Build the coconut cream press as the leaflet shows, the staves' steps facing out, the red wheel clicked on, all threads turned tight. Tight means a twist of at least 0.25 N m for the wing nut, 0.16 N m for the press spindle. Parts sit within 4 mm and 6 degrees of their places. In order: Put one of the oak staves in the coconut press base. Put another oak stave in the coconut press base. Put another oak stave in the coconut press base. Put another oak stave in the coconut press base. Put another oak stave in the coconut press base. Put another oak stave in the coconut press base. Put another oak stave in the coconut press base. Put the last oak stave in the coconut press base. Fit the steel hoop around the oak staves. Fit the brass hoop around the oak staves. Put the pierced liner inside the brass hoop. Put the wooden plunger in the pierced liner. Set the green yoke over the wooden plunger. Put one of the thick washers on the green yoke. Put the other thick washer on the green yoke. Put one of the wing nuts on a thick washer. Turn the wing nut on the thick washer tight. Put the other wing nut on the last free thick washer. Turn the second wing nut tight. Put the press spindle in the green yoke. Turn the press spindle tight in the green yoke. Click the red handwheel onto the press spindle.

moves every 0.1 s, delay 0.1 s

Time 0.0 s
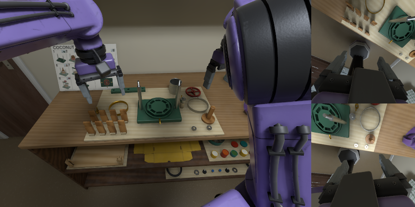C544 R561577357500600500592500538094e529512280 L460572333500600500592500538094e439516252 E477544

hold
R500497500 L500497500
R500492500e500492500 L500491500e500492500
R500483500e500483500 L500483500e500483500
R500475499e500476500 L500476499e500476500
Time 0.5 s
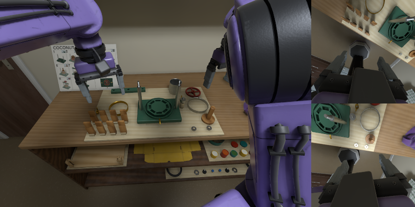C544 R561576357500600500592500538094e529512280 L460571333500600500592500538094e439516252 E477544

R500470499e501475499 L500470499e501475500
R500472499e501475499 L500472499e500476500
R500474500e501476500 L500474500e500476500
R500476500e500476500 L500477500e500477500
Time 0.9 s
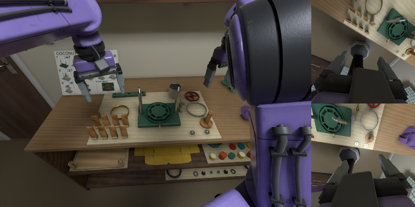C544 R561575357500600500592500538094e530511280 L460570333500600500592500538094e439516252 E477544

R500477501e500477500 L500477501e500477500
R500478500e500477500 L500478500e500477500
R500479500e500477501 L500479500e500477500
R500482499e498478501 L500482499e500476500
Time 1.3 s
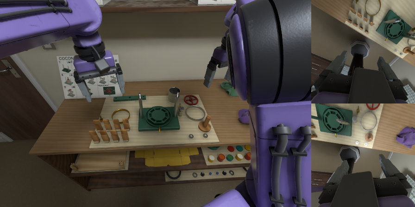C544 R561575357500600500592500538094e530512280 L460570333500600500592500538094e439517252 E477544

R500490500e498485501 Le499484500
hold
hold
L500499501
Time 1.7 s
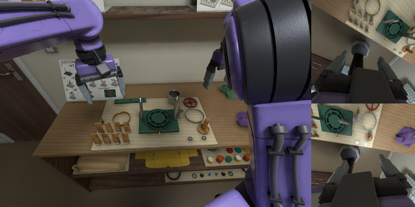C544 R561577357500600500592500538094e529512280 L460572333500600500592500538094e438516252 E477544

hold
R500499499
B500500498
B500500492
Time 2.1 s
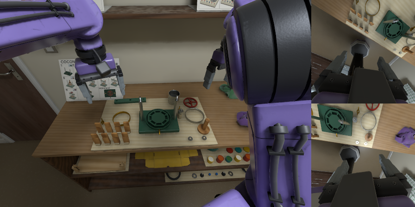C544 R561577357500600500592500538094e529512280 L460572333500600500592500538094e438516252 E477544

B500500481
R501500500 B500500468
B500500457
R503500500 L503499500 B500500448
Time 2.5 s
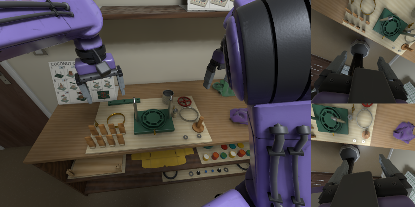C544 R562577357500600500592500538094e530512280 L461572333500600500592500538094e439516252 E477544

B500500440
R502499499 B500500432
L501500500 B500500427
B500500423
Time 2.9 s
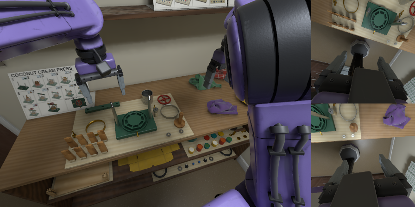C544 R562576357500600500592500538094e528512281 L461572333500600500592500538094e438516250 E477544

B500500421
B500500420
B500500422
B500500425
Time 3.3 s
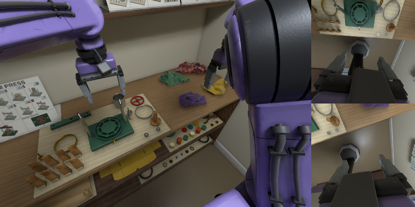C544 R562577357500600500592500538094e529512280 L461572333500600500592500538094e439516252 E477544

B500500430
B500500437
B500500445
B500500454
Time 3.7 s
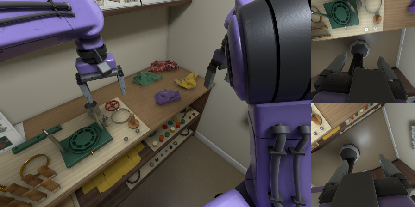C544 R562577357500600500592500538094e528511281 L461572333500600500592500538094e438516251 E477544

R498500500 L498500499 B500500464
B500500475
B500500487
R497499500 L498499499
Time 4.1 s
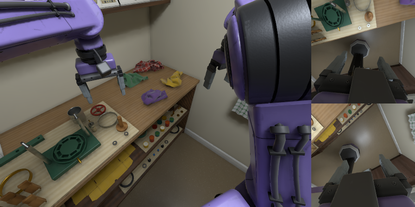C544 R562577357500600500592500538094e529512280 L461572333500600500592500538094e438516252 E477544

hold
hold
L499500500
hold
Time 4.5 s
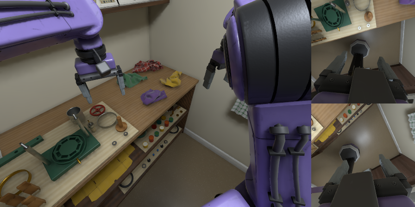C544 R561576357500600500592500538094e529512280 L460572333500600500592500538094e439516252 E477544

hold
E508500
E530500
E563500
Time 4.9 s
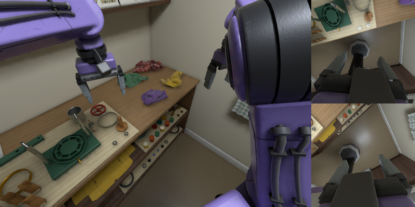C544 R566577355500600500594500535094e531512279 L464572334500600500594500535094e439516254 E479544

E596500
E620500
E630499
E622499
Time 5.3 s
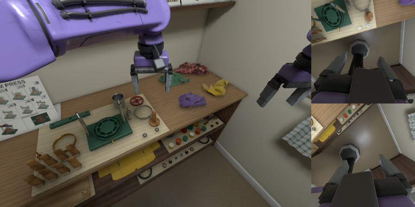C544 R614577313500600500599500490094e549512260 L513572340500600500599500490094e456516279 E505544

E599499
E564500
hold
hold
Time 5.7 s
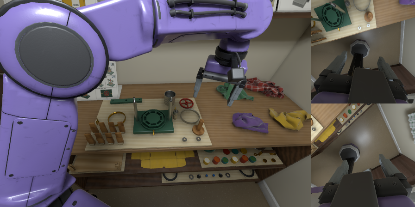C544 R635577270500600500590500457094e556512242 L549572329500600500590500457094e475516291 E525544

hold
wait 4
L499500500
L497500502499498500500
L492500505498496500500e492500508
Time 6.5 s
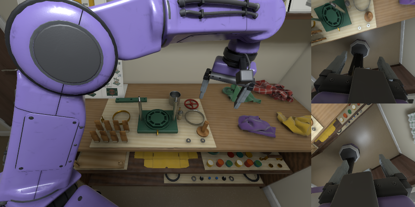C544 R635577268500600500590500456094e556512241 L550572328500600499590500457094e475516291 E526544

L487500509497494500500e487501514
L481501513497493500500e481502519
L476503517496490500500e477505523
L471504520495488500500e471507527
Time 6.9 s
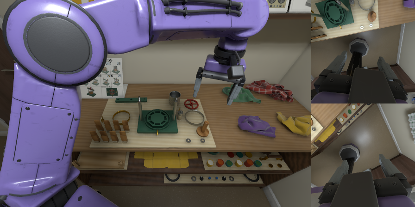C544 R635577268500600500590500456094e556512241 L544572333500600496594498465094e469516298 E526544

L466505523494486500500e467510530
L462507526494484500500e462513531
L457510528494482500500e457518532
L452513530495480500500e453523531
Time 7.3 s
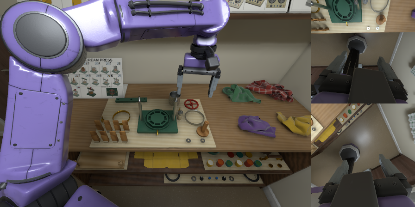C544 R635577268500600500590500456094e556512241 L530575342502599488599496485094e455521310 E526544

L448516532495478500500e449528529
L444520533496476500500e447533526
L440523532496474501500e445537521
L436526531497473501500e443541515
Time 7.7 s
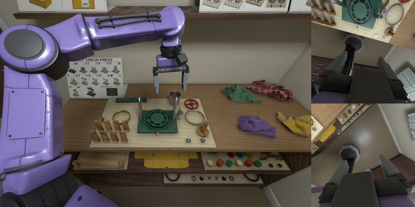C544 R635576268500600500590500456094e556512241 L506583356508598484598496521094e434533320 E526544

L433528530498471502500e444543509
L430530527499470502500e443545501
L428531524500468503500e446545494
L426532520500467503500e448545487
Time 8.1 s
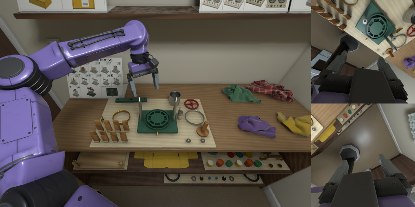C544 R635577268500600500590500456094e557512241 L480595367512598486581498559094e412550321 E526544

L425532515501467504500e452544481
L425531510501468505500e456539475
L427529506502468506500e462535472
L430526502502469506500e467531471
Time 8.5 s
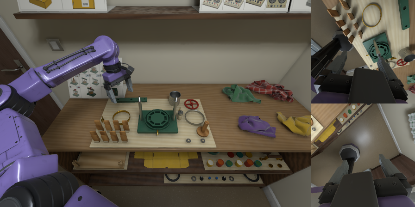C544 R635577268500600500590500456094e557512241 L455605370511599492553501585094e395566312 E526544

L434524497502471506500
L440521494502474506500
L446517492501477506500
L454514492501480506500
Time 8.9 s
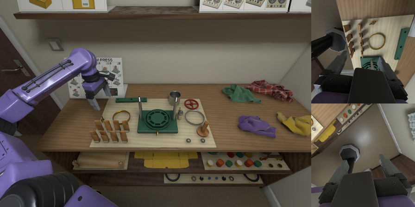C544 R635577268500600500590500456094e557512241 L431614369506600498520501598094e385576300 E526544

L463511492501484505500
L473508493501488504500
L483504495501492503500
L492501498
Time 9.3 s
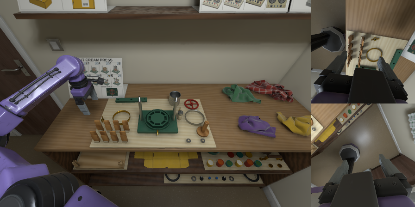C544 R635577268500600500590500456094e557512241 L419617366501600500502500600094e381580293 E526544

hold
L500500500
hold
hold
L500504500500500500460
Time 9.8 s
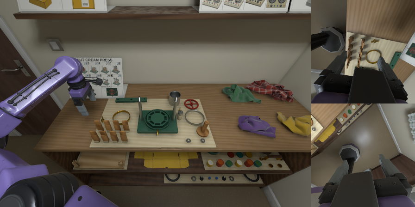C544 R635577268500600500590500456094e556512241 L418617366500600500501500600094e381580293 E526544

L500509500500500500460
L500516500500500500460
L500522499499500500473
L500528499
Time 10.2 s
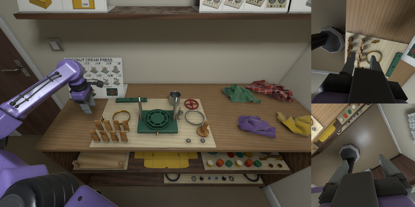C544 R635577268500600500590500456094e556512241 L418623366500600500501500600028e381581292 E526544

L501530499e498499497
L501531500501501500500
L501531500
L501530500
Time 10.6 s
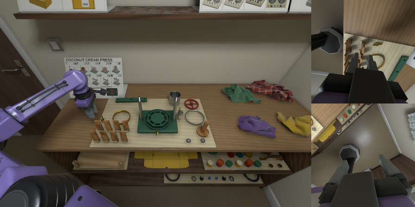C544 R635577268500600500590500456094e556512241 L419635366500600500502500600028e380581292 E526544

L500529499500500500500
L500527500
L500524500
L500518500
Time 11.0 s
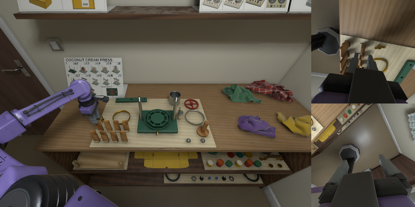C544 R635577268500600500590500456094e557512241 L419645366500600499502501600028e381581292 E526544

L500512499
L500506499
hold
hold
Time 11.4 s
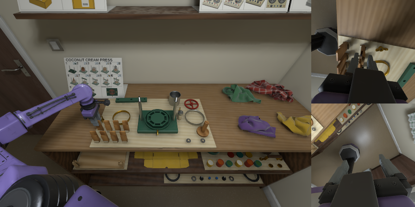C544 R635577268500600500590500456094e556512241 L419648366500600500502500600028e381581292 E526544

L500500500500500500472
hold
hold
hold
hold
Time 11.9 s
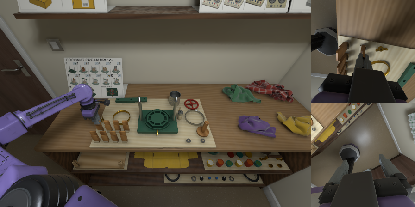C544 R635577268500600500590500456094e556512241 L419648366500600500502500600006e381581292 E526544

hold
L501494501500501500500
L501488505500504500500
L502479514500511500500
L504472525500519500500
L507465541501530500500
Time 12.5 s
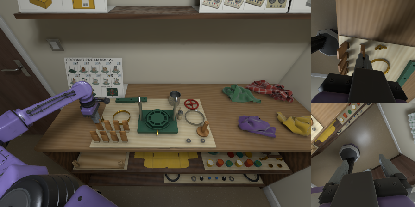C544 R635577268500600500590500456094e557512242 L419643369500600499511501599006e383579297 E526544

L509462551500539500500
L511461559500546500500
L513462560501549500500
L520466553501551500500
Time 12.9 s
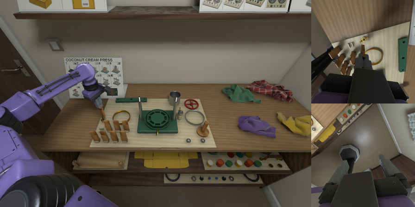C544 R635577268500600500590500456094e556512241 L423629388500600498559501581006e395570313 E526544

L530471543501551500500e545488537
L544480528501551500500
L557489515501551500500
L567495504501551500500
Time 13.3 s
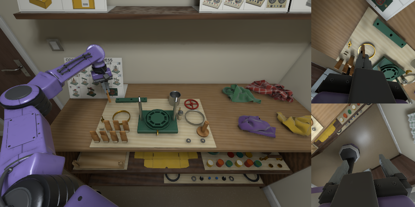C544 R635577268500600500590500456094e556512241 L436619403500600499596500526006e411567325 E526544

L573498497500551499500
L575500493500550499500e531503515
L576500492500550499500
L575501492500550500500
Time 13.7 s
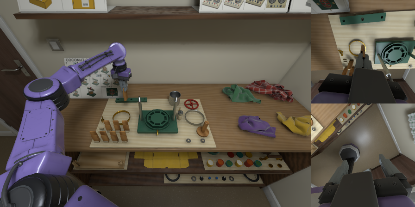C544 R635577268500600500590500456094e556512241 L463618402500600499592500460006e423567331 E526544

L574502492500551499500
L569509489500551499500e540509510
L562516485501549499500e533513508
L549524483501544499500e521515504
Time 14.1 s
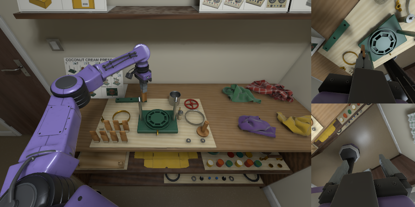C544 R635577268500600500590500456094e556512241 L490620398500600499547499412006e438569334 E526544

L536527483501537499500e513515503
L522527486500527499500e507515502
L512522489500518500500
L505515494
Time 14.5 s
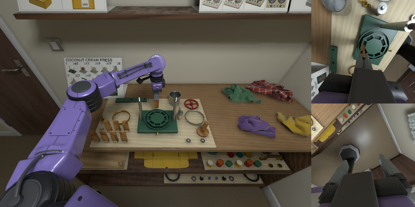C544 R635576268500600500590500456094e556512241 L503630392500600500504500400006e442574335 E526544

L502508497500503500500
L500505500
hold
L500501500
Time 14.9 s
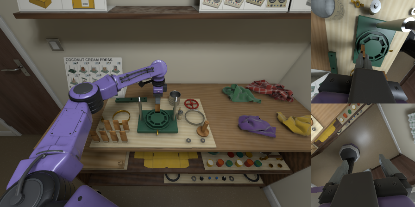C544 R635576268500600500590500456094e556512241 L504633391500600499499499400006e442575335 E526544

hold
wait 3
L499501500
L499503500
L499507500
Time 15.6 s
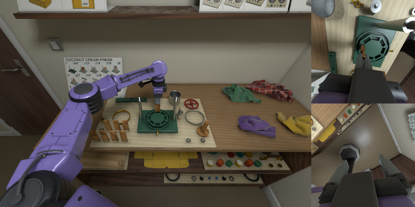C544 R635576268500600500590500456094e556512241 L504634391500600500499500400006e442575335 E526544

L499510499
L499513499
L499514500
L499513500
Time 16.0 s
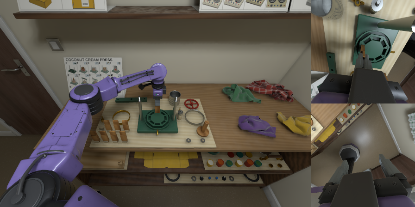C544 R635576268500600500590500456094e556512241 L504638391500600500499500400006e442577335 E526544

L500509500
hold
hold
hold
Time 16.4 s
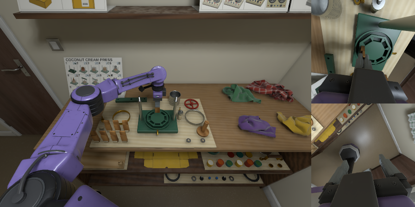C544 R635576268500600500590500456094e556512241 L504641391500600500499500400006e442578335 E526544

hold
L500501500500500500512
hold
hold
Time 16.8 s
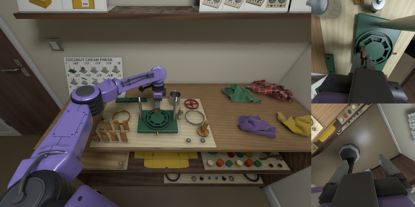C544 R635576268500600500590500456094e556512241 L504641391500600500499500400018e442578335 E526544

hold
L500497500
L499492500500500499500
L494485502500500498500
L486478506500500497500e485495499
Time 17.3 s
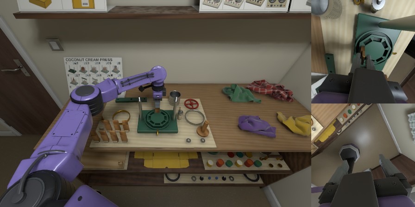C544 R635576268500600500590500456094e556512241 L504639391501600500499500400018e441576335 E526544

L474473510500500495500e477495497
L463469515500500492500e468494494
L453470515500499490510e460495491
L446473511500500488500
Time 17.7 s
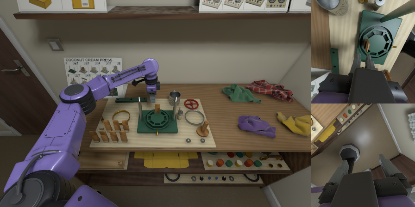C544 R635577268500600500590500456094e556512241 L491628396511599500499500400028e429575333 E526544

L443481499500500488500
L443489486499500487500
L449499472499500487500
L458508459499500487500
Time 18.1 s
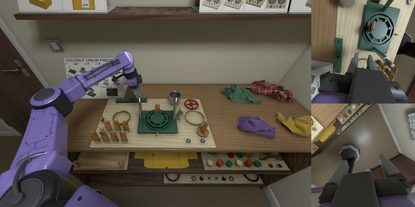C544 R635577268500600500590500456094e557512241 L470623393527596500499500400028e407576323 E526544

L469517450500500488500
L479523446499500488500
L487525449499500489500
L493523458499500491500
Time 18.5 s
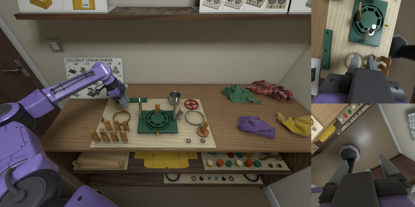C544 R635577268500600500590500456094e557512241 L460631374542591501500501400028e388577306 E526544

L496520470499501494500
L498515483
L499511492
L500506497
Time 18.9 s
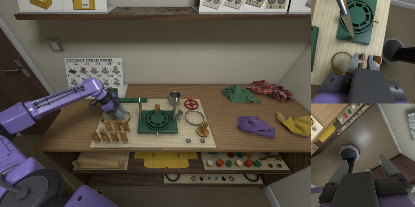C544 R635577268500600500590500456094e557512241 L458636366547588500499501400028e384577299 E526544

L501503499
hold
hold
hold
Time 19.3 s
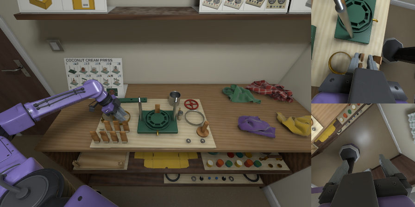C544 R635577268500600500590500456094e556512241 L459637366547588500499500400028e384577299 E526544

L500512499
L500523499
L500530499
L500527499
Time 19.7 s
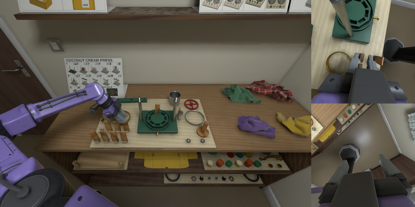C544 R635577268500600500590500456094e556512241 L459644366547589499499500400028e385578300 E526544

L499517500
hold
L500501500
L501500499500500500472
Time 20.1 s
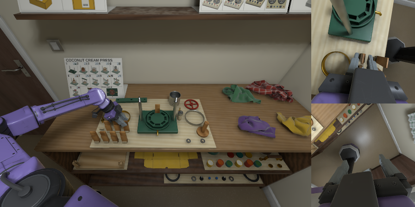C544 R635577268500600500590500456094e556512241 L458649366547588500499500400028e385578300 E526544

hold
L500500500
hold
hold
hold
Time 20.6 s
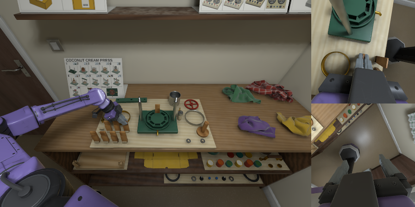C544 R635577268500600500590500456094e556512241 L459649365547588499499500400006e385578301 E526544

L501494499500501500500
L502488498501504501500
L506477494502512503500
L512468489502521506500
L520456482502533508500
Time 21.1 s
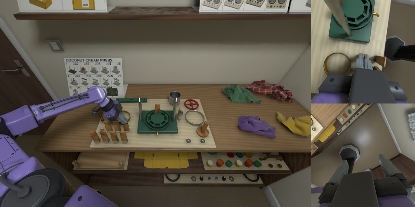C544 R635577268500600500590500456094e557512241 L460643364544590497489502401006e386578301 E526544

L526449478503544509500e519499527
L531447477502553507500e527498536
L534450478499558505500e538497544
L538458486495559502500
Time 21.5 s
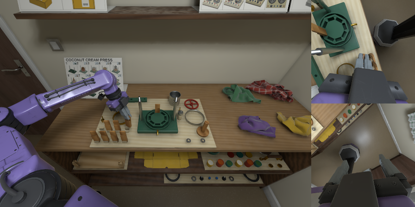C544 R635576268500600500590500456094e556512241 L469623356528594479436502423006e395576313 E526544

L541470497493556500500
L541488513492548498500
L538505527492538497500
L529521539494525497500e564510527
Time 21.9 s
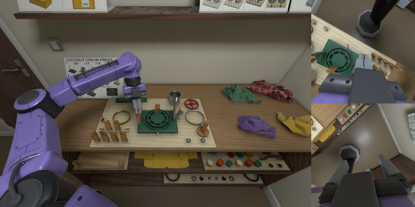C544 R635577268500600500590500456094e556512241 L484614357505591458402498482006e419573330 E526544

L520531545497515497500e558517518
L511536544e550521512
L506534538500502499500
L503527527
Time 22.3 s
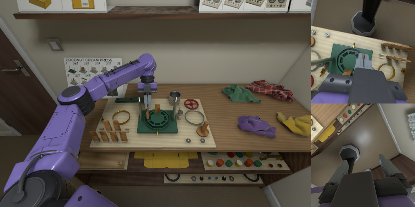C544 R635577268500600500590500456094e556512241 L492625373500588453400500501006e440580335 E526544

L501520516
L500513508
L499508503
L499504501
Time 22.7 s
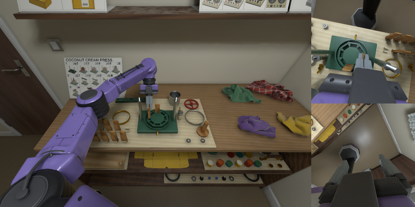C544 R635577268500600500590500456094e556512241 L492633379500588453400500501006e446582335 E526544

L500503500
hold
hold
hold
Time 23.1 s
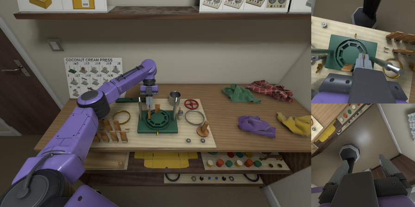C544 R635577268500600500590500456094e556512241 L492634379500588453400500501006e446583335 E526544

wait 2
L500501500
L500503501
L500507501
L500510501500500501500
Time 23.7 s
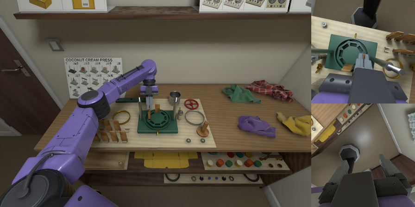C544 R635577268500600500590500456094e556512241 L492634379500588453400500501006e446583335 E526544

L501513500
L501514500
L500512500
L500509500
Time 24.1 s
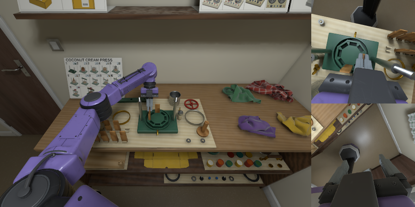C544 R635577268500600500590500456094e556512241 L493639379499588453400499501006e448585335 E526544

hold
hold
hold
hold
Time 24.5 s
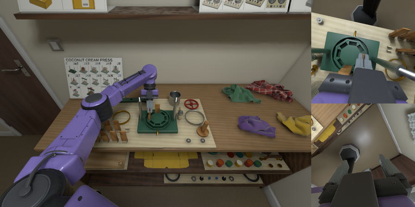C544 R635577268500600500590500456094e556512241 L493641379499588453400499501006e448586335 E526544

L500501500500500500512
hold
hold
hold
hold
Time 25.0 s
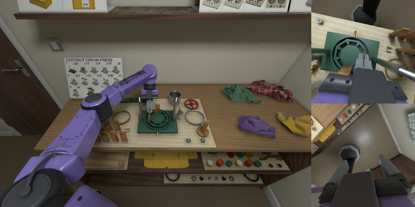C544 R635577268500600500590500456094e556512241 L493641379499588453400499501017e448586335 E526544

hold
L500499500
L500494500
L500488499
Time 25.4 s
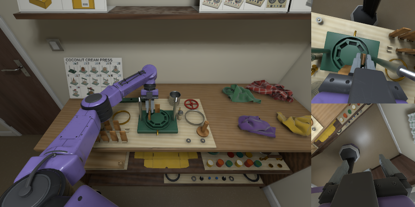C544 R635577268500600500590500456094e556512241 L493641379499588453400499501018e448586335 E526544

L502478496501497500500
L504469491502493501500
L506462482503487502500e469485499
L507460471505481502500
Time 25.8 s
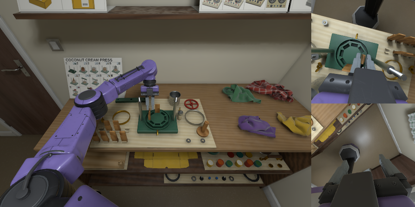C544 R635577268500600500590500456094e556512241 L494630376502590456400498492018e440581335 E526544

L505466458506475502500
L500475447506471502510
L494486439504469502500
L490494434503468501500e438497471
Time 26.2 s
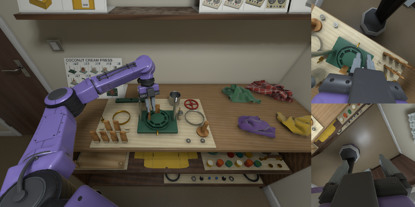C544 R635577268500600500590500456094e557512241 L494620358513593467409498458028e418577329 E526544

L487499434502467499500e440500465
L484502440502467498500e445501461
L477505456501467497500e449500457
L470510474500467497500
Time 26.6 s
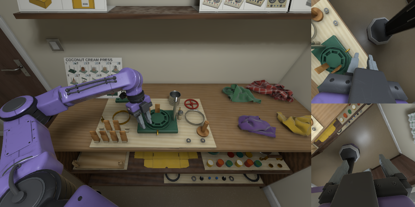C544 R635576268500600500590500456094e557512241 L488620336527594480436502424028e396576315 E526544

L460516497498468495500
L453521515497468494500
L450524527497470494500
L452524531497472494500
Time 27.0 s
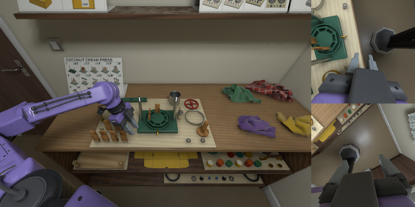C544 R635576268500600500590500456094e557512241 L469629341541591493477502403028e382576295 E526544

L460522527497477495500
L469518521498483496500
L481514512499490497500
L490510506499495498500
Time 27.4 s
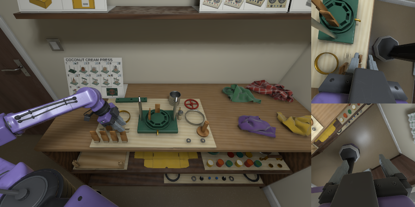C544 R635576268500600500590500456094e557512241 L459635348547588499498500400028e378576286 E526544

L497506502
L499504501500499500500
hold
hold
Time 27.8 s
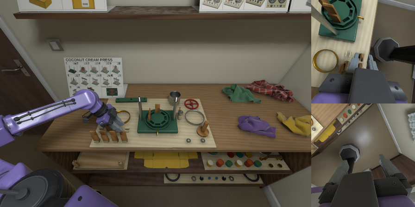C544 R635577268500600500590500456094e556512241 L458637348547588500499500400028e378576286 E526544

hold
L500511500
L499522500
L499529499
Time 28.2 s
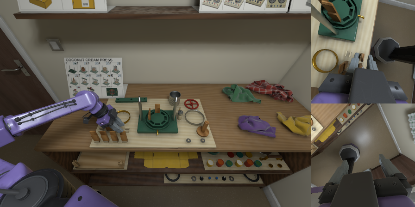C544 R635576268500600500590500456094e556512241 L458640348547588499499500400028e378576286 E526544

L499527500
L499518500
hold
L500501499
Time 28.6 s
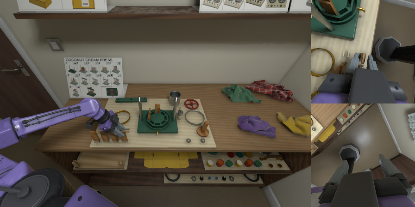C544 R635576268500600500590500456094e557512241 L458648348547588499499500400028e379577288 E526544

L500499499500500501472
hold
hold
hold
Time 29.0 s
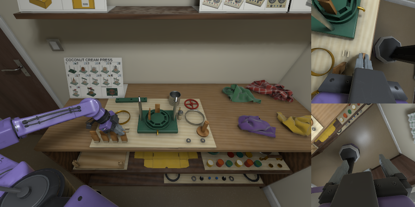C544 R635576268500600500590500456094e556512241 L458648348547588499499500400006e379577288 E526544

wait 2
L502494500500499500500
L504488500500497501500
L512477501499491503500
L522469501497484505500
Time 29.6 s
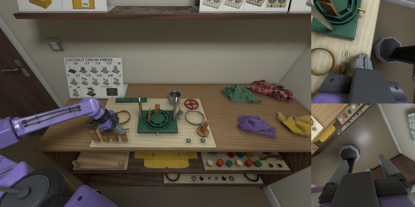C544 R635576268500600500590500456094e557512241 L459645348546589501502500400006e379576288 E526544

L536462502496474506500
L547460505497466508500
L555464511498460508500
L560471518499457506500
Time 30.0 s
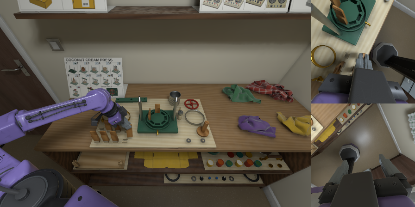C544 R635576268500600500590500456094e557512241 L473631350535593511537498407006e385576301 E526544

Re499500500 L562483526501455503500e555504567
L562492534504455502500e565504563
L560502541506455500500e570505554
L555507546507456498500
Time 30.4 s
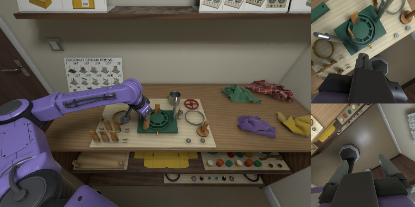C544 R635577268500600500590500456094e556512241 L496625360518594529582502442006e409577324 E526544

L545512546508460496500
L535513543509466496500
L523514534508476496500e541505512
L514512523506484497500e526507506
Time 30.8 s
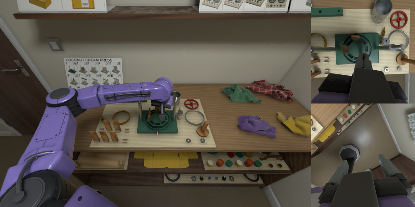C544 R635577268500600500590500456094e556512241 L513629376503590543599502488006e431577333 E526544

L506510512503492498500
L501507505
L498506501
L498504500
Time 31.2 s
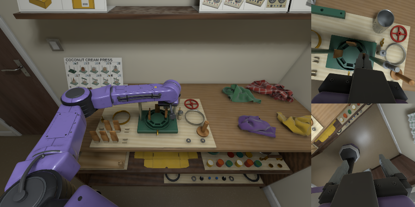C544 R635577268500600500590500456094e556512241 L516632381501588547600500499006e434579334 E526544

hold
hold
hold
hold
hold
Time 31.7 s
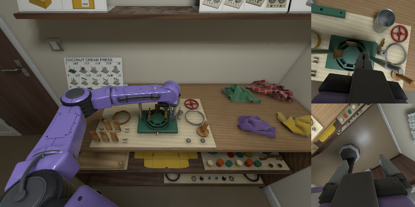C544 R635577268500600500590500456094e556512241 L515633381501588547600500499006e434579334 E526544

L500501499
L500504498
L500507498501499500500
L500510498
L500513498
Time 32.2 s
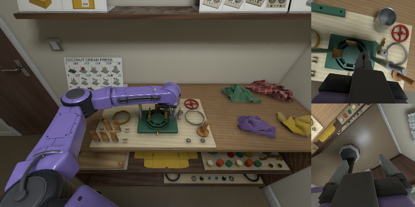C544 R635577268500600500590500456094e556512241 L515636380500588548600500500006e434580334 E526544

L500515499
L499513500
L500509500
L500505500
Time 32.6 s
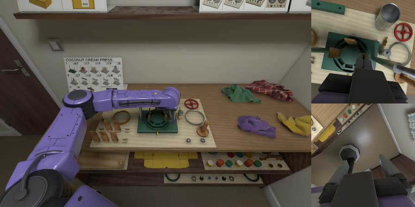C544 R635577268500600500590500456094e556512241 L515640380500588548600500499006e434582334 E526544

hold
hold
hold
hold
L500502500500500500512
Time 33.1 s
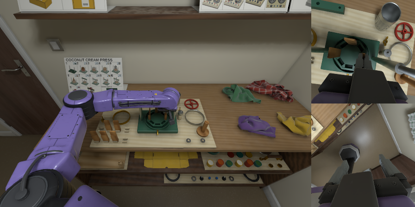C544 R635577268500600500590500456094e556512241 L515640380500588548600500499006e435582334 E526544

hold
hold
hold
L500496499
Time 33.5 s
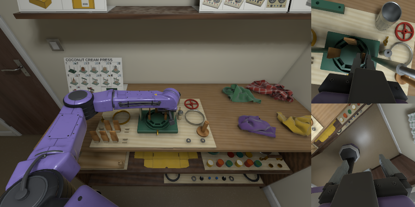C544 R635577268500600500590500456094e556512241 L515641380500588548600500500018e434582334 E526544

L500491499500501500500e499499500
L496486497499504501500e494498499
L490482493497509504500
L479481486493518509500
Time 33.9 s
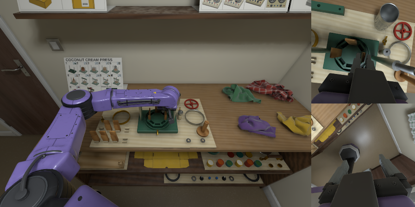C544 R635577268500600500590500456094e556512241 L514636379501589546600502494018e432581334 E526544

L468484477489529514500
L455489471486541517500e457494486
L444495467483551519500e450499480
L436500469481557518510e448501475
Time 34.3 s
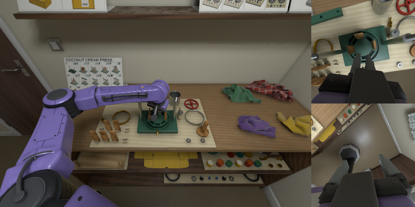C544 R635577268500600500590500456094e556512241 L498632369501595531583517447018e417578329 E526544

L432502474481560515500e449500470
L430502481482556511500e453502467
L430502489484549507500
L430503497487537504500
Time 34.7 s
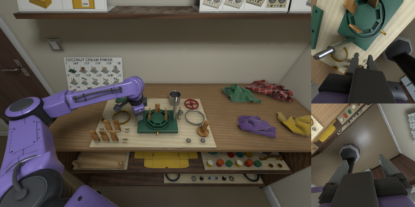C544 R635576268500600500590500456094e557512241 L473632362501600509523508403028e399578317 E526544

L432504505491525502500
L439505509495514501500
L451506510
L466507508
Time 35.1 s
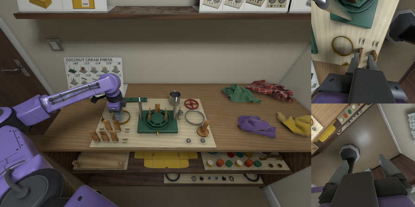C544 R635576268500600500590500456094e557512241 L448634365500600500499500400028e389577306 E526544

L481507505
L492506502
L498505501
hold
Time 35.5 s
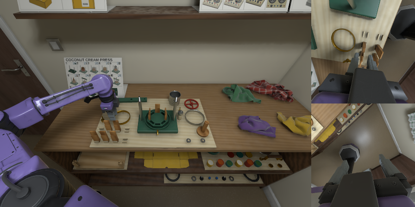C544 R635576268500600500590500456094e556512241 L444636366500600500499500400028e387577304 E526544

L500502500
hold
hold
hold
L500511499
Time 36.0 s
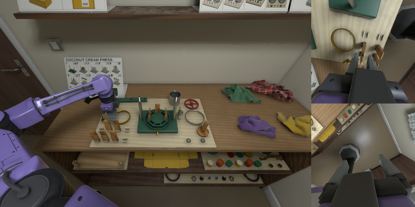C544 R635576268500600500590500456094e556512241 L445637366500600500499500400028e387577304 E526544

L499522499500501500500
L499529499
L499527500
L500518500500500500500
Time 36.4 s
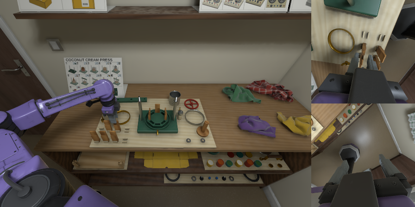C544 R635576268500600500590500456094e556512241 L444645366500600500499500400028e388578305 E526544

hold
hold
L500499499500500500472
hold
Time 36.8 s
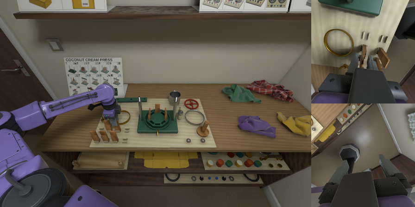C544 R635576268500600500590500456094e556512241 L444648366500600500499500400019e388578305 E526544

hold
hold
L500500500
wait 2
L500495501500501500500
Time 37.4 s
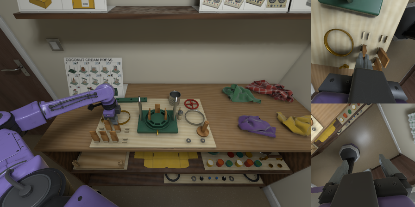C544 R635576268500600500590500456094e556512241 L444648366500600500499500400006e388578305 E526544

L501490504500504500500
L506483511500513500500
L513478519500523500500
L523472530501538500500
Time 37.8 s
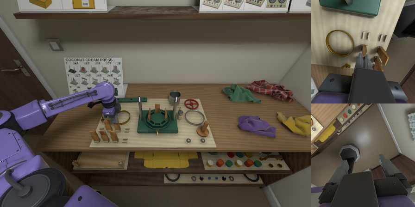C544 R636576268500600500590500456094e557512242 L446643369500600499483499401006e391578308 E526544

L531471537501549500500e530502532
L540470541500558500500e540504537
L545470542500562500500e547505538
L548471540501565500500
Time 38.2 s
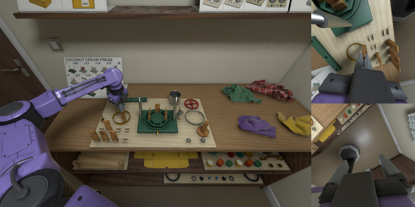C544 R635577268500600500590500456094e556512241 L458633382500600499430499429006e405579321 E526544

L549472536501565499500
L551472526501565499500
L552475514501564500500e549498519
L550483500501560500500e537503511
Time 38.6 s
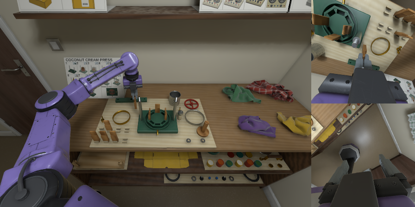C544 R635577268500600500590500456094e556512241 L477622394500600499400500507006e425578332 E526544

L545493490501552500500e528508507
L534506487500540500500
L524518488500528499500
L513528493500515499500
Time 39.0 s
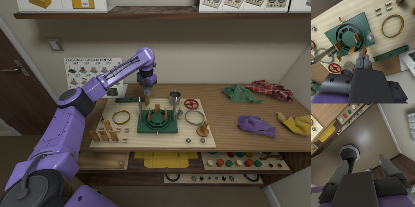C544 R635577268500600500590500456094e556512241 L492621391499600500424499565006e433582334 E526544

L505530497
L501526499500501500500
L500518499
L500511499
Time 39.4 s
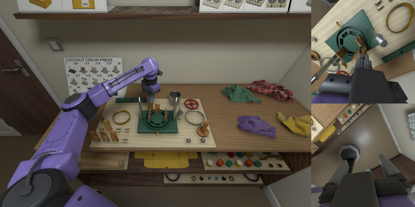C544 R635577268500600500590500456094e556512241 L495632389500600500430500572006e433586333 E526544

L500505500
hold
L500501500
hold
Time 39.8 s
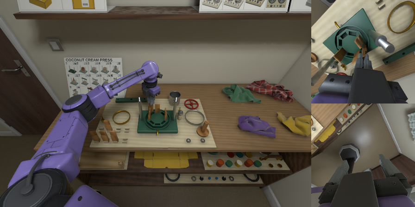C544 R635577268500600500590500456094e556512241 L495633390500600500430500571006e433586333 E526544

hold
hold
L501500499
L502501498
L503503498
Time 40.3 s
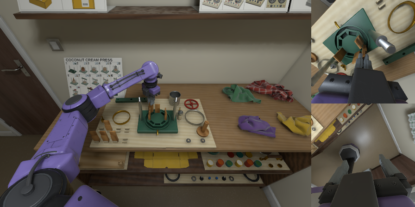C544 R635577268500600500590500456094e556512241 L495634389500600500430500571006e433586333 E526544

L504505497
L503508497
L502510498
L501512499e501509499
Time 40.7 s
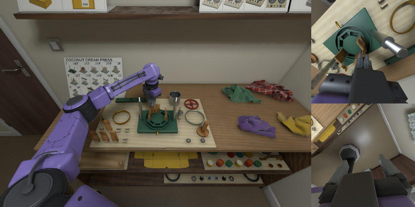C544 R635577268500600500590500456094e556512241 L496636388500600500430500571006e433587333 E526544

L501512500
L500511500
L500507500
hold
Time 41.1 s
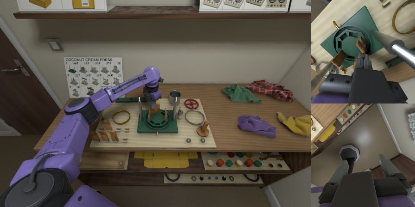C544 R635576268500600500590500456094e556512241 L496640388500600500430500571006e434590333 E526544

L500501500
hold
L500501500499500500500
hold
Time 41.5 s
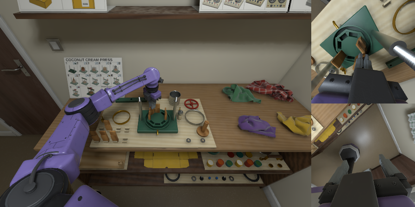C544 R635576268500600500590500456094e556512241 L496640388500600500430500571006e434590333 E526544

hold
L500501499500500500512
hold
L500501500
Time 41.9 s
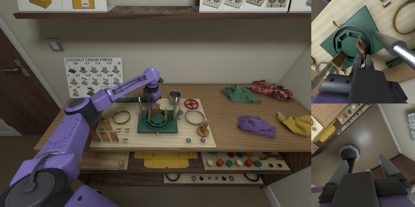C544 R635576268500600500590500456094e556512241 L496641388500600500430500571018e433590333 E526544

hold
L500497500
L500491498500499500500
L500483492500493501500
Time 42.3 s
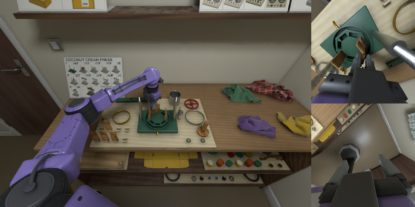C544 R635576268500600500590500456094e556512241 L496639388500600500430500571018e433589333 E526544

L499474483500484502500
L497468470501472503500
L493464458501460504500e476477496
L483467451502450505510e469476492
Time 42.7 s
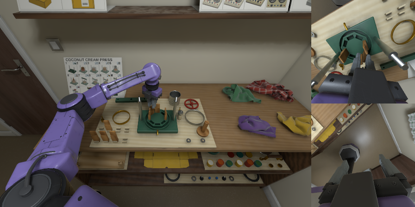C544 R635576268500600500590500456094e556512241 L494627376496600501407496537018e427582332 E526544

L469474451503444507500
L454484455504441507500
L441492460505440507500
L432498464506439506500e446491465
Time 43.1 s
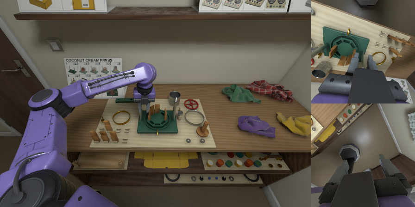C544 R635577268500600500590500456094e556512241 L480622361488599502405489471028e410574325 E526544

L429501467507439507500e447500460
L432508471509441507500
L439516477510443507500
L451526484510448506500
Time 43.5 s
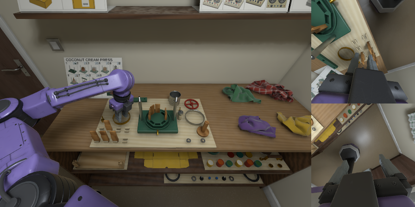C544 R636576268500600500590500456094e557512241 L454624351480598502454492412028e392574310 E526544

L465531491508457505500
L478530497506470504500
L488523500504483503500
L495514500502492502500
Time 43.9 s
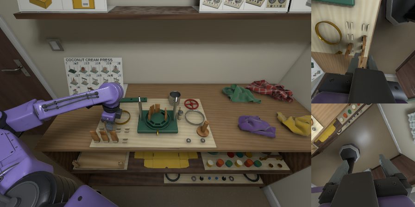C544 R635577268500600500590500456094e557512241 L444635348474597500497500400028e387576304 E526544

L498507500
L500503500
hold
hold
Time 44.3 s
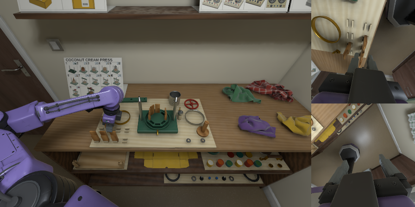C544 R635577268500600500590500456094e556512241 L444637348474597500499500400028e387577304 E526544

L500500500
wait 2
L499512499
L499523499
L499530500
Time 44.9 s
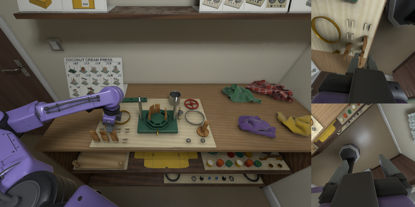C544 R635577268500600500590500456094e556512241 L444639348474597500499500400028e387577304 E526544

L500527500
L500517500
hold
hold
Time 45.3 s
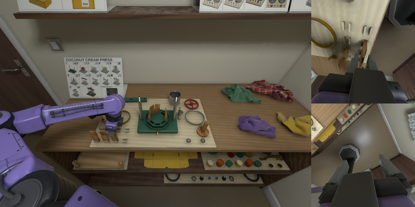C544 R635577268500600500590500456094e556512241 L443648348474597500499500400028e388578305 E526544

L500500499500500500472
hold
hold
hold
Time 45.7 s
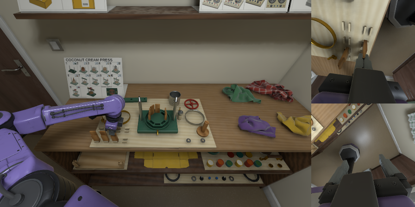C544 R635577268500600500590500456094e556512241 L443648348474597500499500400006e388578305 E526544

hold
hold
L501495500500499500500
L503487500501497499500
L508475500502491498500
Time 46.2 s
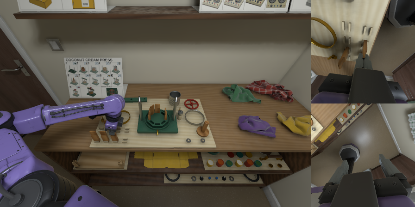C544 R635577268500600500590500456094e556512241 L444646348474597500500500400006e388578305 E526544

L513463501503483497500
L521451501503473496500
L528443503504464494500
L535442505504458494500
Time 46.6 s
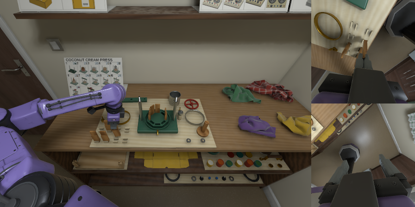C544 R635576268500600500590500456094e557512241 L451629349480598498532504405006e390575307 E526544

L540445509504454494500
L545455516502452494500e528482528
L550466524501451494500e534483530
L555481532500452494500
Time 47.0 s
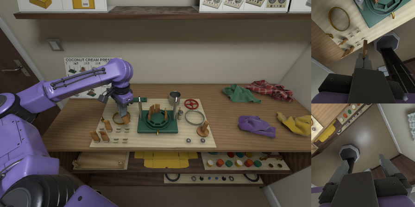C544 R635577268500600500590500456094e556512241 L470610356492599491585502448006e400568318 E526544

L559491539499452495500
L561498544498452495500
L561500545497452496500e557490526
L560502545496452497500e560495522
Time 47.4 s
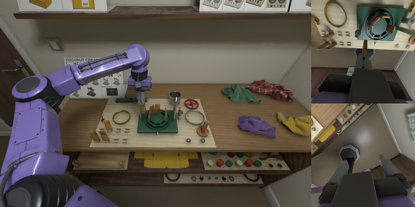C544 R635577268500600500590500456094e556512241 L490609369503599486600497501006e420562328 E526544

L558505544494452497500e563500518
L551513540494456498500
L542523535494462498500
L528533526496471499500
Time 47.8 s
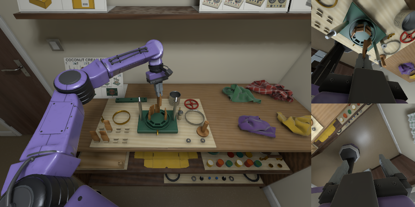C544 R635577268500600500590500456094e556512241 L511615385515597481580499559006e444563334 E526544

L517540518497480499500
L507541510499489500500
L502537505e505519502
L500528501
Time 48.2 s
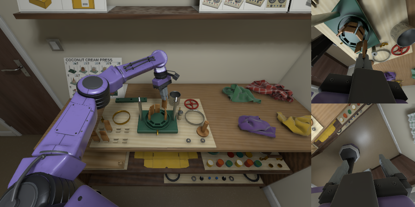C544 R635577268500600500590500456094e556512241 L515629389518597481572501570006e451569335 E526544

L499519500
L500511500
L500507500
hold
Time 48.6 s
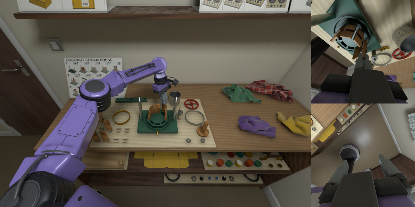C544 R635577268500600500590500456094e556512241 L514633389518597481572500570006e451572335 E526544

hold
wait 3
L499500499
L498501498
L497503496
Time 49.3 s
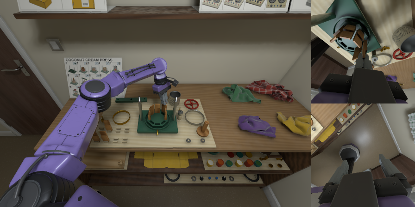C544 R635577268500600500590500456094e556512241 L514633389518597482572500570006e450572335 E526544

L496505495
L496508496
L497510497
L499512498
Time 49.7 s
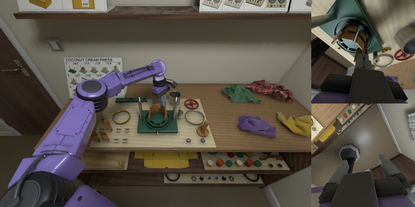C544 R635576268500600500590500456094e556512241 L513636387518597482572500570006e448572335 E526544

L500513499
L500511500
L500508500
hold
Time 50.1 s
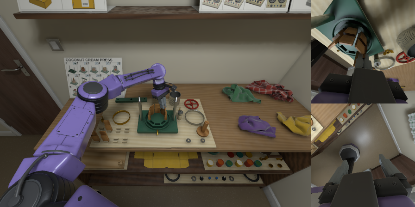C544 R635577268500600500590500456094e556512241 L513640387518597481572500570006e448574335 E526544

hold
L500501499500500500512
hold
L500501500
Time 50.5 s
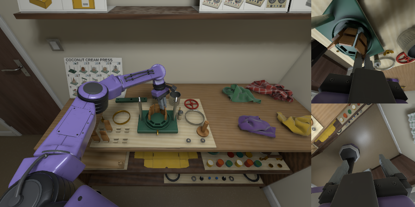C544 R635577268500600500590500456094e556512241 L513641387518597482572500570018e448574335 E526544

hold
L500499500
L499494500
L497489501500502500500
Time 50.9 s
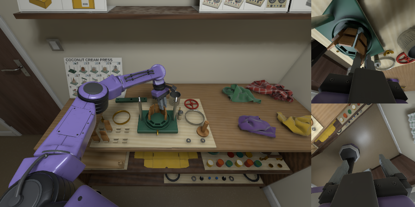C544 R635577268500600500590500456094e556512241 L513640387518597482572500570018e448574335 E526544

L490481504502507500500
L481474508504514500500e490492500
L468467513506524500500e485491499
L457464517507533501510e484492498
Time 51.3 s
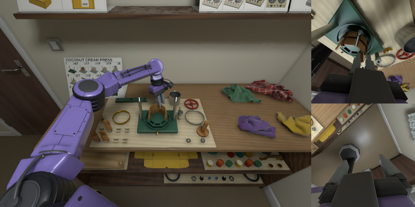C544 R635577268500600500590500456094e556512241 L506631390515597483583497556018e444571335 E526544

L447464520507540501500
L441467519507544502500
L437473513506546503500
L434479505505546504500
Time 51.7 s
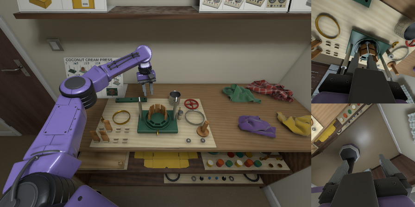C544 R635577268500600500590500456094e556512241 L482617397504599488600496496028e436567334 E526544

L431488495504547504500e452501488
L430496486502547505500e445507482
L433504477501547505500e442512477
L438511471499547506500e445513473
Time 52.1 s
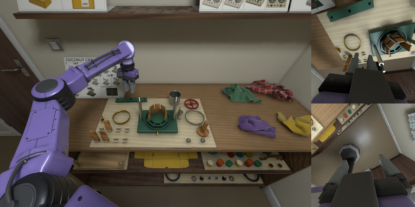C544 R635576268500600500590500456094e557512241 L459616393493600493584502446028e416568328 E526544

L446520463498547507500e448516470
L453527458496546507500
L460531455495544507500
L465532455494541507500
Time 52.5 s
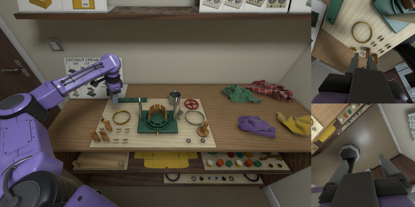C544 R635577268500600500590500456094e557512241 L440625379482598498538505408028e397574315 E526544

L472530462495534506500
L480526470495525505500
L488519482496515503500
L494513491498508502500
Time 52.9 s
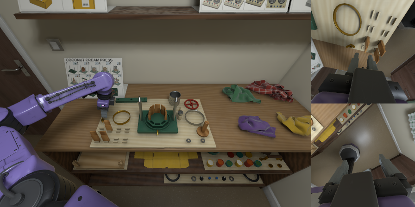C544 R635577268500600500590500456094e557512242 L432635367475597500502501400028e389577306 E526544

L498508497
hold
L500502499
hold
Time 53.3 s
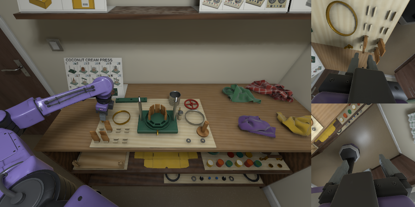C544 R635577268500600500590500456094e556512241 L431637366474597500500500400028e388577305 E526544

hold
hold
L500512499
L500523499500501500500
L500529499
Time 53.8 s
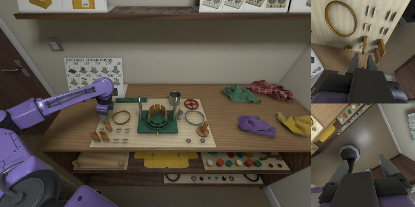C544 R635577268500600500590500456094e556512241 L431641366474597500499500400028e388577305 E526544

L500526500
L500517500
L500508500
hold
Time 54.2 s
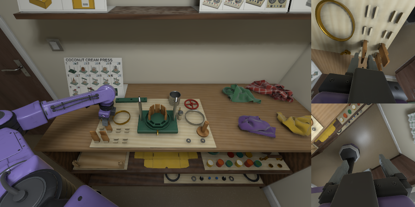C544 R635577268500600500590500456094e556512241 L431648366474597500499500400028e389578306 E526544

L500500499500500500472
hold
L499499500
hold
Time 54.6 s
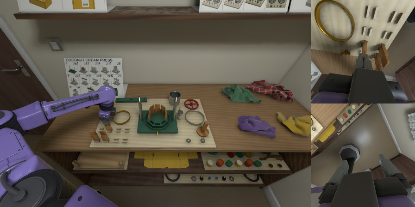C544 R635577268500600500590500456094e556512241 L431648366474597500499500400006e389578306 E526544

hold
hold
L502495499
L504490499500501500500
L512484497500504500500
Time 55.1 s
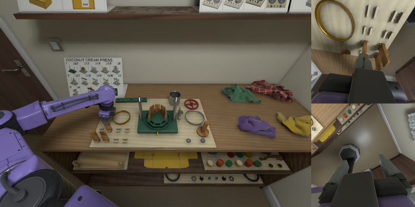C544 R635577268500600500590500456094e556512241 L431647366474597501498500400006e388578306 E526544

L522479495499508499500
L537474494499513499500
L548471495499517499500
L558471496500520499500
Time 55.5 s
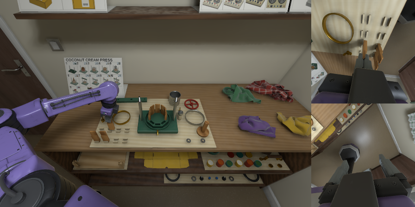C544 R635577268500600500590500456094e557512241 L441639364475597503486500401006e392577310 E526544

L564472497500521499500e528496530
L566472498500522499500e534494531
L566473499500522499500e538494531
L564473504500523500500e543490530
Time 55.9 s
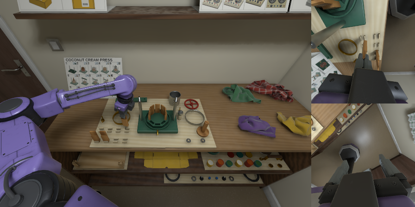C544 R635576268500600500590500456094e556512241 L468626363478597510456500410006e404574321 E526544

L561475510501522500500e545491527
L553483515501520500500e542495522
L544493517501516500500e537501517
L530508516501512500500
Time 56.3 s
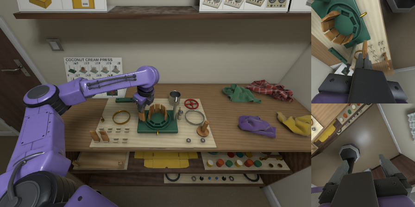C544 R635576268500600500590500456094e556512241 L487620367481597516436499423006e420571330 E526544

L519519513501508500500
L508527508501504500500
L502528503
L499525501
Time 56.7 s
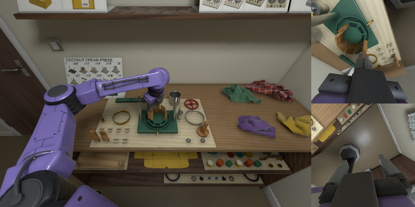C544 R635577268500600500590500456094e556512241 L494628371482597518429499430006e425576332 E526544

L499518500
L499510500
L499505500
hold
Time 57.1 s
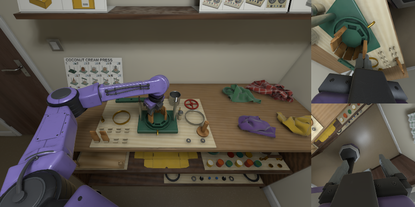C544 R635577268500600500590500456094e556512241 L494633371482597518429500430006e425578332 E526544

L500501500
Le500503500
hold
hold
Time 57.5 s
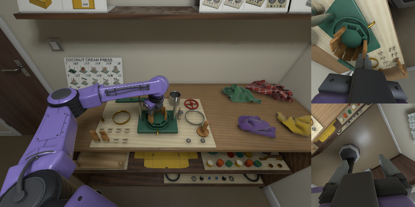C544 R635576268500600500590500456094e556512241 L494633371482597518429500430006e425578332 E526544

hold
hold
L500501501
L501502502
L503503503
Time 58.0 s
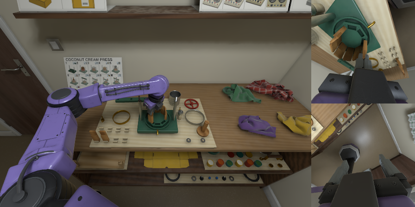C544 R635576268500600500590500456094e556512241 L494633371482597518429500430006e425578332 E526544

L504505504
L503507503
L502510502
L501512501
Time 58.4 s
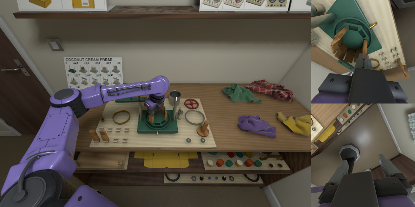C544 R635576268500600500590500456094e556512241 L495635372482597518429500430006e427579332 E526544

L500513500
L499511500
L500507500
L500503500
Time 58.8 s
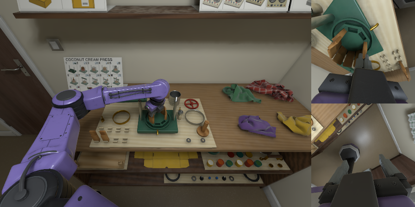C544 R635576268500600500590500456094e556512241 L495640372482597518429500430006e427581332 E526544

L500501500
hold
hold
L500500500500500500512
hold
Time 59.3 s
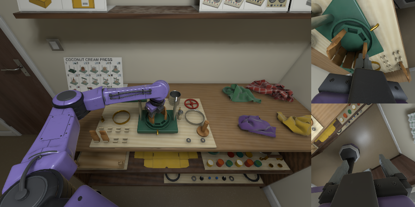C544 R635576268500600500590500456094e556512241 L495640373482597518429500430008e427581332 E526544

hold
L500500500
L500497500
L500492500e498501499
L497485497500499499500
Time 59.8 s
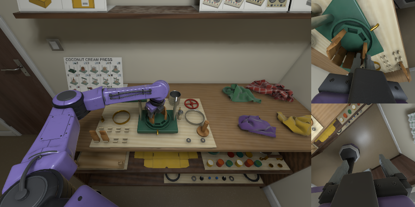C544 R635576268500600500590500456094e556511241 L495640373482597518429500430018e427581332 E526544

L492480491499497499500
L484475483499493497500
L474473474499489496500
L463476466499485494500
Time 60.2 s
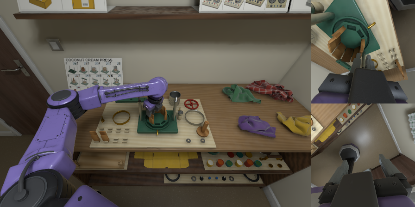C544 R635577268500600500590500456094e556512241 L491632368484597517433502426018e419577330 E526544

L452482461498482493500e445493470
L444489461497479493510e440498460
L438494465496478493500e441501452
L435500472496478493500
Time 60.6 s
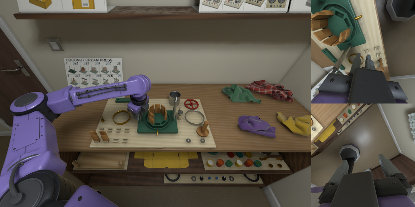C544 R635577268500600500590500456094e557512241 L473626355489599512453506412028e398575316 E526544

L433506480495478493500
L434512487495478494500
L436516494495479495500
L444518499496482496500
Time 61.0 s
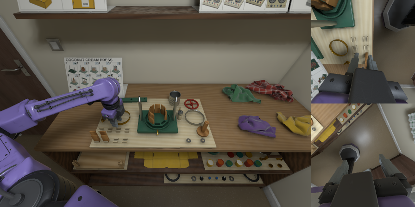C544 R635576268500600500590500456094e557512241 L448628348496600505480504402028e381576294 E526544

L455519501496486497500
L470516502497490498500
L483512501
L493508501500497500500
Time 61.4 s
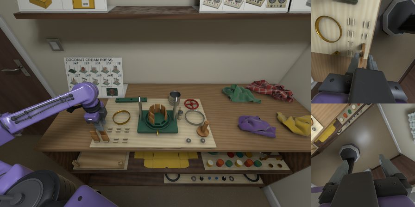C544 R635576268500600500590500456094e557512241 L432635349500600500498500400028e378577285 E526544

L498505500
L500503500
hold
hold
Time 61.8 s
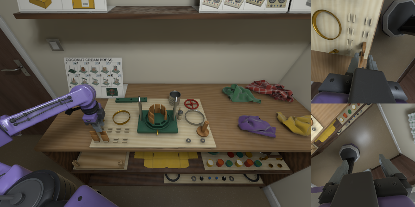C544 R635576268500600500590500456094e556512241 L431637349500600500499500400028e377577284 E526544

hold
L500511500
L499522499
L499529499
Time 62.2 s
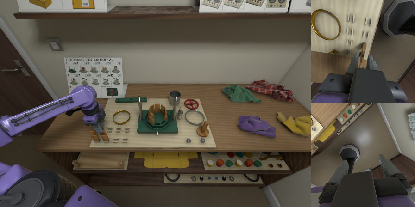C544 R635576268500600500590500456094e556512241 L431641349500600500499500400028e378577285 E526544

L499527500
L500518500
hold
hold
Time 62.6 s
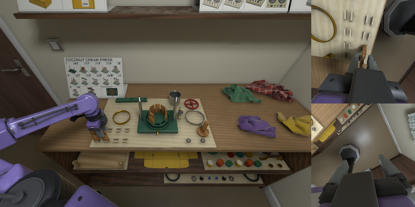C544 R635576268500600500590500456094e556512241 L431648348500600500499500400028e378578285 E526544

L500499500500500500472
L500499500
hold
hold
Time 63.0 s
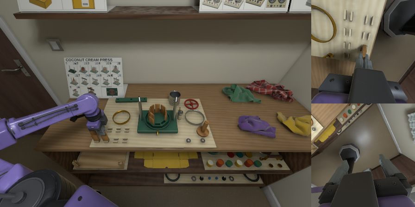C544 R635576268500600500590500456094e556512241 L431648348500600500499500400006e378578285 E526544

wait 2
L502495499
L505490500500499500500
L514484500500496500500
L526480501499493500500
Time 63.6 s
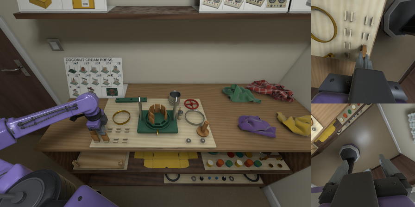C544 R635576268500600500590500456094e557512241 L432646348500600500500500400006e378578286 E526544

L541476504500490500500
L554475506500487500500
L564476509500484500500
L568477511500482500500
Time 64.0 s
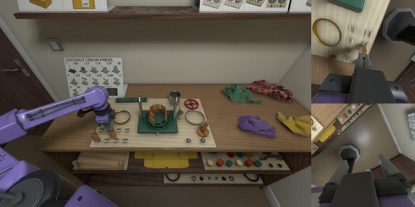C544 R635576268500600500590500456094e557512241 L449637350500600500514500401006e385577300 E526544

L570478512500481500500
L570477512500481499500e546493550
L570477512500482499500e552492546
L570477514500482499500e554490540
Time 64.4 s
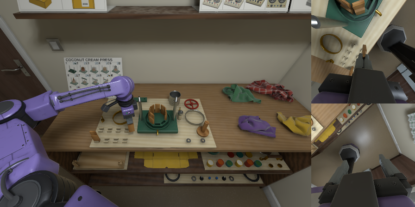C544 R635576268500600500590500456094e556512241 L475628354499600499538500407006e403574320 E526544

L568478519501482499500e559487535
L564480523501482499500e559487528
L556485527501483499500e556489521
L547493528501485499500e550494515
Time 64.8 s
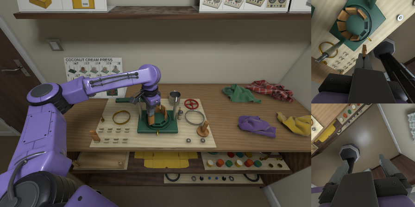C544 R635576268500600500590500456094e556512241 L500620361499600499558500419006e425569332 E526544

L534506524501488499500
L522518518501492499500
L510527511
L503531506
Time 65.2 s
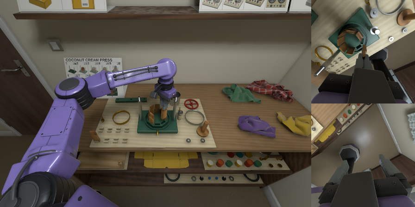C544 R635577268500600500590500456094e556512241 L513623369500600499569500428006e437570334 E526544

L499527502
L499519501
L499511500500499500500
L499506500
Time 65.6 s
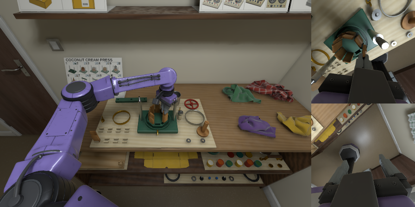C544 R635577268500600500590500456094e556512241 L514632370500600500569500428006e438573335 E526544

hold
L500501500
hold
hold
hold
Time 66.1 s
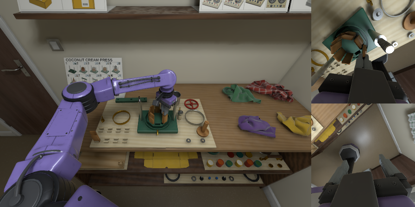C544 R635577268500600500590500456094e556512241 L513634370500600500570500429006e438574335 E526544

L499500501e499504500
L498501501
L496504502
L496506503
L496509503
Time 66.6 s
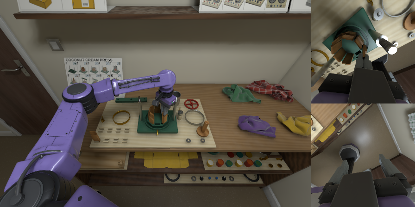C544 R635577268500600500590500456094e556512241 L513634371500600500570500429006e437575335 E526544

L498510502
L499512501
L500513500
L500511500
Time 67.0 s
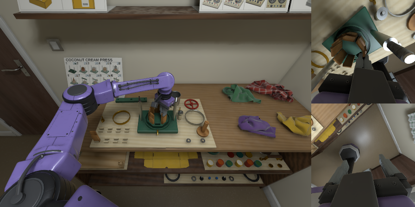C544 R635577268500600500590500456094e556512241 L512638372500600500570500429006e437577335 E526544

L500508500
hold
hold
hold
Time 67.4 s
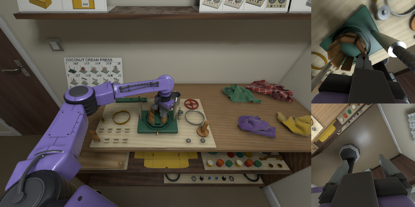C544 R635577268500600500590500456094e556512241 L512641372500600500570500429006e437577335 E526544

hold
L500502500500500500512
hold
hold
L500499500
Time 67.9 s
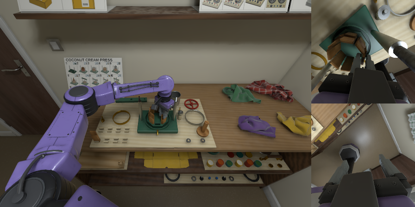C544 R635577268500600500590500456094e556512241 L512641372500600500570500429018e437578335 E526544

L499496499
L498491499500501500500
L492484498500502500500e490496499
L483477496500505500500e481493496
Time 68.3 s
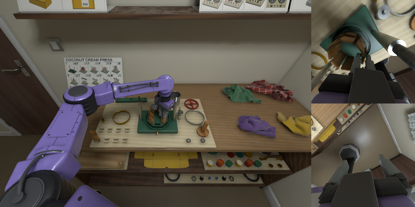C544 R635577268500600500590500456094e556512241 L511639371500600500570500428018e436576334 E526544

L468472492500508500500e466491492
L454468489500511500500e455489487
L441469485500514500510e445491480
L433474483500516501500e441494473
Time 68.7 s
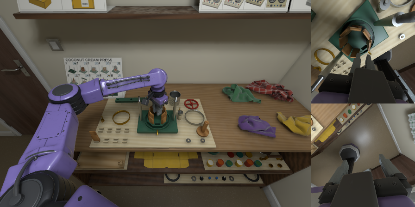C544 R635577268500600500590500456094e556512241 L498629368501600501561500421018e419573330 E526544

L429481482499517501500e441499467
L427488482499517501500e444504462
L426494481499518501500
L425499481499518501500
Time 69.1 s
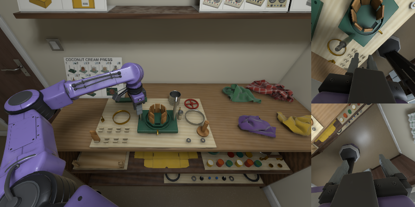C544 R635576268500600500590500456094e556512241 L468622361501600501540501408028e397574315 E526544

L425505481499518501500
L426511481499517501500
L428517481499517501500
L432522482499516501500
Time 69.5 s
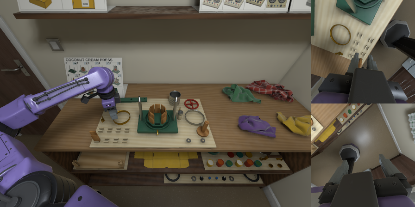C544 R635576268500600500590500456094e557512241 L444624355501600501520501402028e382577294 E526544

L440525484499515501500
L450524488500512501500
L465520491500509501500
L480515495
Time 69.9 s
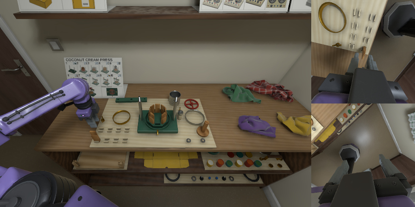C544 R635576268500600500590500456094e557512241 L422633350501600501502500400028e376580278 E526544

L491510498500502500500
L497506500500501500500
L499503500
hold
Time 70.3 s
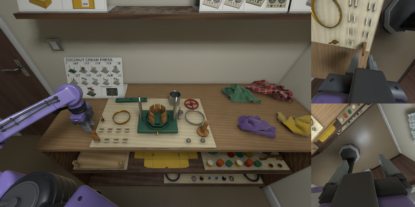C544 R635576268500600500590500456094e556512241 L418637349500600500499500400028e376580276 E526544

hold
hold
L500512499e500498500
L500523499e500496501
L499530499e500498501
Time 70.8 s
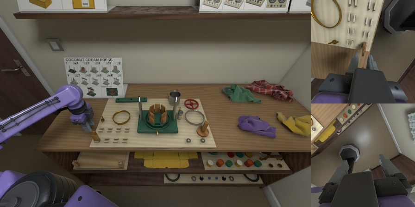C544 R635576268500600500590500456094e556512241 L418641349500600500499500400028e376580277 E526544

L499527499e501502502
L500517499e501503502
Le500501500
L500501500
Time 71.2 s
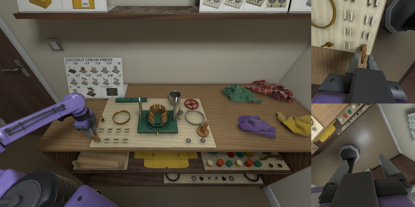C544 R635577268500600500590500456094e557512241 L418648349500600500499500400028e376580277 E526544

L500499500500500500472
hold
hold
hold
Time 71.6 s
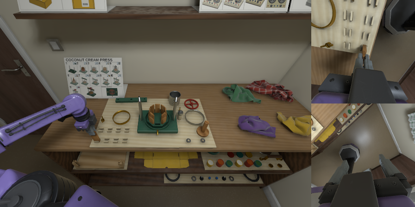C544 R635577268500600500590500456094e556512241 L418648349500600500499500400006e376580277 E526544

L500500500
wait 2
L502496499
L505490499
L514484500
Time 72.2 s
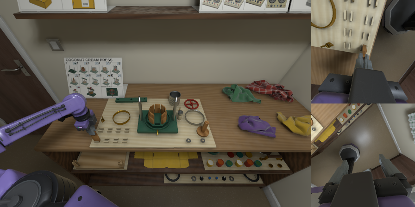C544 R635576268500600500590500456094e557512241 L419647348500600500499500400006e376580277 E526544

L525480501
L541476504
L554475506
L563476510
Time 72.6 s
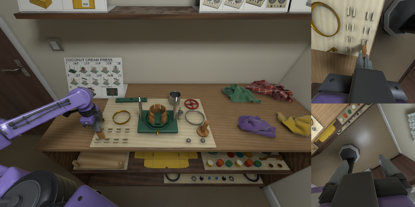C544 R635576268500600500590500456094e557512241 L433638350500600500499500400006e378578286 E526544

L568478513
L570478515
L571478515
L571478515
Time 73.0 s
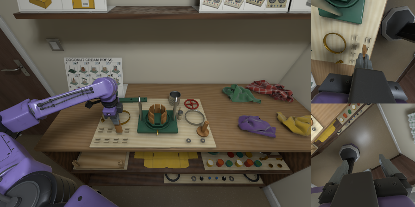C544 R635576268500600500590500456094e556512241 L459630355500600500499500400006e390575307 E526544

L571478514
L570478515e551488543
L569479515
L563485516
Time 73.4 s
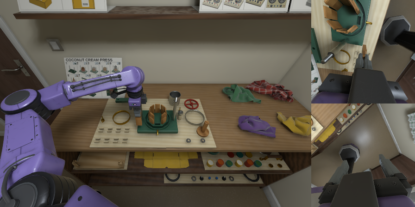C544 R635577268500600500590500456094e556512241 L485622360499600499499499400006e410570325 E526544

L554492516
L540505514
L527517512
L513527508e512514505
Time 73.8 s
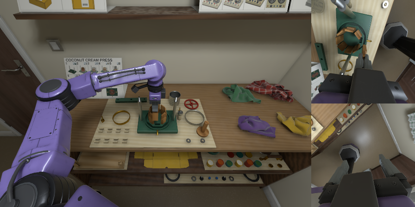C544 R635577268500600500590500456094e556512241 L502622365500600499499499400006e426569332 E526544

L503531504e503516502
L499527502e497515500
L498519501
L499511501
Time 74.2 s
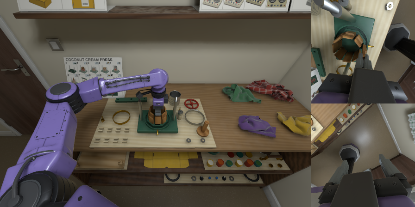C544 R635577268500600500590500456094e557512241 L504633366500600500498500400006e427574332 E526544

L500507500
hold
hold
hold
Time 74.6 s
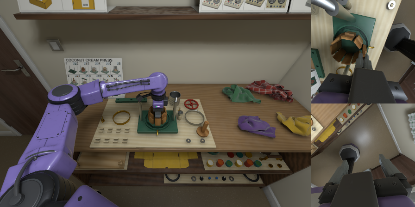C544 R635577268500600500590500456094e556512241 L504634366500600500499500400006e427575332 E526544

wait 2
L499500501
L499501503
L499503505
L500505505500499500500
L500507504
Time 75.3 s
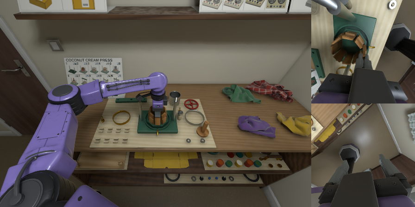C544 R635577268500600500590500456094e556512241 L503635368500600500499500400006e427575333 E526544

L500509503
L499512502
L499513500
L500511500
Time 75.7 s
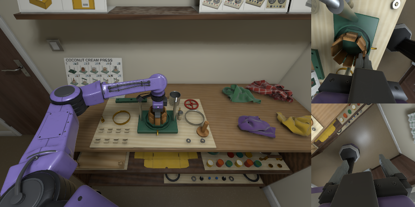C544 R635577268500600500590500456094e556512241 L503639369500600500500500400006e428577333 E526544

L500508500
hold
hold
L500501500500500500512
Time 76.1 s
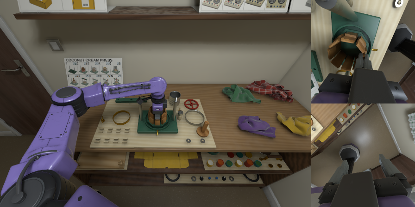C544 R635577268500600500590500456094e556512241 L503641369500600500499500400006e428577333 E526544

hold
L500500500
L500495500
L500489499
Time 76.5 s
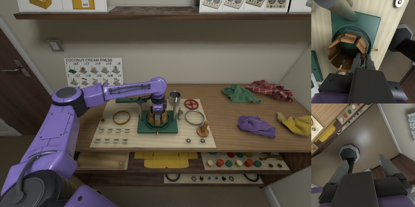C544 R635577268500600500590500456094e556512241 L503641369500600500499500400018e428577333 E526544

L500480499
L499472498e497492499
L497462494
L494455489
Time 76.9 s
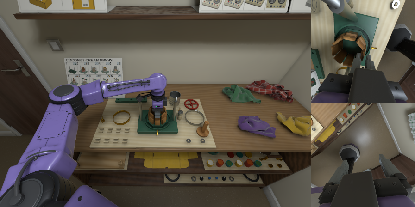C544 R635577268500600500590500456094e556512241 L503633368500600500499500400018e427574332 E526544

L492448482
L489447477e485478492
L488452476
L489459478
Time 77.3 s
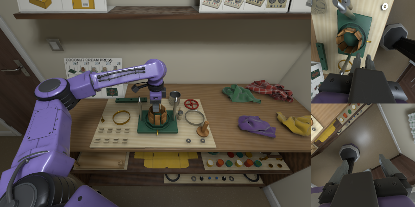C544 R635577268500600500590500456094e556512241 L500614361501600501499501400018e421565330 E526544

L492470483
L494480489
L497490494
hold
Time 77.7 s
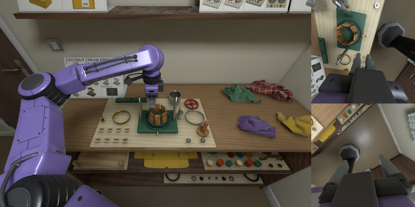C544 R635576268500600500590500456094e556512241 L497602355501600500500500400018e418560327 E526544

hold
hold
B500500499
B500500495
B500500486
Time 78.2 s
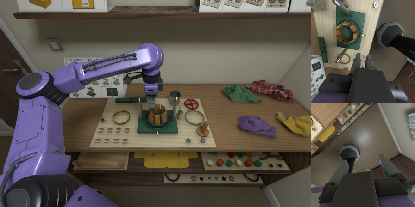C544 R635576268500600500590500456094e557512241 L497602355500600500499500400018e419560328 E526544

B500500476
B500500466
R502501498 L502500499 B500500457
B500500448
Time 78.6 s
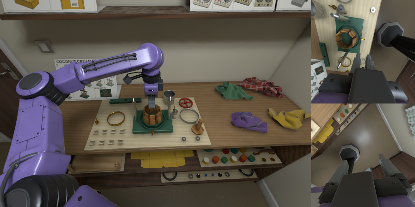C544 R635576268500600500590500456094e557512240 L497602355500600500499500400018e421560329 E526544

L502499500 B500500441
B500500435
B500500429
R500500499 L501500499 B500500424
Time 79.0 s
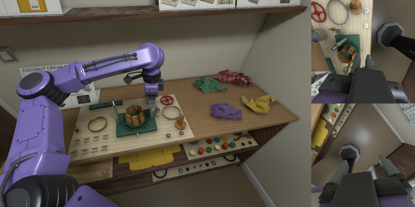C544 R636577267500600500590500456094e557512239 L497602355500600500499500400018e422560330 E526544

B500500421
L500500499500501500500 B500500419
R500499499 B500500419
R500499499 B500500419
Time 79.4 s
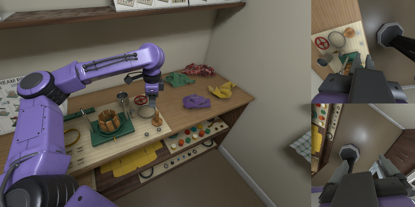C544 R635577267500600500590500456094e556512241 L497602355500600500499500400018e419560328 E526544

B500500420
B500500423
B500500427
B500500433
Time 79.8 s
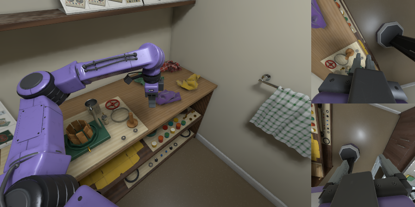C544 R636576267500600500590500456094e557512239 L497602355500600500499500400018e422560330 E526544

B500500439
B500500447
R499500501 B500500455
B500500463
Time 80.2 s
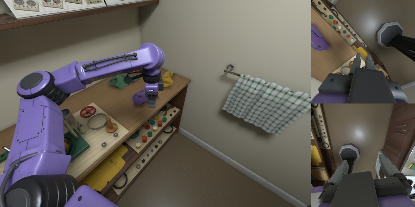C544 R636576267500600500590500456094e557512240 L497602355500600500499500400018e420560329 E526544

L499500500 B500500472
R499499501 B500500483
L498500500500499500500 B500500493
R498499501 B502500503
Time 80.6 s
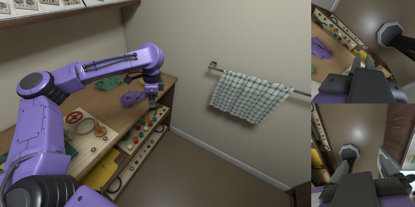C544 R635577268500600500590500456094e556512241 L497602355500600500499500400018e418560328 E526544

B505500513
B509500523
R500501503 L499501502 B512500533
B516501542
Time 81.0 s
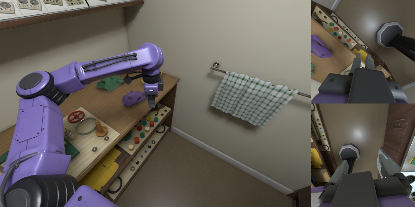C544 R635576268500600500590500456094e556512242 L497602355500600500499500400018e418560328 E526544

B519501550
R499499502 B522501556
L499500500 B525501563
L499500500 B527502570
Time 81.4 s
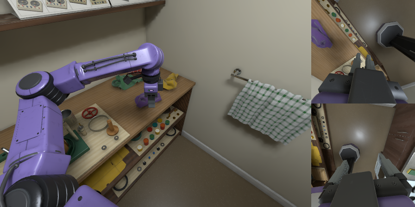C544 R635576268500600500590500456094e556512244 L496602355500600500499500400018e416560327 E526544

B529502575
B531502577
R498499501 B532502579
R499500501 L499500500 B532503582
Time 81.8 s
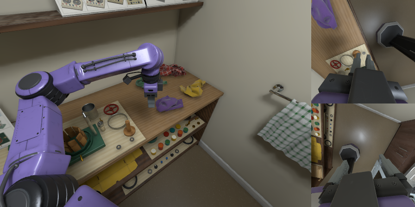C544 R635576268500600500590500456094e556512241 L496602355500600500499500400018e418560327 E526544

B532503582
B531503579
B531502576
B530502574
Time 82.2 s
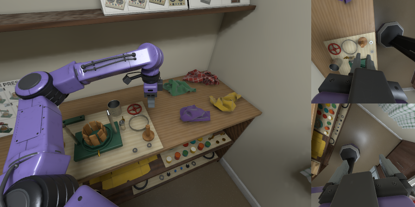C544 R635577268500600500590500456094e556512244 L496602355500600500499500400018e416560326 E526544

B528502571
B525502566
B523502558
R499499498 B520502551
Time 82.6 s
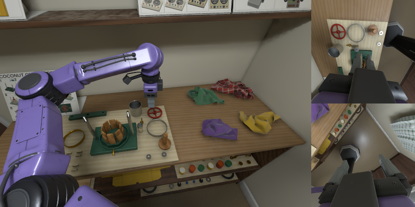C544 R635577268500600500590500456094e556512243 L496603355500600500499500400018e416560326 E526544

L500499499 B517501542
L501499499 B514501533
R501500497 B510501525
B506501517
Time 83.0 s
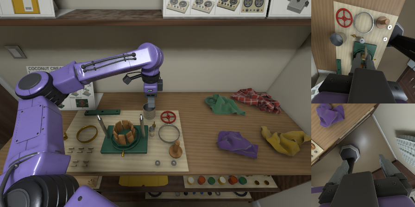C544 R635576268500600500590500456094e556512242 L496602355500600500499500400018e418560327 E526544

R500499497 L501499498
L501499498
hold
hold
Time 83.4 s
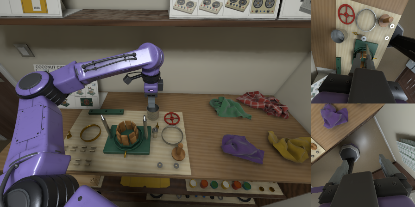C544 R635576268500600500590500456094e557512241 L497602355500600500499500400018e419560327 E526544

hold
hold
hold
hold
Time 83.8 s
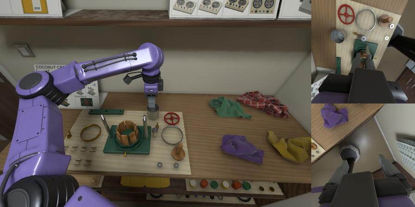C544 R635576268500600500590500456094e556512241 L497602355500600500499500400018e418560327 E526544

hold
hold
hold
L505506499500497500500 B500500500
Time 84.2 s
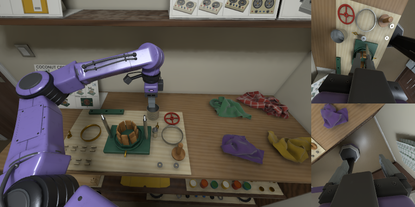C544 R635576268500600500590500456094e556512241 L497602355500600500499500400018e418560327 E526544

L510512497500494500500
L519523495500489500500
L528533493500485500500
L537544491500480500500e528511512
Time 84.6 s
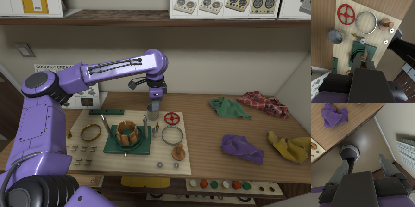C544 R635576268500600500590500456094e557512241 L503610354500600500512500401018e423561330 E526544

L543550489500477500508e535514513
L546554488500475499500e539515512
L547554488501475499500e543516510
L545553488501475499500e542517507
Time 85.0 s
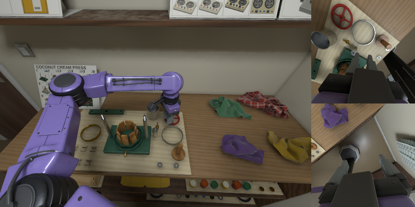C544 R635576268500600500590500456094e556512241 L520630349499600500542500409026e438566334 E526544

L541550489501477499500e541518504
L534543491501481499500e535518502
L526535494501486499500
L516524496500491499500
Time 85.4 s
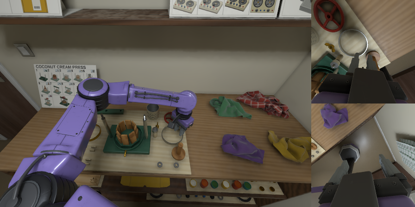C544 R635576268500600500590500456094e556512241 L533647346499600500564501423026e452572335 E526544

L508516498500495499500
L503508499
L501504500
hold
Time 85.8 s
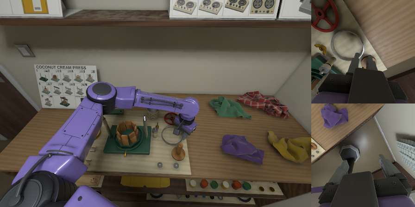C544 R635577268500600500590500456094e556512241 L535651345500600500567500426026e455575335 E526544

hold
L500500500
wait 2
L499504500
L499509499
L499517499
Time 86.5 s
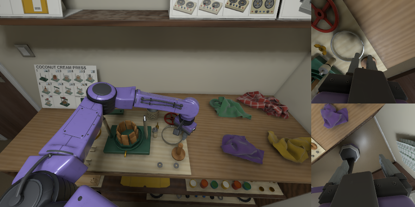C544 R635577268500600500590500456094e556512241 L535653345500600500567500426026e455575335 E526544

L500522499e503512500
Re500500500 L499525499e502515499
L499524499e501515499
L500518500
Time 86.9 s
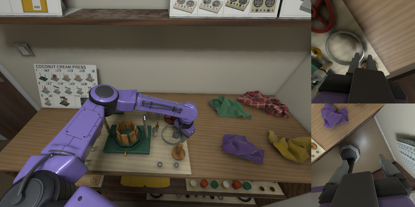C544 R635576268500600500590500456094e556512241 L535662345500600500567500426026e456580335 E526544

L500514500
L500507500
hold
hold
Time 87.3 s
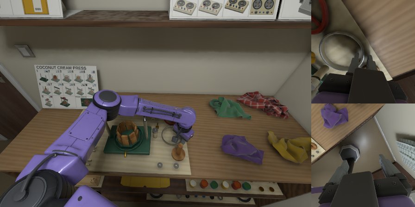C544 R635577268500600500590500456094e556512241 L535666345500600500567500426026e457583334 E526544

L500499500500500500474
hold
hold
L500500500
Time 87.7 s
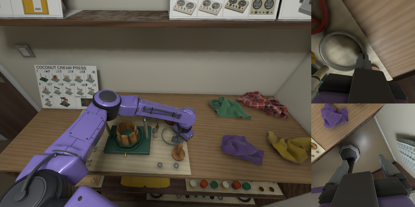C544 R635577268500600500590500456094e556512241 L535666345500600500567500426004e457582334 E526544

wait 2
L500494500
L500487500
L499474502
L498461502e493482502
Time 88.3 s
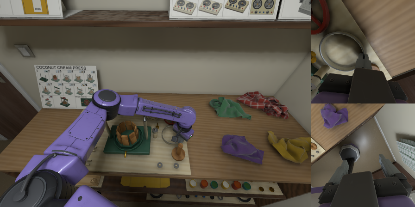C544 R635577268500600500590500456094e556512241 L535663345500600500567500426004e456580334 E526544

L498446504e492476501
L498436504e493471500
L498430506e493466498
L497428506e494464496
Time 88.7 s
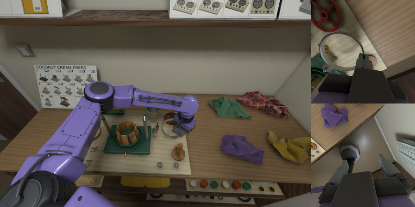C544 R635577268500600500590500456094e556512241 L534639347500600500567500426004e452569335 E526544

L496428506e494465494
L493429506e494466493
L485438504e487471493
L474449502e477476493
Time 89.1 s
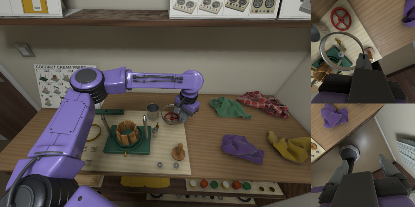C544 R635576268500600500590500456094e556511241 L532615349500600500567500426004e449556332 E526544

L459466498e462485493
L446478496e450493492
L435490493e440501489
L430496492e436506484
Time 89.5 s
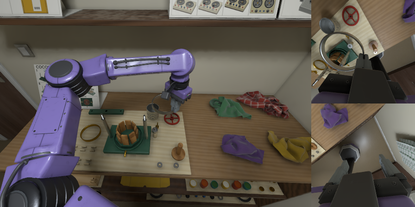C544 R635576268500600500590500456094e556512241 L513603348501600500567500426004e430553329 E526544

L428499491e435512479
L429501490e438516474
L436509489e445521473
L445518488
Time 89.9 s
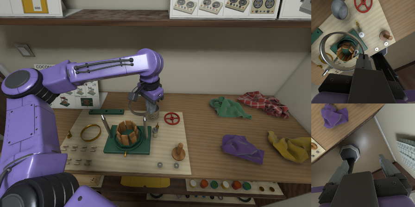C544 R635576268500600500590500456094e557512241 L490603345501600500567500426004e406559320 E526544

L459532488
L472543488
L484548488
L493545489
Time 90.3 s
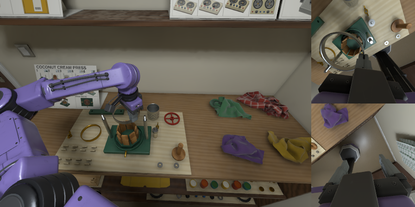C544 R635576268500600500590500456094e557512241 L475616340500600500567500426004e395568313 E526544

L498535492
L499525495
L499514497
L500508499
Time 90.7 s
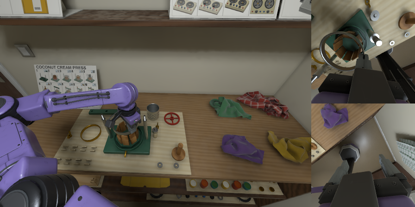C544 R635577268500600500590500456094e556512241 L474629338500600500567500426004e394571312 E526544

L500503500
L500502500
hold
hold
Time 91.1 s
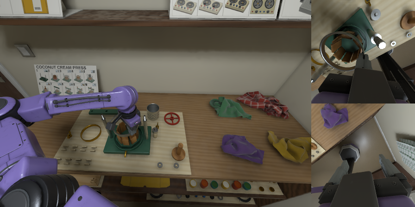C544 R635577268500600500590500456094e556512241 L474631338500600500567500426004e394571312 E526544

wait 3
L500501499501500501500
L501503499
L501507498502500501500
L501511498502500501500
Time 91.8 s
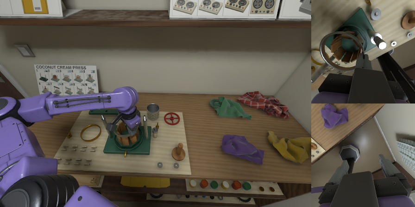C544 R635577268500600500590500456094e556512241 L474632338499600500567501426004e394571312 E526544

L501514499
L501515499
L500516500
L500515500
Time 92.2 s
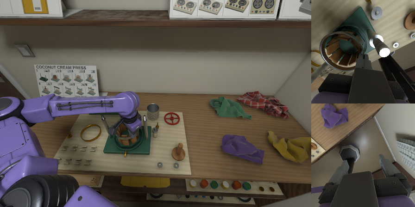C544 R635577268500600500590500456094e556512241 L474639337499600502567502426004e395572313 E526544

L499513500
L499509500
L499506500
L500503500
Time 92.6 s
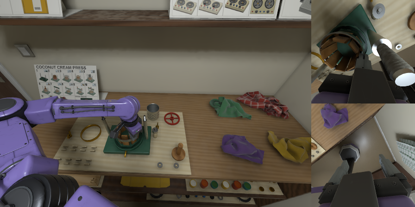C544 R635577268500600500590500456094e556512241 L474643337499600502567502426004e395573313 E526544

hold
hold
hold
L500499499501499500510
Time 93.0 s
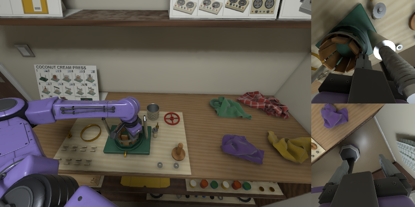C544 R635577268500600500590500456094e556512241 L474643337499600502567502426004e395573314 E526544

L501499499501499500508
hold
hold
hold
hold
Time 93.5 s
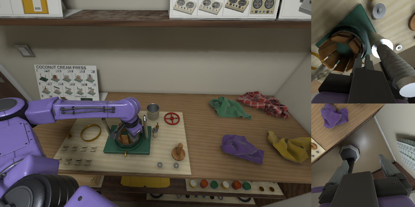C544 R635577268500600500590500456094e556512241 L474643337499600503568503427012e395573314 E526544

hold
L500495499
L499488499
L497478498
L493471496
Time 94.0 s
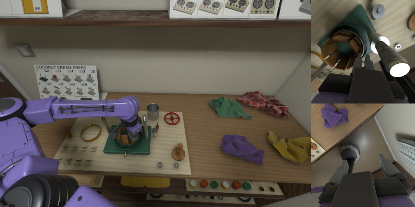C544 R635577268500600500590500456094e556512241 L474637337499600503568503427012e394572313 E526544

L482467494499500500500
L470468492
L454475493
L442484493499500500514
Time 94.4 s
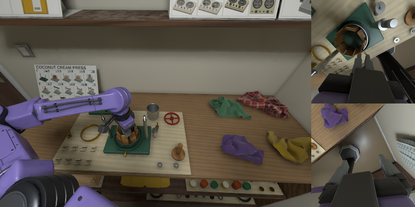C544 R635577268500600500590500456094e556512241 L463627334499600502568502426012e386575302 E526544

L433493494e470529436
L429498496e478528434
L429504500e487526440
L435509505
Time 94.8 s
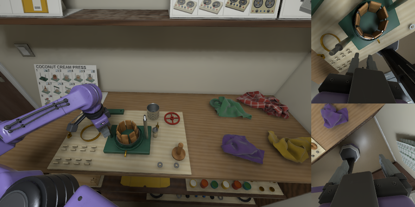C544 R635576268500600500590500456094e557512241 L438625333501600502568501426026e377587278 E526544

L444520513
L453530522499500501500
L465539530
L474544534
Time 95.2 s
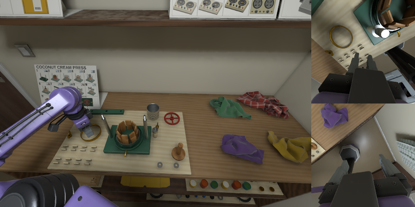C544 R635576268500600500590500456094e557512241 L420635341501600501568500426026e377593270 E526544

L482542531
L487535524
L493525515e503505509
L496516507
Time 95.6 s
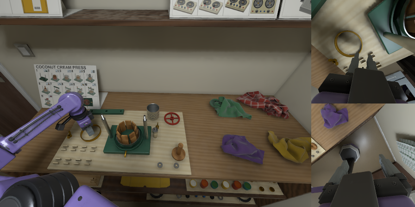C544 R635576268500600500590500456094e556512241 L415649350500600500568500426026e378594275 E526544

L499509503
L499504501500500500500
L500502500
hold
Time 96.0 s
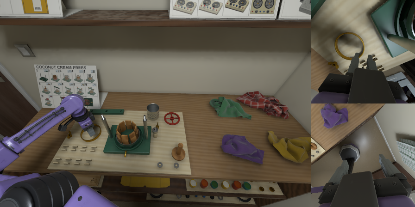C544 R635576268500600500590500456094e556512241 L414651351500600500568500426026e378595275 E526544

hold
hold
L500504500
L500509499
L500517499
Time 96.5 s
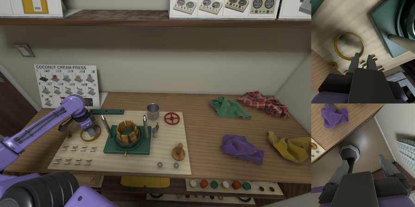C544 R635576268500600500590500456094e556512241 L414653351500600500568500426026e378595275 E526544

L500522499
L500525499
L500524500
L500519500
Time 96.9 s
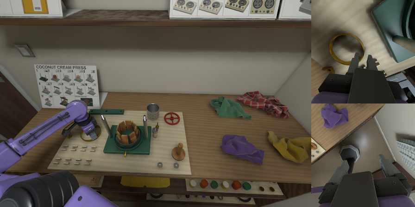C544 R635576268500600500590500456094e556512241 L414662351500600500568500426026e378596276 E526544

L500512500e501505499
L501506500
L501502500
hold
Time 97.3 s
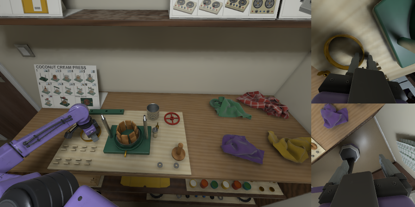C544 R635576268500600500590500456094e556512241 L414665351500600500568500426026e379597276 E526544

L500500500500501500474
hold
hold
hold
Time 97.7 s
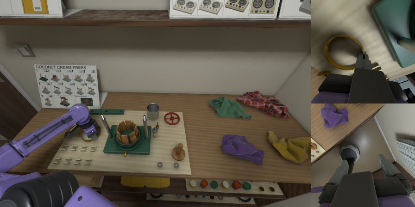C544 R635576268500600500590500456094e556512241 L414665351500600500567500426004e378597276 E526544

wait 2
L500494500
L500487500500502500500
L501473502500506500500
L503460504500512500500
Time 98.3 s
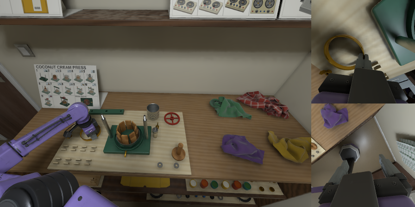C544 R635576268500600500590500456094e557512241 L415661351500600500565500424004e378596275 E526544

L505445507500519501500
L507436509500525501500e500489513
L511433511500529501500e501487519
L517437513500532500500
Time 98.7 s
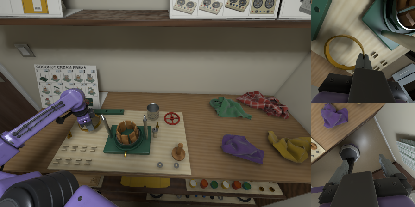C544 R635576268500600500590500456094e557511241 L418635355500600500535500406004e378592280 E526544

L528448515500533500500
L539461517500533500500
L553477518500533500500
L561489517501533500500
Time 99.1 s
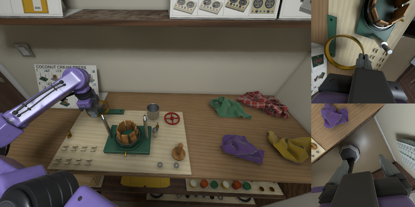C544 R635576268500600500590500456094e557512241 L434622361500600499491499400004e382582294 E526544

L560499507501533500500
L552503495501532500500
L538507475501532499500
L524510460501532499500
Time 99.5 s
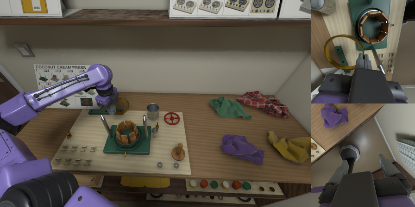C544 R635576268500600500590500456094e556512241 L452624356499600500450500413004e387573304 E526544

L512512452500528499500
L505513453500523499500
L502512463500516499500
L501511476500511500500
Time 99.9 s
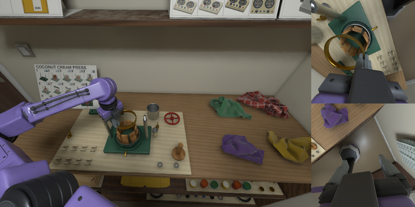C544 R635576268500600500590500456094e557512241 L454628342500600501429501429004e383579297 E526544

L500508488
L500506496
L500504499
hold
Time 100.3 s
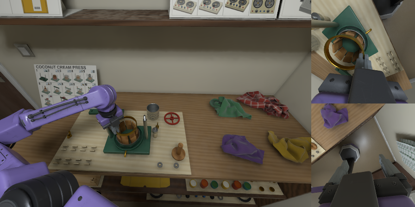C544 R635576268500600500590500456094e556512241 L454631339499600500426500433004e382581296 E526544

hold
L500500500
hold
hold
L500499500
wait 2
L500503500501500499500
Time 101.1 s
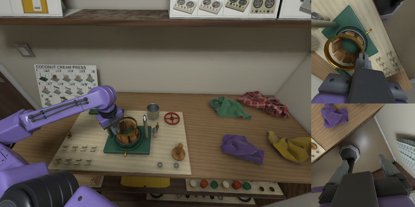C544 R635576268500600500590500456094e556512241 L454631339500600500426500433004e382581296 E526544

L500507501502500498500
L500510501
L500509500
L500506500
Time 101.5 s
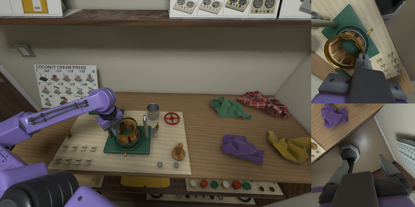C544 R635576268500600500590500456094e557512241 L454635339501600502426502433004e382582294 E526544

hold
hold
hold
L500499500500500500510
L500499500500500500508
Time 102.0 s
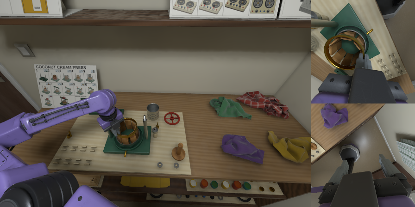C544 R635576268500600500590500456094e556512241 L454635340501600502426502433004e382582294 E526544

hold
hold
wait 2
L502496501
L504492504
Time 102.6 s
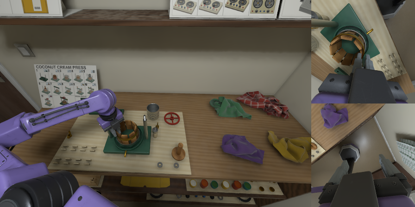C544 R635576268500600500590500456094e557512241 L454634340501600502426502433012e382582295 E526544

L511489514
L519489524
L529491537
L537494547499500500540
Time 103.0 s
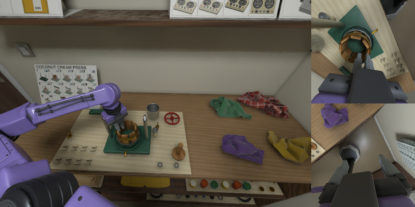C544 R635576268500600500590500456094e557512241 L462631350501600501426501433012e388573305 E526544

L543497554499500500540
L546499557500500500540e556470546
L546501558501500500540e560481541
L546504557501500499539e562491536
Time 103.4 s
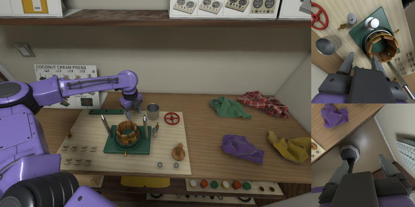C544 R635577268500600500590500456094e556512241 L477631369499600500426499433084e409561322 E526544

L545507556501500499500e563499530
L542510552e562507525
L534512543
L526513533
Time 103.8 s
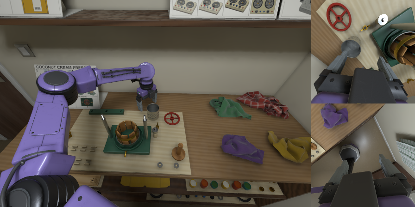C544 R635577268500600500590500456094e556512241 L494635389500600499426499433093e432562332 E526544

L515512520
L508509510
L502506504
L500504502501500500500
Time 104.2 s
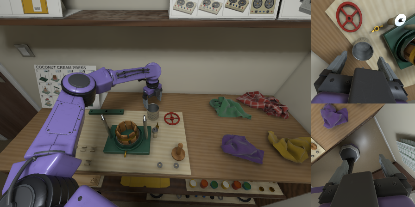C544 R635577268500600500590500456094e556512241 L497638393500600500426500433093e440565334 E526544

hold
hold
hold
hold
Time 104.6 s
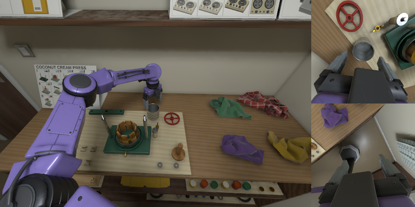C544 R635577268500600500590500456094e556512241 L497638394500600500426500433093e440566334 E526544

hold
L499510500
L499520500
L499527499
L500524500
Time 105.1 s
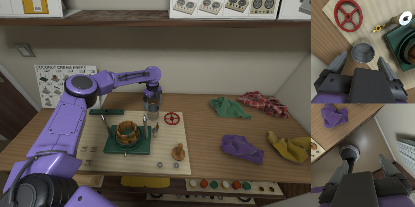C544 R635577268500600500590500456094e556512241 L497646394500600500426500433093e441568335 E526544

L500516500
L500506500
hold
L500499499500500500460
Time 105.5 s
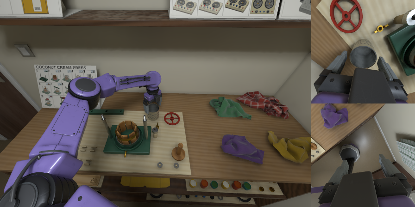C544 R635577268500600500590500456094e556512241 L497648394500600500426500433093e442570335 E526544

L500500500500500500460
L500500500500500500460
L499500500500500500490
L499500500500500500490
L499500500500500500490
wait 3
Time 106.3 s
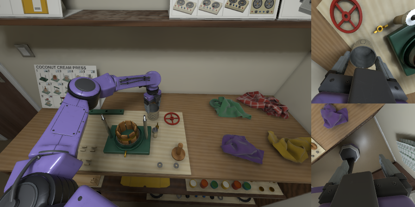C544 R635577268500600500590500456094e556512241 L497648394500600500426500433078e442570335 E526544

hold
L501494499
L502487497
L506474493e494490498
L510464487
L516451479
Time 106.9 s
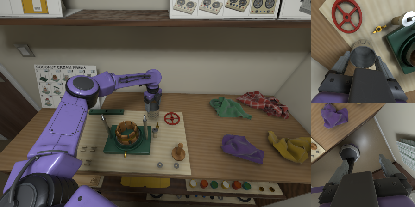C544 R635577268500600500590500456094e556512241 L498642392500600500426500433078e440566334 E526544

L520443473
L523438469
L524437467e501469491
L525437466e504470490
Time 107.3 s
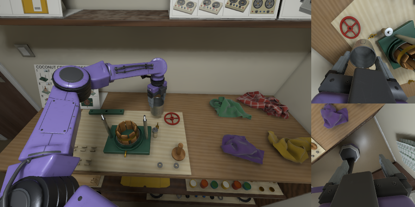C544 R635577268500600500590500456094e556512241 L505622382500600501426501433078e439554331 E526544

L525438466e507471489
L521440466
L514444467
L499453468
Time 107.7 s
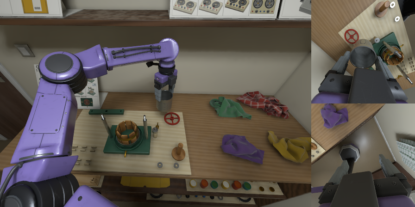C544 R635576268500600500590500456094e556512241 L513599369500600501426500433078e441542326 E526544

L482465469
L461479471
L445489472e443502484
L435495473e435512481
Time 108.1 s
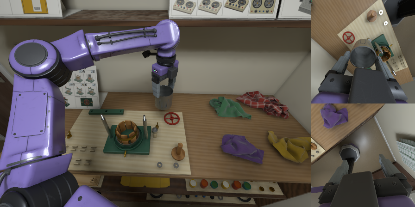C544 R635577268500600500590500456094e556512241 L502587357500600501426501433078e426538321 E526544

L433500473e435519478
L437508476e441526478
L443517481
L452531489
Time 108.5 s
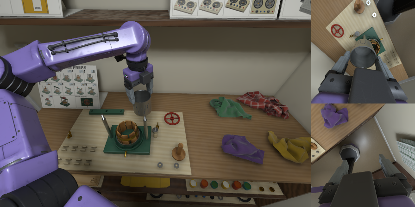C544 R635576268500600500590500456094e557512241 L478590348501600501426501433078e403548313 E526544

L461542496
L471547501
L479546503
L487536503
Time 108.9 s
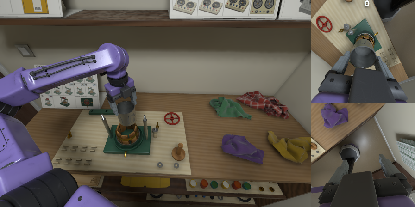C544 R635577268500600500590500456094e557512241 L467604348500600501426501433078e393562308 E526544

L493525501
L497514500
L499508500
L500504500
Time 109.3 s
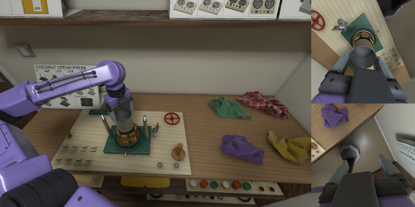C544 R635577268500600500590500456094e556512241 L464614348500600500426500433078e391565307 E526544

hold
hold
hold
hold
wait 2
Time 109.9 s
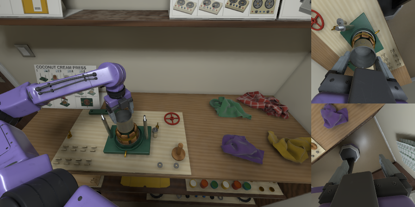C544 R635577268500600500590500456094e556512241 L464614348500600500426500433078e391566307 E526544

L500501500
L500503500
L500506499
L500508499
L500511499
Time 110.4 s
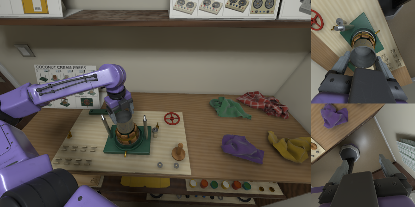C544 R635577268500600500590500456094e556512241 L464617348500600500426500433078e391566307 E526544

L500514500
L500516500
L500517500
L501518499
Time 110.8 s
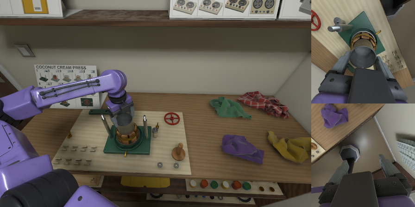C544 R635577268500600500590500456094e556512241 L464623348500600500426500433078e390568307 E526544

L500518499
L500518500
L500518500
L500517500
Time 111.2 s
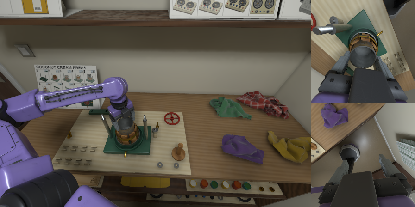C544 R635577268500600500590500456094e556512241 L464630349500600500426500433078e391569308 E526544

L500516499
L500512499
L500508499
hold
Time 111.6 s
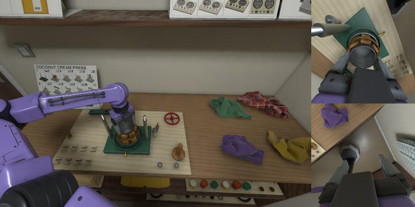C544 R635577268500600500590500456094e556512241 L464636348500600500426500433078e391569308 E526544

hold
hold
L500500500500500500513
hold
hold
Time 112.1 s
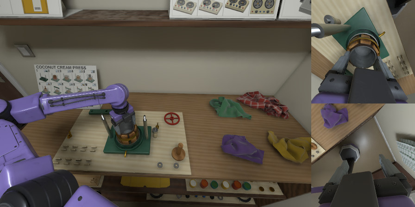C544 R635577268500600500590500456094e556512241 L464636348500600500426500433091e391569308 E526544

hold
L501498501
L504494501
L511488502
L521483503
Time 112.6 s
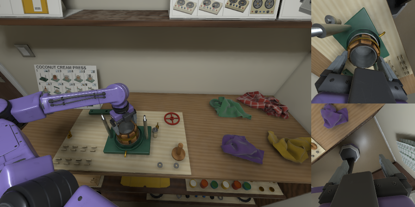C544 R635577268500600500590500456094e557512241 L465634349500600500426500433091e392568309 E526544

L534481503e525477521
L546482501e536472526
L556485495500500500460e544471528
L562489488500500500460e549471526
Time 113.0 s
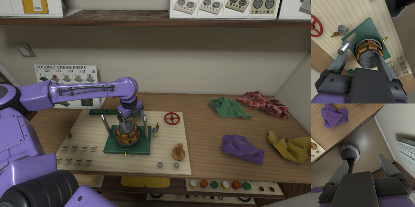C544 R635576268500600500590500456094e557512241 L478628349500600500426500433090e405557319 E526544

L565494481500500499473e553475523
L565498475e557480520
L565499473e558483516
L564501471e560486512
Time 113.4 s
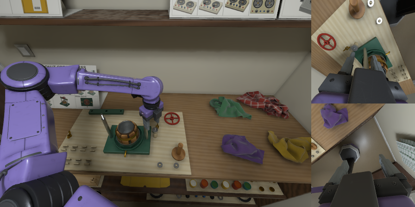C544 R635576268500600500590500456094e556512241 L505625341499600500426500433050e426548326 E526544

L560505472e557490508
L553511474e552498506
L541516478
L529519484
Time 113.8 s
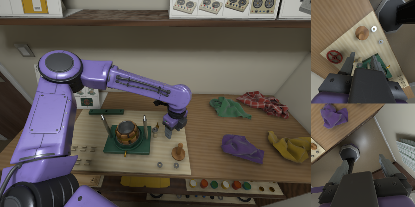C544 R635576268500600500590500456094e556512241 L524628332499600500426500433050e447546329 E526544

L517518490
L508514495
L502509498
L500506499
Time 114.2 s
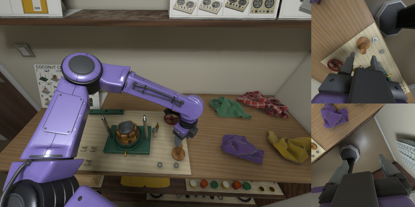C544 R635576268500600500590500456094e556512241 L531634328500600500426500433050e453548329 E526544

hold
hold
hold
hold
L499511501
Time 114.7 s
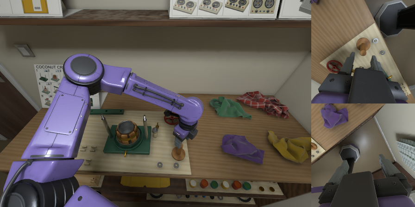C544 R635576268500600500590500456094e556512241 L530635328500600500426500433050e453549330 E526544

L499523501
L499530500e505517506
L499527500
L499517500
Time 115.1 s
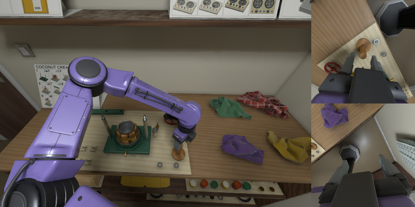C544 R635576268500600500590500456094e556512241 L530644328500600500426500433050e454554331 E526544

L500507500
hold
L500500499500500500460
L500500500500500500460
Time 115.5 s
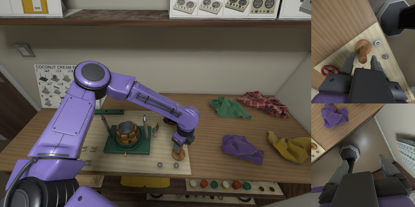C544 R635576268500600500590500456094e556512241 L530647328500600500426500433050e455555332 E526544

L500500500500500500460
L500500500500500500477
hold
hold
L498495499
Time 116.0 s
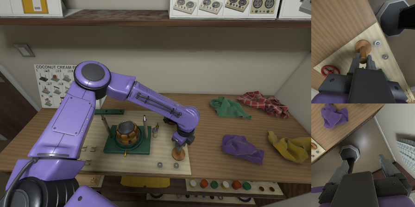C544 R635576268500600500590500456094e556512241 L530647328500600500426500433022e455555331 E526544

L496488498
L490477495
L483466492
L474456487e467477491
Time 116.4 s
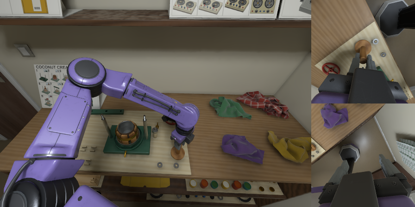C544 R635576268500600500590500456094e556512241 L527639326500600500426501433022e450549330 E526544

L466449483e458476487
L460447480e452476483
L456448481e449479479
L452454485e445488478
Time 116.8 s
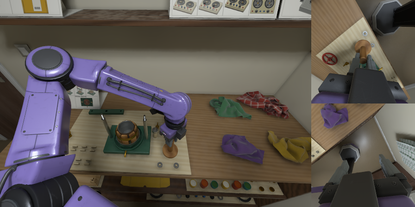C544 R635576268500600500590500456094e557512241 L513620320501600501426501433022e432541324 E526544

L448462492e442500477
L443474502
L439485512
L438493524
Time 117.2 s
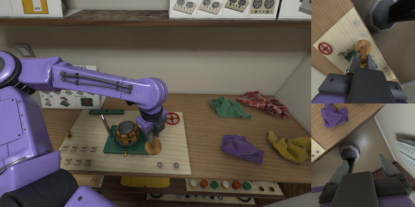C544 R635577268500600500590500456094e556512241 L492609320501600501426501433022e408545315 E526544

L441498534
L449500544
L456501550
L465501549
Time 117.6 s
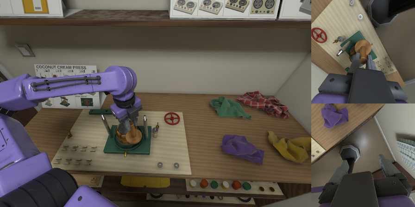C544 R635576268500600500590500456094e557512241 L471608337501600500426501433022e393559308 E526544

L473502543
L481504531
L488505519
L494505509
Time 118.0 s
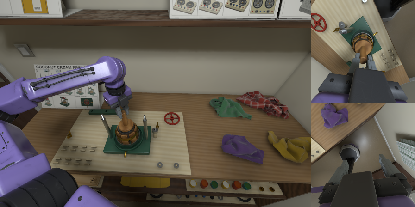C544 R635576268500600500590500456094e556512241 L464609347500600500426500433022e391563307 E526544

L498505504
L500504501
hold
hold
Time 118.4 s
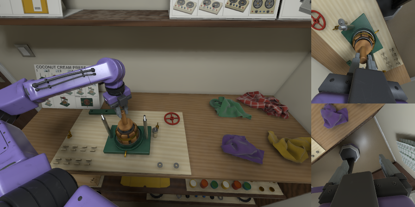C544 R635576268500600500590500456094e556512241 L464611349500600500426500433022e391563307 E526544

L500500500
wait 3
L500501499
L500503499
L500507500
L500510500499500501500
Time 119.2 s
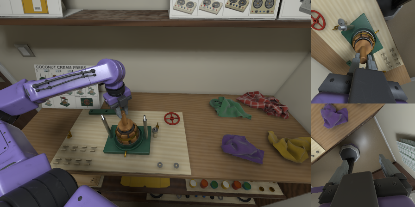C544 R635576268500600500590500456094e556512241 L464613349500600500426500433022e391563307 E526544

L500513500
L500515500
L500517499
L500519499
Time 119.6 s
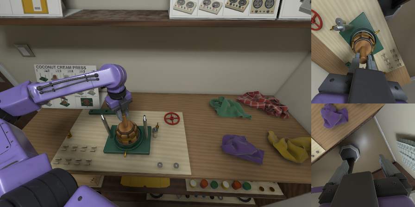C544 R635576268500600500590500456094e556512241 L464618349499600499426499433022e391564308 E526544

L499519500
L500520500
L500520500
L500520500
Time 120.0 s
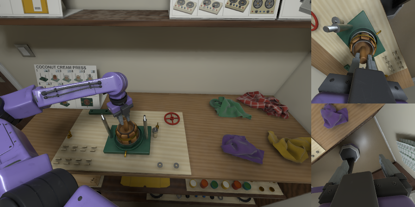C544 R635576268500600500590500456094e556512241 L464626349499600499426499433022e391566308 E526544

L500518500
L500517499e498508500
L500513499
L500509500
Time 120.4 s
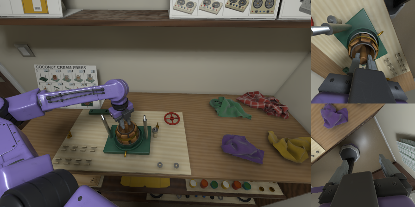C544 R635576268500600500590500456094e556512241 L464632348499600499426499433022e391568308 E526544

hold
hold
L500501499
hold
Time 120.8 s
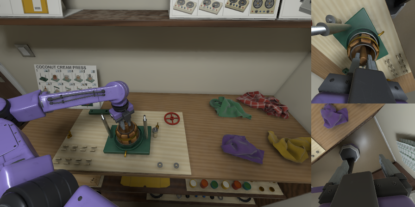C544 R635576268500600500590500456094e556512241 L464633349499600500426499433022e391568309 E526544

hold
L500501500500500500515
hold
hold
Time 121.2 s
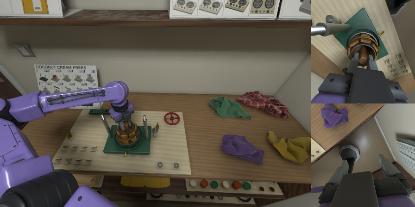C544 R635576268500600500590500456094e556512241 L464634349499600500426500433037e391568308 E526544

hold
L500497500
L500491501500499500500
L497484506500497500500
L494479513500494500500
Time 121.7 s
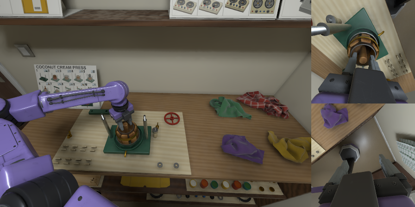C544 R635576268500600500590500456094e556512241 L464632349499600500427499432037e391568308 E526544

L487477525500491500500
L479478536500488500500
L471483547500485500522
L465491554500483500500
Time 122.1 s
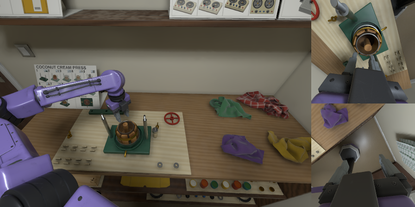C544 R635576268500600500590500456094e556512241 L458623359500600500436500423037e392566309 E526544

L461496558500482500500
L459499560501482500500
L459504557501482501500
L459511552501482501500
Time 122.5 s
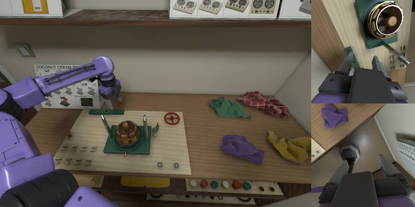C544 R635576268500600500590500456094e556512241 L443622381500600499456499410059e397561313 E526544

L461522544501482501500
L463534535502482501500
L465545525502482501500e510516512
L467553517501483500500
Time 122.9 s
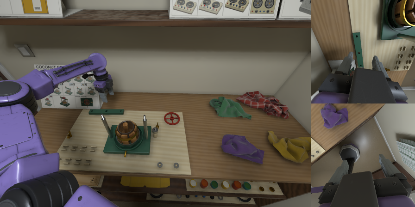C544 R635576268500600500590500456094e556512241 L429631397500600499478499402059e404563320 E526544

L471552511501485500500
L478545508501488500500
L486534505502492501500
L492523502501496501500
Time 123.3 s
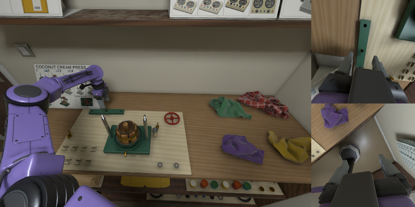C544 R635576268500600500590500456094e557512241 L419649402500600499496499400059e408569323 E526544

L497513501501498500500
L499507500
hold
hold
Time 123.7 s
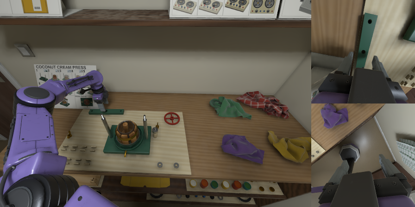C544 R635576268500600500590500456094e556512241 L418654402500600500499500400059e408570324 E526544

hold
L500500500
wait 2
L500513499
L500526499
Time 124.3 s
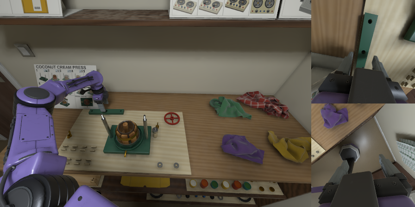C544 R635576268500600500590500456094e556512241 L418655402500600500499500400059e408571324 E526544

L500533499
L500530500
L500520500
hold
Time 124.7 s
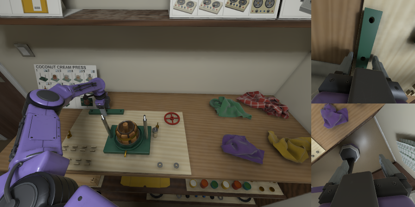C544 R635576268500600500590500456094e556512241 L418666402500600500499500400059e412576326 E526544

hold
L501499499500500501460
L500499500500500501460
L500500500500500500460
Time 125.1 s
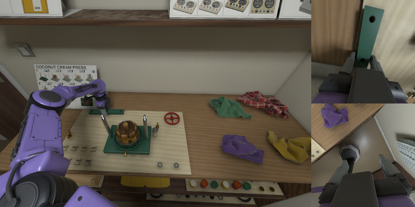C544 R635576268500600500590500456094e556512241 L418667402500600500499500400035e412576326 E526544

L500500500500500500490
L500500500500500500490
L500500500500500500490
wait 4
L501494499
L503487497
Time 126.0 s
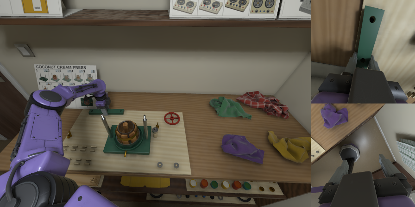C544 R635576268500600500590500456094e556512241 L418667402500600500499500400036e412575326 E526544

L510474491
L517461484e477480484
L527447475500501500500e471480478
L533441469e470482474
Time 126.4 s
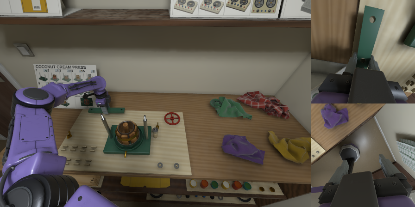C544 R635576268500600500590500456094e557512240 L423655396499600500499500400036e404569320 E526544

L538439465
L540441464500501499500
L541442463500502499500
L541442463
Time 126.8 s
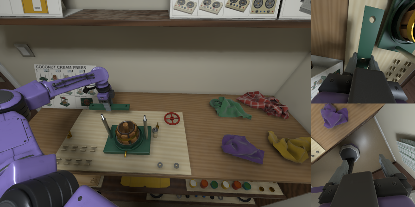C544 R635576268500600500590500456094e557512241 L439631381499600500498500400036e395565311 E526544

L541441462
L540442463500502500500
L536448466
L531457472
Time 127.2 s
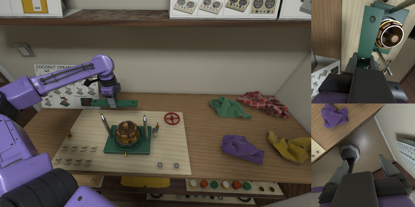C544 R635576268500600500590500456094e556512241 L453612368499600501496501400036e393560309 E526544

L523470479
L515481486
L507492493e501500501
L503498497
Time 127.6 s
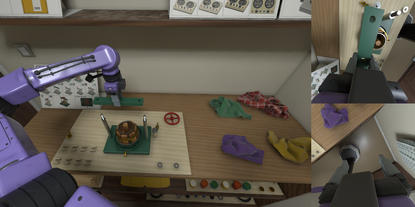C544 R635576268500600500590500456094e556512241 L458606363499600500496500400036e394557309 E526544

L501501499
hold
hold
hold
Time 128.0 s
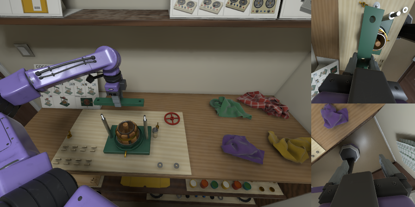C544 R635576268500600500590500456094e557512241 L458608363499600500496500400036e395558309 E526544

hold
hold
L500497499
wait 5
L501496498
hold
hold
hold
L502497494
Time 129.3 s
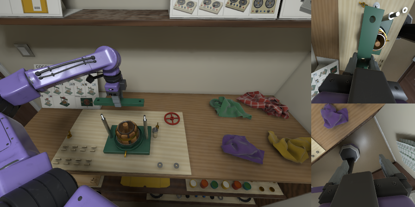C544 R635576268500600500590500456094e557512241 L458607363499600500496500400036e395558309 E526544

L504497489
L507497482
L509497476
L511498472500501499500
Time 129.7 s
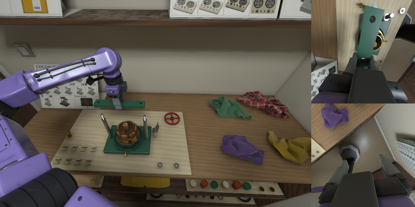C544 R635576268500600500590500456094e557512241 L461608356499600501496501400036e393559308 E526544

L511499472
L509500477
L506502483499500500500
L503505490
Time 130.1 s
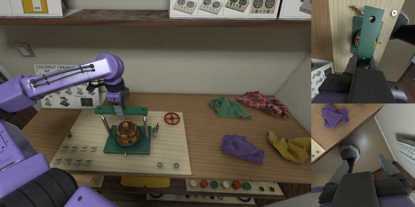C544 R635576268500600500590500456094e557512241 L464609349500600500495500400036e391560306 E526544

L501508495
L501511498
L501512499
L500516499
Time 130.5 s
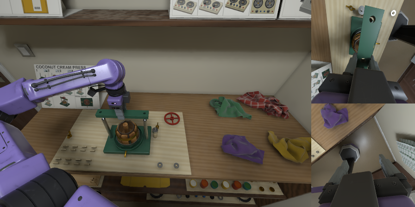C544 R635576268500600500590500456094e557512241 L464613348501600501495501400036e391562306 E526544

L500518499
L501516498
L501509498
hold
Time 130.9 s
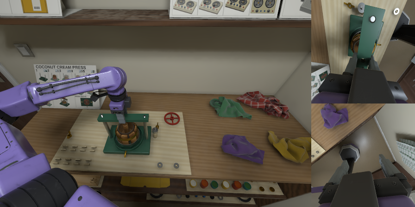C544 R635576268500600500590500456094e556512240 L464619348498600500495500400036e391563307 E526544

L500499498
hold
hold
L500501498500500499516
hold
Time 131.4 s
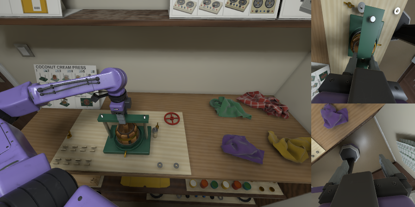C544 R635576268500600500590500456094e556512241 L464619348499600500496500400049e391563307 E526544

hold
L500500500
L500498501
L501493501
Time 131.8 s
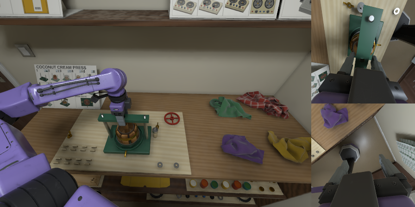C544 R635576268500600500590500456094e556512241 L464619348500600500496500400052e391564307 E526544

L504486498
L511479493
L521475487
L533474481
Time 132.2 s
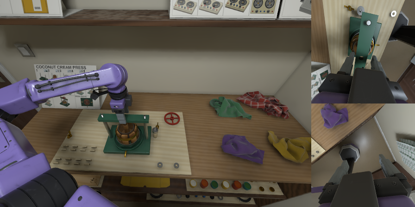C544 R635576268500600500590500456094e557512241 L469611345500600500496500400052e393559308 E526544

L544477475e527463512
L554482470e536461515
L560490467499500499494
L562496465
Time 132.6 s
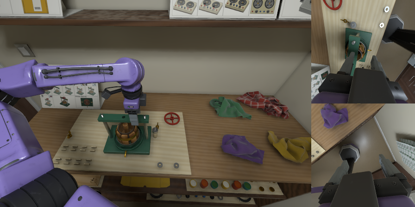C544 R635576268500600500590500456094e556512241 L486605335499600500496500400047e406543313 E526544

L559505466
L554516469e551481514
L547530474e548493517
L539544478e546503519
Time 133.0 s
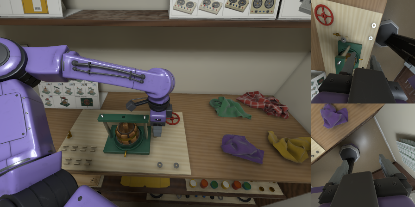C544 R635576268500600500590500456094e556512241 L507610323499600500496500400046e426534318 E526544

L533554481e545510519
L529561483e546517519
L527563485e546521517
L525562486e545524515
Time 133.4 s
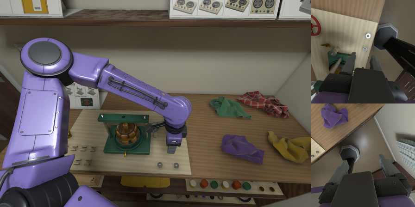C544 R635576268500600500590500456094e556512241 L520635316499600499496499400046e445539325 E526544

L521555488e540524511
L516545491e532522508
L511533494e521518506
L506522496
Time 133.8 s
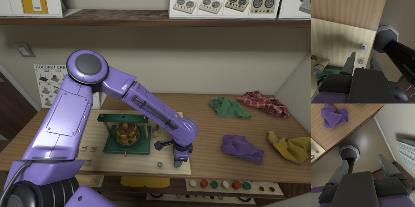C544 R635576268500600500590500456094e556512241 L525650312499600499496499400046e458547328 E526544

L502513499
L500507500
L500503500
hold
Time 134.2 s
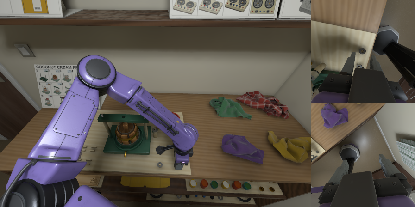C544 R635576268500600500590500456094e556512241 L526654312500600499496499400046e460549329 E526544

hold
L500500500
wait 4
L500500501
hold
hold
hold
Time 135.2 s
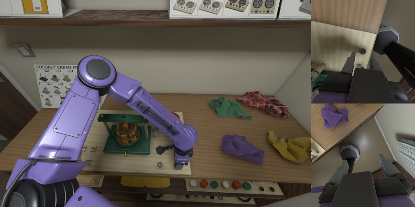C544 R635576268500600500590500456094e556512241 L526654312500600500496500400046e460549329 E526544

L499512500
L498523501501501500500
L498530501
L499527501e508517504
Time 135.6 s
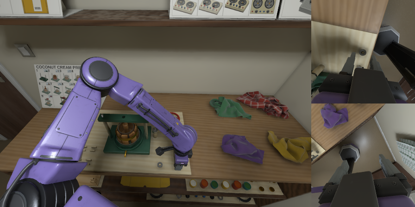C544 R635576268500600500590500456094e556512241 L525659313500600500495500400046e463553330 E526544

L500518500
hold
hold
L500499499500500500460
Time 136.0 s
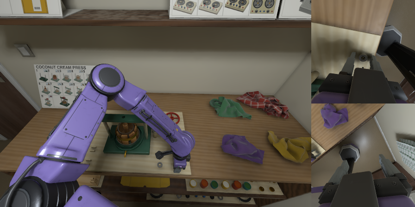C544 R635576268500600500590500456094e556512241 L525665313500600500495500400046e464556330 E526544

L500499499500500500460
L500500500500500500460
L500500500500500500490
L500500500500500500490
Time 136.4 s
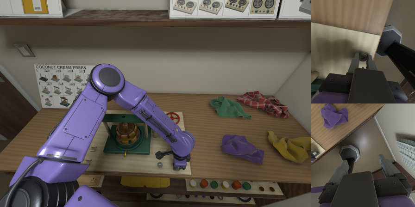C544 R635576268500600500590500456094e556512241 L525665313500600500495500400025e464556330 E526544

L500500500500500500490
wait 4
L500495502
L500490506
L498480513
L495472521
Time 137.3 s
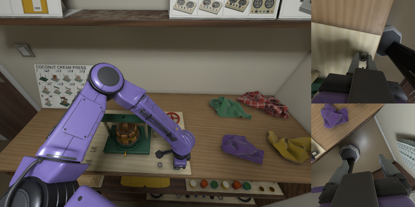C544 R635576268500600500590500456094e556512241 L525663314500600500495500400025e462554330 E526544

L490462530e469484499
L486455537e463484498
L482450541e459484496
L479448542e460484493
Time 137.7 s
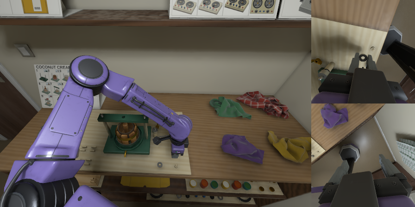C544 R635576268500600500590500456094e556512241 L522648326500600500495500400025e448548329 E526544

L478447542e463487492
L477447541e467489491
L474448537e469489489
L470451531e469489487
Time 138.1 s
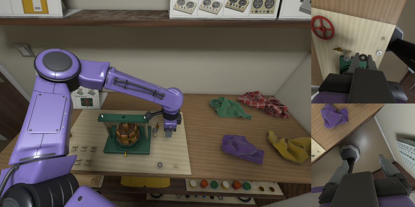C544 R635576268500600500590500456094e556512241 L513628342501600500495500400025e434543326 E526544

L464454520e465491485
L459458511e462494483
L459467501e462498483
L464476495
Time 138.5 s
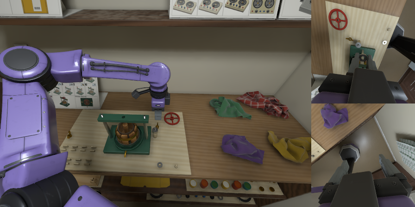C544 R635576268500600500590500456094e557512241 L498609349501600501495501400025e420541320 E526544

L474487494
L484495496
L493502498
L498504500
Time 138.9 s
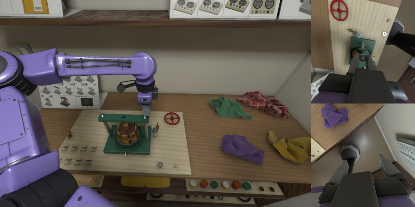C544 R635576268500600500590500456094e557512241 L491606347500600500495500400025e413542317 E526544

L499504500
L499502500
hold
hold
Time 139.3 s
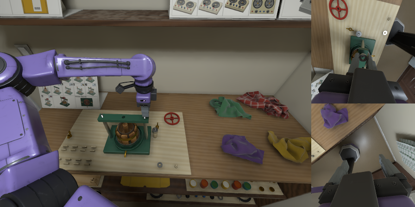C544 R635576268500600500590500456094e556512241 L490607347500600500495500400025e413542317 E526544

hold
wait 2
L500501500
L498503500
L497506500
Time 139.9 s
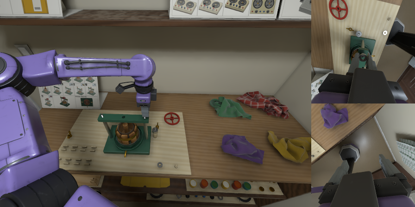C544 R635576268500600500590500456094e556512241 L490608347500600500495500400025e412542317 E526544

L495507501
L496509501
L496510501
L498511500
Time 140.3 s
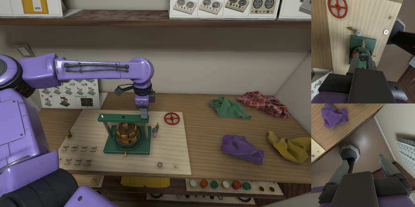C544 R635576268500600500590500456094e556512241 L488611347500600500495500400025e411544317 E526544

L499511500
L499509500
L499507500
hold
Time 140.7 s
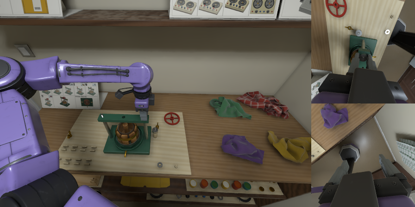C544 R635576268500600500590500456094e556512241 L488615347500600500495500400025e411545317 E526544

hold
hold
L501500500500500500511
hold
hold
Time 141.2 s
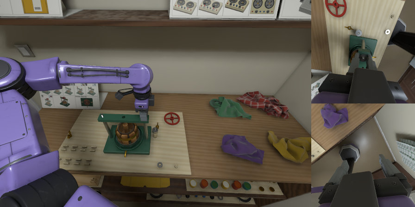C544 R635576268500600500590500456094e556512241 L488615347500600500495500400036e411545318 E526544

hold
L500499499
L500495498500502500500
L502490496500506500500
L506483489500516500500e500499499
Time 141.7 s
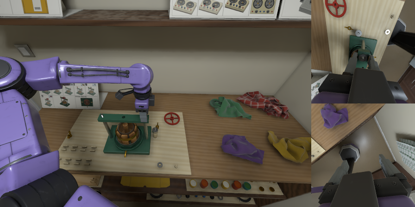C544 R635576268500600500590500456094e556512241 L488614347500600500493500400036e411545317 E526544

L510479481500528500500
L516479470500543500500
L520482462500554500510
L522492459500562501500e511501508
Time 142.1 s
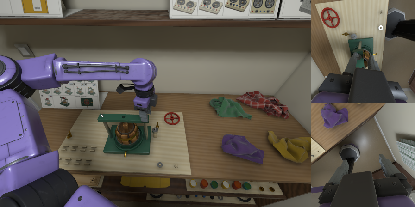C544 R635576268500600500590500456094e557512241 L493607339500600501453501412038e412543317 E526544

L522504460499565501500e513506512
L519520466499567500500e514515516
L515532473499567500500e513522518
L510544480499567500500e511530519
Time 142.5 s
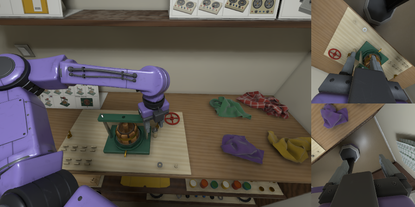C544 R635576268500600500590500456094e556512241 L500609325499600500402499479046e418548323 E526544

L508551484499567499500e510535518
L507555487499567499500e509539517
L506556488500567499500e510538514
L506555488500565499500e511538512
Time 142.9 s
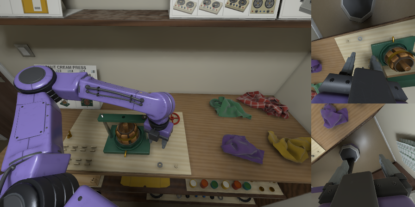C544 R635576268500600500590500456094e556512241 L504631318499600500429499571046e422561329 E526544

L506553488500562499500e511537510
L505546490500552499500e510533507
L503539493500540499500e508527504
L502528496500525499500e505519502
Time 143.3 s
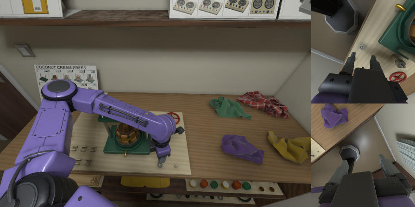C544 R635577268500600500590500456094e556512241 L505647314499600500487500599046e427573332 E526544

L501518498500514500500e502512502
L500509499
L500505499
L500502500
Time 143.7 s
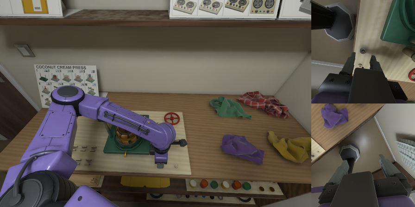C544 R635576268500600500590500456094e556512241 L506654313499600500505500600046e428576333 E526544

hold
hold
L500512500500500499500
L500523500
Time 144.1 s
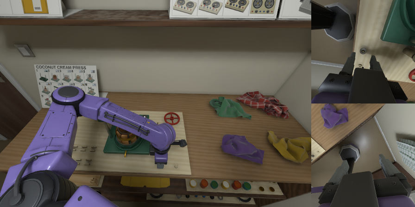C544 R635576268500600500590500456094e556512241 L506655314500600500505500600046e428577333 E526544

L500530500
L500527500
L500517500
hold
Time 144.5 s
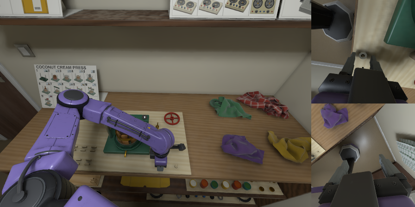C544 R635576268500600500590500456094e556512241 L506665313500600500505500600046e429582333 E526544

L500501500
L500500500500500500460
L500500500500500500460
L500500500500500500463
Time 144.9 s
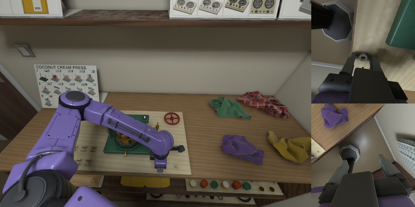C544 R635576268500600500590500456094e556512241 L506665314500600500505500600025e429582333 E526544

hold
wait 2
L499493501500497500500
L497484502500492500500e494495498
L493470504500481500500
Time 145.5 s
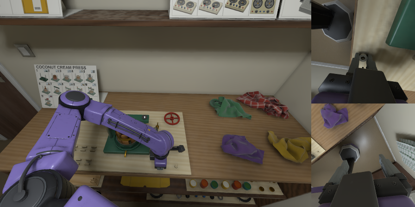C544 R635576268500600500590500456094e556511241 L506664314500600500502500600025e428581333 E526544

L487457506500470500500
L482444509500457500500
L478434511499447501500e468465485
L476429513499441501500e467465480
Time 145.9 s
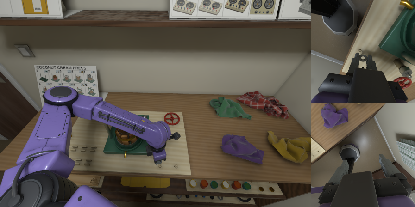C544 R635577268500600500590500456094e556512241 L500644317501600500451500587025e418570329 E526544

L475428514499438501500e468467477
L474430514499438501500e471472476
L471434515499438501500e473478475
L464445519499438502500e470487473
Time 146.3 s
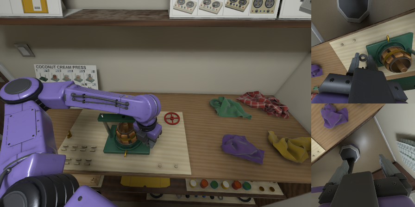C544 R635576268500600500590500456094e556512241 L491620322502600500406501535025e405560320 E526544

L456458524499437502500e468500472
L447474529499437501500
L439487533500437501500
L434496536500438501500
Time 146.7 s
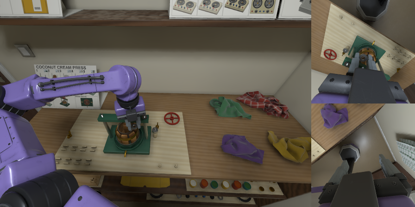C544 R635576268500600500590500456094e556512241 L474605331501600500411501455025e391564308 E526544

L433499537499439502500
L439501533499444502500
L447502528500452502500
L461504521500465502500
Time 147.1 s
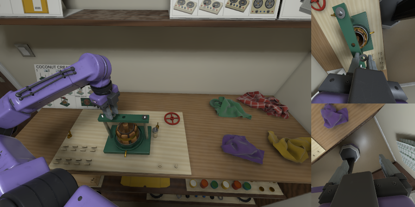C544 R635576268500600500590500456094e557512241 L448605346501600500474500403025e384577299 E526544

L474505514500476501500
L487506507500488501500
L495506503
L499505501
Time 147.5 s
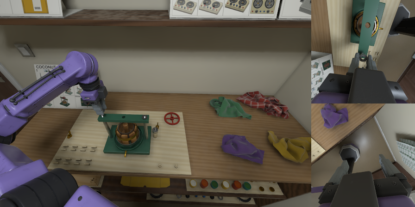C544 R635576268500600500590500456094e557512241 L441607349500600500495500400025e383580296 E526544

hold
hold
L500500500500499500500
hold
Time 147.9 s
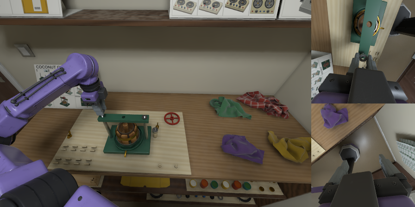C544 R635576268500600500590500456094e556512241 L441608350500600500495500400025e383581296 E526544

hold
hold
L499501499
L498503499
L497505500
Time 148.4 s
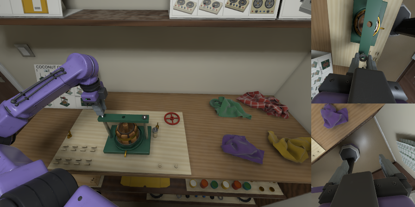C544 R635576268500600500590500456094e556512241 L441608349500600500496500400025e382581296 E526544

L496507500
L496509500
L496510500
L497511500
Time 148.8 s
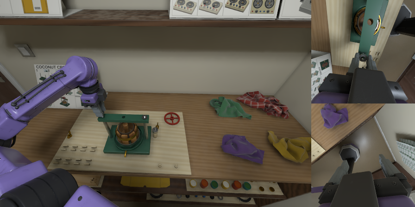C544 R635576268500600500590500456094e556512241 L440611349500600500496500400025e382583295 E526544

L498511500
L500509500
L500507500
hold
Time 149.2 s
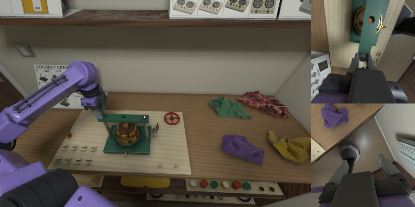C544 R635576268500600500590500456094e556512241 L439615350500600500496500400025e382585294 E526544

hold
hold
L500500500500501500511
hold
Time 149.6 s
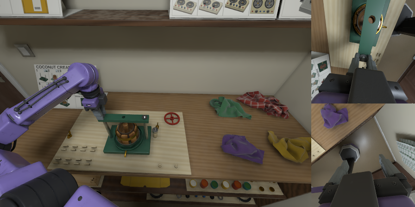C544 R635576268500600500590500456094e556512241 L439615350500600500496500400027e382585293 E526544

L500500500500500500500
hold
L499498500500499500500
L496495500500498500500
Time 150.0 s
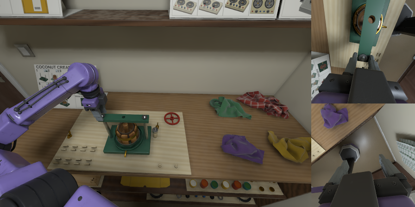C544 R635576268500600500590500456094e556512241 L439615350500600500496500400036e382585294 E526544

L487491501500494500500
L475489502500488500500
L459490504500481500500
L444493505500473500500
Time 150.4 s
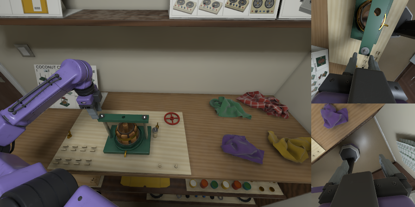C544 R635576268500600500590500456094e556512241 L430611351500600500510500400036e380587290 E526544

L432497507500467500506e492505474
L427502507500464501500e491499472
L430510506499463501500e493498476
L437521506500463501500e496505480
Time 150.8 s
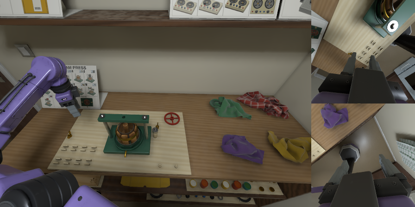C544 R635576268500600500590500456094e557512241 L402613354501600500557499418042e378589280 E526544

L445536505500463501500e499514483
L454551504500463501500e502521486
L461561504500463501500
L467565504500464501500
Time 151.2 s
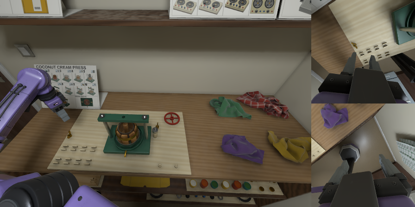C544 R635576268500600500590500456094e557512241 L386629355501600499586499449042e378595275 E526544

L471562503501468501500
L477553502501474501500e504516494
L484540501501482501500e504514497
L491526501501489501500
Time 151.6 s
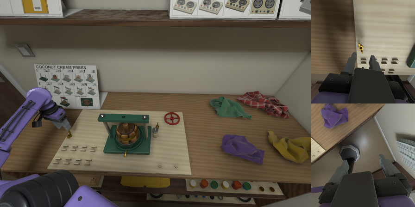C544 R635576268500600500590500456094e557512241 L377649356500600499598499482042e379600273 E526544

L496515501
L499508500501498500500
L500504500
hold
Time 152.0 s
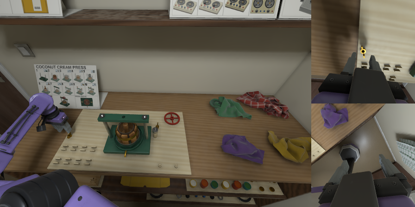C544 R635576268500600500590500456094e556512241 L376654356500600500599500487042e380602273 E526544

hold
hold
L500512499
L500525499
L500532499e504510500
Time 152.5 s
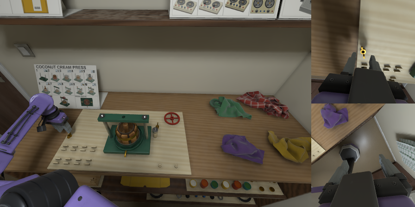C544 R635576268500600500590500456094e556512241 L376656356500600500599500487042e380603273 E526544

L500530500e505510500
L500519500
L501508500
hold
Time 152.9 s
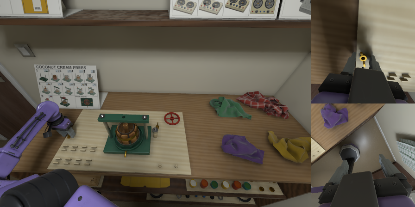C544 R635577268500600500590500456094e557512241 L376667356500600500599500487042e381606273 E526544

L500500499500500500460
L500500500500500500460
L500500500500500500467
hold
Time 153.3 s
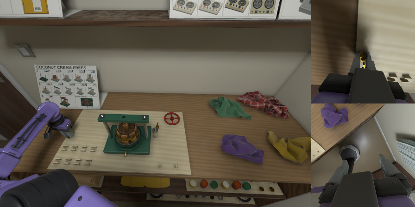C544 R635577268500600500590500456094e556512241 L376667356500600500599500487018e381605273 E526544

hold
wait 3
L501494500
L502486500500501500500
L506472500500502500500
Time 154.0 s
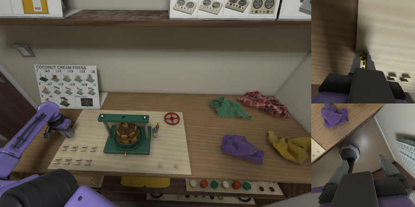C544 R635577268500600500590500456094e557512241 L376663356500600500599500486018e381605272 E526544

L510459500500503500500e496491499
L516445499500504500500e495487501
L520436499499505500500e494482504
L523430499499505500500e493476508
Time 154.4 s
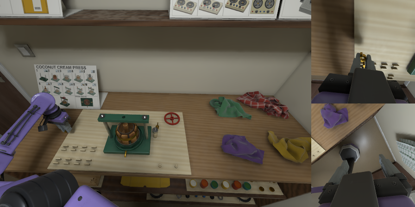C544 R635576268500600500590500456094e557512241 L381646356500600501598500482018e379600272 E526544

L524429499499506500500e494474511
L525429499499506500500e495472514
L527431499499506500500
L533440498499506500500
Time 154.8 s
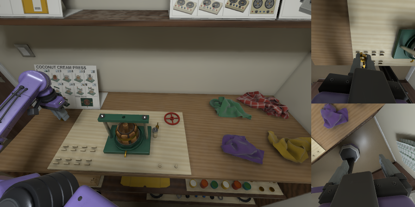C544 R635576268500600500590500456094e557512241 L392616355500600501597500474018e377590276 E526544

L542450498499507500500
L553466497499507500500
L562479497499506499500
L569491497500506499500
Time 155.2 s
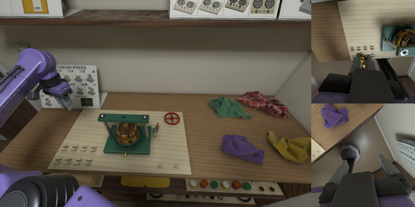C544 R635576268500600500590500456094e556512241 L409604354499600500594501467018e377581283 E526544

L572497496500506499500
L567500496500505499500
L557502496500504499500
L540504497500503499500
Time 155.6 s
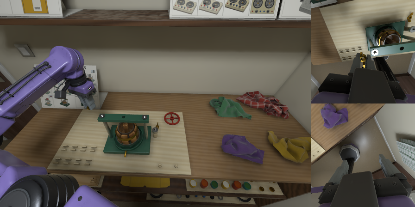C544 R635576268500600500590500456094e556512241 L433604353499600500592501460018e381577294 E526544

L526505498
L513505499500501499500
L505505500
L501504500
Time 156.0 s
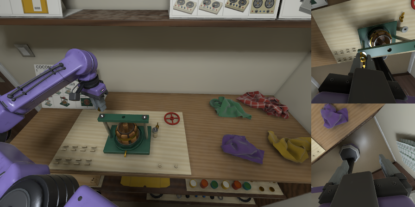C544 R635576268500600500590500456094e556512241 L440606352500600500591500459018e383576297 E526544

L500503500
hold
hold
hold
hold
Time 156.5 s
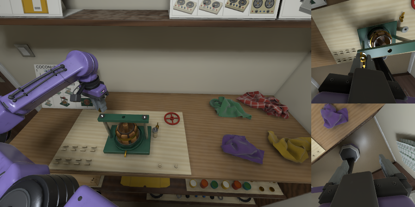C544 R635576268500600500590500456094e556512241 L440607352500600500591500459018e383576296 E526544

hold
L499500498
L499502497
L498504495
L498506493
L498507494
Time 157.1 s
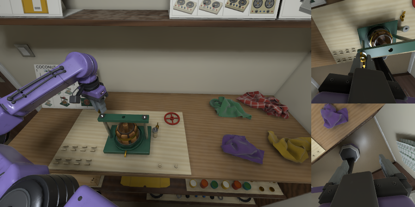C544 R635576268500600500590500456094e556512241 L440608351500600500591500459018e382577295 E526544

L498508495499501501500
L499508497
L500508499
L500506500
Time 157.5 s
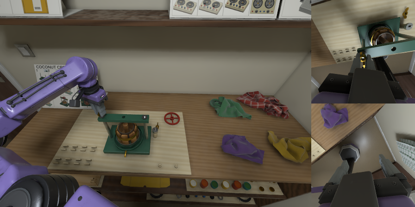C544 R635576268500600500590500456094e556512241 L439611349499600499591500458018e381577294 E526544

L500504500500504500500
L500502500500523499500
L500502500500545500500
L500502500500559500500
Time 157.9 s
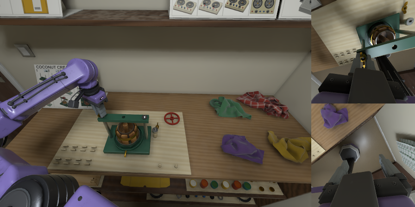C544 R635576268500600500590500456094e556512241 L439612350500600500576500435018e381578294 E526544

L500502499500563500500
L500502499500564500500
L500502499500564500500
L500502499500564500500
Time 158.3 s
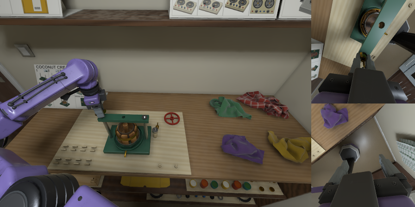C544 R635576268500600500590500456094e556512241 L439612350500600500504500400018e381579293 E526544

L500502499500564500500
L500502499500564500500
L500502499500561500500
L500502499500541500500
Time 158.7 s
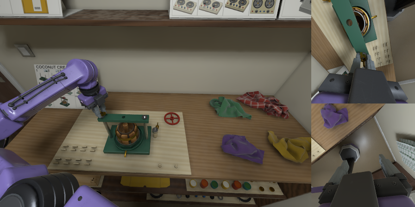C544 R635576268500600500590500456094e556512241 L439612350500600501429500429018e381579293 E526544

L500502499500519500500
hold
hold
hold
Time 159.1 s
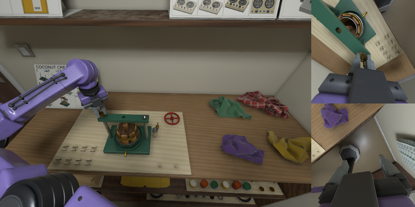C544 R635576268500600500590500456094e556512241 L439612350500600501419500442018e381580293 E526544

L500502499499501500531
hold
L500501499500500500500
hold
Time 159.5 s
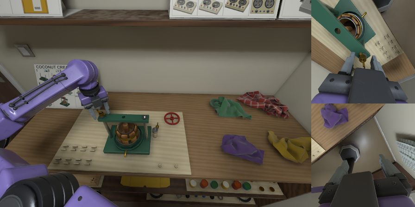C544 R635576268500600500590500456094e556512241 L439613349500600500418500443049e381580293 E526544

L501498501
L504497503
L502497511
L496499521500499500500
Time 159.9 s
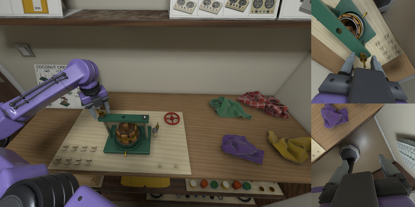C544 R635576268500600500590500456094e556512241 L440612351500600500418500442049e382579295 E526544

L493500528500495500500
L497500530500491500500
L507500524500488500500
L518500514501487500500
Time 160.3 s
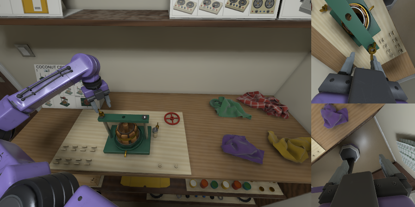C544 R635576268500600500590500456094e557512241 L440612362500600499426499433050e385575301 E526544

L526500502501487500500
L529500491501487500500
L527500481500486500500
L520500475500486500500
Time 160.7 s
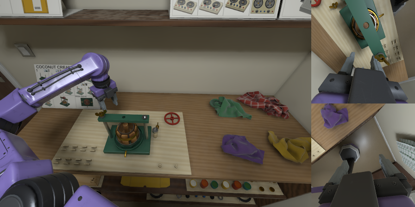C544 R635576268500600500590500456094e557512241 L449612359500600500437500422049e388573304 E526544

L509500473500486500500
L497500475500487499500
L484500481500487499500
L472500489499487500500
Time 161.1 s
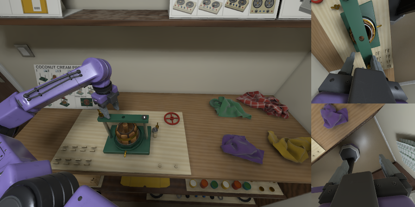C544 R635576268500600500590500456094e556512241 L448612350500600501454501411049e384576299 E526544

L465500499499486500500
L462500509499486500500
L465500517500487500500
L471501523500487501500
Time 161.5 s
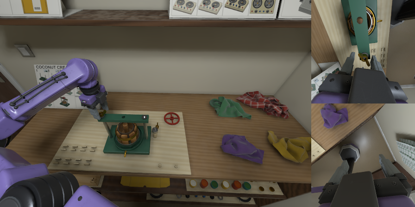C544 R635576268500600500590500456094e557512241 L435612354501600500471500404049e381580293 E526544

L484501525500487501500
L498501525500487501500
L512500521500487500500
L524500515501486500500
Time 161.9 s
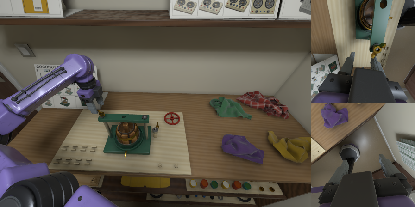C544 R635576268500600500590500456094e557512241 L434612361500600500486500401050e383577298 E526544

L530500507501486500500
L533500499501487500500
L529500490500487500500
L521500482500487500500
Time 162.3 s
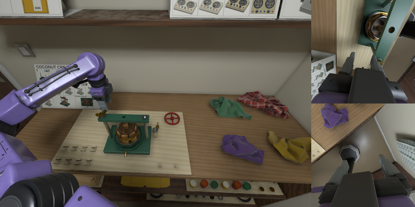C544 R635576268500600500590500456094e556512241 L445612362500600500504500400049e387573303 E526544

L507500477500486500500
L493500474500486500500
L480500476500486499500
L470499479500487499500
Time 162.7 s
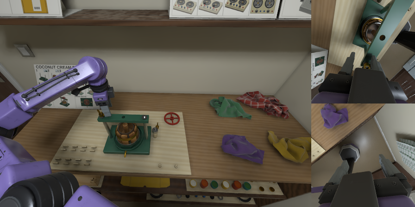C544 R635576268500600500590500456094e556512241 L442613352500600501524501403049e383577298 E526544

L464500486499487500500
L462500494499487501500
L466501504499487500500
L475500514500487500500
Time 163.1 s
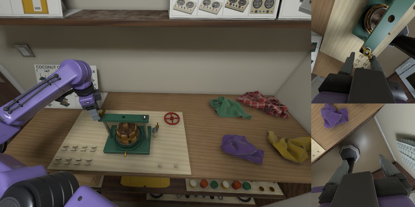C544 R635576268500600500590500456094e557512241 L431612350500600500539500408049e379583289 E526544

L487501521500487501500
L501500526500486501500
L513501526500486501500
L523500523500487500500
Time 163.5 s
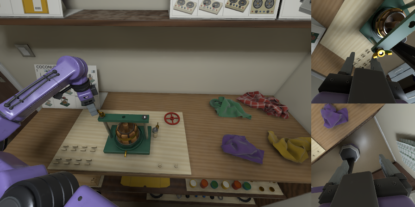C544 R635576268500600500590500456094e557512241 L430613360500600500556500417049e382580294 E526544

L528500516501487500500
L529500506501487500500
L525500494501486500500
L517500482500486499500
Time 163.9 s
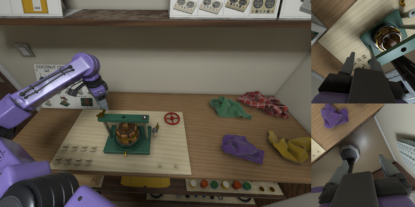C544 R635576268500600500590500456094e556512241 L439613362499600500568501427049e385575300 E526544

L506499474500486499500
L493499469500487500500
L488499473500490500500
L491500483
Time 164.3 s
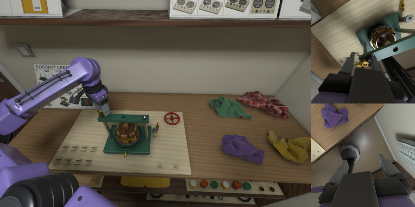C544 R635576268500600500590500456094e556512241 L439613352500600501580501440049e381579294 E526544

L496500494499498500500
hold
hold
hold
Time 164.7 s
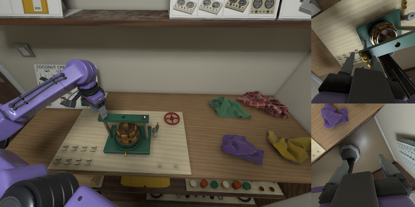C544 R635576268500600500590500456094e556512241 L438613351500600500581500441049e381580293 E526544

hold
L491500489500495500500
L481500481500490500500
L473500481500487500500
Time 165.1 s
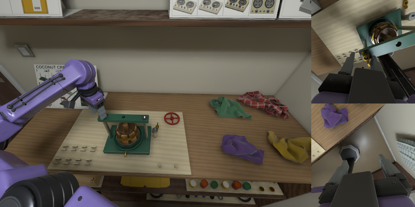C544 R635576268500600500590500456094e556512241 L433613346500600500585500448049e379582289 E526544

L472500490500486500500
L476500505500486500500
L484501518500486500500
L494501529500487501500
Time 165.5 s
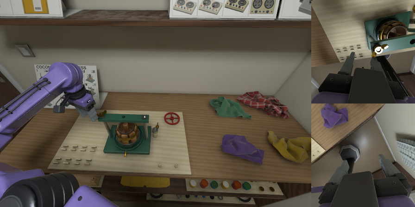C544 R635576268500600500590500456094e556512241 L426613348500600500593500462050e378585285 E526544

L503501533500487501500
L512500530500486500500
L519500523500486500500
L523500510501486500500
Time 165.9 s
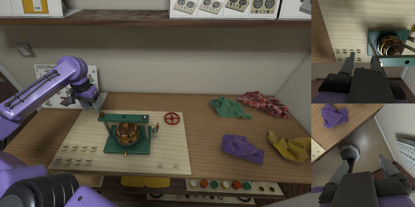C544 R635576268500600500590500456094e557512241 L429613359500600499598500479049e381579293 E526544

L525500496501487500500
L522500481501486500500
L517499471500487500500
L507499465500486499500
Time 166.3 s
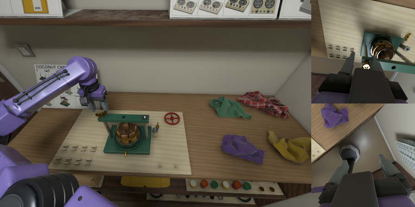C544 R635576268500600500590500456094e557512241 L437613354499600500600501497049e382579294 E526544

L500500466500487499500
L501500485
L506500506500497500460
L507501514499499500460
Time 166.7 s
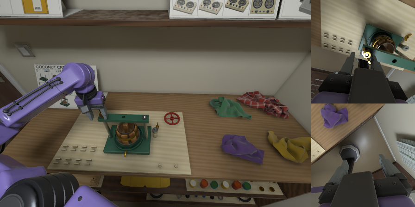C543 R635576268500600500590500456094e557512242 L439613348500600501600500509035e380581292 E526544

L503501511499500501465
hold
L498501507501503500500
L498501507501518500500
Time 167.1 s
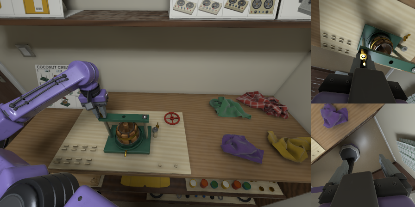C543 R635576268500600500590500456094e556512242 L440613349500600499600500508019e381579294 E526544

L498501507501534500500
L499501507501545500500
L500501507501548500500
L501501507501549499500
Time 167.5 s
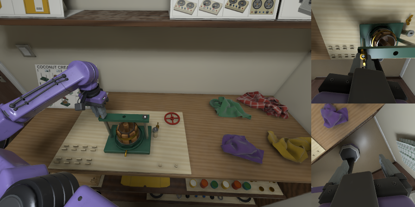C543 R636576268500600500590500456094e557512242 L439613349499600499591500459019e382580294 E526544

L502501506501547499500
L503501506501532499500
L505501505501516499500
L504501504
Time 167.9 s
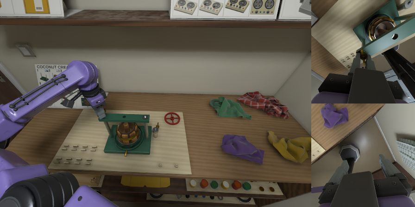C544 R636576268500600500590500456094e557512242 L439613349499600500567501426019e382580294 E526544

hold
hold
L503501503500502499515
hold
hold
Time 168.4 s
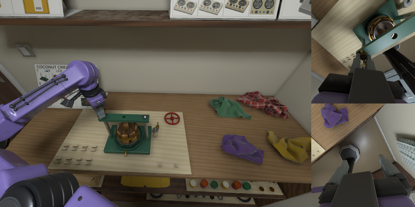C544 R636576268500600500590500456094e557512242 L439613349499600500566501425032e382580294 E526544

hold
L500497500
R499499499 L499492499500502500500
L504487504500506500500
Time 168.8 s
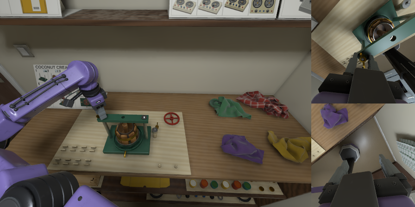C544 R635576268500600500590500456094e556512241 L439613350500600500565500424034e381580293 E526544

L512482512500513500500
R501501500 L523478521500523500500
L534477530500534500500
L544480535500544500508
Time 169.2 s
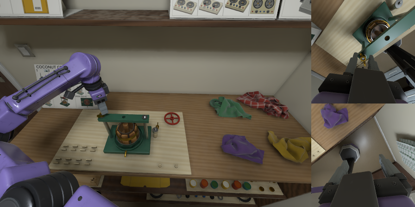C544 R635576268500600500590500456094e557512241 L447605356500600500542500409034e387573303 E526544

L552485536500551500500e540470544
L558492533501554500500e544479542
L562500528501555499500e547487539
L561511521501555499500e544497533
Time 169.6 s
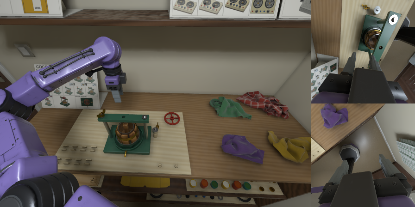C544 R635576268500600500590500456094e556512241 L465601368499600499483499401042e403563319 E526544

L555524514501556499500e540507528
L547538508501556499500e531516521
L539551503501556499500e525525517
L533560499500555499500e520531513
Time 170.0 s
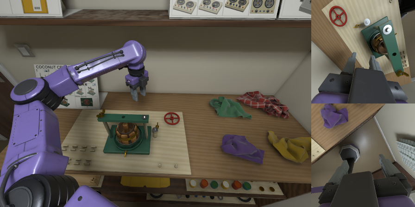C544 R635576268500600500590500456094e556512241 L485611373499600500422499438042e416567328 E526544

L530566496500555499500e517534510
Re500501500 L529566496501554499500e518535508
L527564496501552499500e519534506
L524556496501545499500e518530504
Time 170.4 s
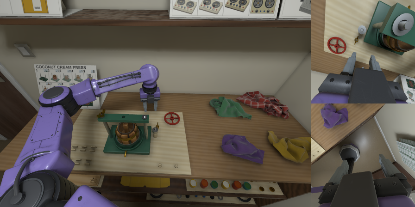C544 R635576268500600500590500456094e556511241 L497635372499600500400499505042e425580332 E526544

L518548496500536499500e515525502
L512535498501525499500e509519500
L506523499501514499500
L502513499501506500500
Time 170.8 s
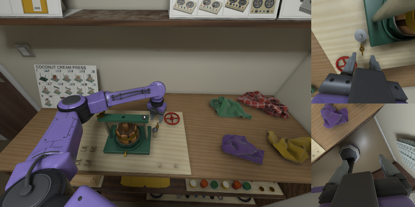C544 R635576268500600500590500456094e556512241 L503651371500600500412500547042e429588332 E526544

L501507499500502500500
hold
L500501500
hold
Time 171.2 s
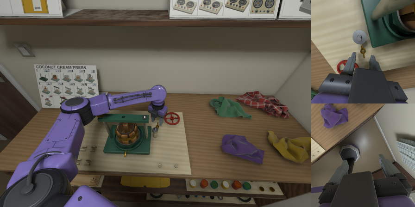C544 R635576268500600500590500456094e556512241 L504654370500600500413500550042e430588332 E526544

hold
L500513500
L500525500
L500533500
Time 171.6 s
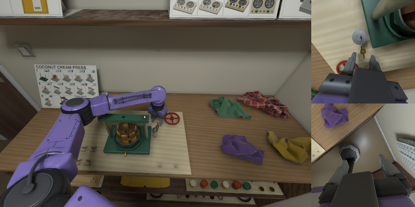C544 R635576268500600500590500456094e556512241 L504658371500600500413500550042e431590332 E526544

L500530501e503514497
L500519500
L500508499
hold
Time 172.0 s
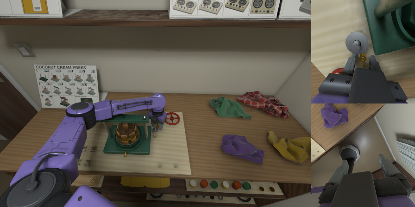C544 R635577268500600500590500456094e556512241 L504667371500600500413500550042e432594331 E526544

L500500500501500500460
L500500500501500500460
L500500500500500500460
hold
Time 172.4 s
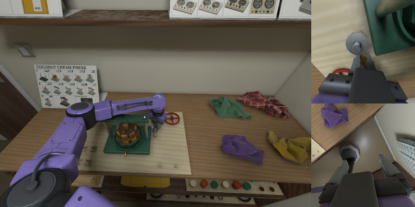C544 R635577268500600500590500456094e556512241 L504667371500600500413499550018e431594331 E526544

hold
hold
L500494500500499500500
L500485500500497500500
L500471500500493500500
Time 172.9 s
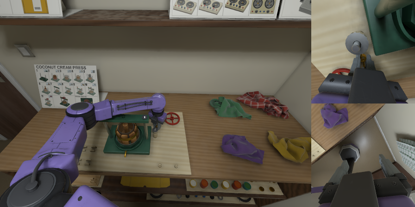C544 R635577268500600500590500456094e556512241 L504665371500600500413500549018e431593332 E526544

L500458500500487500500e494483502
L499443500500480500500e492475502
L500433499500475500500e495469503
L500427499500472500500e498465503
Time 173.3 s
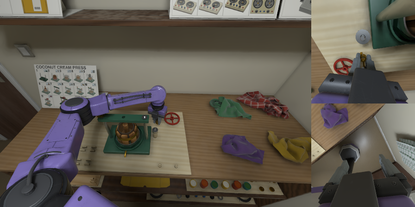C544 R635576268500600500590500456094e556512241 L503645371500600501404500527018e428584332 E526544

Re500499500 L500425499499470501500e500464502
L500424499499469500500e501463500
R500500500 L500424499499469500500e505459499
L500424499499469500500e507458497
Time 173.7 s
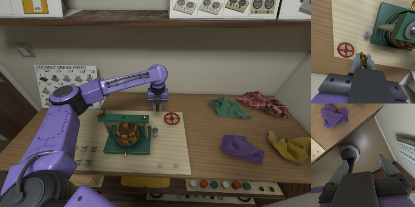C544 R635577268500600500590500456094e556512241 L503620370501600501400501493018e428570333 E526544

L500424499500469501500e510457495
L500424498500468501500e511455492
L499426496500468500500e511455490
L494435489500469500500e503459486
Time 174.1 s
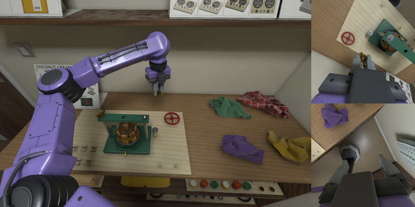C544 R635576268500600500590500456094e556511241 L503591370500600501412500453018e432553330 E526544

L489447479500469500500
L483465467499470500500
L478482457499471500500
L477505455499476500500
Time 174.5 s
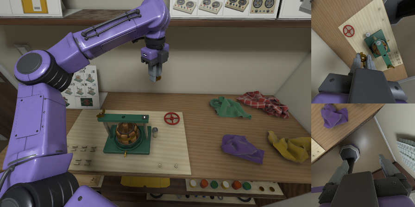C544 R635576268500600500590500456094e556512241 L499573361500600501437501422018e425542323 E526544

L479524460499481500500e464509489
L485544472499487500500e471521497
L491557484498493501500e479527503
L496561493499497501500
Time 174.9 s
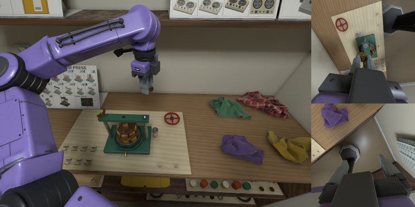C544 R635576268500600500590500456094e557512241 L492584348500600501457501410018e414548321 E526544

L499555497
L500542498
L500529498
L499517499
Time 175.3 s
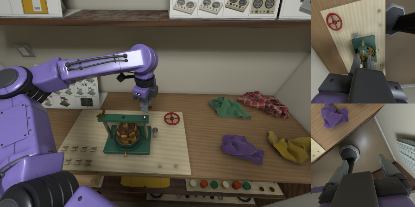C544 R635577268500600500590500456094e556512241 L491604346499600501459500409018e411555322 E526544

L500509499
L500505500
hold
L500501500
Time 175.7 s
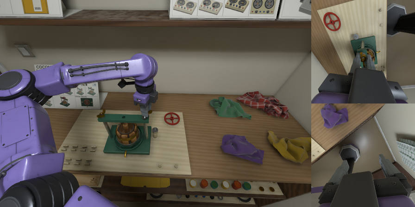C544 R635577268500600500590500456094e556512241 L491607346500600501459500409018e411556322 E526544

hold
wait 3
L499501501
L497502501
L494504502
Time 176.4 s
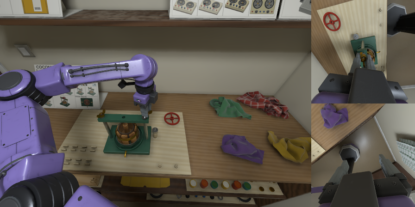C544 R635577268500600500590500456094e556512241 L490607346500600501459500409018e410556322 E526544

L493505503499500500500
L494507503
L496508503
L498509501
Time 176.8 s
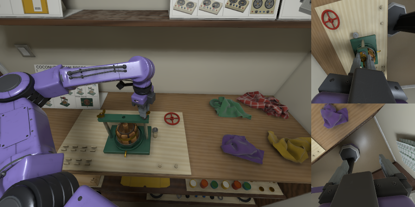C544 R635577268500600500590500456094e557512241 L488610347500600500459499409018e409558322 E526544

L499508500
L500506500
L500504500500504500500
L500502500500523500500e500508502
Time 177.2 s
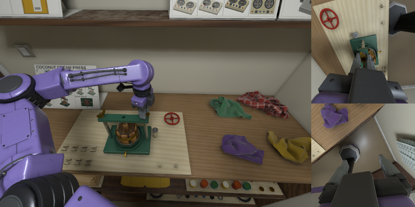C544 R635577268500600500590500456094e556512241 L488612348500600500457500409018e409558322 E526544

L500502500500545500500
L500502500500559500500
L500502500500564500500
L500502499500564500500e499511502
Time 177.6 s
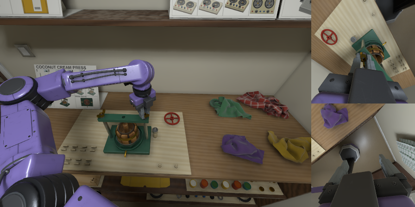C544 R635576268500600500590500456094e556512241 L488612348500600500406500465018e408561323 E526544

L500502499500564500500
L500502499500564500500
L500502499500565500500e499513502
L500502499500565500500
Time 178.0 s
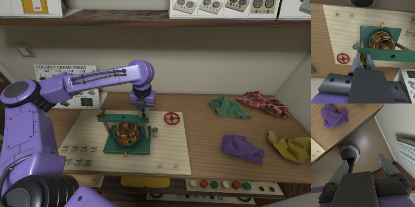C544 R635576268500600500590500456094e556512241 L488612348500600501407500537018e408565323 E526544

L499502499500560500500
L499502499500541500500
hold
hold
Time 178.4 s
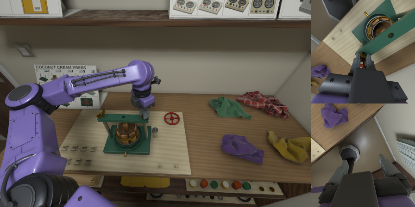C544 R635576268500600500590500456094e556512241 L488612348500600501442499581018e408568324 E526544

L499502499500501500500
hold
hold
L499502499500500500531
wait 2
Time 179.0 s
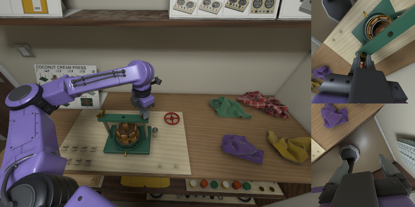C544 R635576268500600500590500456094e556512241 L488613348500600501442499581036e408568324 E526544

hold
L499499502
L497497504499500500500
L489497502
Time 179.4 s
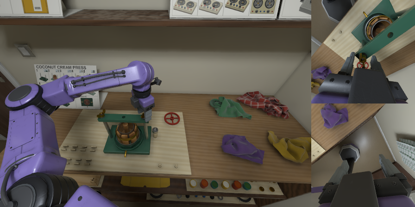C544 R635576268500600500590500456094e556512241 L488613348500600501442500581049e408568323 E526544

L479498495500499500500
L471499493500496500500
L470500497500491500500
L476500507500488500500
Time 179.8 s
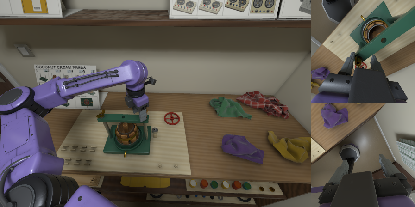C544 R635576268500600500590500456094e556512241 L480612347501600500439500579049e400569318 E526544

L486500518500487501500
L498500526500487501500
L509501529500486501500
L519501526500486500500e522497517
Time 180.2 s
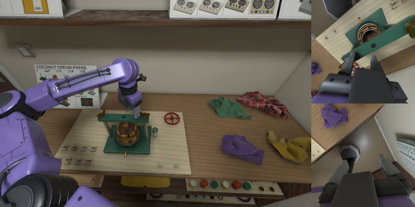C544 R635576268500600500590500456094e557512241 L476612354500600500427500568049e402569319 E526544

L525500520500486500500e525498518
L527500509500487500500
L525500496501487500500
L518500483501487499500
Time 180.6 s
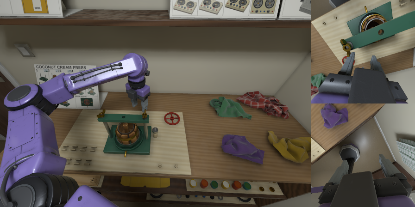C544 R635576268500600500590500456094e556512241 L486612359499600500414500552049e410567324 E526544

L510500472501486499500
L501500465500486499500
L492500462499487500500
L484500464499487500500
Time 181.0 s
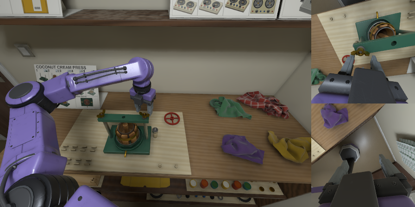C544 R635576268500600500590500456094e556512241 L487612349500600501407500537049e407566322 E526544

L477499471500487500500
L474500484500487500500
L474500498499487500500
L478501512499487501500
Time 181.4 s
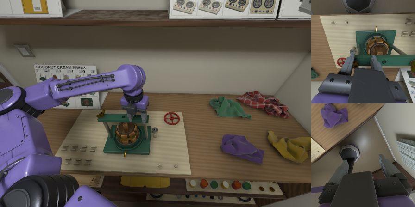C544 R635576268500600500590500456094e556512241 L479612340501600501402501521050e398567316 E526544

L485501524499486501500
L493500531500486501500
L502500533500487500500
L510500529500487500500e516499514
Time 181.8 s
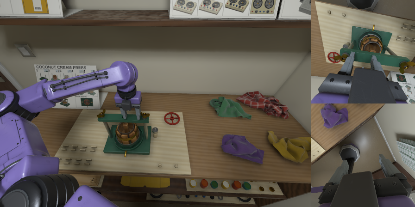C544 R635576268500600500590500456094e557512241 L474612349500600500400500503049e399567317 E526544

L517501520500487500500e519496515
L522501507501486500500e518494513
L525500494501486500500e515493510
L525499480501487500500e511495507
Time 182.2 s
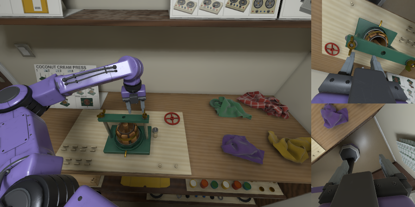C544 R635576268500600500590500456094e557512241 L481613355500600500401500485049e406565321 E526544

L521500469500487500500
L514500463500487500500
L506500461500487500500
L496499466500487500500
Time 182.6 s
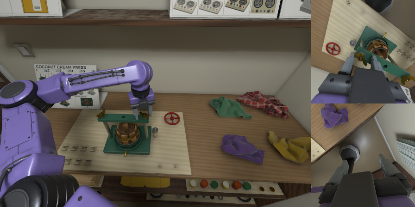C544 R635576268500600500590500456094e556512241 L488613343500600500405500468049e406563321 E526544

L486499475500487499500
L479500488499487499500
L474501500499487500500
L474501512499486501500
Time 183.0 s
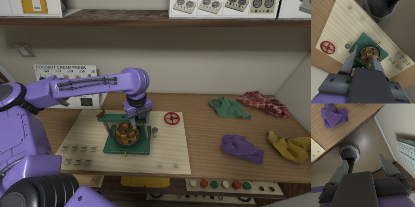C544 R635576268500600500590500456094e556512241 L482612336501600501412501452050e399565316 E526544

L477500522500486501500
L485500528500486500500
L494500530500487500500
L505501525500487500500
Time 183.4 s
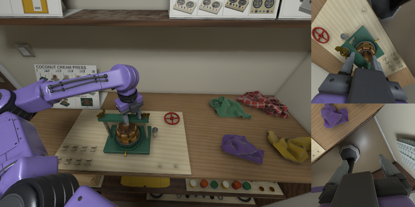C544 R635576268500600500590500456094e557512241 L475613344500600500423500436049e397566315 E526544

L517500517500487500500
L526500506501486500500e521493516
L531500493501486500500
L527500488500489500500
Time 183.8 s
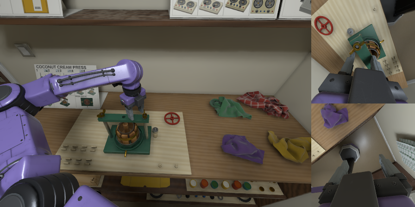C544 R635576268500600500590500456094e557512241 L482613349500600500435500424049e404563320 E526544

L516500490
hold
hold
hold
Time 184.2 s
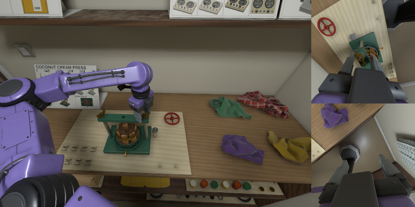C544 R635576268500600500590500456094e556512241 L487613346500600500441500419049e407561321 E526544

L509500490500495500500
L518500480500490500500
L519500473500487500500
L510500473500487500500
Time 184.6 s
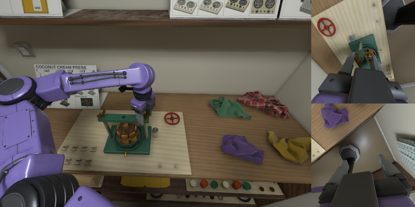C544 R635576268500600500590500456094e557512241 L491613341500600500448500415049e410559322 E526544

L495500477500487500500
L482500483500486500500
L471500493500486500500
L467500503500486500500
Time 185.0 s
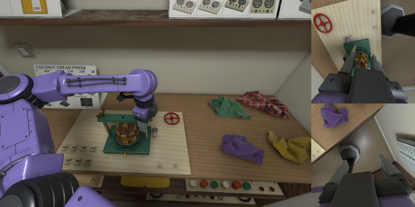C544 R635576268500600500590500456094e556512241 L488613334500600500464500407049e404559319 E526544

L470500512500487500500
L477500519499487500500
L490500524499487500500e497505499
L503501525500486501500e509499508
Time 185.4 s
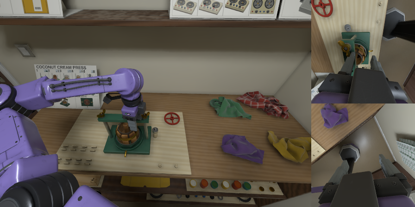C544 R635576268500600500590500456094e557512241 L478613339501600500481500402049e398563315 E526544

L518501522500486501500
L529500516501486501500
L536500506500486500500
L534500499501487500500
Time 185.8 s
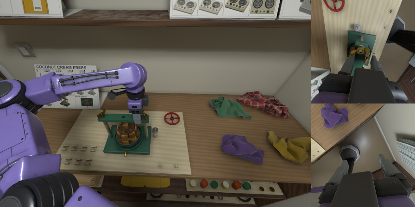C544 R635576268500600500590500456094e557512241 L486613346499600500500500400049e408558321 E526544

L515500500500492499500
L493500506501497499460
L485500507500499499460
L489500503500500500465
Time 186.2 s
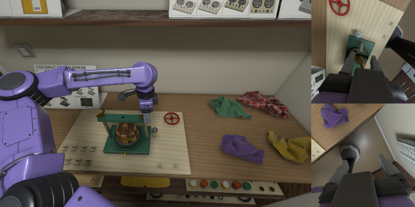C544 R635577268500600500590500456094e556512241 L489613347500600500509500400021e408557321 E526544

hold
L494501499500503500500
L494500499500518500500e497506500
R496498501 L494501499500535501500e499509502
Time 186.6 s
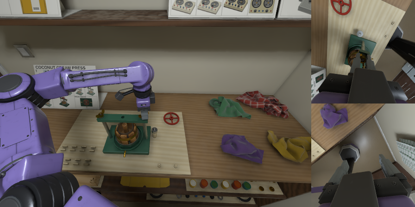C544 R635577268500600500590500456094e555512241 L488613348501600500507500400018e407558321 E526544

L494501500500546501500
L494501500501549501500
R498499499 L494501501501549501500
L494501502501546501500
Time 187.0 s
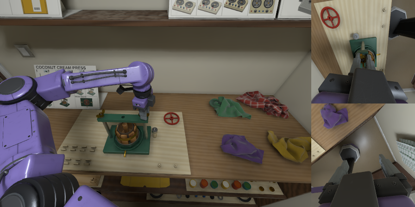C544 R635577268500600500590500456094e556512241 L489613347501600500452500412018e407561323 E526544

L494501503501532501500
L495501503501516501500
hold
hold
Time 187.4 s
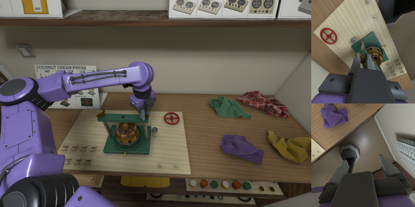C544 R635577268500600500590500456094e556512242 L488613347501600499426500433019e407562323 E526544

L495501503501503501515
hold
hold
hold
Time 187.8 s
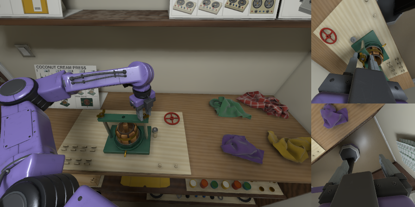C544 R636576268500600500590500456094e557512241 L488614347500600500424500435034e408562322 E526544

R501500499 L501498499
L501494500
L499491503500501500500e499501500
L495488510499504499500
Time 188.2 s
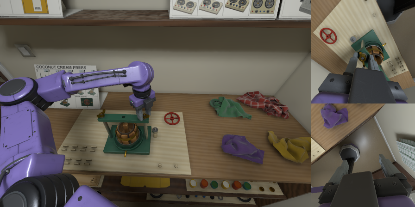C544 R635576268500600500590500456094e556512241 L488612348500600500424500435034e408562322 E526544

L491487519497508500500
L490488530495513500500
L492493537494517500500
L499504535493521499500
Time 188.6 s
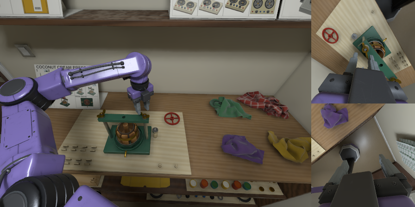C544 R635576268500600500590500456094e557512241 L485608358500600494415497448034e410562324 E526544

L508517526492523498518
L518532509492524497500
L525543494492524497500e522522514
L529550482493524496500
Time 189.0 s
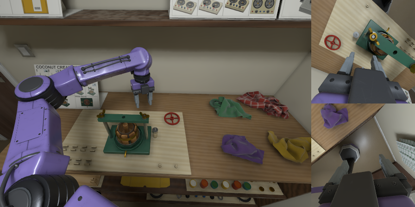C544 R635576268500600500590500456094e556512241 L489615364499599484404495473052e419566329 E526544

L527551477493522496500
L522547479494517496500
L517540483496513497500
L510530489498508497500
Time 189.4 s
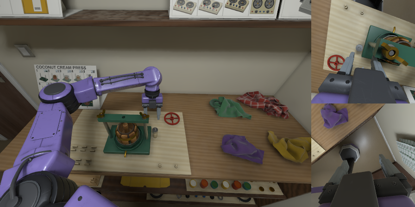C544 R635577268500600500590500456094e556512241 L498634356498597476400498500052e425574332 E526544

L505521494499504498500
L502512498
L501507499
hold
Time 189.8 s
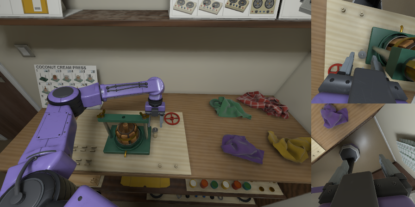C544 R635577268500600500590500456094e557512241 L500641354499597474400500505052e426577332 E526544

hold
hold
L500513502e501509500
L499526503e502515500
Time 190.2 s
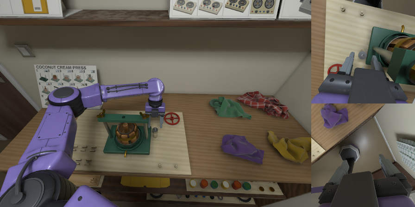C544 R635576268500600500590500456094e556512241 L500643355499597474400500505052e426578332 E526544

L499533502
L500530501
L500520500
hold
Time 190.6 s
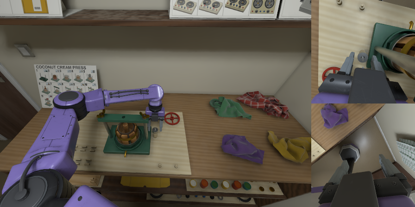C544 R635576268500600500590500456094e557512241 L500653355499597474400500505052e428583332 E526544

hold
L500500500500500500460
L500500500500500500460
L500500500500500500460
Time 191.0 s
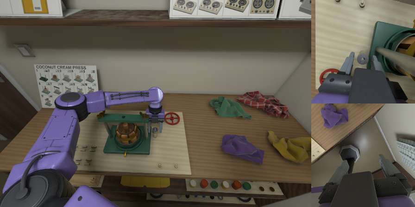C544 R635576268500600500590500456094e557512241 L500654355499597474400500505031e428583333 E526544

hold
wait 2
L500495500
L500488500
L500477500
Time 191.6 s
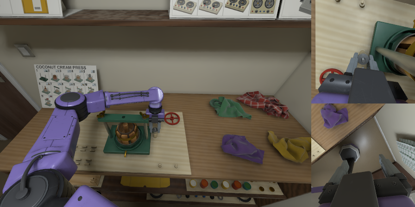C544 R635576268500600500590500456094e556512241 L500653355499597474400500505031e427582332 E526544

L499469501500499501500
L498463505501494502500e497484500
L495462512502487504500e497484499
L489466523504475507500e498482499
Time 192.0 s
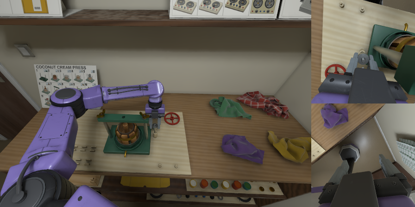C544 R635576268500600500590500456094e556512241 L499642356499597475400499500031e426576332 E526544

L485472533505463510500e500480499
L481480542507451512500e503483500
L479483548509444512500e504485500
L476486548511440512500
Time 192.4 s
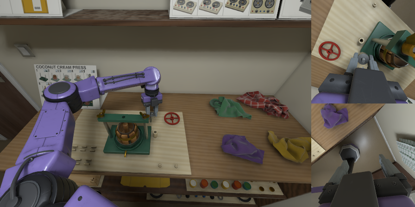C544 R635576268500600500590500456094e557512241 L494632369498598481414488450031e427570332 E526544

L475485544511438511500
L475481530512437509500
L475476515512437507500e485481492
L475471495512438505500e473479486
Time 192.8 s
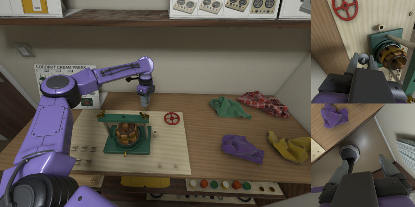C544 R635576268500600500590500456094e556512241 L485626384495600493480492402031e425562330 E526544

L474468480512438503500e465481481
L474466469512437501500
L475464464512437500500
L475464463512437498500
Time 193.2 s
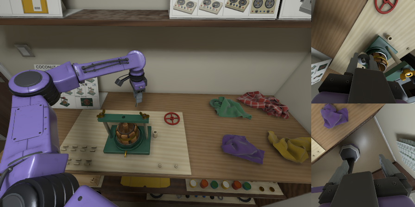C544 R635576268500600500590500456094e557512241 L474612375493600507567510426031e410555322 E526544

L476465462513438497500e466492471
L478468461513438495500e468498472
L481471460513440493500e472502474
L487477463511448493500e478502479
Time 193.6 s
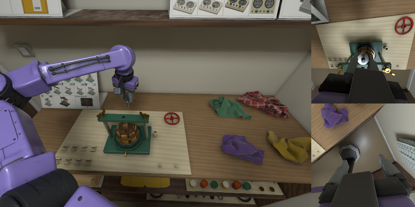C544 R635576268500600500590500456094e557512241 L466601363490598516599512490031e397554311 E526544

L492485468509458493500e485507486
L496493477507470495500e491507492
L499499485504481497500
L500503493502491499500
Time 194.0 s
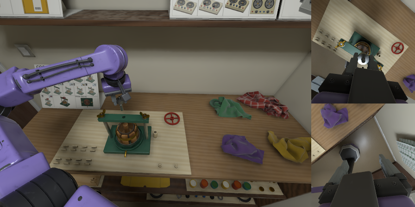C544 R635576268500600500590500456094e557512241 L463596352489597523591501541031e393556307 E526544

L500505497
L500504499
L500502499
hold
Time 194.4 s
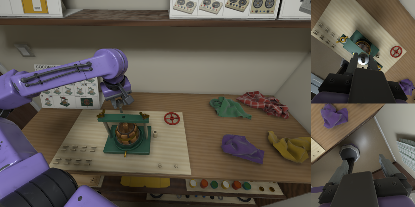C544 R635576268500600500590500456094e557512241 L463597350488597523589500546031e392557306 E526544

hold
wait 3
L501501498
L502503497
L503507495500500499500
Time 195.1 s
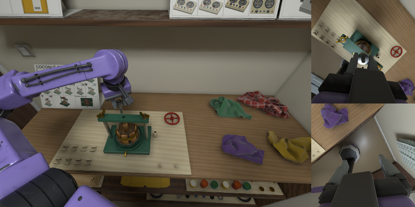C544 R635576268500600500590500456094e557512241 L463598350488597523589500546031e392557306 E526544

L504509494
L503510495
L502511497
L501512498
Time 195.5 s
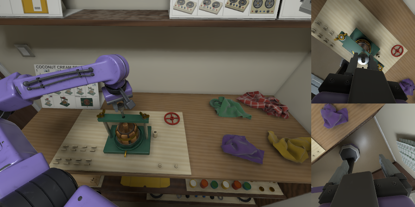C544 R635576268500600500590500456094e557512241 L464601348489597523589499546031e392558306 E526544

L500513499
L500514499
L500515500
L500515500
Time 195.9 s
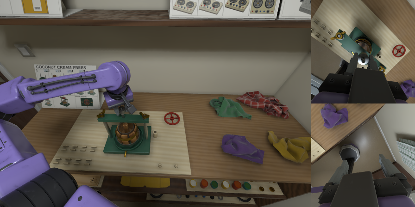C544 R635576268500600500590500456094e557512241 L464607348489597523589499546031e392560307 E526544

L500514500
L500510499
L500507499
hold
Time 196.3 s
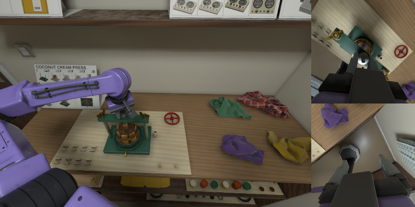C544 R635576268500600500590500456094e557512241 L464612348489597523589499546031e391562307 E526544

L500501499499500500500
hold
hold
L500502499499500500513
hold
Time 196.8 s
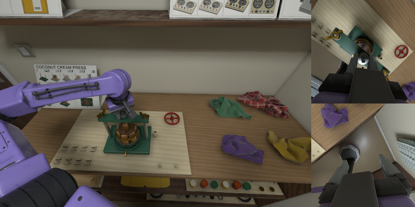C544 R635576268500600500590500456094e557512241 L464612348489597523589499546037e391562307 E526544

hold
L500499500498500499500
L500499500496500498500
L500499500493500496500
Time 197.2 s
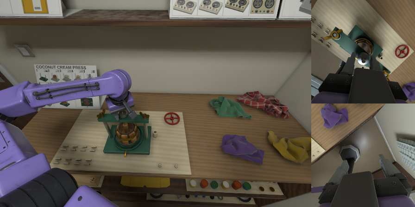C544 R635576268500600500590500456094e556512241 L464612348490597521589499546044e391562307 E526544

L500499500490500495500
L500498500488500494500
L500498500488500494500
L500498500491500495500
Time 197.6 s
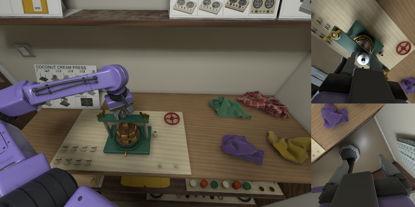C544 R635576268500600500590500456094e557512241 L464612348496600508589500546044e391562307 E526544

L500499499493500497500
hold
hold
hold
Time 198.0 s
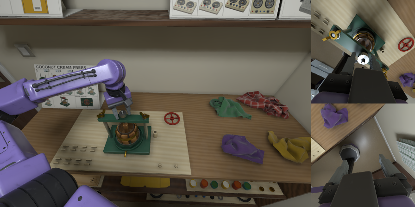C544 R635576268500600500590500456094e557512241 L464612348500600500589500546044e391562307 E526544

L501500500500500500460
L500500500500500500460
L500500500500500500469
hold
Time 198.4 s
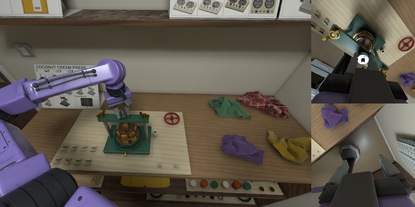C544 R635576268500600500590500456094e556512241 L464612348500600500589500546031e391562307 E526544

L500500500500512500500
L500501500500534500500
L500502500500552500500
L500502500500560500500e499508501
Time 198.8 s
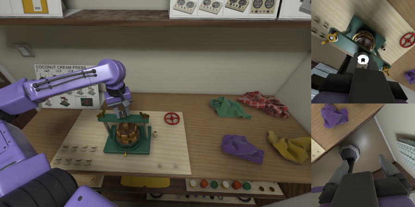C544 R635576268500600500590500456094e557512241 L464612348500600500599500511031e391563307 E526544

L500502500500562500500
L500502500500563500500
L501502500500563500500
L501502500500562500500
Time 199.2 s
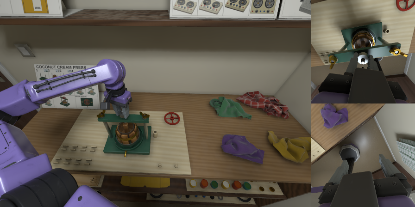C544 R635576268500600500590500456094e557512241 L464612348500600500582500442031e391565308 E526544

L501502500500562500500
L501502500500563500500
L501502499500563500500
L501502499500562500500
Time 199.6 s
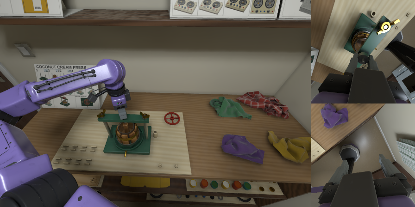C544 R635576268500600500590500456094e557512241 L464612348500600500513500401031e391566308 E526544

L502502499500562501500
L502502499500563501500
L502502498500563500500
L501502498499563500500
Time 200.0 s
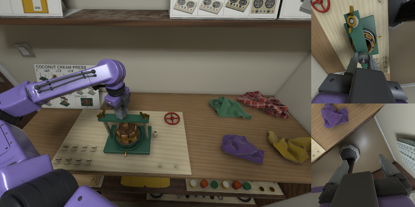C544 R636576268500600500590500456094e557512241 L464612349500600501436500423031e391566308 E526544

L501502498499562500500
L501502498499562500500
L501502498499562500500e499506501
L501502498499563500500
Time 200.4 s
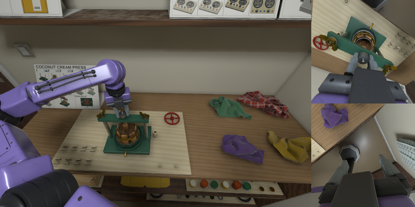C544 R635576268500600500590500456094e557512241 L464612349500600501400500494031e391567308 E526544

L500502498499563500500
L500502498500563500500
L500502498500562500500
L500502498500562501500
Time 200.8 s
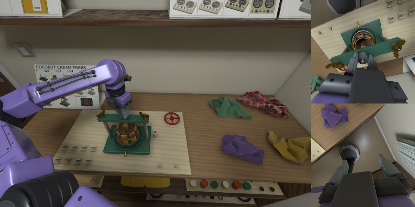C544 R635576268500600500590500456094e556512241 L464612348500600500428500569031e391568308 E526544

L500502498500550501500
L499502498500529501500
hold
hold
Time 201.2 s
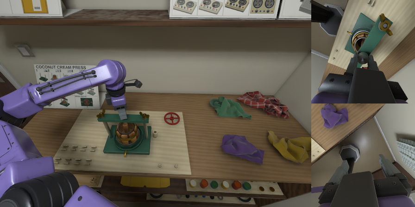C544 R635576268500600500590500456094e556512241 L464612348500600500475500597031e391568308 E526544

hold
L499501499500500500510
L499501499500500500509
hold
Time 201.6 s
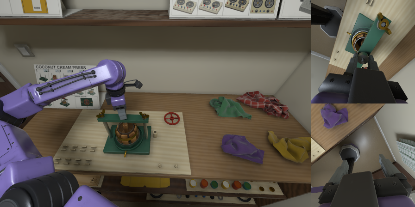C544 R635576268500600500590500456094e556512241 L464612348500600500476500597040e391569308 E526544

hold
L501500500500496500500
L501500500500476500500
L500500500500453500500
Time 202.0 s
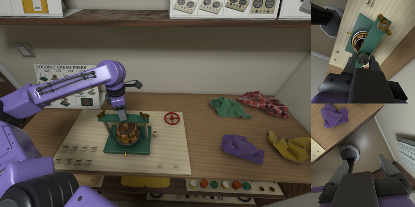C544 R635576268500600500590500456094e556512241 L464612348500600500466500594040e391568308 E526544

L500500499500438500500
L500500500500434500500
L500500500500434500500
L500500500500434500500
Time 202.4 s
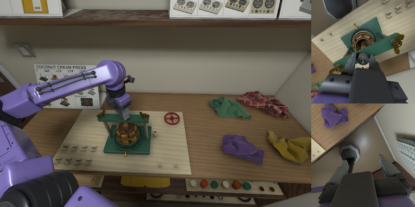C544 R635576268500600500590500456094e557512241 L464612348500600500412500548040e391567308 E526544

L500500500500434500500
L500500500500434500500e501500501
L500500500500434500500
L500500499500434500500
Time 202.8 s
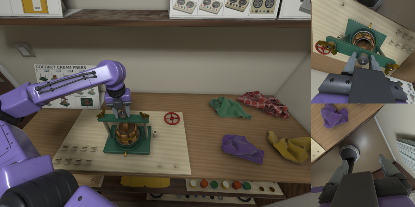C544 R635576268500600500590500456094e557512241 L464613348500600500412500453040e391567308 E526544

L500500500500434500500
L500499500500434500500
L500500500500434500500
L500500500500434500500
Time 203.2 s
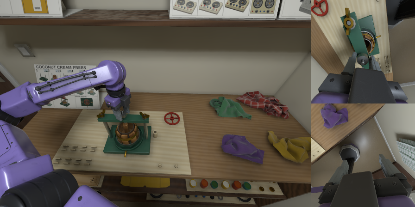C544 R635576268500600500590500456094e557512241 L464613348500600500468500405040e391566308 E526544

L500500500500434500500
L500500500500434500500e500499500
L500500500500434500500
L500500499500434500500
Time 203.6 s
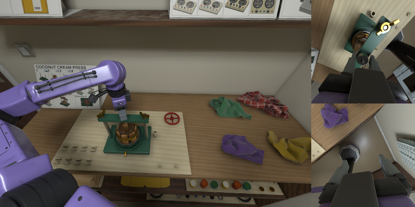C544 R635576268500600500590500456094e556512241 L464613348500600500561500421040e391565308 E526544

L500499500500434500500
L500500500500434499500
L500500500500434499500
L500500500500434500500e500500500
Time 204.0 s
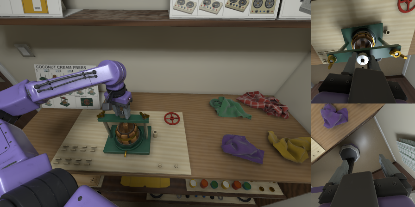C544 R635576268500600500590500456094e556512241 L464613348500600500599500485040e391563307 E526544

L500499500500434500500
L500499500500438500500
L500498500500458500500
L500499499500481500500
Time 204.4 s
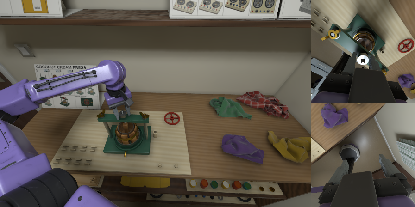C544 R635576268500600500590500456094e557512241 L464612348500600500577500563040e391562307 E526544

hold
hold
hold
L500500500500500500460
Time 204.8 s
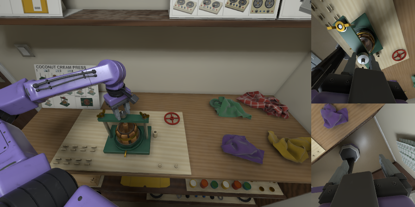C544 R635576268500600500590500456094e557512241 L464612348500600500572500570040e391562307 E526544

hold
hold
hold
L500500500500513500500
L500500500500537500500
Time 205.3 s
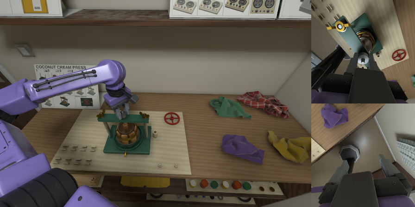C544 R635576268500600500590500456094e556512241 L464612348500600500572500569031e391562307 E526544

L500500500500556500500
L500500500500565500500
L500500500500566500500
L500500500500567500500
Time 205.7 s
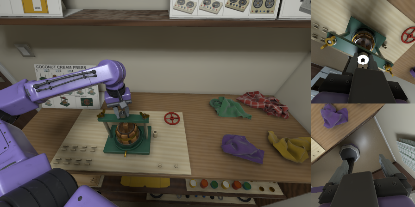C544 R635576268500600500590500456094e557512241 L464612348500600500600500494031e391564307 E526544

L500500500500566500500
L500500500500566500500
L501500500500567500500
L501500500500567500500
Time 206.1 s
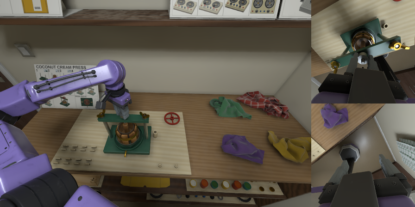C544 R635576268500600500590500456094e557512241 L464612348500600500568500426031e391565307 E526544

L501500499500567500500
L501500499500566500500e501505502
L501500499500566500500
L501500499500567500500
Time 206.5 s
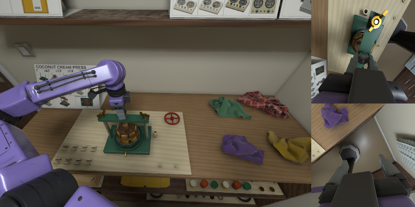C544 R635576268500600500590500456094e557511241 L464612348500600500486500401031e391566308 E526544

L501500499500567500500
L501500499500567500500
L501500498500566500500
L501500498500566500500
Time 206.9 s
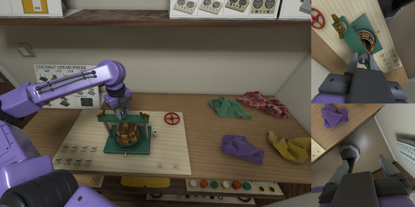C544 R635576268500600500590500456094e557512241 L464613348500600500415500448031e391567308 E526544

L501500498500567500500
L501500498500567500500
L500500498500567500500
L500500498500567500500
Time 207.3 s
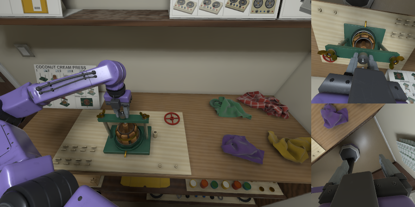C544 R635576268500600500590500456094e557512241 L464613348500600500409500542031e391567308 E526544

L500500498500567500500
L500500498500566500500
L500500498500553500500
L500500499500530500500
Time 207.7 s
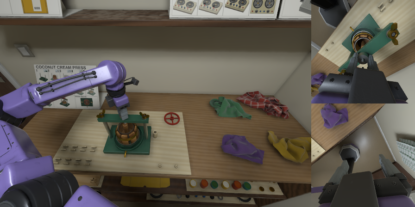C544 R635576268500600500590500456094e556512241 L464613348500600500470500595031e391568308 E526544

L500500499500511500500
hold
hold
L499500499500500500510
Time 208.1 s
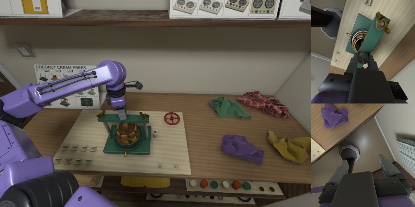C544 R635576268500600500590500456094e556512241 L464613348500600500480500598031e391568308 E526544

L499500499500500500509
hold
hold
L501500500500495500500
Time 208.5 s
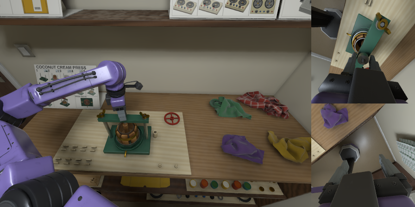C544 R635576268500600500590500456094e557512241 L464613348500600500480500598040e391568308 E526544

L501500500500475500500e500503501
L500500500500453500500
L500500500500439500500
L500499500500435500500
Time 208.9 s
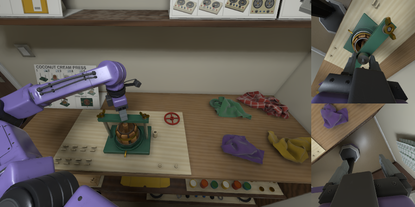C544 R635576268500600500590500456094e556512241 L464613348500600500435500576040e391569308 E526544

L500499500500434500500
L500500499500434500500
L500500500500434500500
L500500500500434500500
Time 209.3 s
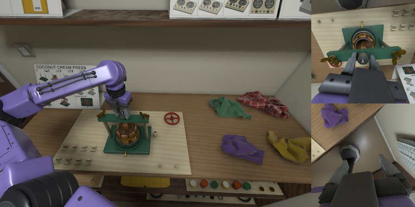C544 R635576268500600500590500456094e556512241 L464613348500600500400500499040e391568308 E526544

L500500500500434500500
L500500500500434501500
L500500500500434501500
L500500500500434500500
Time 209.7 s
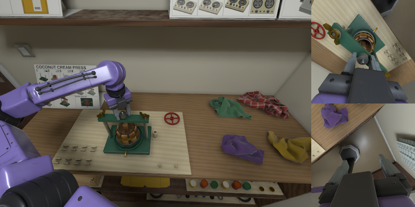C544 R635576268500600500590500456094e557512241 L464613348500600500428500430040e391566308 E526544

L500500500500434500500e500500500
L500499500500434500500
L500500500500434500500
L500500500500434500500
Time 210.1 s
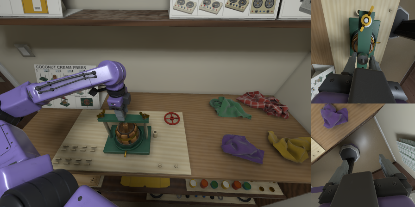C544 R635576268500600500590500456094e557512241 L464613348500600500508500400040e391566308 E526544

L500500499500434500500
L500499499500434500500
L500499500500434500500e500499500
L500500500500434500500
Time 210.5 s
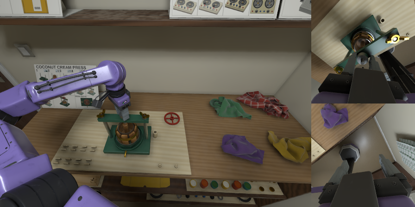C544 R635576268500600500590500456094e556512241 L464613348500600500581500442040e391564307 E526544

L500501500500434500500
L500500500500434500500
L500499500500434500500
L500499500500438500500
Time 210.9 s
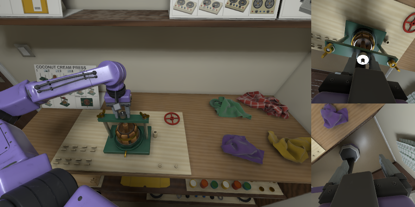C544 R635576268500600500590500456094e557512241 L464613348500600500597500525040e391563307 E526544

L500500500500458500500
L500500500500481500500
hold
hold
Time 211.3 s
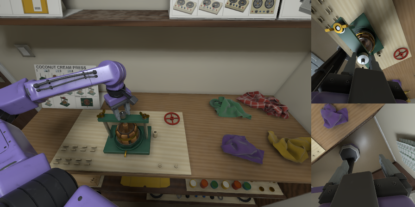C544 R635576268500600500590500456094e556512241 L464613348500600500574500567040e391562307 E526544

hold
L500500499500500500460
hold
hold
hold
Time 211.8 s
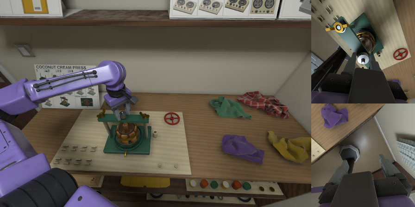C544 R635576268500600500590500456094e556512241 L464613348500600500574500567040e391562307 E526544

hold
hold
hold
hold
L500500500500513500500
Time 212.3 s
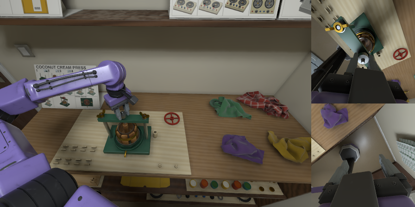C544 R635576268500600500590500456094e556512241 L464613348500600500574500567031e391562307 E526544

L500500500500536500500e499506501
L500500500500556500500
L500500500500564500500
L500500500500565500500
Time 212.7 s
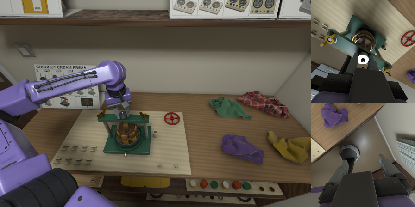C544 R635576268500600500590500456094e557512241 L464613348500600500599500512031e391564307 E526544

L500500500500566500500
L500500500500566500500
L500500500500566500500
L501500500500566500500
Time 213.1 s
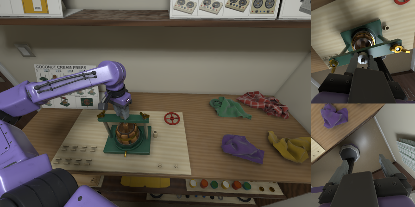C544 R635576268500600500590500456094e557512241 L464613348500600500574500432031e391565307 E526544

L501500500500566500500
L501500500500566500500
L501500499500566500500
L501500499500566500500
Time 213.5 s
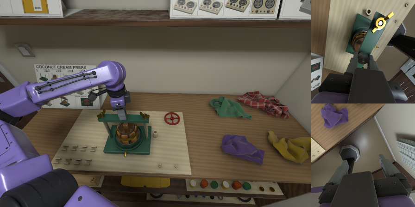C544 R635576268500600500590500456094e557512241 L464613348500600500496500400031e391566307 E526544

L501500499500566500500e501506502
L501500499500566500500
L501500498500566500500
L501500498500566500500
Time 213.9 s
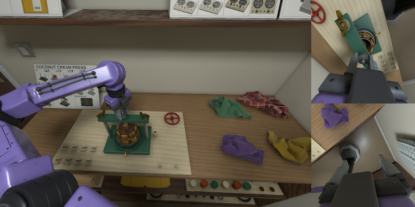C544 R635576268500600500590500456094e557512241 L464613348500600500421500439031e391568308 E526544

L501500498500566500500
L501500498500566500500
L501500498500566500500
L500500498500566500500
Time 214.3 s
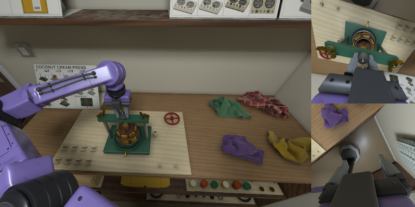C544 R635576268500600500590500456094e557512241 L464613348500600500402500521031e391568308 E526544

L500500498500566500500
L500500498500566500500
L500500498500566500500
L500500498500553500500
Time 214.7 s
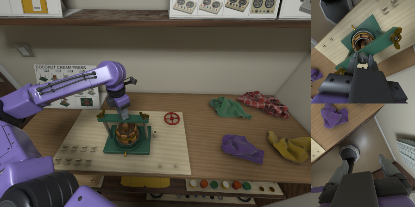C544 R635576268500600500590500456094e556512241 L464613348500600500453500588031e391568308 E526544

L499500498500530500500
hold
hold
hold
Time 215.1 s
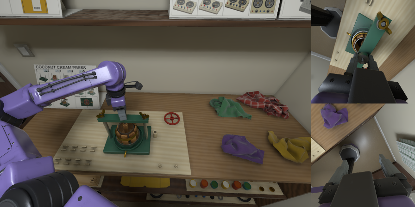C544 R635576268500600500590500456094e556512241 L464613348500600500478500598031e391568308 E526544

L499500499500500500510
L499500499500500500509
hold
hold
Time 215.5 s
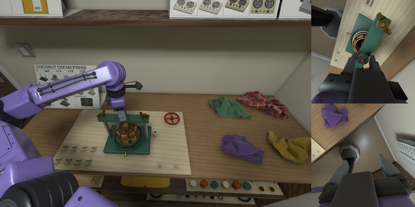C544 R635576268500600500590500456094e557512241 L464613348500600500478500598041e391569308 E526544

L501500500500495500500
L501500500500475500500
L500500500500453500500
L500499500500439500500
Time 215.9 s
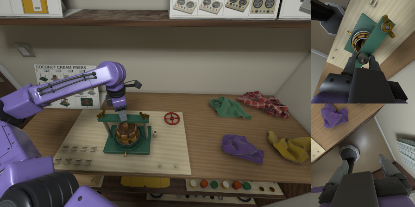C544 R635576268500600500590500456094e556512241 L464614348500600500451500587040e391568308 E526544

L500500500500435500500
L500500500500434501500e500501501
L500500500500434501500
L500500500500434500500
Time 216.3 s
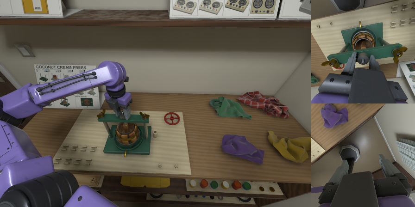C544 R635576268500600500590500456094e556512241 L464614348500600500402500519040e391568308 E526544

L500499500500434500500
L500500499500434500500
L500500499500434500500
L500500500500434500500
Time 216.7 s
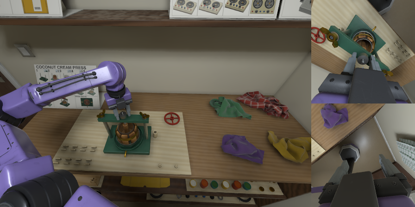C544 R635576268500600500590500456094e557512241 L464614348500600500422500437040e391567308 E526544

L500500500500434500500
L500500500500434500500
L500500500500434500500
L500499500500434500500
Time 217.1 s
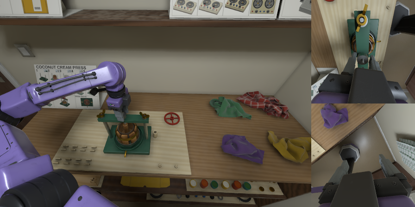C544 R635576268500600500590500456094e557512241 L464614348500600500498500400040e391566308 E526544

L500499500500434500500
L500500500500434500500e501500501
L500500500499434500500
L500500500499434500500
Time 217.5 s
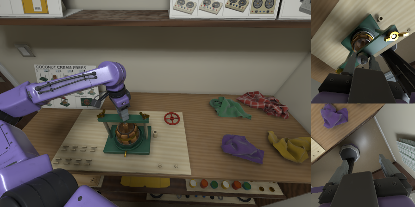C544 R635576268500600500590500456094e556512241 L464614348500600500575500434040e391566308 E526544

L500500500500434500500
L500500499500434500500
L500500499500434500500
L500499500500434500500
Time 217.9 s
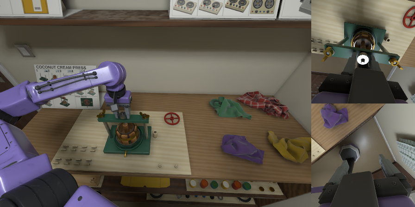C544 R635577268500600500590500456094e557512241 L464614348500600500599500515040e391564307 E526544

L500500500500438500500
L500500500500458500500
L500500500500481500500
hold
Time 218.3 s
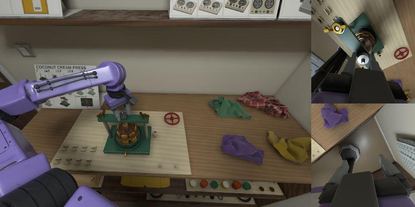C544 R635577268500600500590500456094e556512241 L464614348500600500573500568040e391562307 E526544

hold
L500500500501500500460
hold
hold
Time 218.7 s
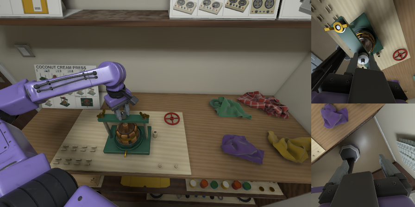C544 R635577268500600500590500456094e556512241 L464614348500600500573500568031e391562307 E526544

hold
L500500499500504500500e500504501
L500500499500524500500e500505501
L500500499500547500500
L500500499500562500500
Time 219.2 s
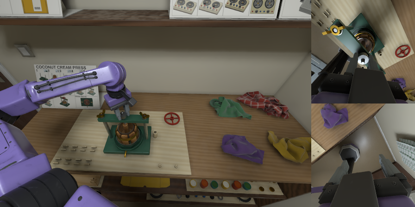C544 R635576268500600500590500456094e557512241 L464613348500600500589500545031e391564307 E526544

L500500499500566500500
L500500499500566500500
L500500499500566500500
L500500499500566500500
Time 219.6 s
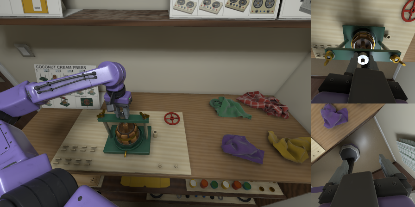C544 R635576268500600500590500456094e557512241 L464614348500600500592500460031e391565307 E526544

L500500499500566500500
L501500499500566500500
L501500499500566500500
L501500499500566500500e501505502
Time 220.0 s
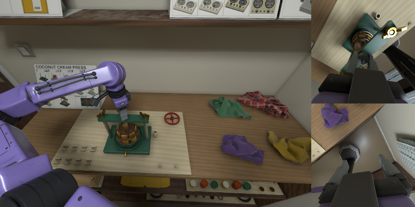C544 R635576268500600500590500456094e557512241 L464614348500600500529500404031e391565307 E526544

L501500499500566500500
L501500499500566500500
L501500499500566500500
L501500499500566500500
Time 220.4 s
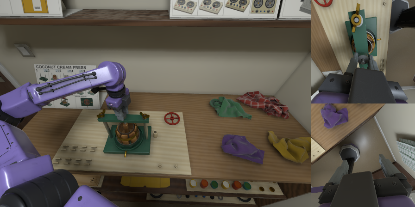C544 R635576268500600500590500456094e557512241 L464614348500600500445500416031e391567308 E526544

L501500499500566500500
L501500499500566500500
L501500498500566500500
L500500498500566500500
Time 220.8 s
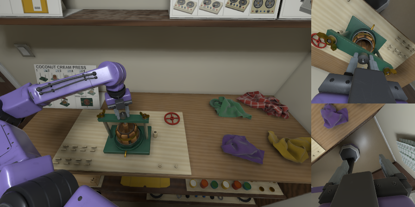C544 R635576268500600500590500456094e557512241 L464614348500600500400500499031e391567308 E526544

L500500498500566500500
L500500498500566500500
L500500498500566500500
L500500499500566500500
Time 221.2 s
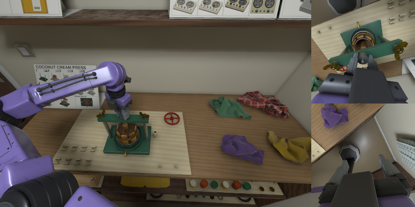C544 R635576268500600500590500456094e556512241 L464614348500600500427500568031e391568308 E526544

L500500499500562500500
L500500499500542500500
L500500499500520500500
hold
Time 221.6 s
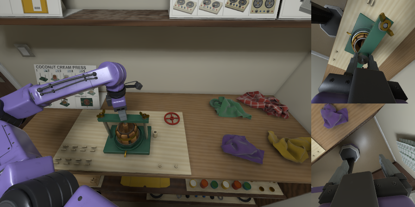C544 R635576268500600500590500456094e556512241 L464614348500600500478500597031e391568308 E526544

hold
hold
L500500499500499500510
L500500499500499500509
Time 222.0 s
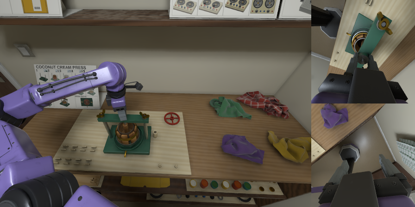C544 R635576268500600500590500456094e556512241 L464614348500600500478500597041e391568308 E526544

hold
hold
L500499500500487500500
L500499500500465500500
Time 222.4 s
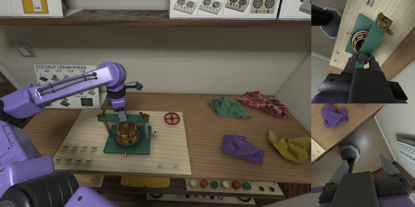C544 R635576268500600500590500456094e557512241 L464614348500600500473500596040e391568308 E526544

L500500500500446500500e499502500
L500500500500437500500
L500500500500435500500
L500500500500435500500
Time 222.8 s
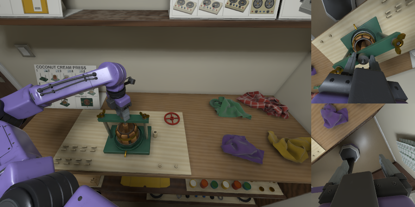C544 R635576268500600500590500456094e557512241 L464614348500600500414500551040e391568308 E526544

L500500500500435500500
L500500500500435500500
L500500500500435501500
L500500500500435501500
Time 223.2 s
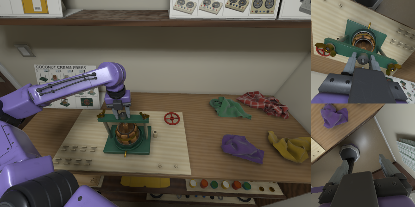C544 R635576268500600500590500456094e557512241 L464614348500600500405500468040e391568308 E526544

L500499500500435500500
L500500499500435500500
L500500499500436500500e500501500
L500500500500436500500
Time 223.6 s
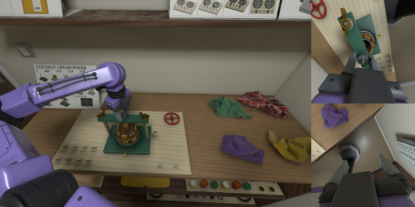C544 R635576268500600500590500456094e557512241 L464614348500600500462500407040e391567308 E526544

L500500500500435500500
L500499500500435500500
L500500500500435500500
L500500500500435500500
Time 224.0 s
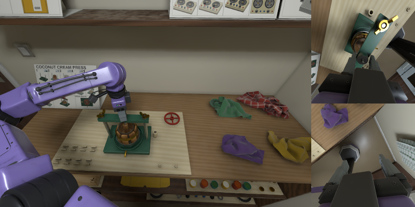C544 R635576268500600500590500456094e556512241 L464614348500600500555500416040e391566308 E526544

L500500500500435500500
L500500500500435500500
L500500500500435500500e500499500
L500500500500436500500
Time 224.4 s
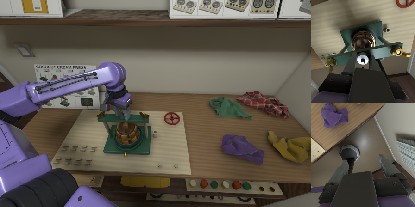C544 R635576268500600500590500456094e557512241 L464614348500600500597500476040e391565307 E526544

L500500499500448500500
L500499500500471500500
hold
hold
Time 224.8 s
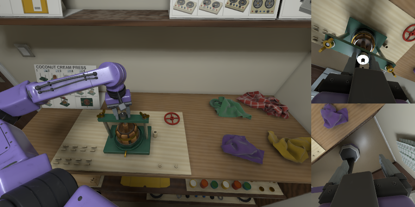C544 R635576268500600500590500456094e557512241 L464614348500600500597500523040e391564307 E526544

hold
L500500499500500500460
hold
hold
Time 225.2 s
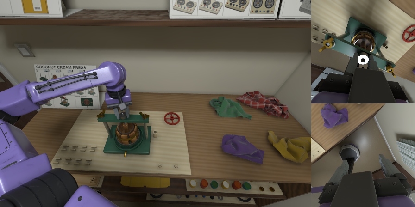C544 R635576268500600500590500456094e557512241 L464614348500600500597500523031e391564307 E526544

hold
L500500499500513500500
L500500499500537500500
L500500499500557500500
L500500499500566500500
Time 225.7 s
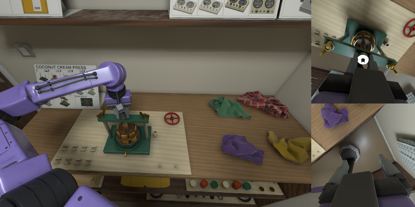C544 R635576268500600500590500456094e556512241 L464614348500600500600500494031e391565307 E526544

L500500499500568500500
L500500499500568500500
L501500499500568500500
L501500499499568500500
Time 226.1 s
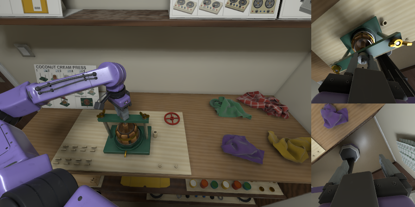C544 R635576268500600500590500456094e557512241 L464614348500600500558500418031e391566307 E526544

L501500499499568500500
L501500499500568500500
L501500499500568500500e500506501
L501500499500568500500
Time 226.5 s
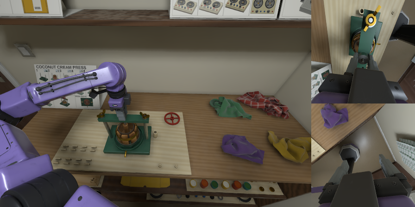C544 R635576268500600500590500456094e557512241 L464614348500600500462500408031e391567308 E526544

L501500499500568500500
L501500499500568500500
L501500499500568500500
L500500499500568500500
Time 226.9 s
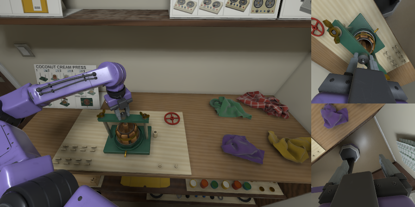C544 R635576268500600500590500456094e557512241 L464614348500600500408500462031e391568308 E526544

L500500498500568501500
L500500498500568501500
L500500499500568500500
L500500499500568500500
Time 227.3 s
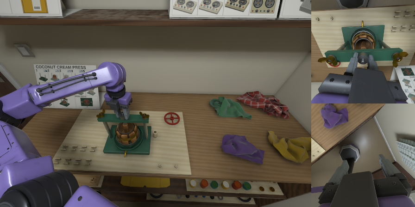C544 R635576268500600500590500456094e556512241 L464614348500600500412500548031e391568308 E526544

L500500499500554500500
L500500499500531500500
hold
hold
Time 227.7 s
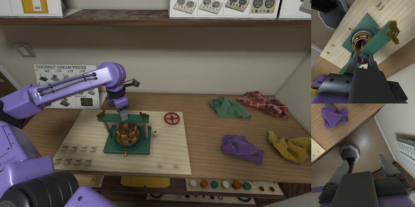C544 R635576268500600500590500456094e557512241 L464614348500600500455500589031e391568308 E526544

hold
L501500499500509500500
L501500499500517500500
L501500499500515500500
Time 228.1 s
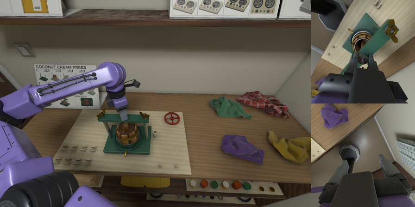C544 R635576268500600500590500456094e557512241 L464614348500600500464500593031e391568308 E526544

hold
hold
hold
L500500499500516500500
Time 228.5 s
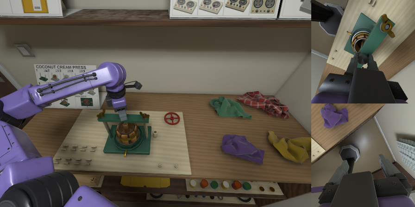C544 R635576268500600500590500456094e557512241 L464614348500600500470500595030e391568308 E526544

L500500499500529500500
L501500499500526500500
hold
hold
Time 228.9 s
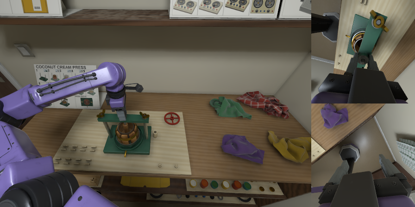C544 R635576268500600500590500456094e557512241 L464614348500600500495500600031e391569308 E526544

L500500499500502500500
hold
hold
L500500499500501500510
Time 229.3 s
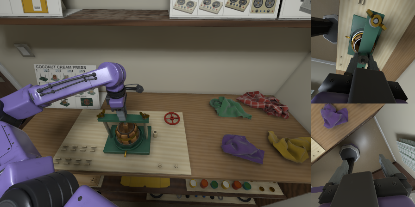C544 R635576268500600500590500456094e556512241 L464614348500600500497500600031e391569308 E526544

L500500499500501500509
hold
hold
L500500500500488500500
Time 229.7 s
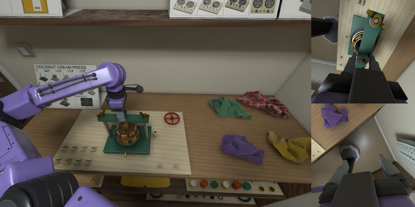C544 R635576268500600500590500456094e557512241 L464614348500600500498500600040e391569308 E526544

L500500500500467500500
L500500500500450500500
L501499500500443500500
L501499500500441500500e500501501
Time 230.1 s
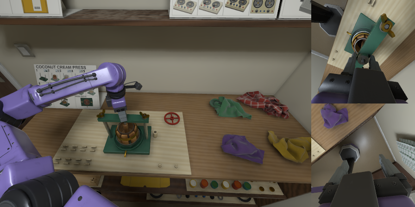C544 R635576268500600500590500456094e557512241 L464614348500600500454500589040e391568308 E526544

L500500500500441500500
L499501500500440500500
L500500500500440500500
L500499500500452500500
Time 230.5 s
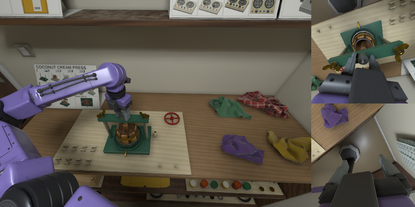C544 R635576268500600500590500456094e557512241 L464615348500600500405500530040e391568308 E526544

L500499500500474500500
L500500500500491500500
hold
hold
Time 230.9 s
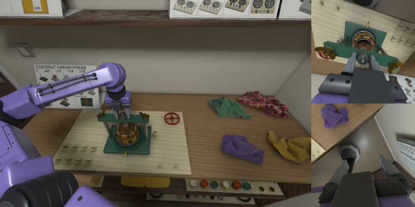C544 R635576268500600500590500456094e556512241 L464614348500600500400500497040e391568308 E526544

L500500500500501500460
hold
hold
hold
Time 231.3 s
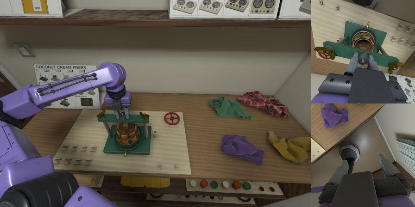C544 R635576268500600500590500456094e557512241 L464615348500600500400500497031e391568308 E526544

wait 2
L500500499500505500500
L500500499500509500500
L500500500500509500500
L500500500
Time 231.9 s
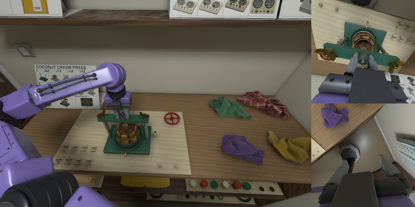C544 R635576268500600500590500456094e556512241 L464615348500600500400500505031e391568308 E526544

hold
hold
L500500500500501500511
hold
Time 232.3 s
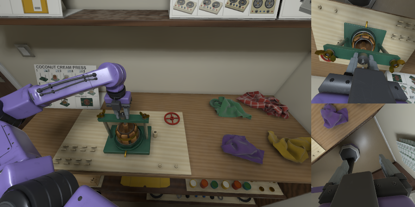C544 R635576268500600500590500456094e557512241 L464615348500600500400500506042e391568308 E526544

hold
hold
L500497500
L500492500
L504485500500498500500
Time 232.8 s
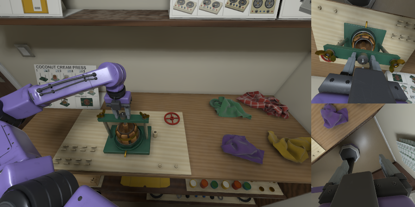C544 R635576268500600500590500456094e557512241 L464613348500600500400500506042e391568308 E526544

L509479501500496500500
L519475502500492500500
L532472504500486500500
L545475508500480500500e537467525
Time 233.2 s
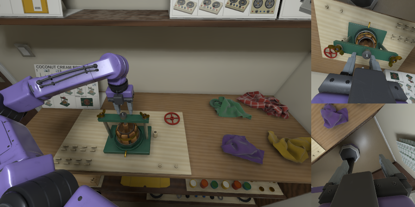C544 R635576268500600500590500456094e557512241 L471605349500600500400500496042e396561312 E526544

L556480513500475500500e548465528
L563487519500472500500
L565491525500470500500
L562498529501469499500
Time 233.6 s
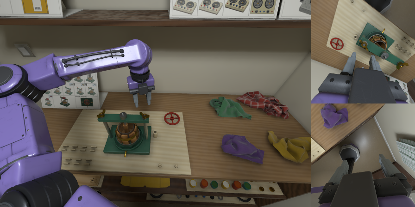C544 R635576268500600500590500456094e556512241 L493598355499600499408499462042e417547322 E526544

L557506532501469499500
L550517534501469499500e557499515
L541529534501469499500e551509514
L533542531501469499500e542516512
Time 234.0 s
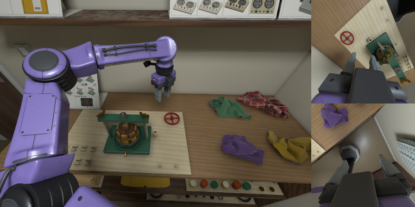C544 R635576268500600500590500456094e556512241 L514605369499600499434499425042e439545328 E526544

L525553529501469499500e536521511
L519561528501469499500e532526510
L516565527501469499500e532531509
L515565526501470500500e535536507
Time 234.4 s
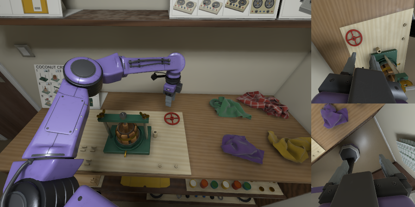C544 R635576268500600500590500456094e556512241 L522625378500600499465499406042e454554332 E526544

L515562525502471500500
L513556521502475500500
L510546517501481499500
L506534511501487499500
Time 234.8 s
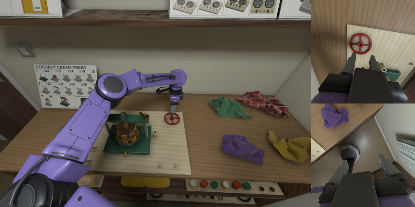C544 R635576268500600500590500456094e556512241 L527647386500600499499499400042e467568332 E526544

L502522507501493500500
L499513503501497500500
L499507501
L499503501
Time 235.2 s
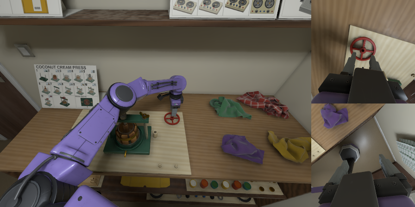C544 R635576268500600500590500456094e556512241 L528652387500600500504500400042e471573331 E526544

hold
hold
hold
L499513500
L498526500
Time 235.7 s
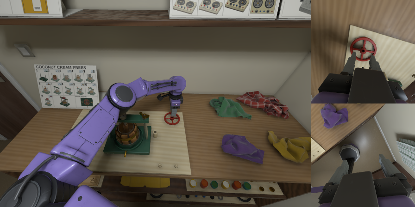C544 R635576268500600500590500456094e556512241 L528652388500600500504500400042e471574331 E526544

L498534499
L499530500
L500520500501499500500
hold
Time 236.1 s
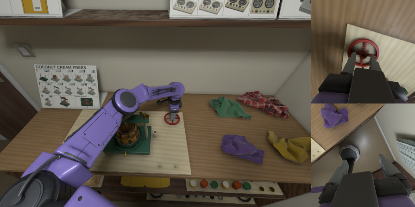C544 R635576268500600500590500456094e556512241 L527665387500600500504500400042e473581330 E526544

hold
L500501500500500500460
L500501500500500500460
L500501500500500500460
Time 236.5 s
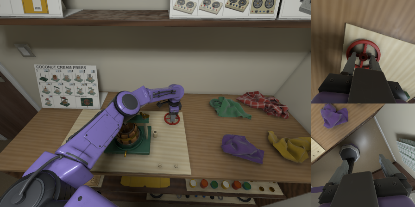C544 R635576268500600500590500456094e556512241 L527665388500600500505500400025e473581330 E526544

hold
hold
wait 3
L500495499
L499488498
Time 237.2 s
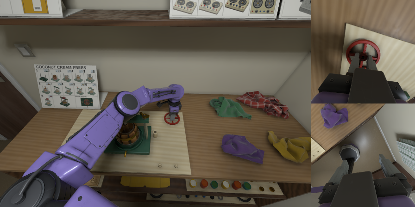C544 R635576268500600500590500456094e556512241 L527665387500600500505500400025e473580330 E526544

L497473496e484479506
L494460492
L491445486500501500500
L488436482
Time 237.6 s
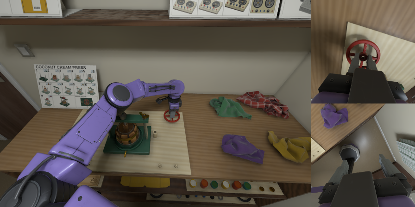C544 R635576268500600500590500456094e556512241 L525651385500600501504501400025e465569332 E526544

L486431479499502500500
L485430478e467456493
L485429477e469460490
L485429477499501501500e471463487
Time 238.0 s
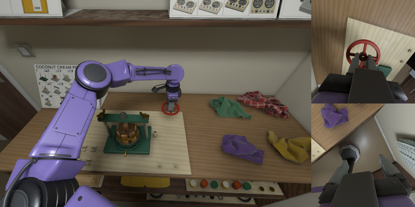C544 R635576268500600500590500456094e557512241 L520625377501600501503501400025e452551330 E526544

L482434476499502501500
L478440474499502500500
L469453471499502500500
L459465469
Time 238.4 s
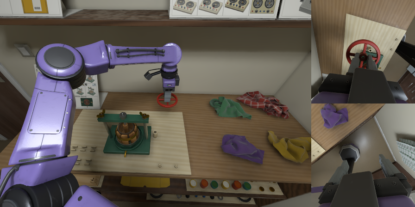C544 R635576268500600500590500456094e556512241 L512603367501600501500501400025e439538324 E526544

L448480467499502501500e442494481
L439491468
L434497472
L433499477499501501500
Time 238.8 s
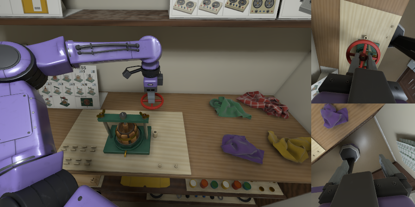C544 R635576268500600500590500456094e557512241 L490598356501600501498501400025e415539316 E526544

L439501484499502501500
L448502489
L463504494499501501500e471527488
L477505497e482523494
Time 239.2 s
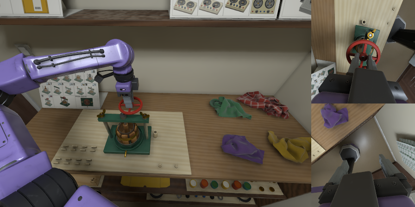C544 R635576268500600500590500456094e557512241 L470598351501600501497501400025e398549308 E526544

L489506499e492517500
L496505500e496511501
L499503500
hold
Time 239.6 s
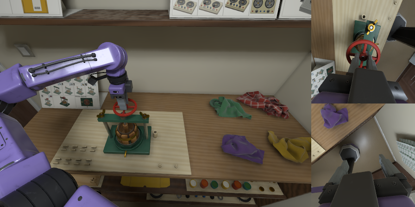C544 R635576268500600500590500456094e556512241 L467600351500600500496500400025e395554308 E526544

L500500500
L500500500
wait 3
L498500498
L496502497
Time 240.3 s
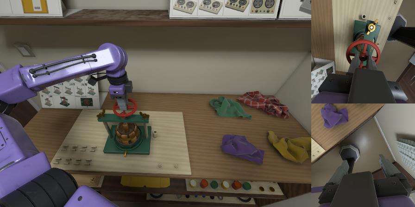C544 R635576268500600500590500456094e556512241 L467601351500600500496500400025e395554308 E526544

L493504495
L491506494
L492508495
L494509496499501501500
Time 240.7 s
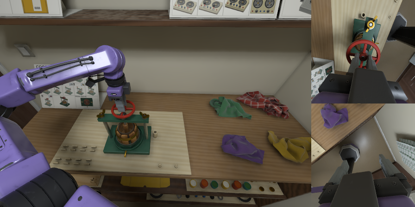C544 R635576268500600500590500456094e557512241 L464603349501600501497501400025e392559307 E526544

L498510498
L500510499
L500508500
L500505500
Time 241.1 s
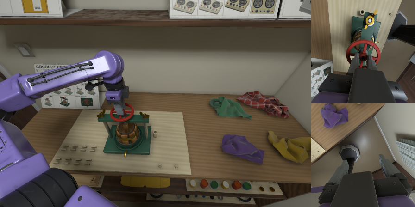C544 R635576268500600500590500456094e556512241 L463607348500600500496500400025e391560307 E526544

hold
L500501499
hold
hold
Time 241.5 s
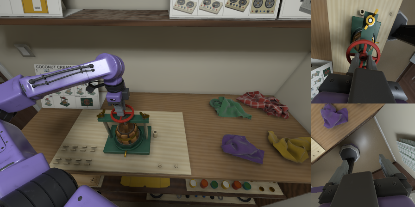C544 R635576268500600500590500456094e557512241 L463608348500600500496500400025e391560307 E526544

L500499500
L500502500
L500506500
L500510500
L500513500
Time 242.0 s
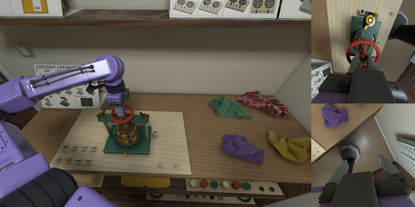C544 R635576268500600500590500456094e557512241 L464608349500600500496500400025e391561307 E526544

L500515500
L499515500499500500500
L499509500
L499500500
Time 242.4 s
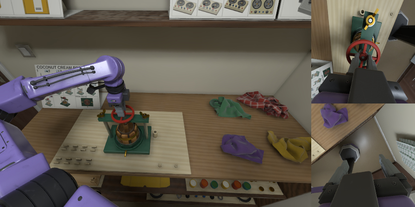C543 R635577268500600500590500456094e556512242 L463609349500600501496501400025e391561307 E526544

L499496500
L499495500
hold
hold
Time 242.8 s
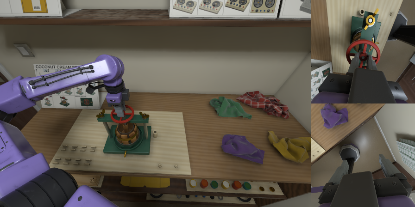C544 R635576268500600500590500456094e556512241 L463608348500600500496500400025e391561306 E526544

hold
L500497500501500500511
L500499500
hold
hold
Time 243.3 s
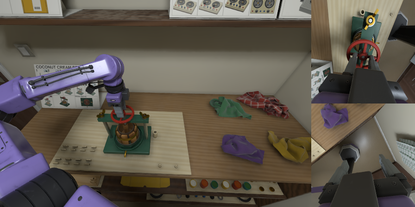C544 R635576268500600500590500456094e557512241 L464608348500600501496501400036e391561306 E526544

hold
hold
hold
hold
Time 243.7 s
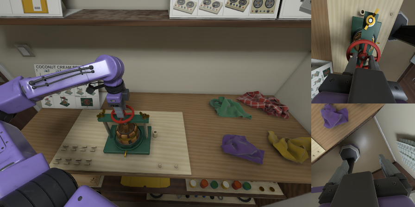C544 R635576268500600500590500456094e556512241 L463608348500600500496500400036e391561306 E526544

hold
hold
L500496500
L500491499
L499483497e500500500
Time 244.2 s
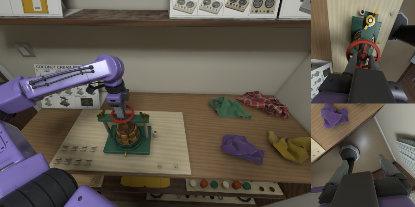C544 R635576268500600500590500456094e556512241 L463607348500600501496501400036e391560306 E526544

L499478492e499501499
L497475483e496504496
L495476472e493511494
L492481458499500500500e489522491
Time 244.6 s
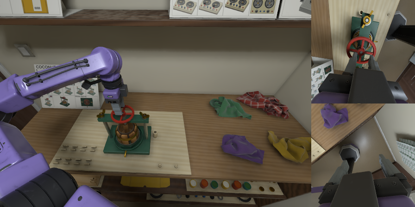C544 R635576268500600500590500456094e556512241 L462598342500600501496501400036e389563305 E526544

L490486449499500500534e488527489
L490491448
L491493453
L494496464
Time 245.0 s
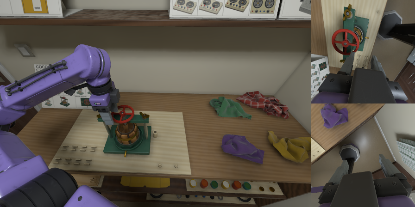C544 R635576268500600500590500456094e557512241 L459594326501600501496501400070e385572300 E526544

L496497476
L498499488
hold
hold
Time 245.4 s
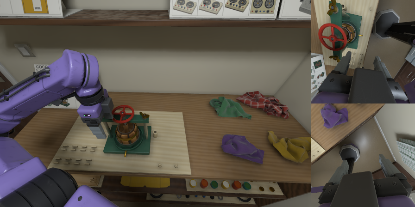C544 R635576268500600500590500456094e557512241 L457593318501600501496501400070e384575299 E526544

L500500499
hold
hold
hold
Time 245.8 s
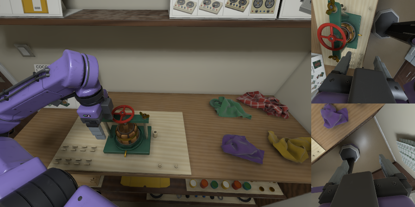C544 R635576268500600500590500456094e557512241 L457593318500600500496500400070e384575299 E526544

hold
hold
hold
hold
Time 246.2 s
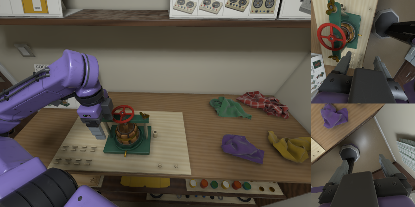C544 R635576268500600500590500456094e557512241 L457593318500600500496500400070e384575299 E526544

hold
hold
hold
hold
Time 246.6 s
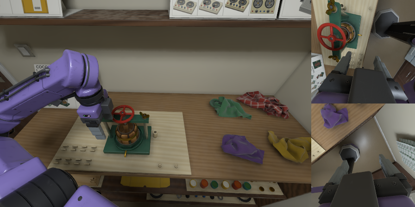C544 R635576268500600500590500456094e557512241 L457593318500600500496500400070e384575299 E526544

done
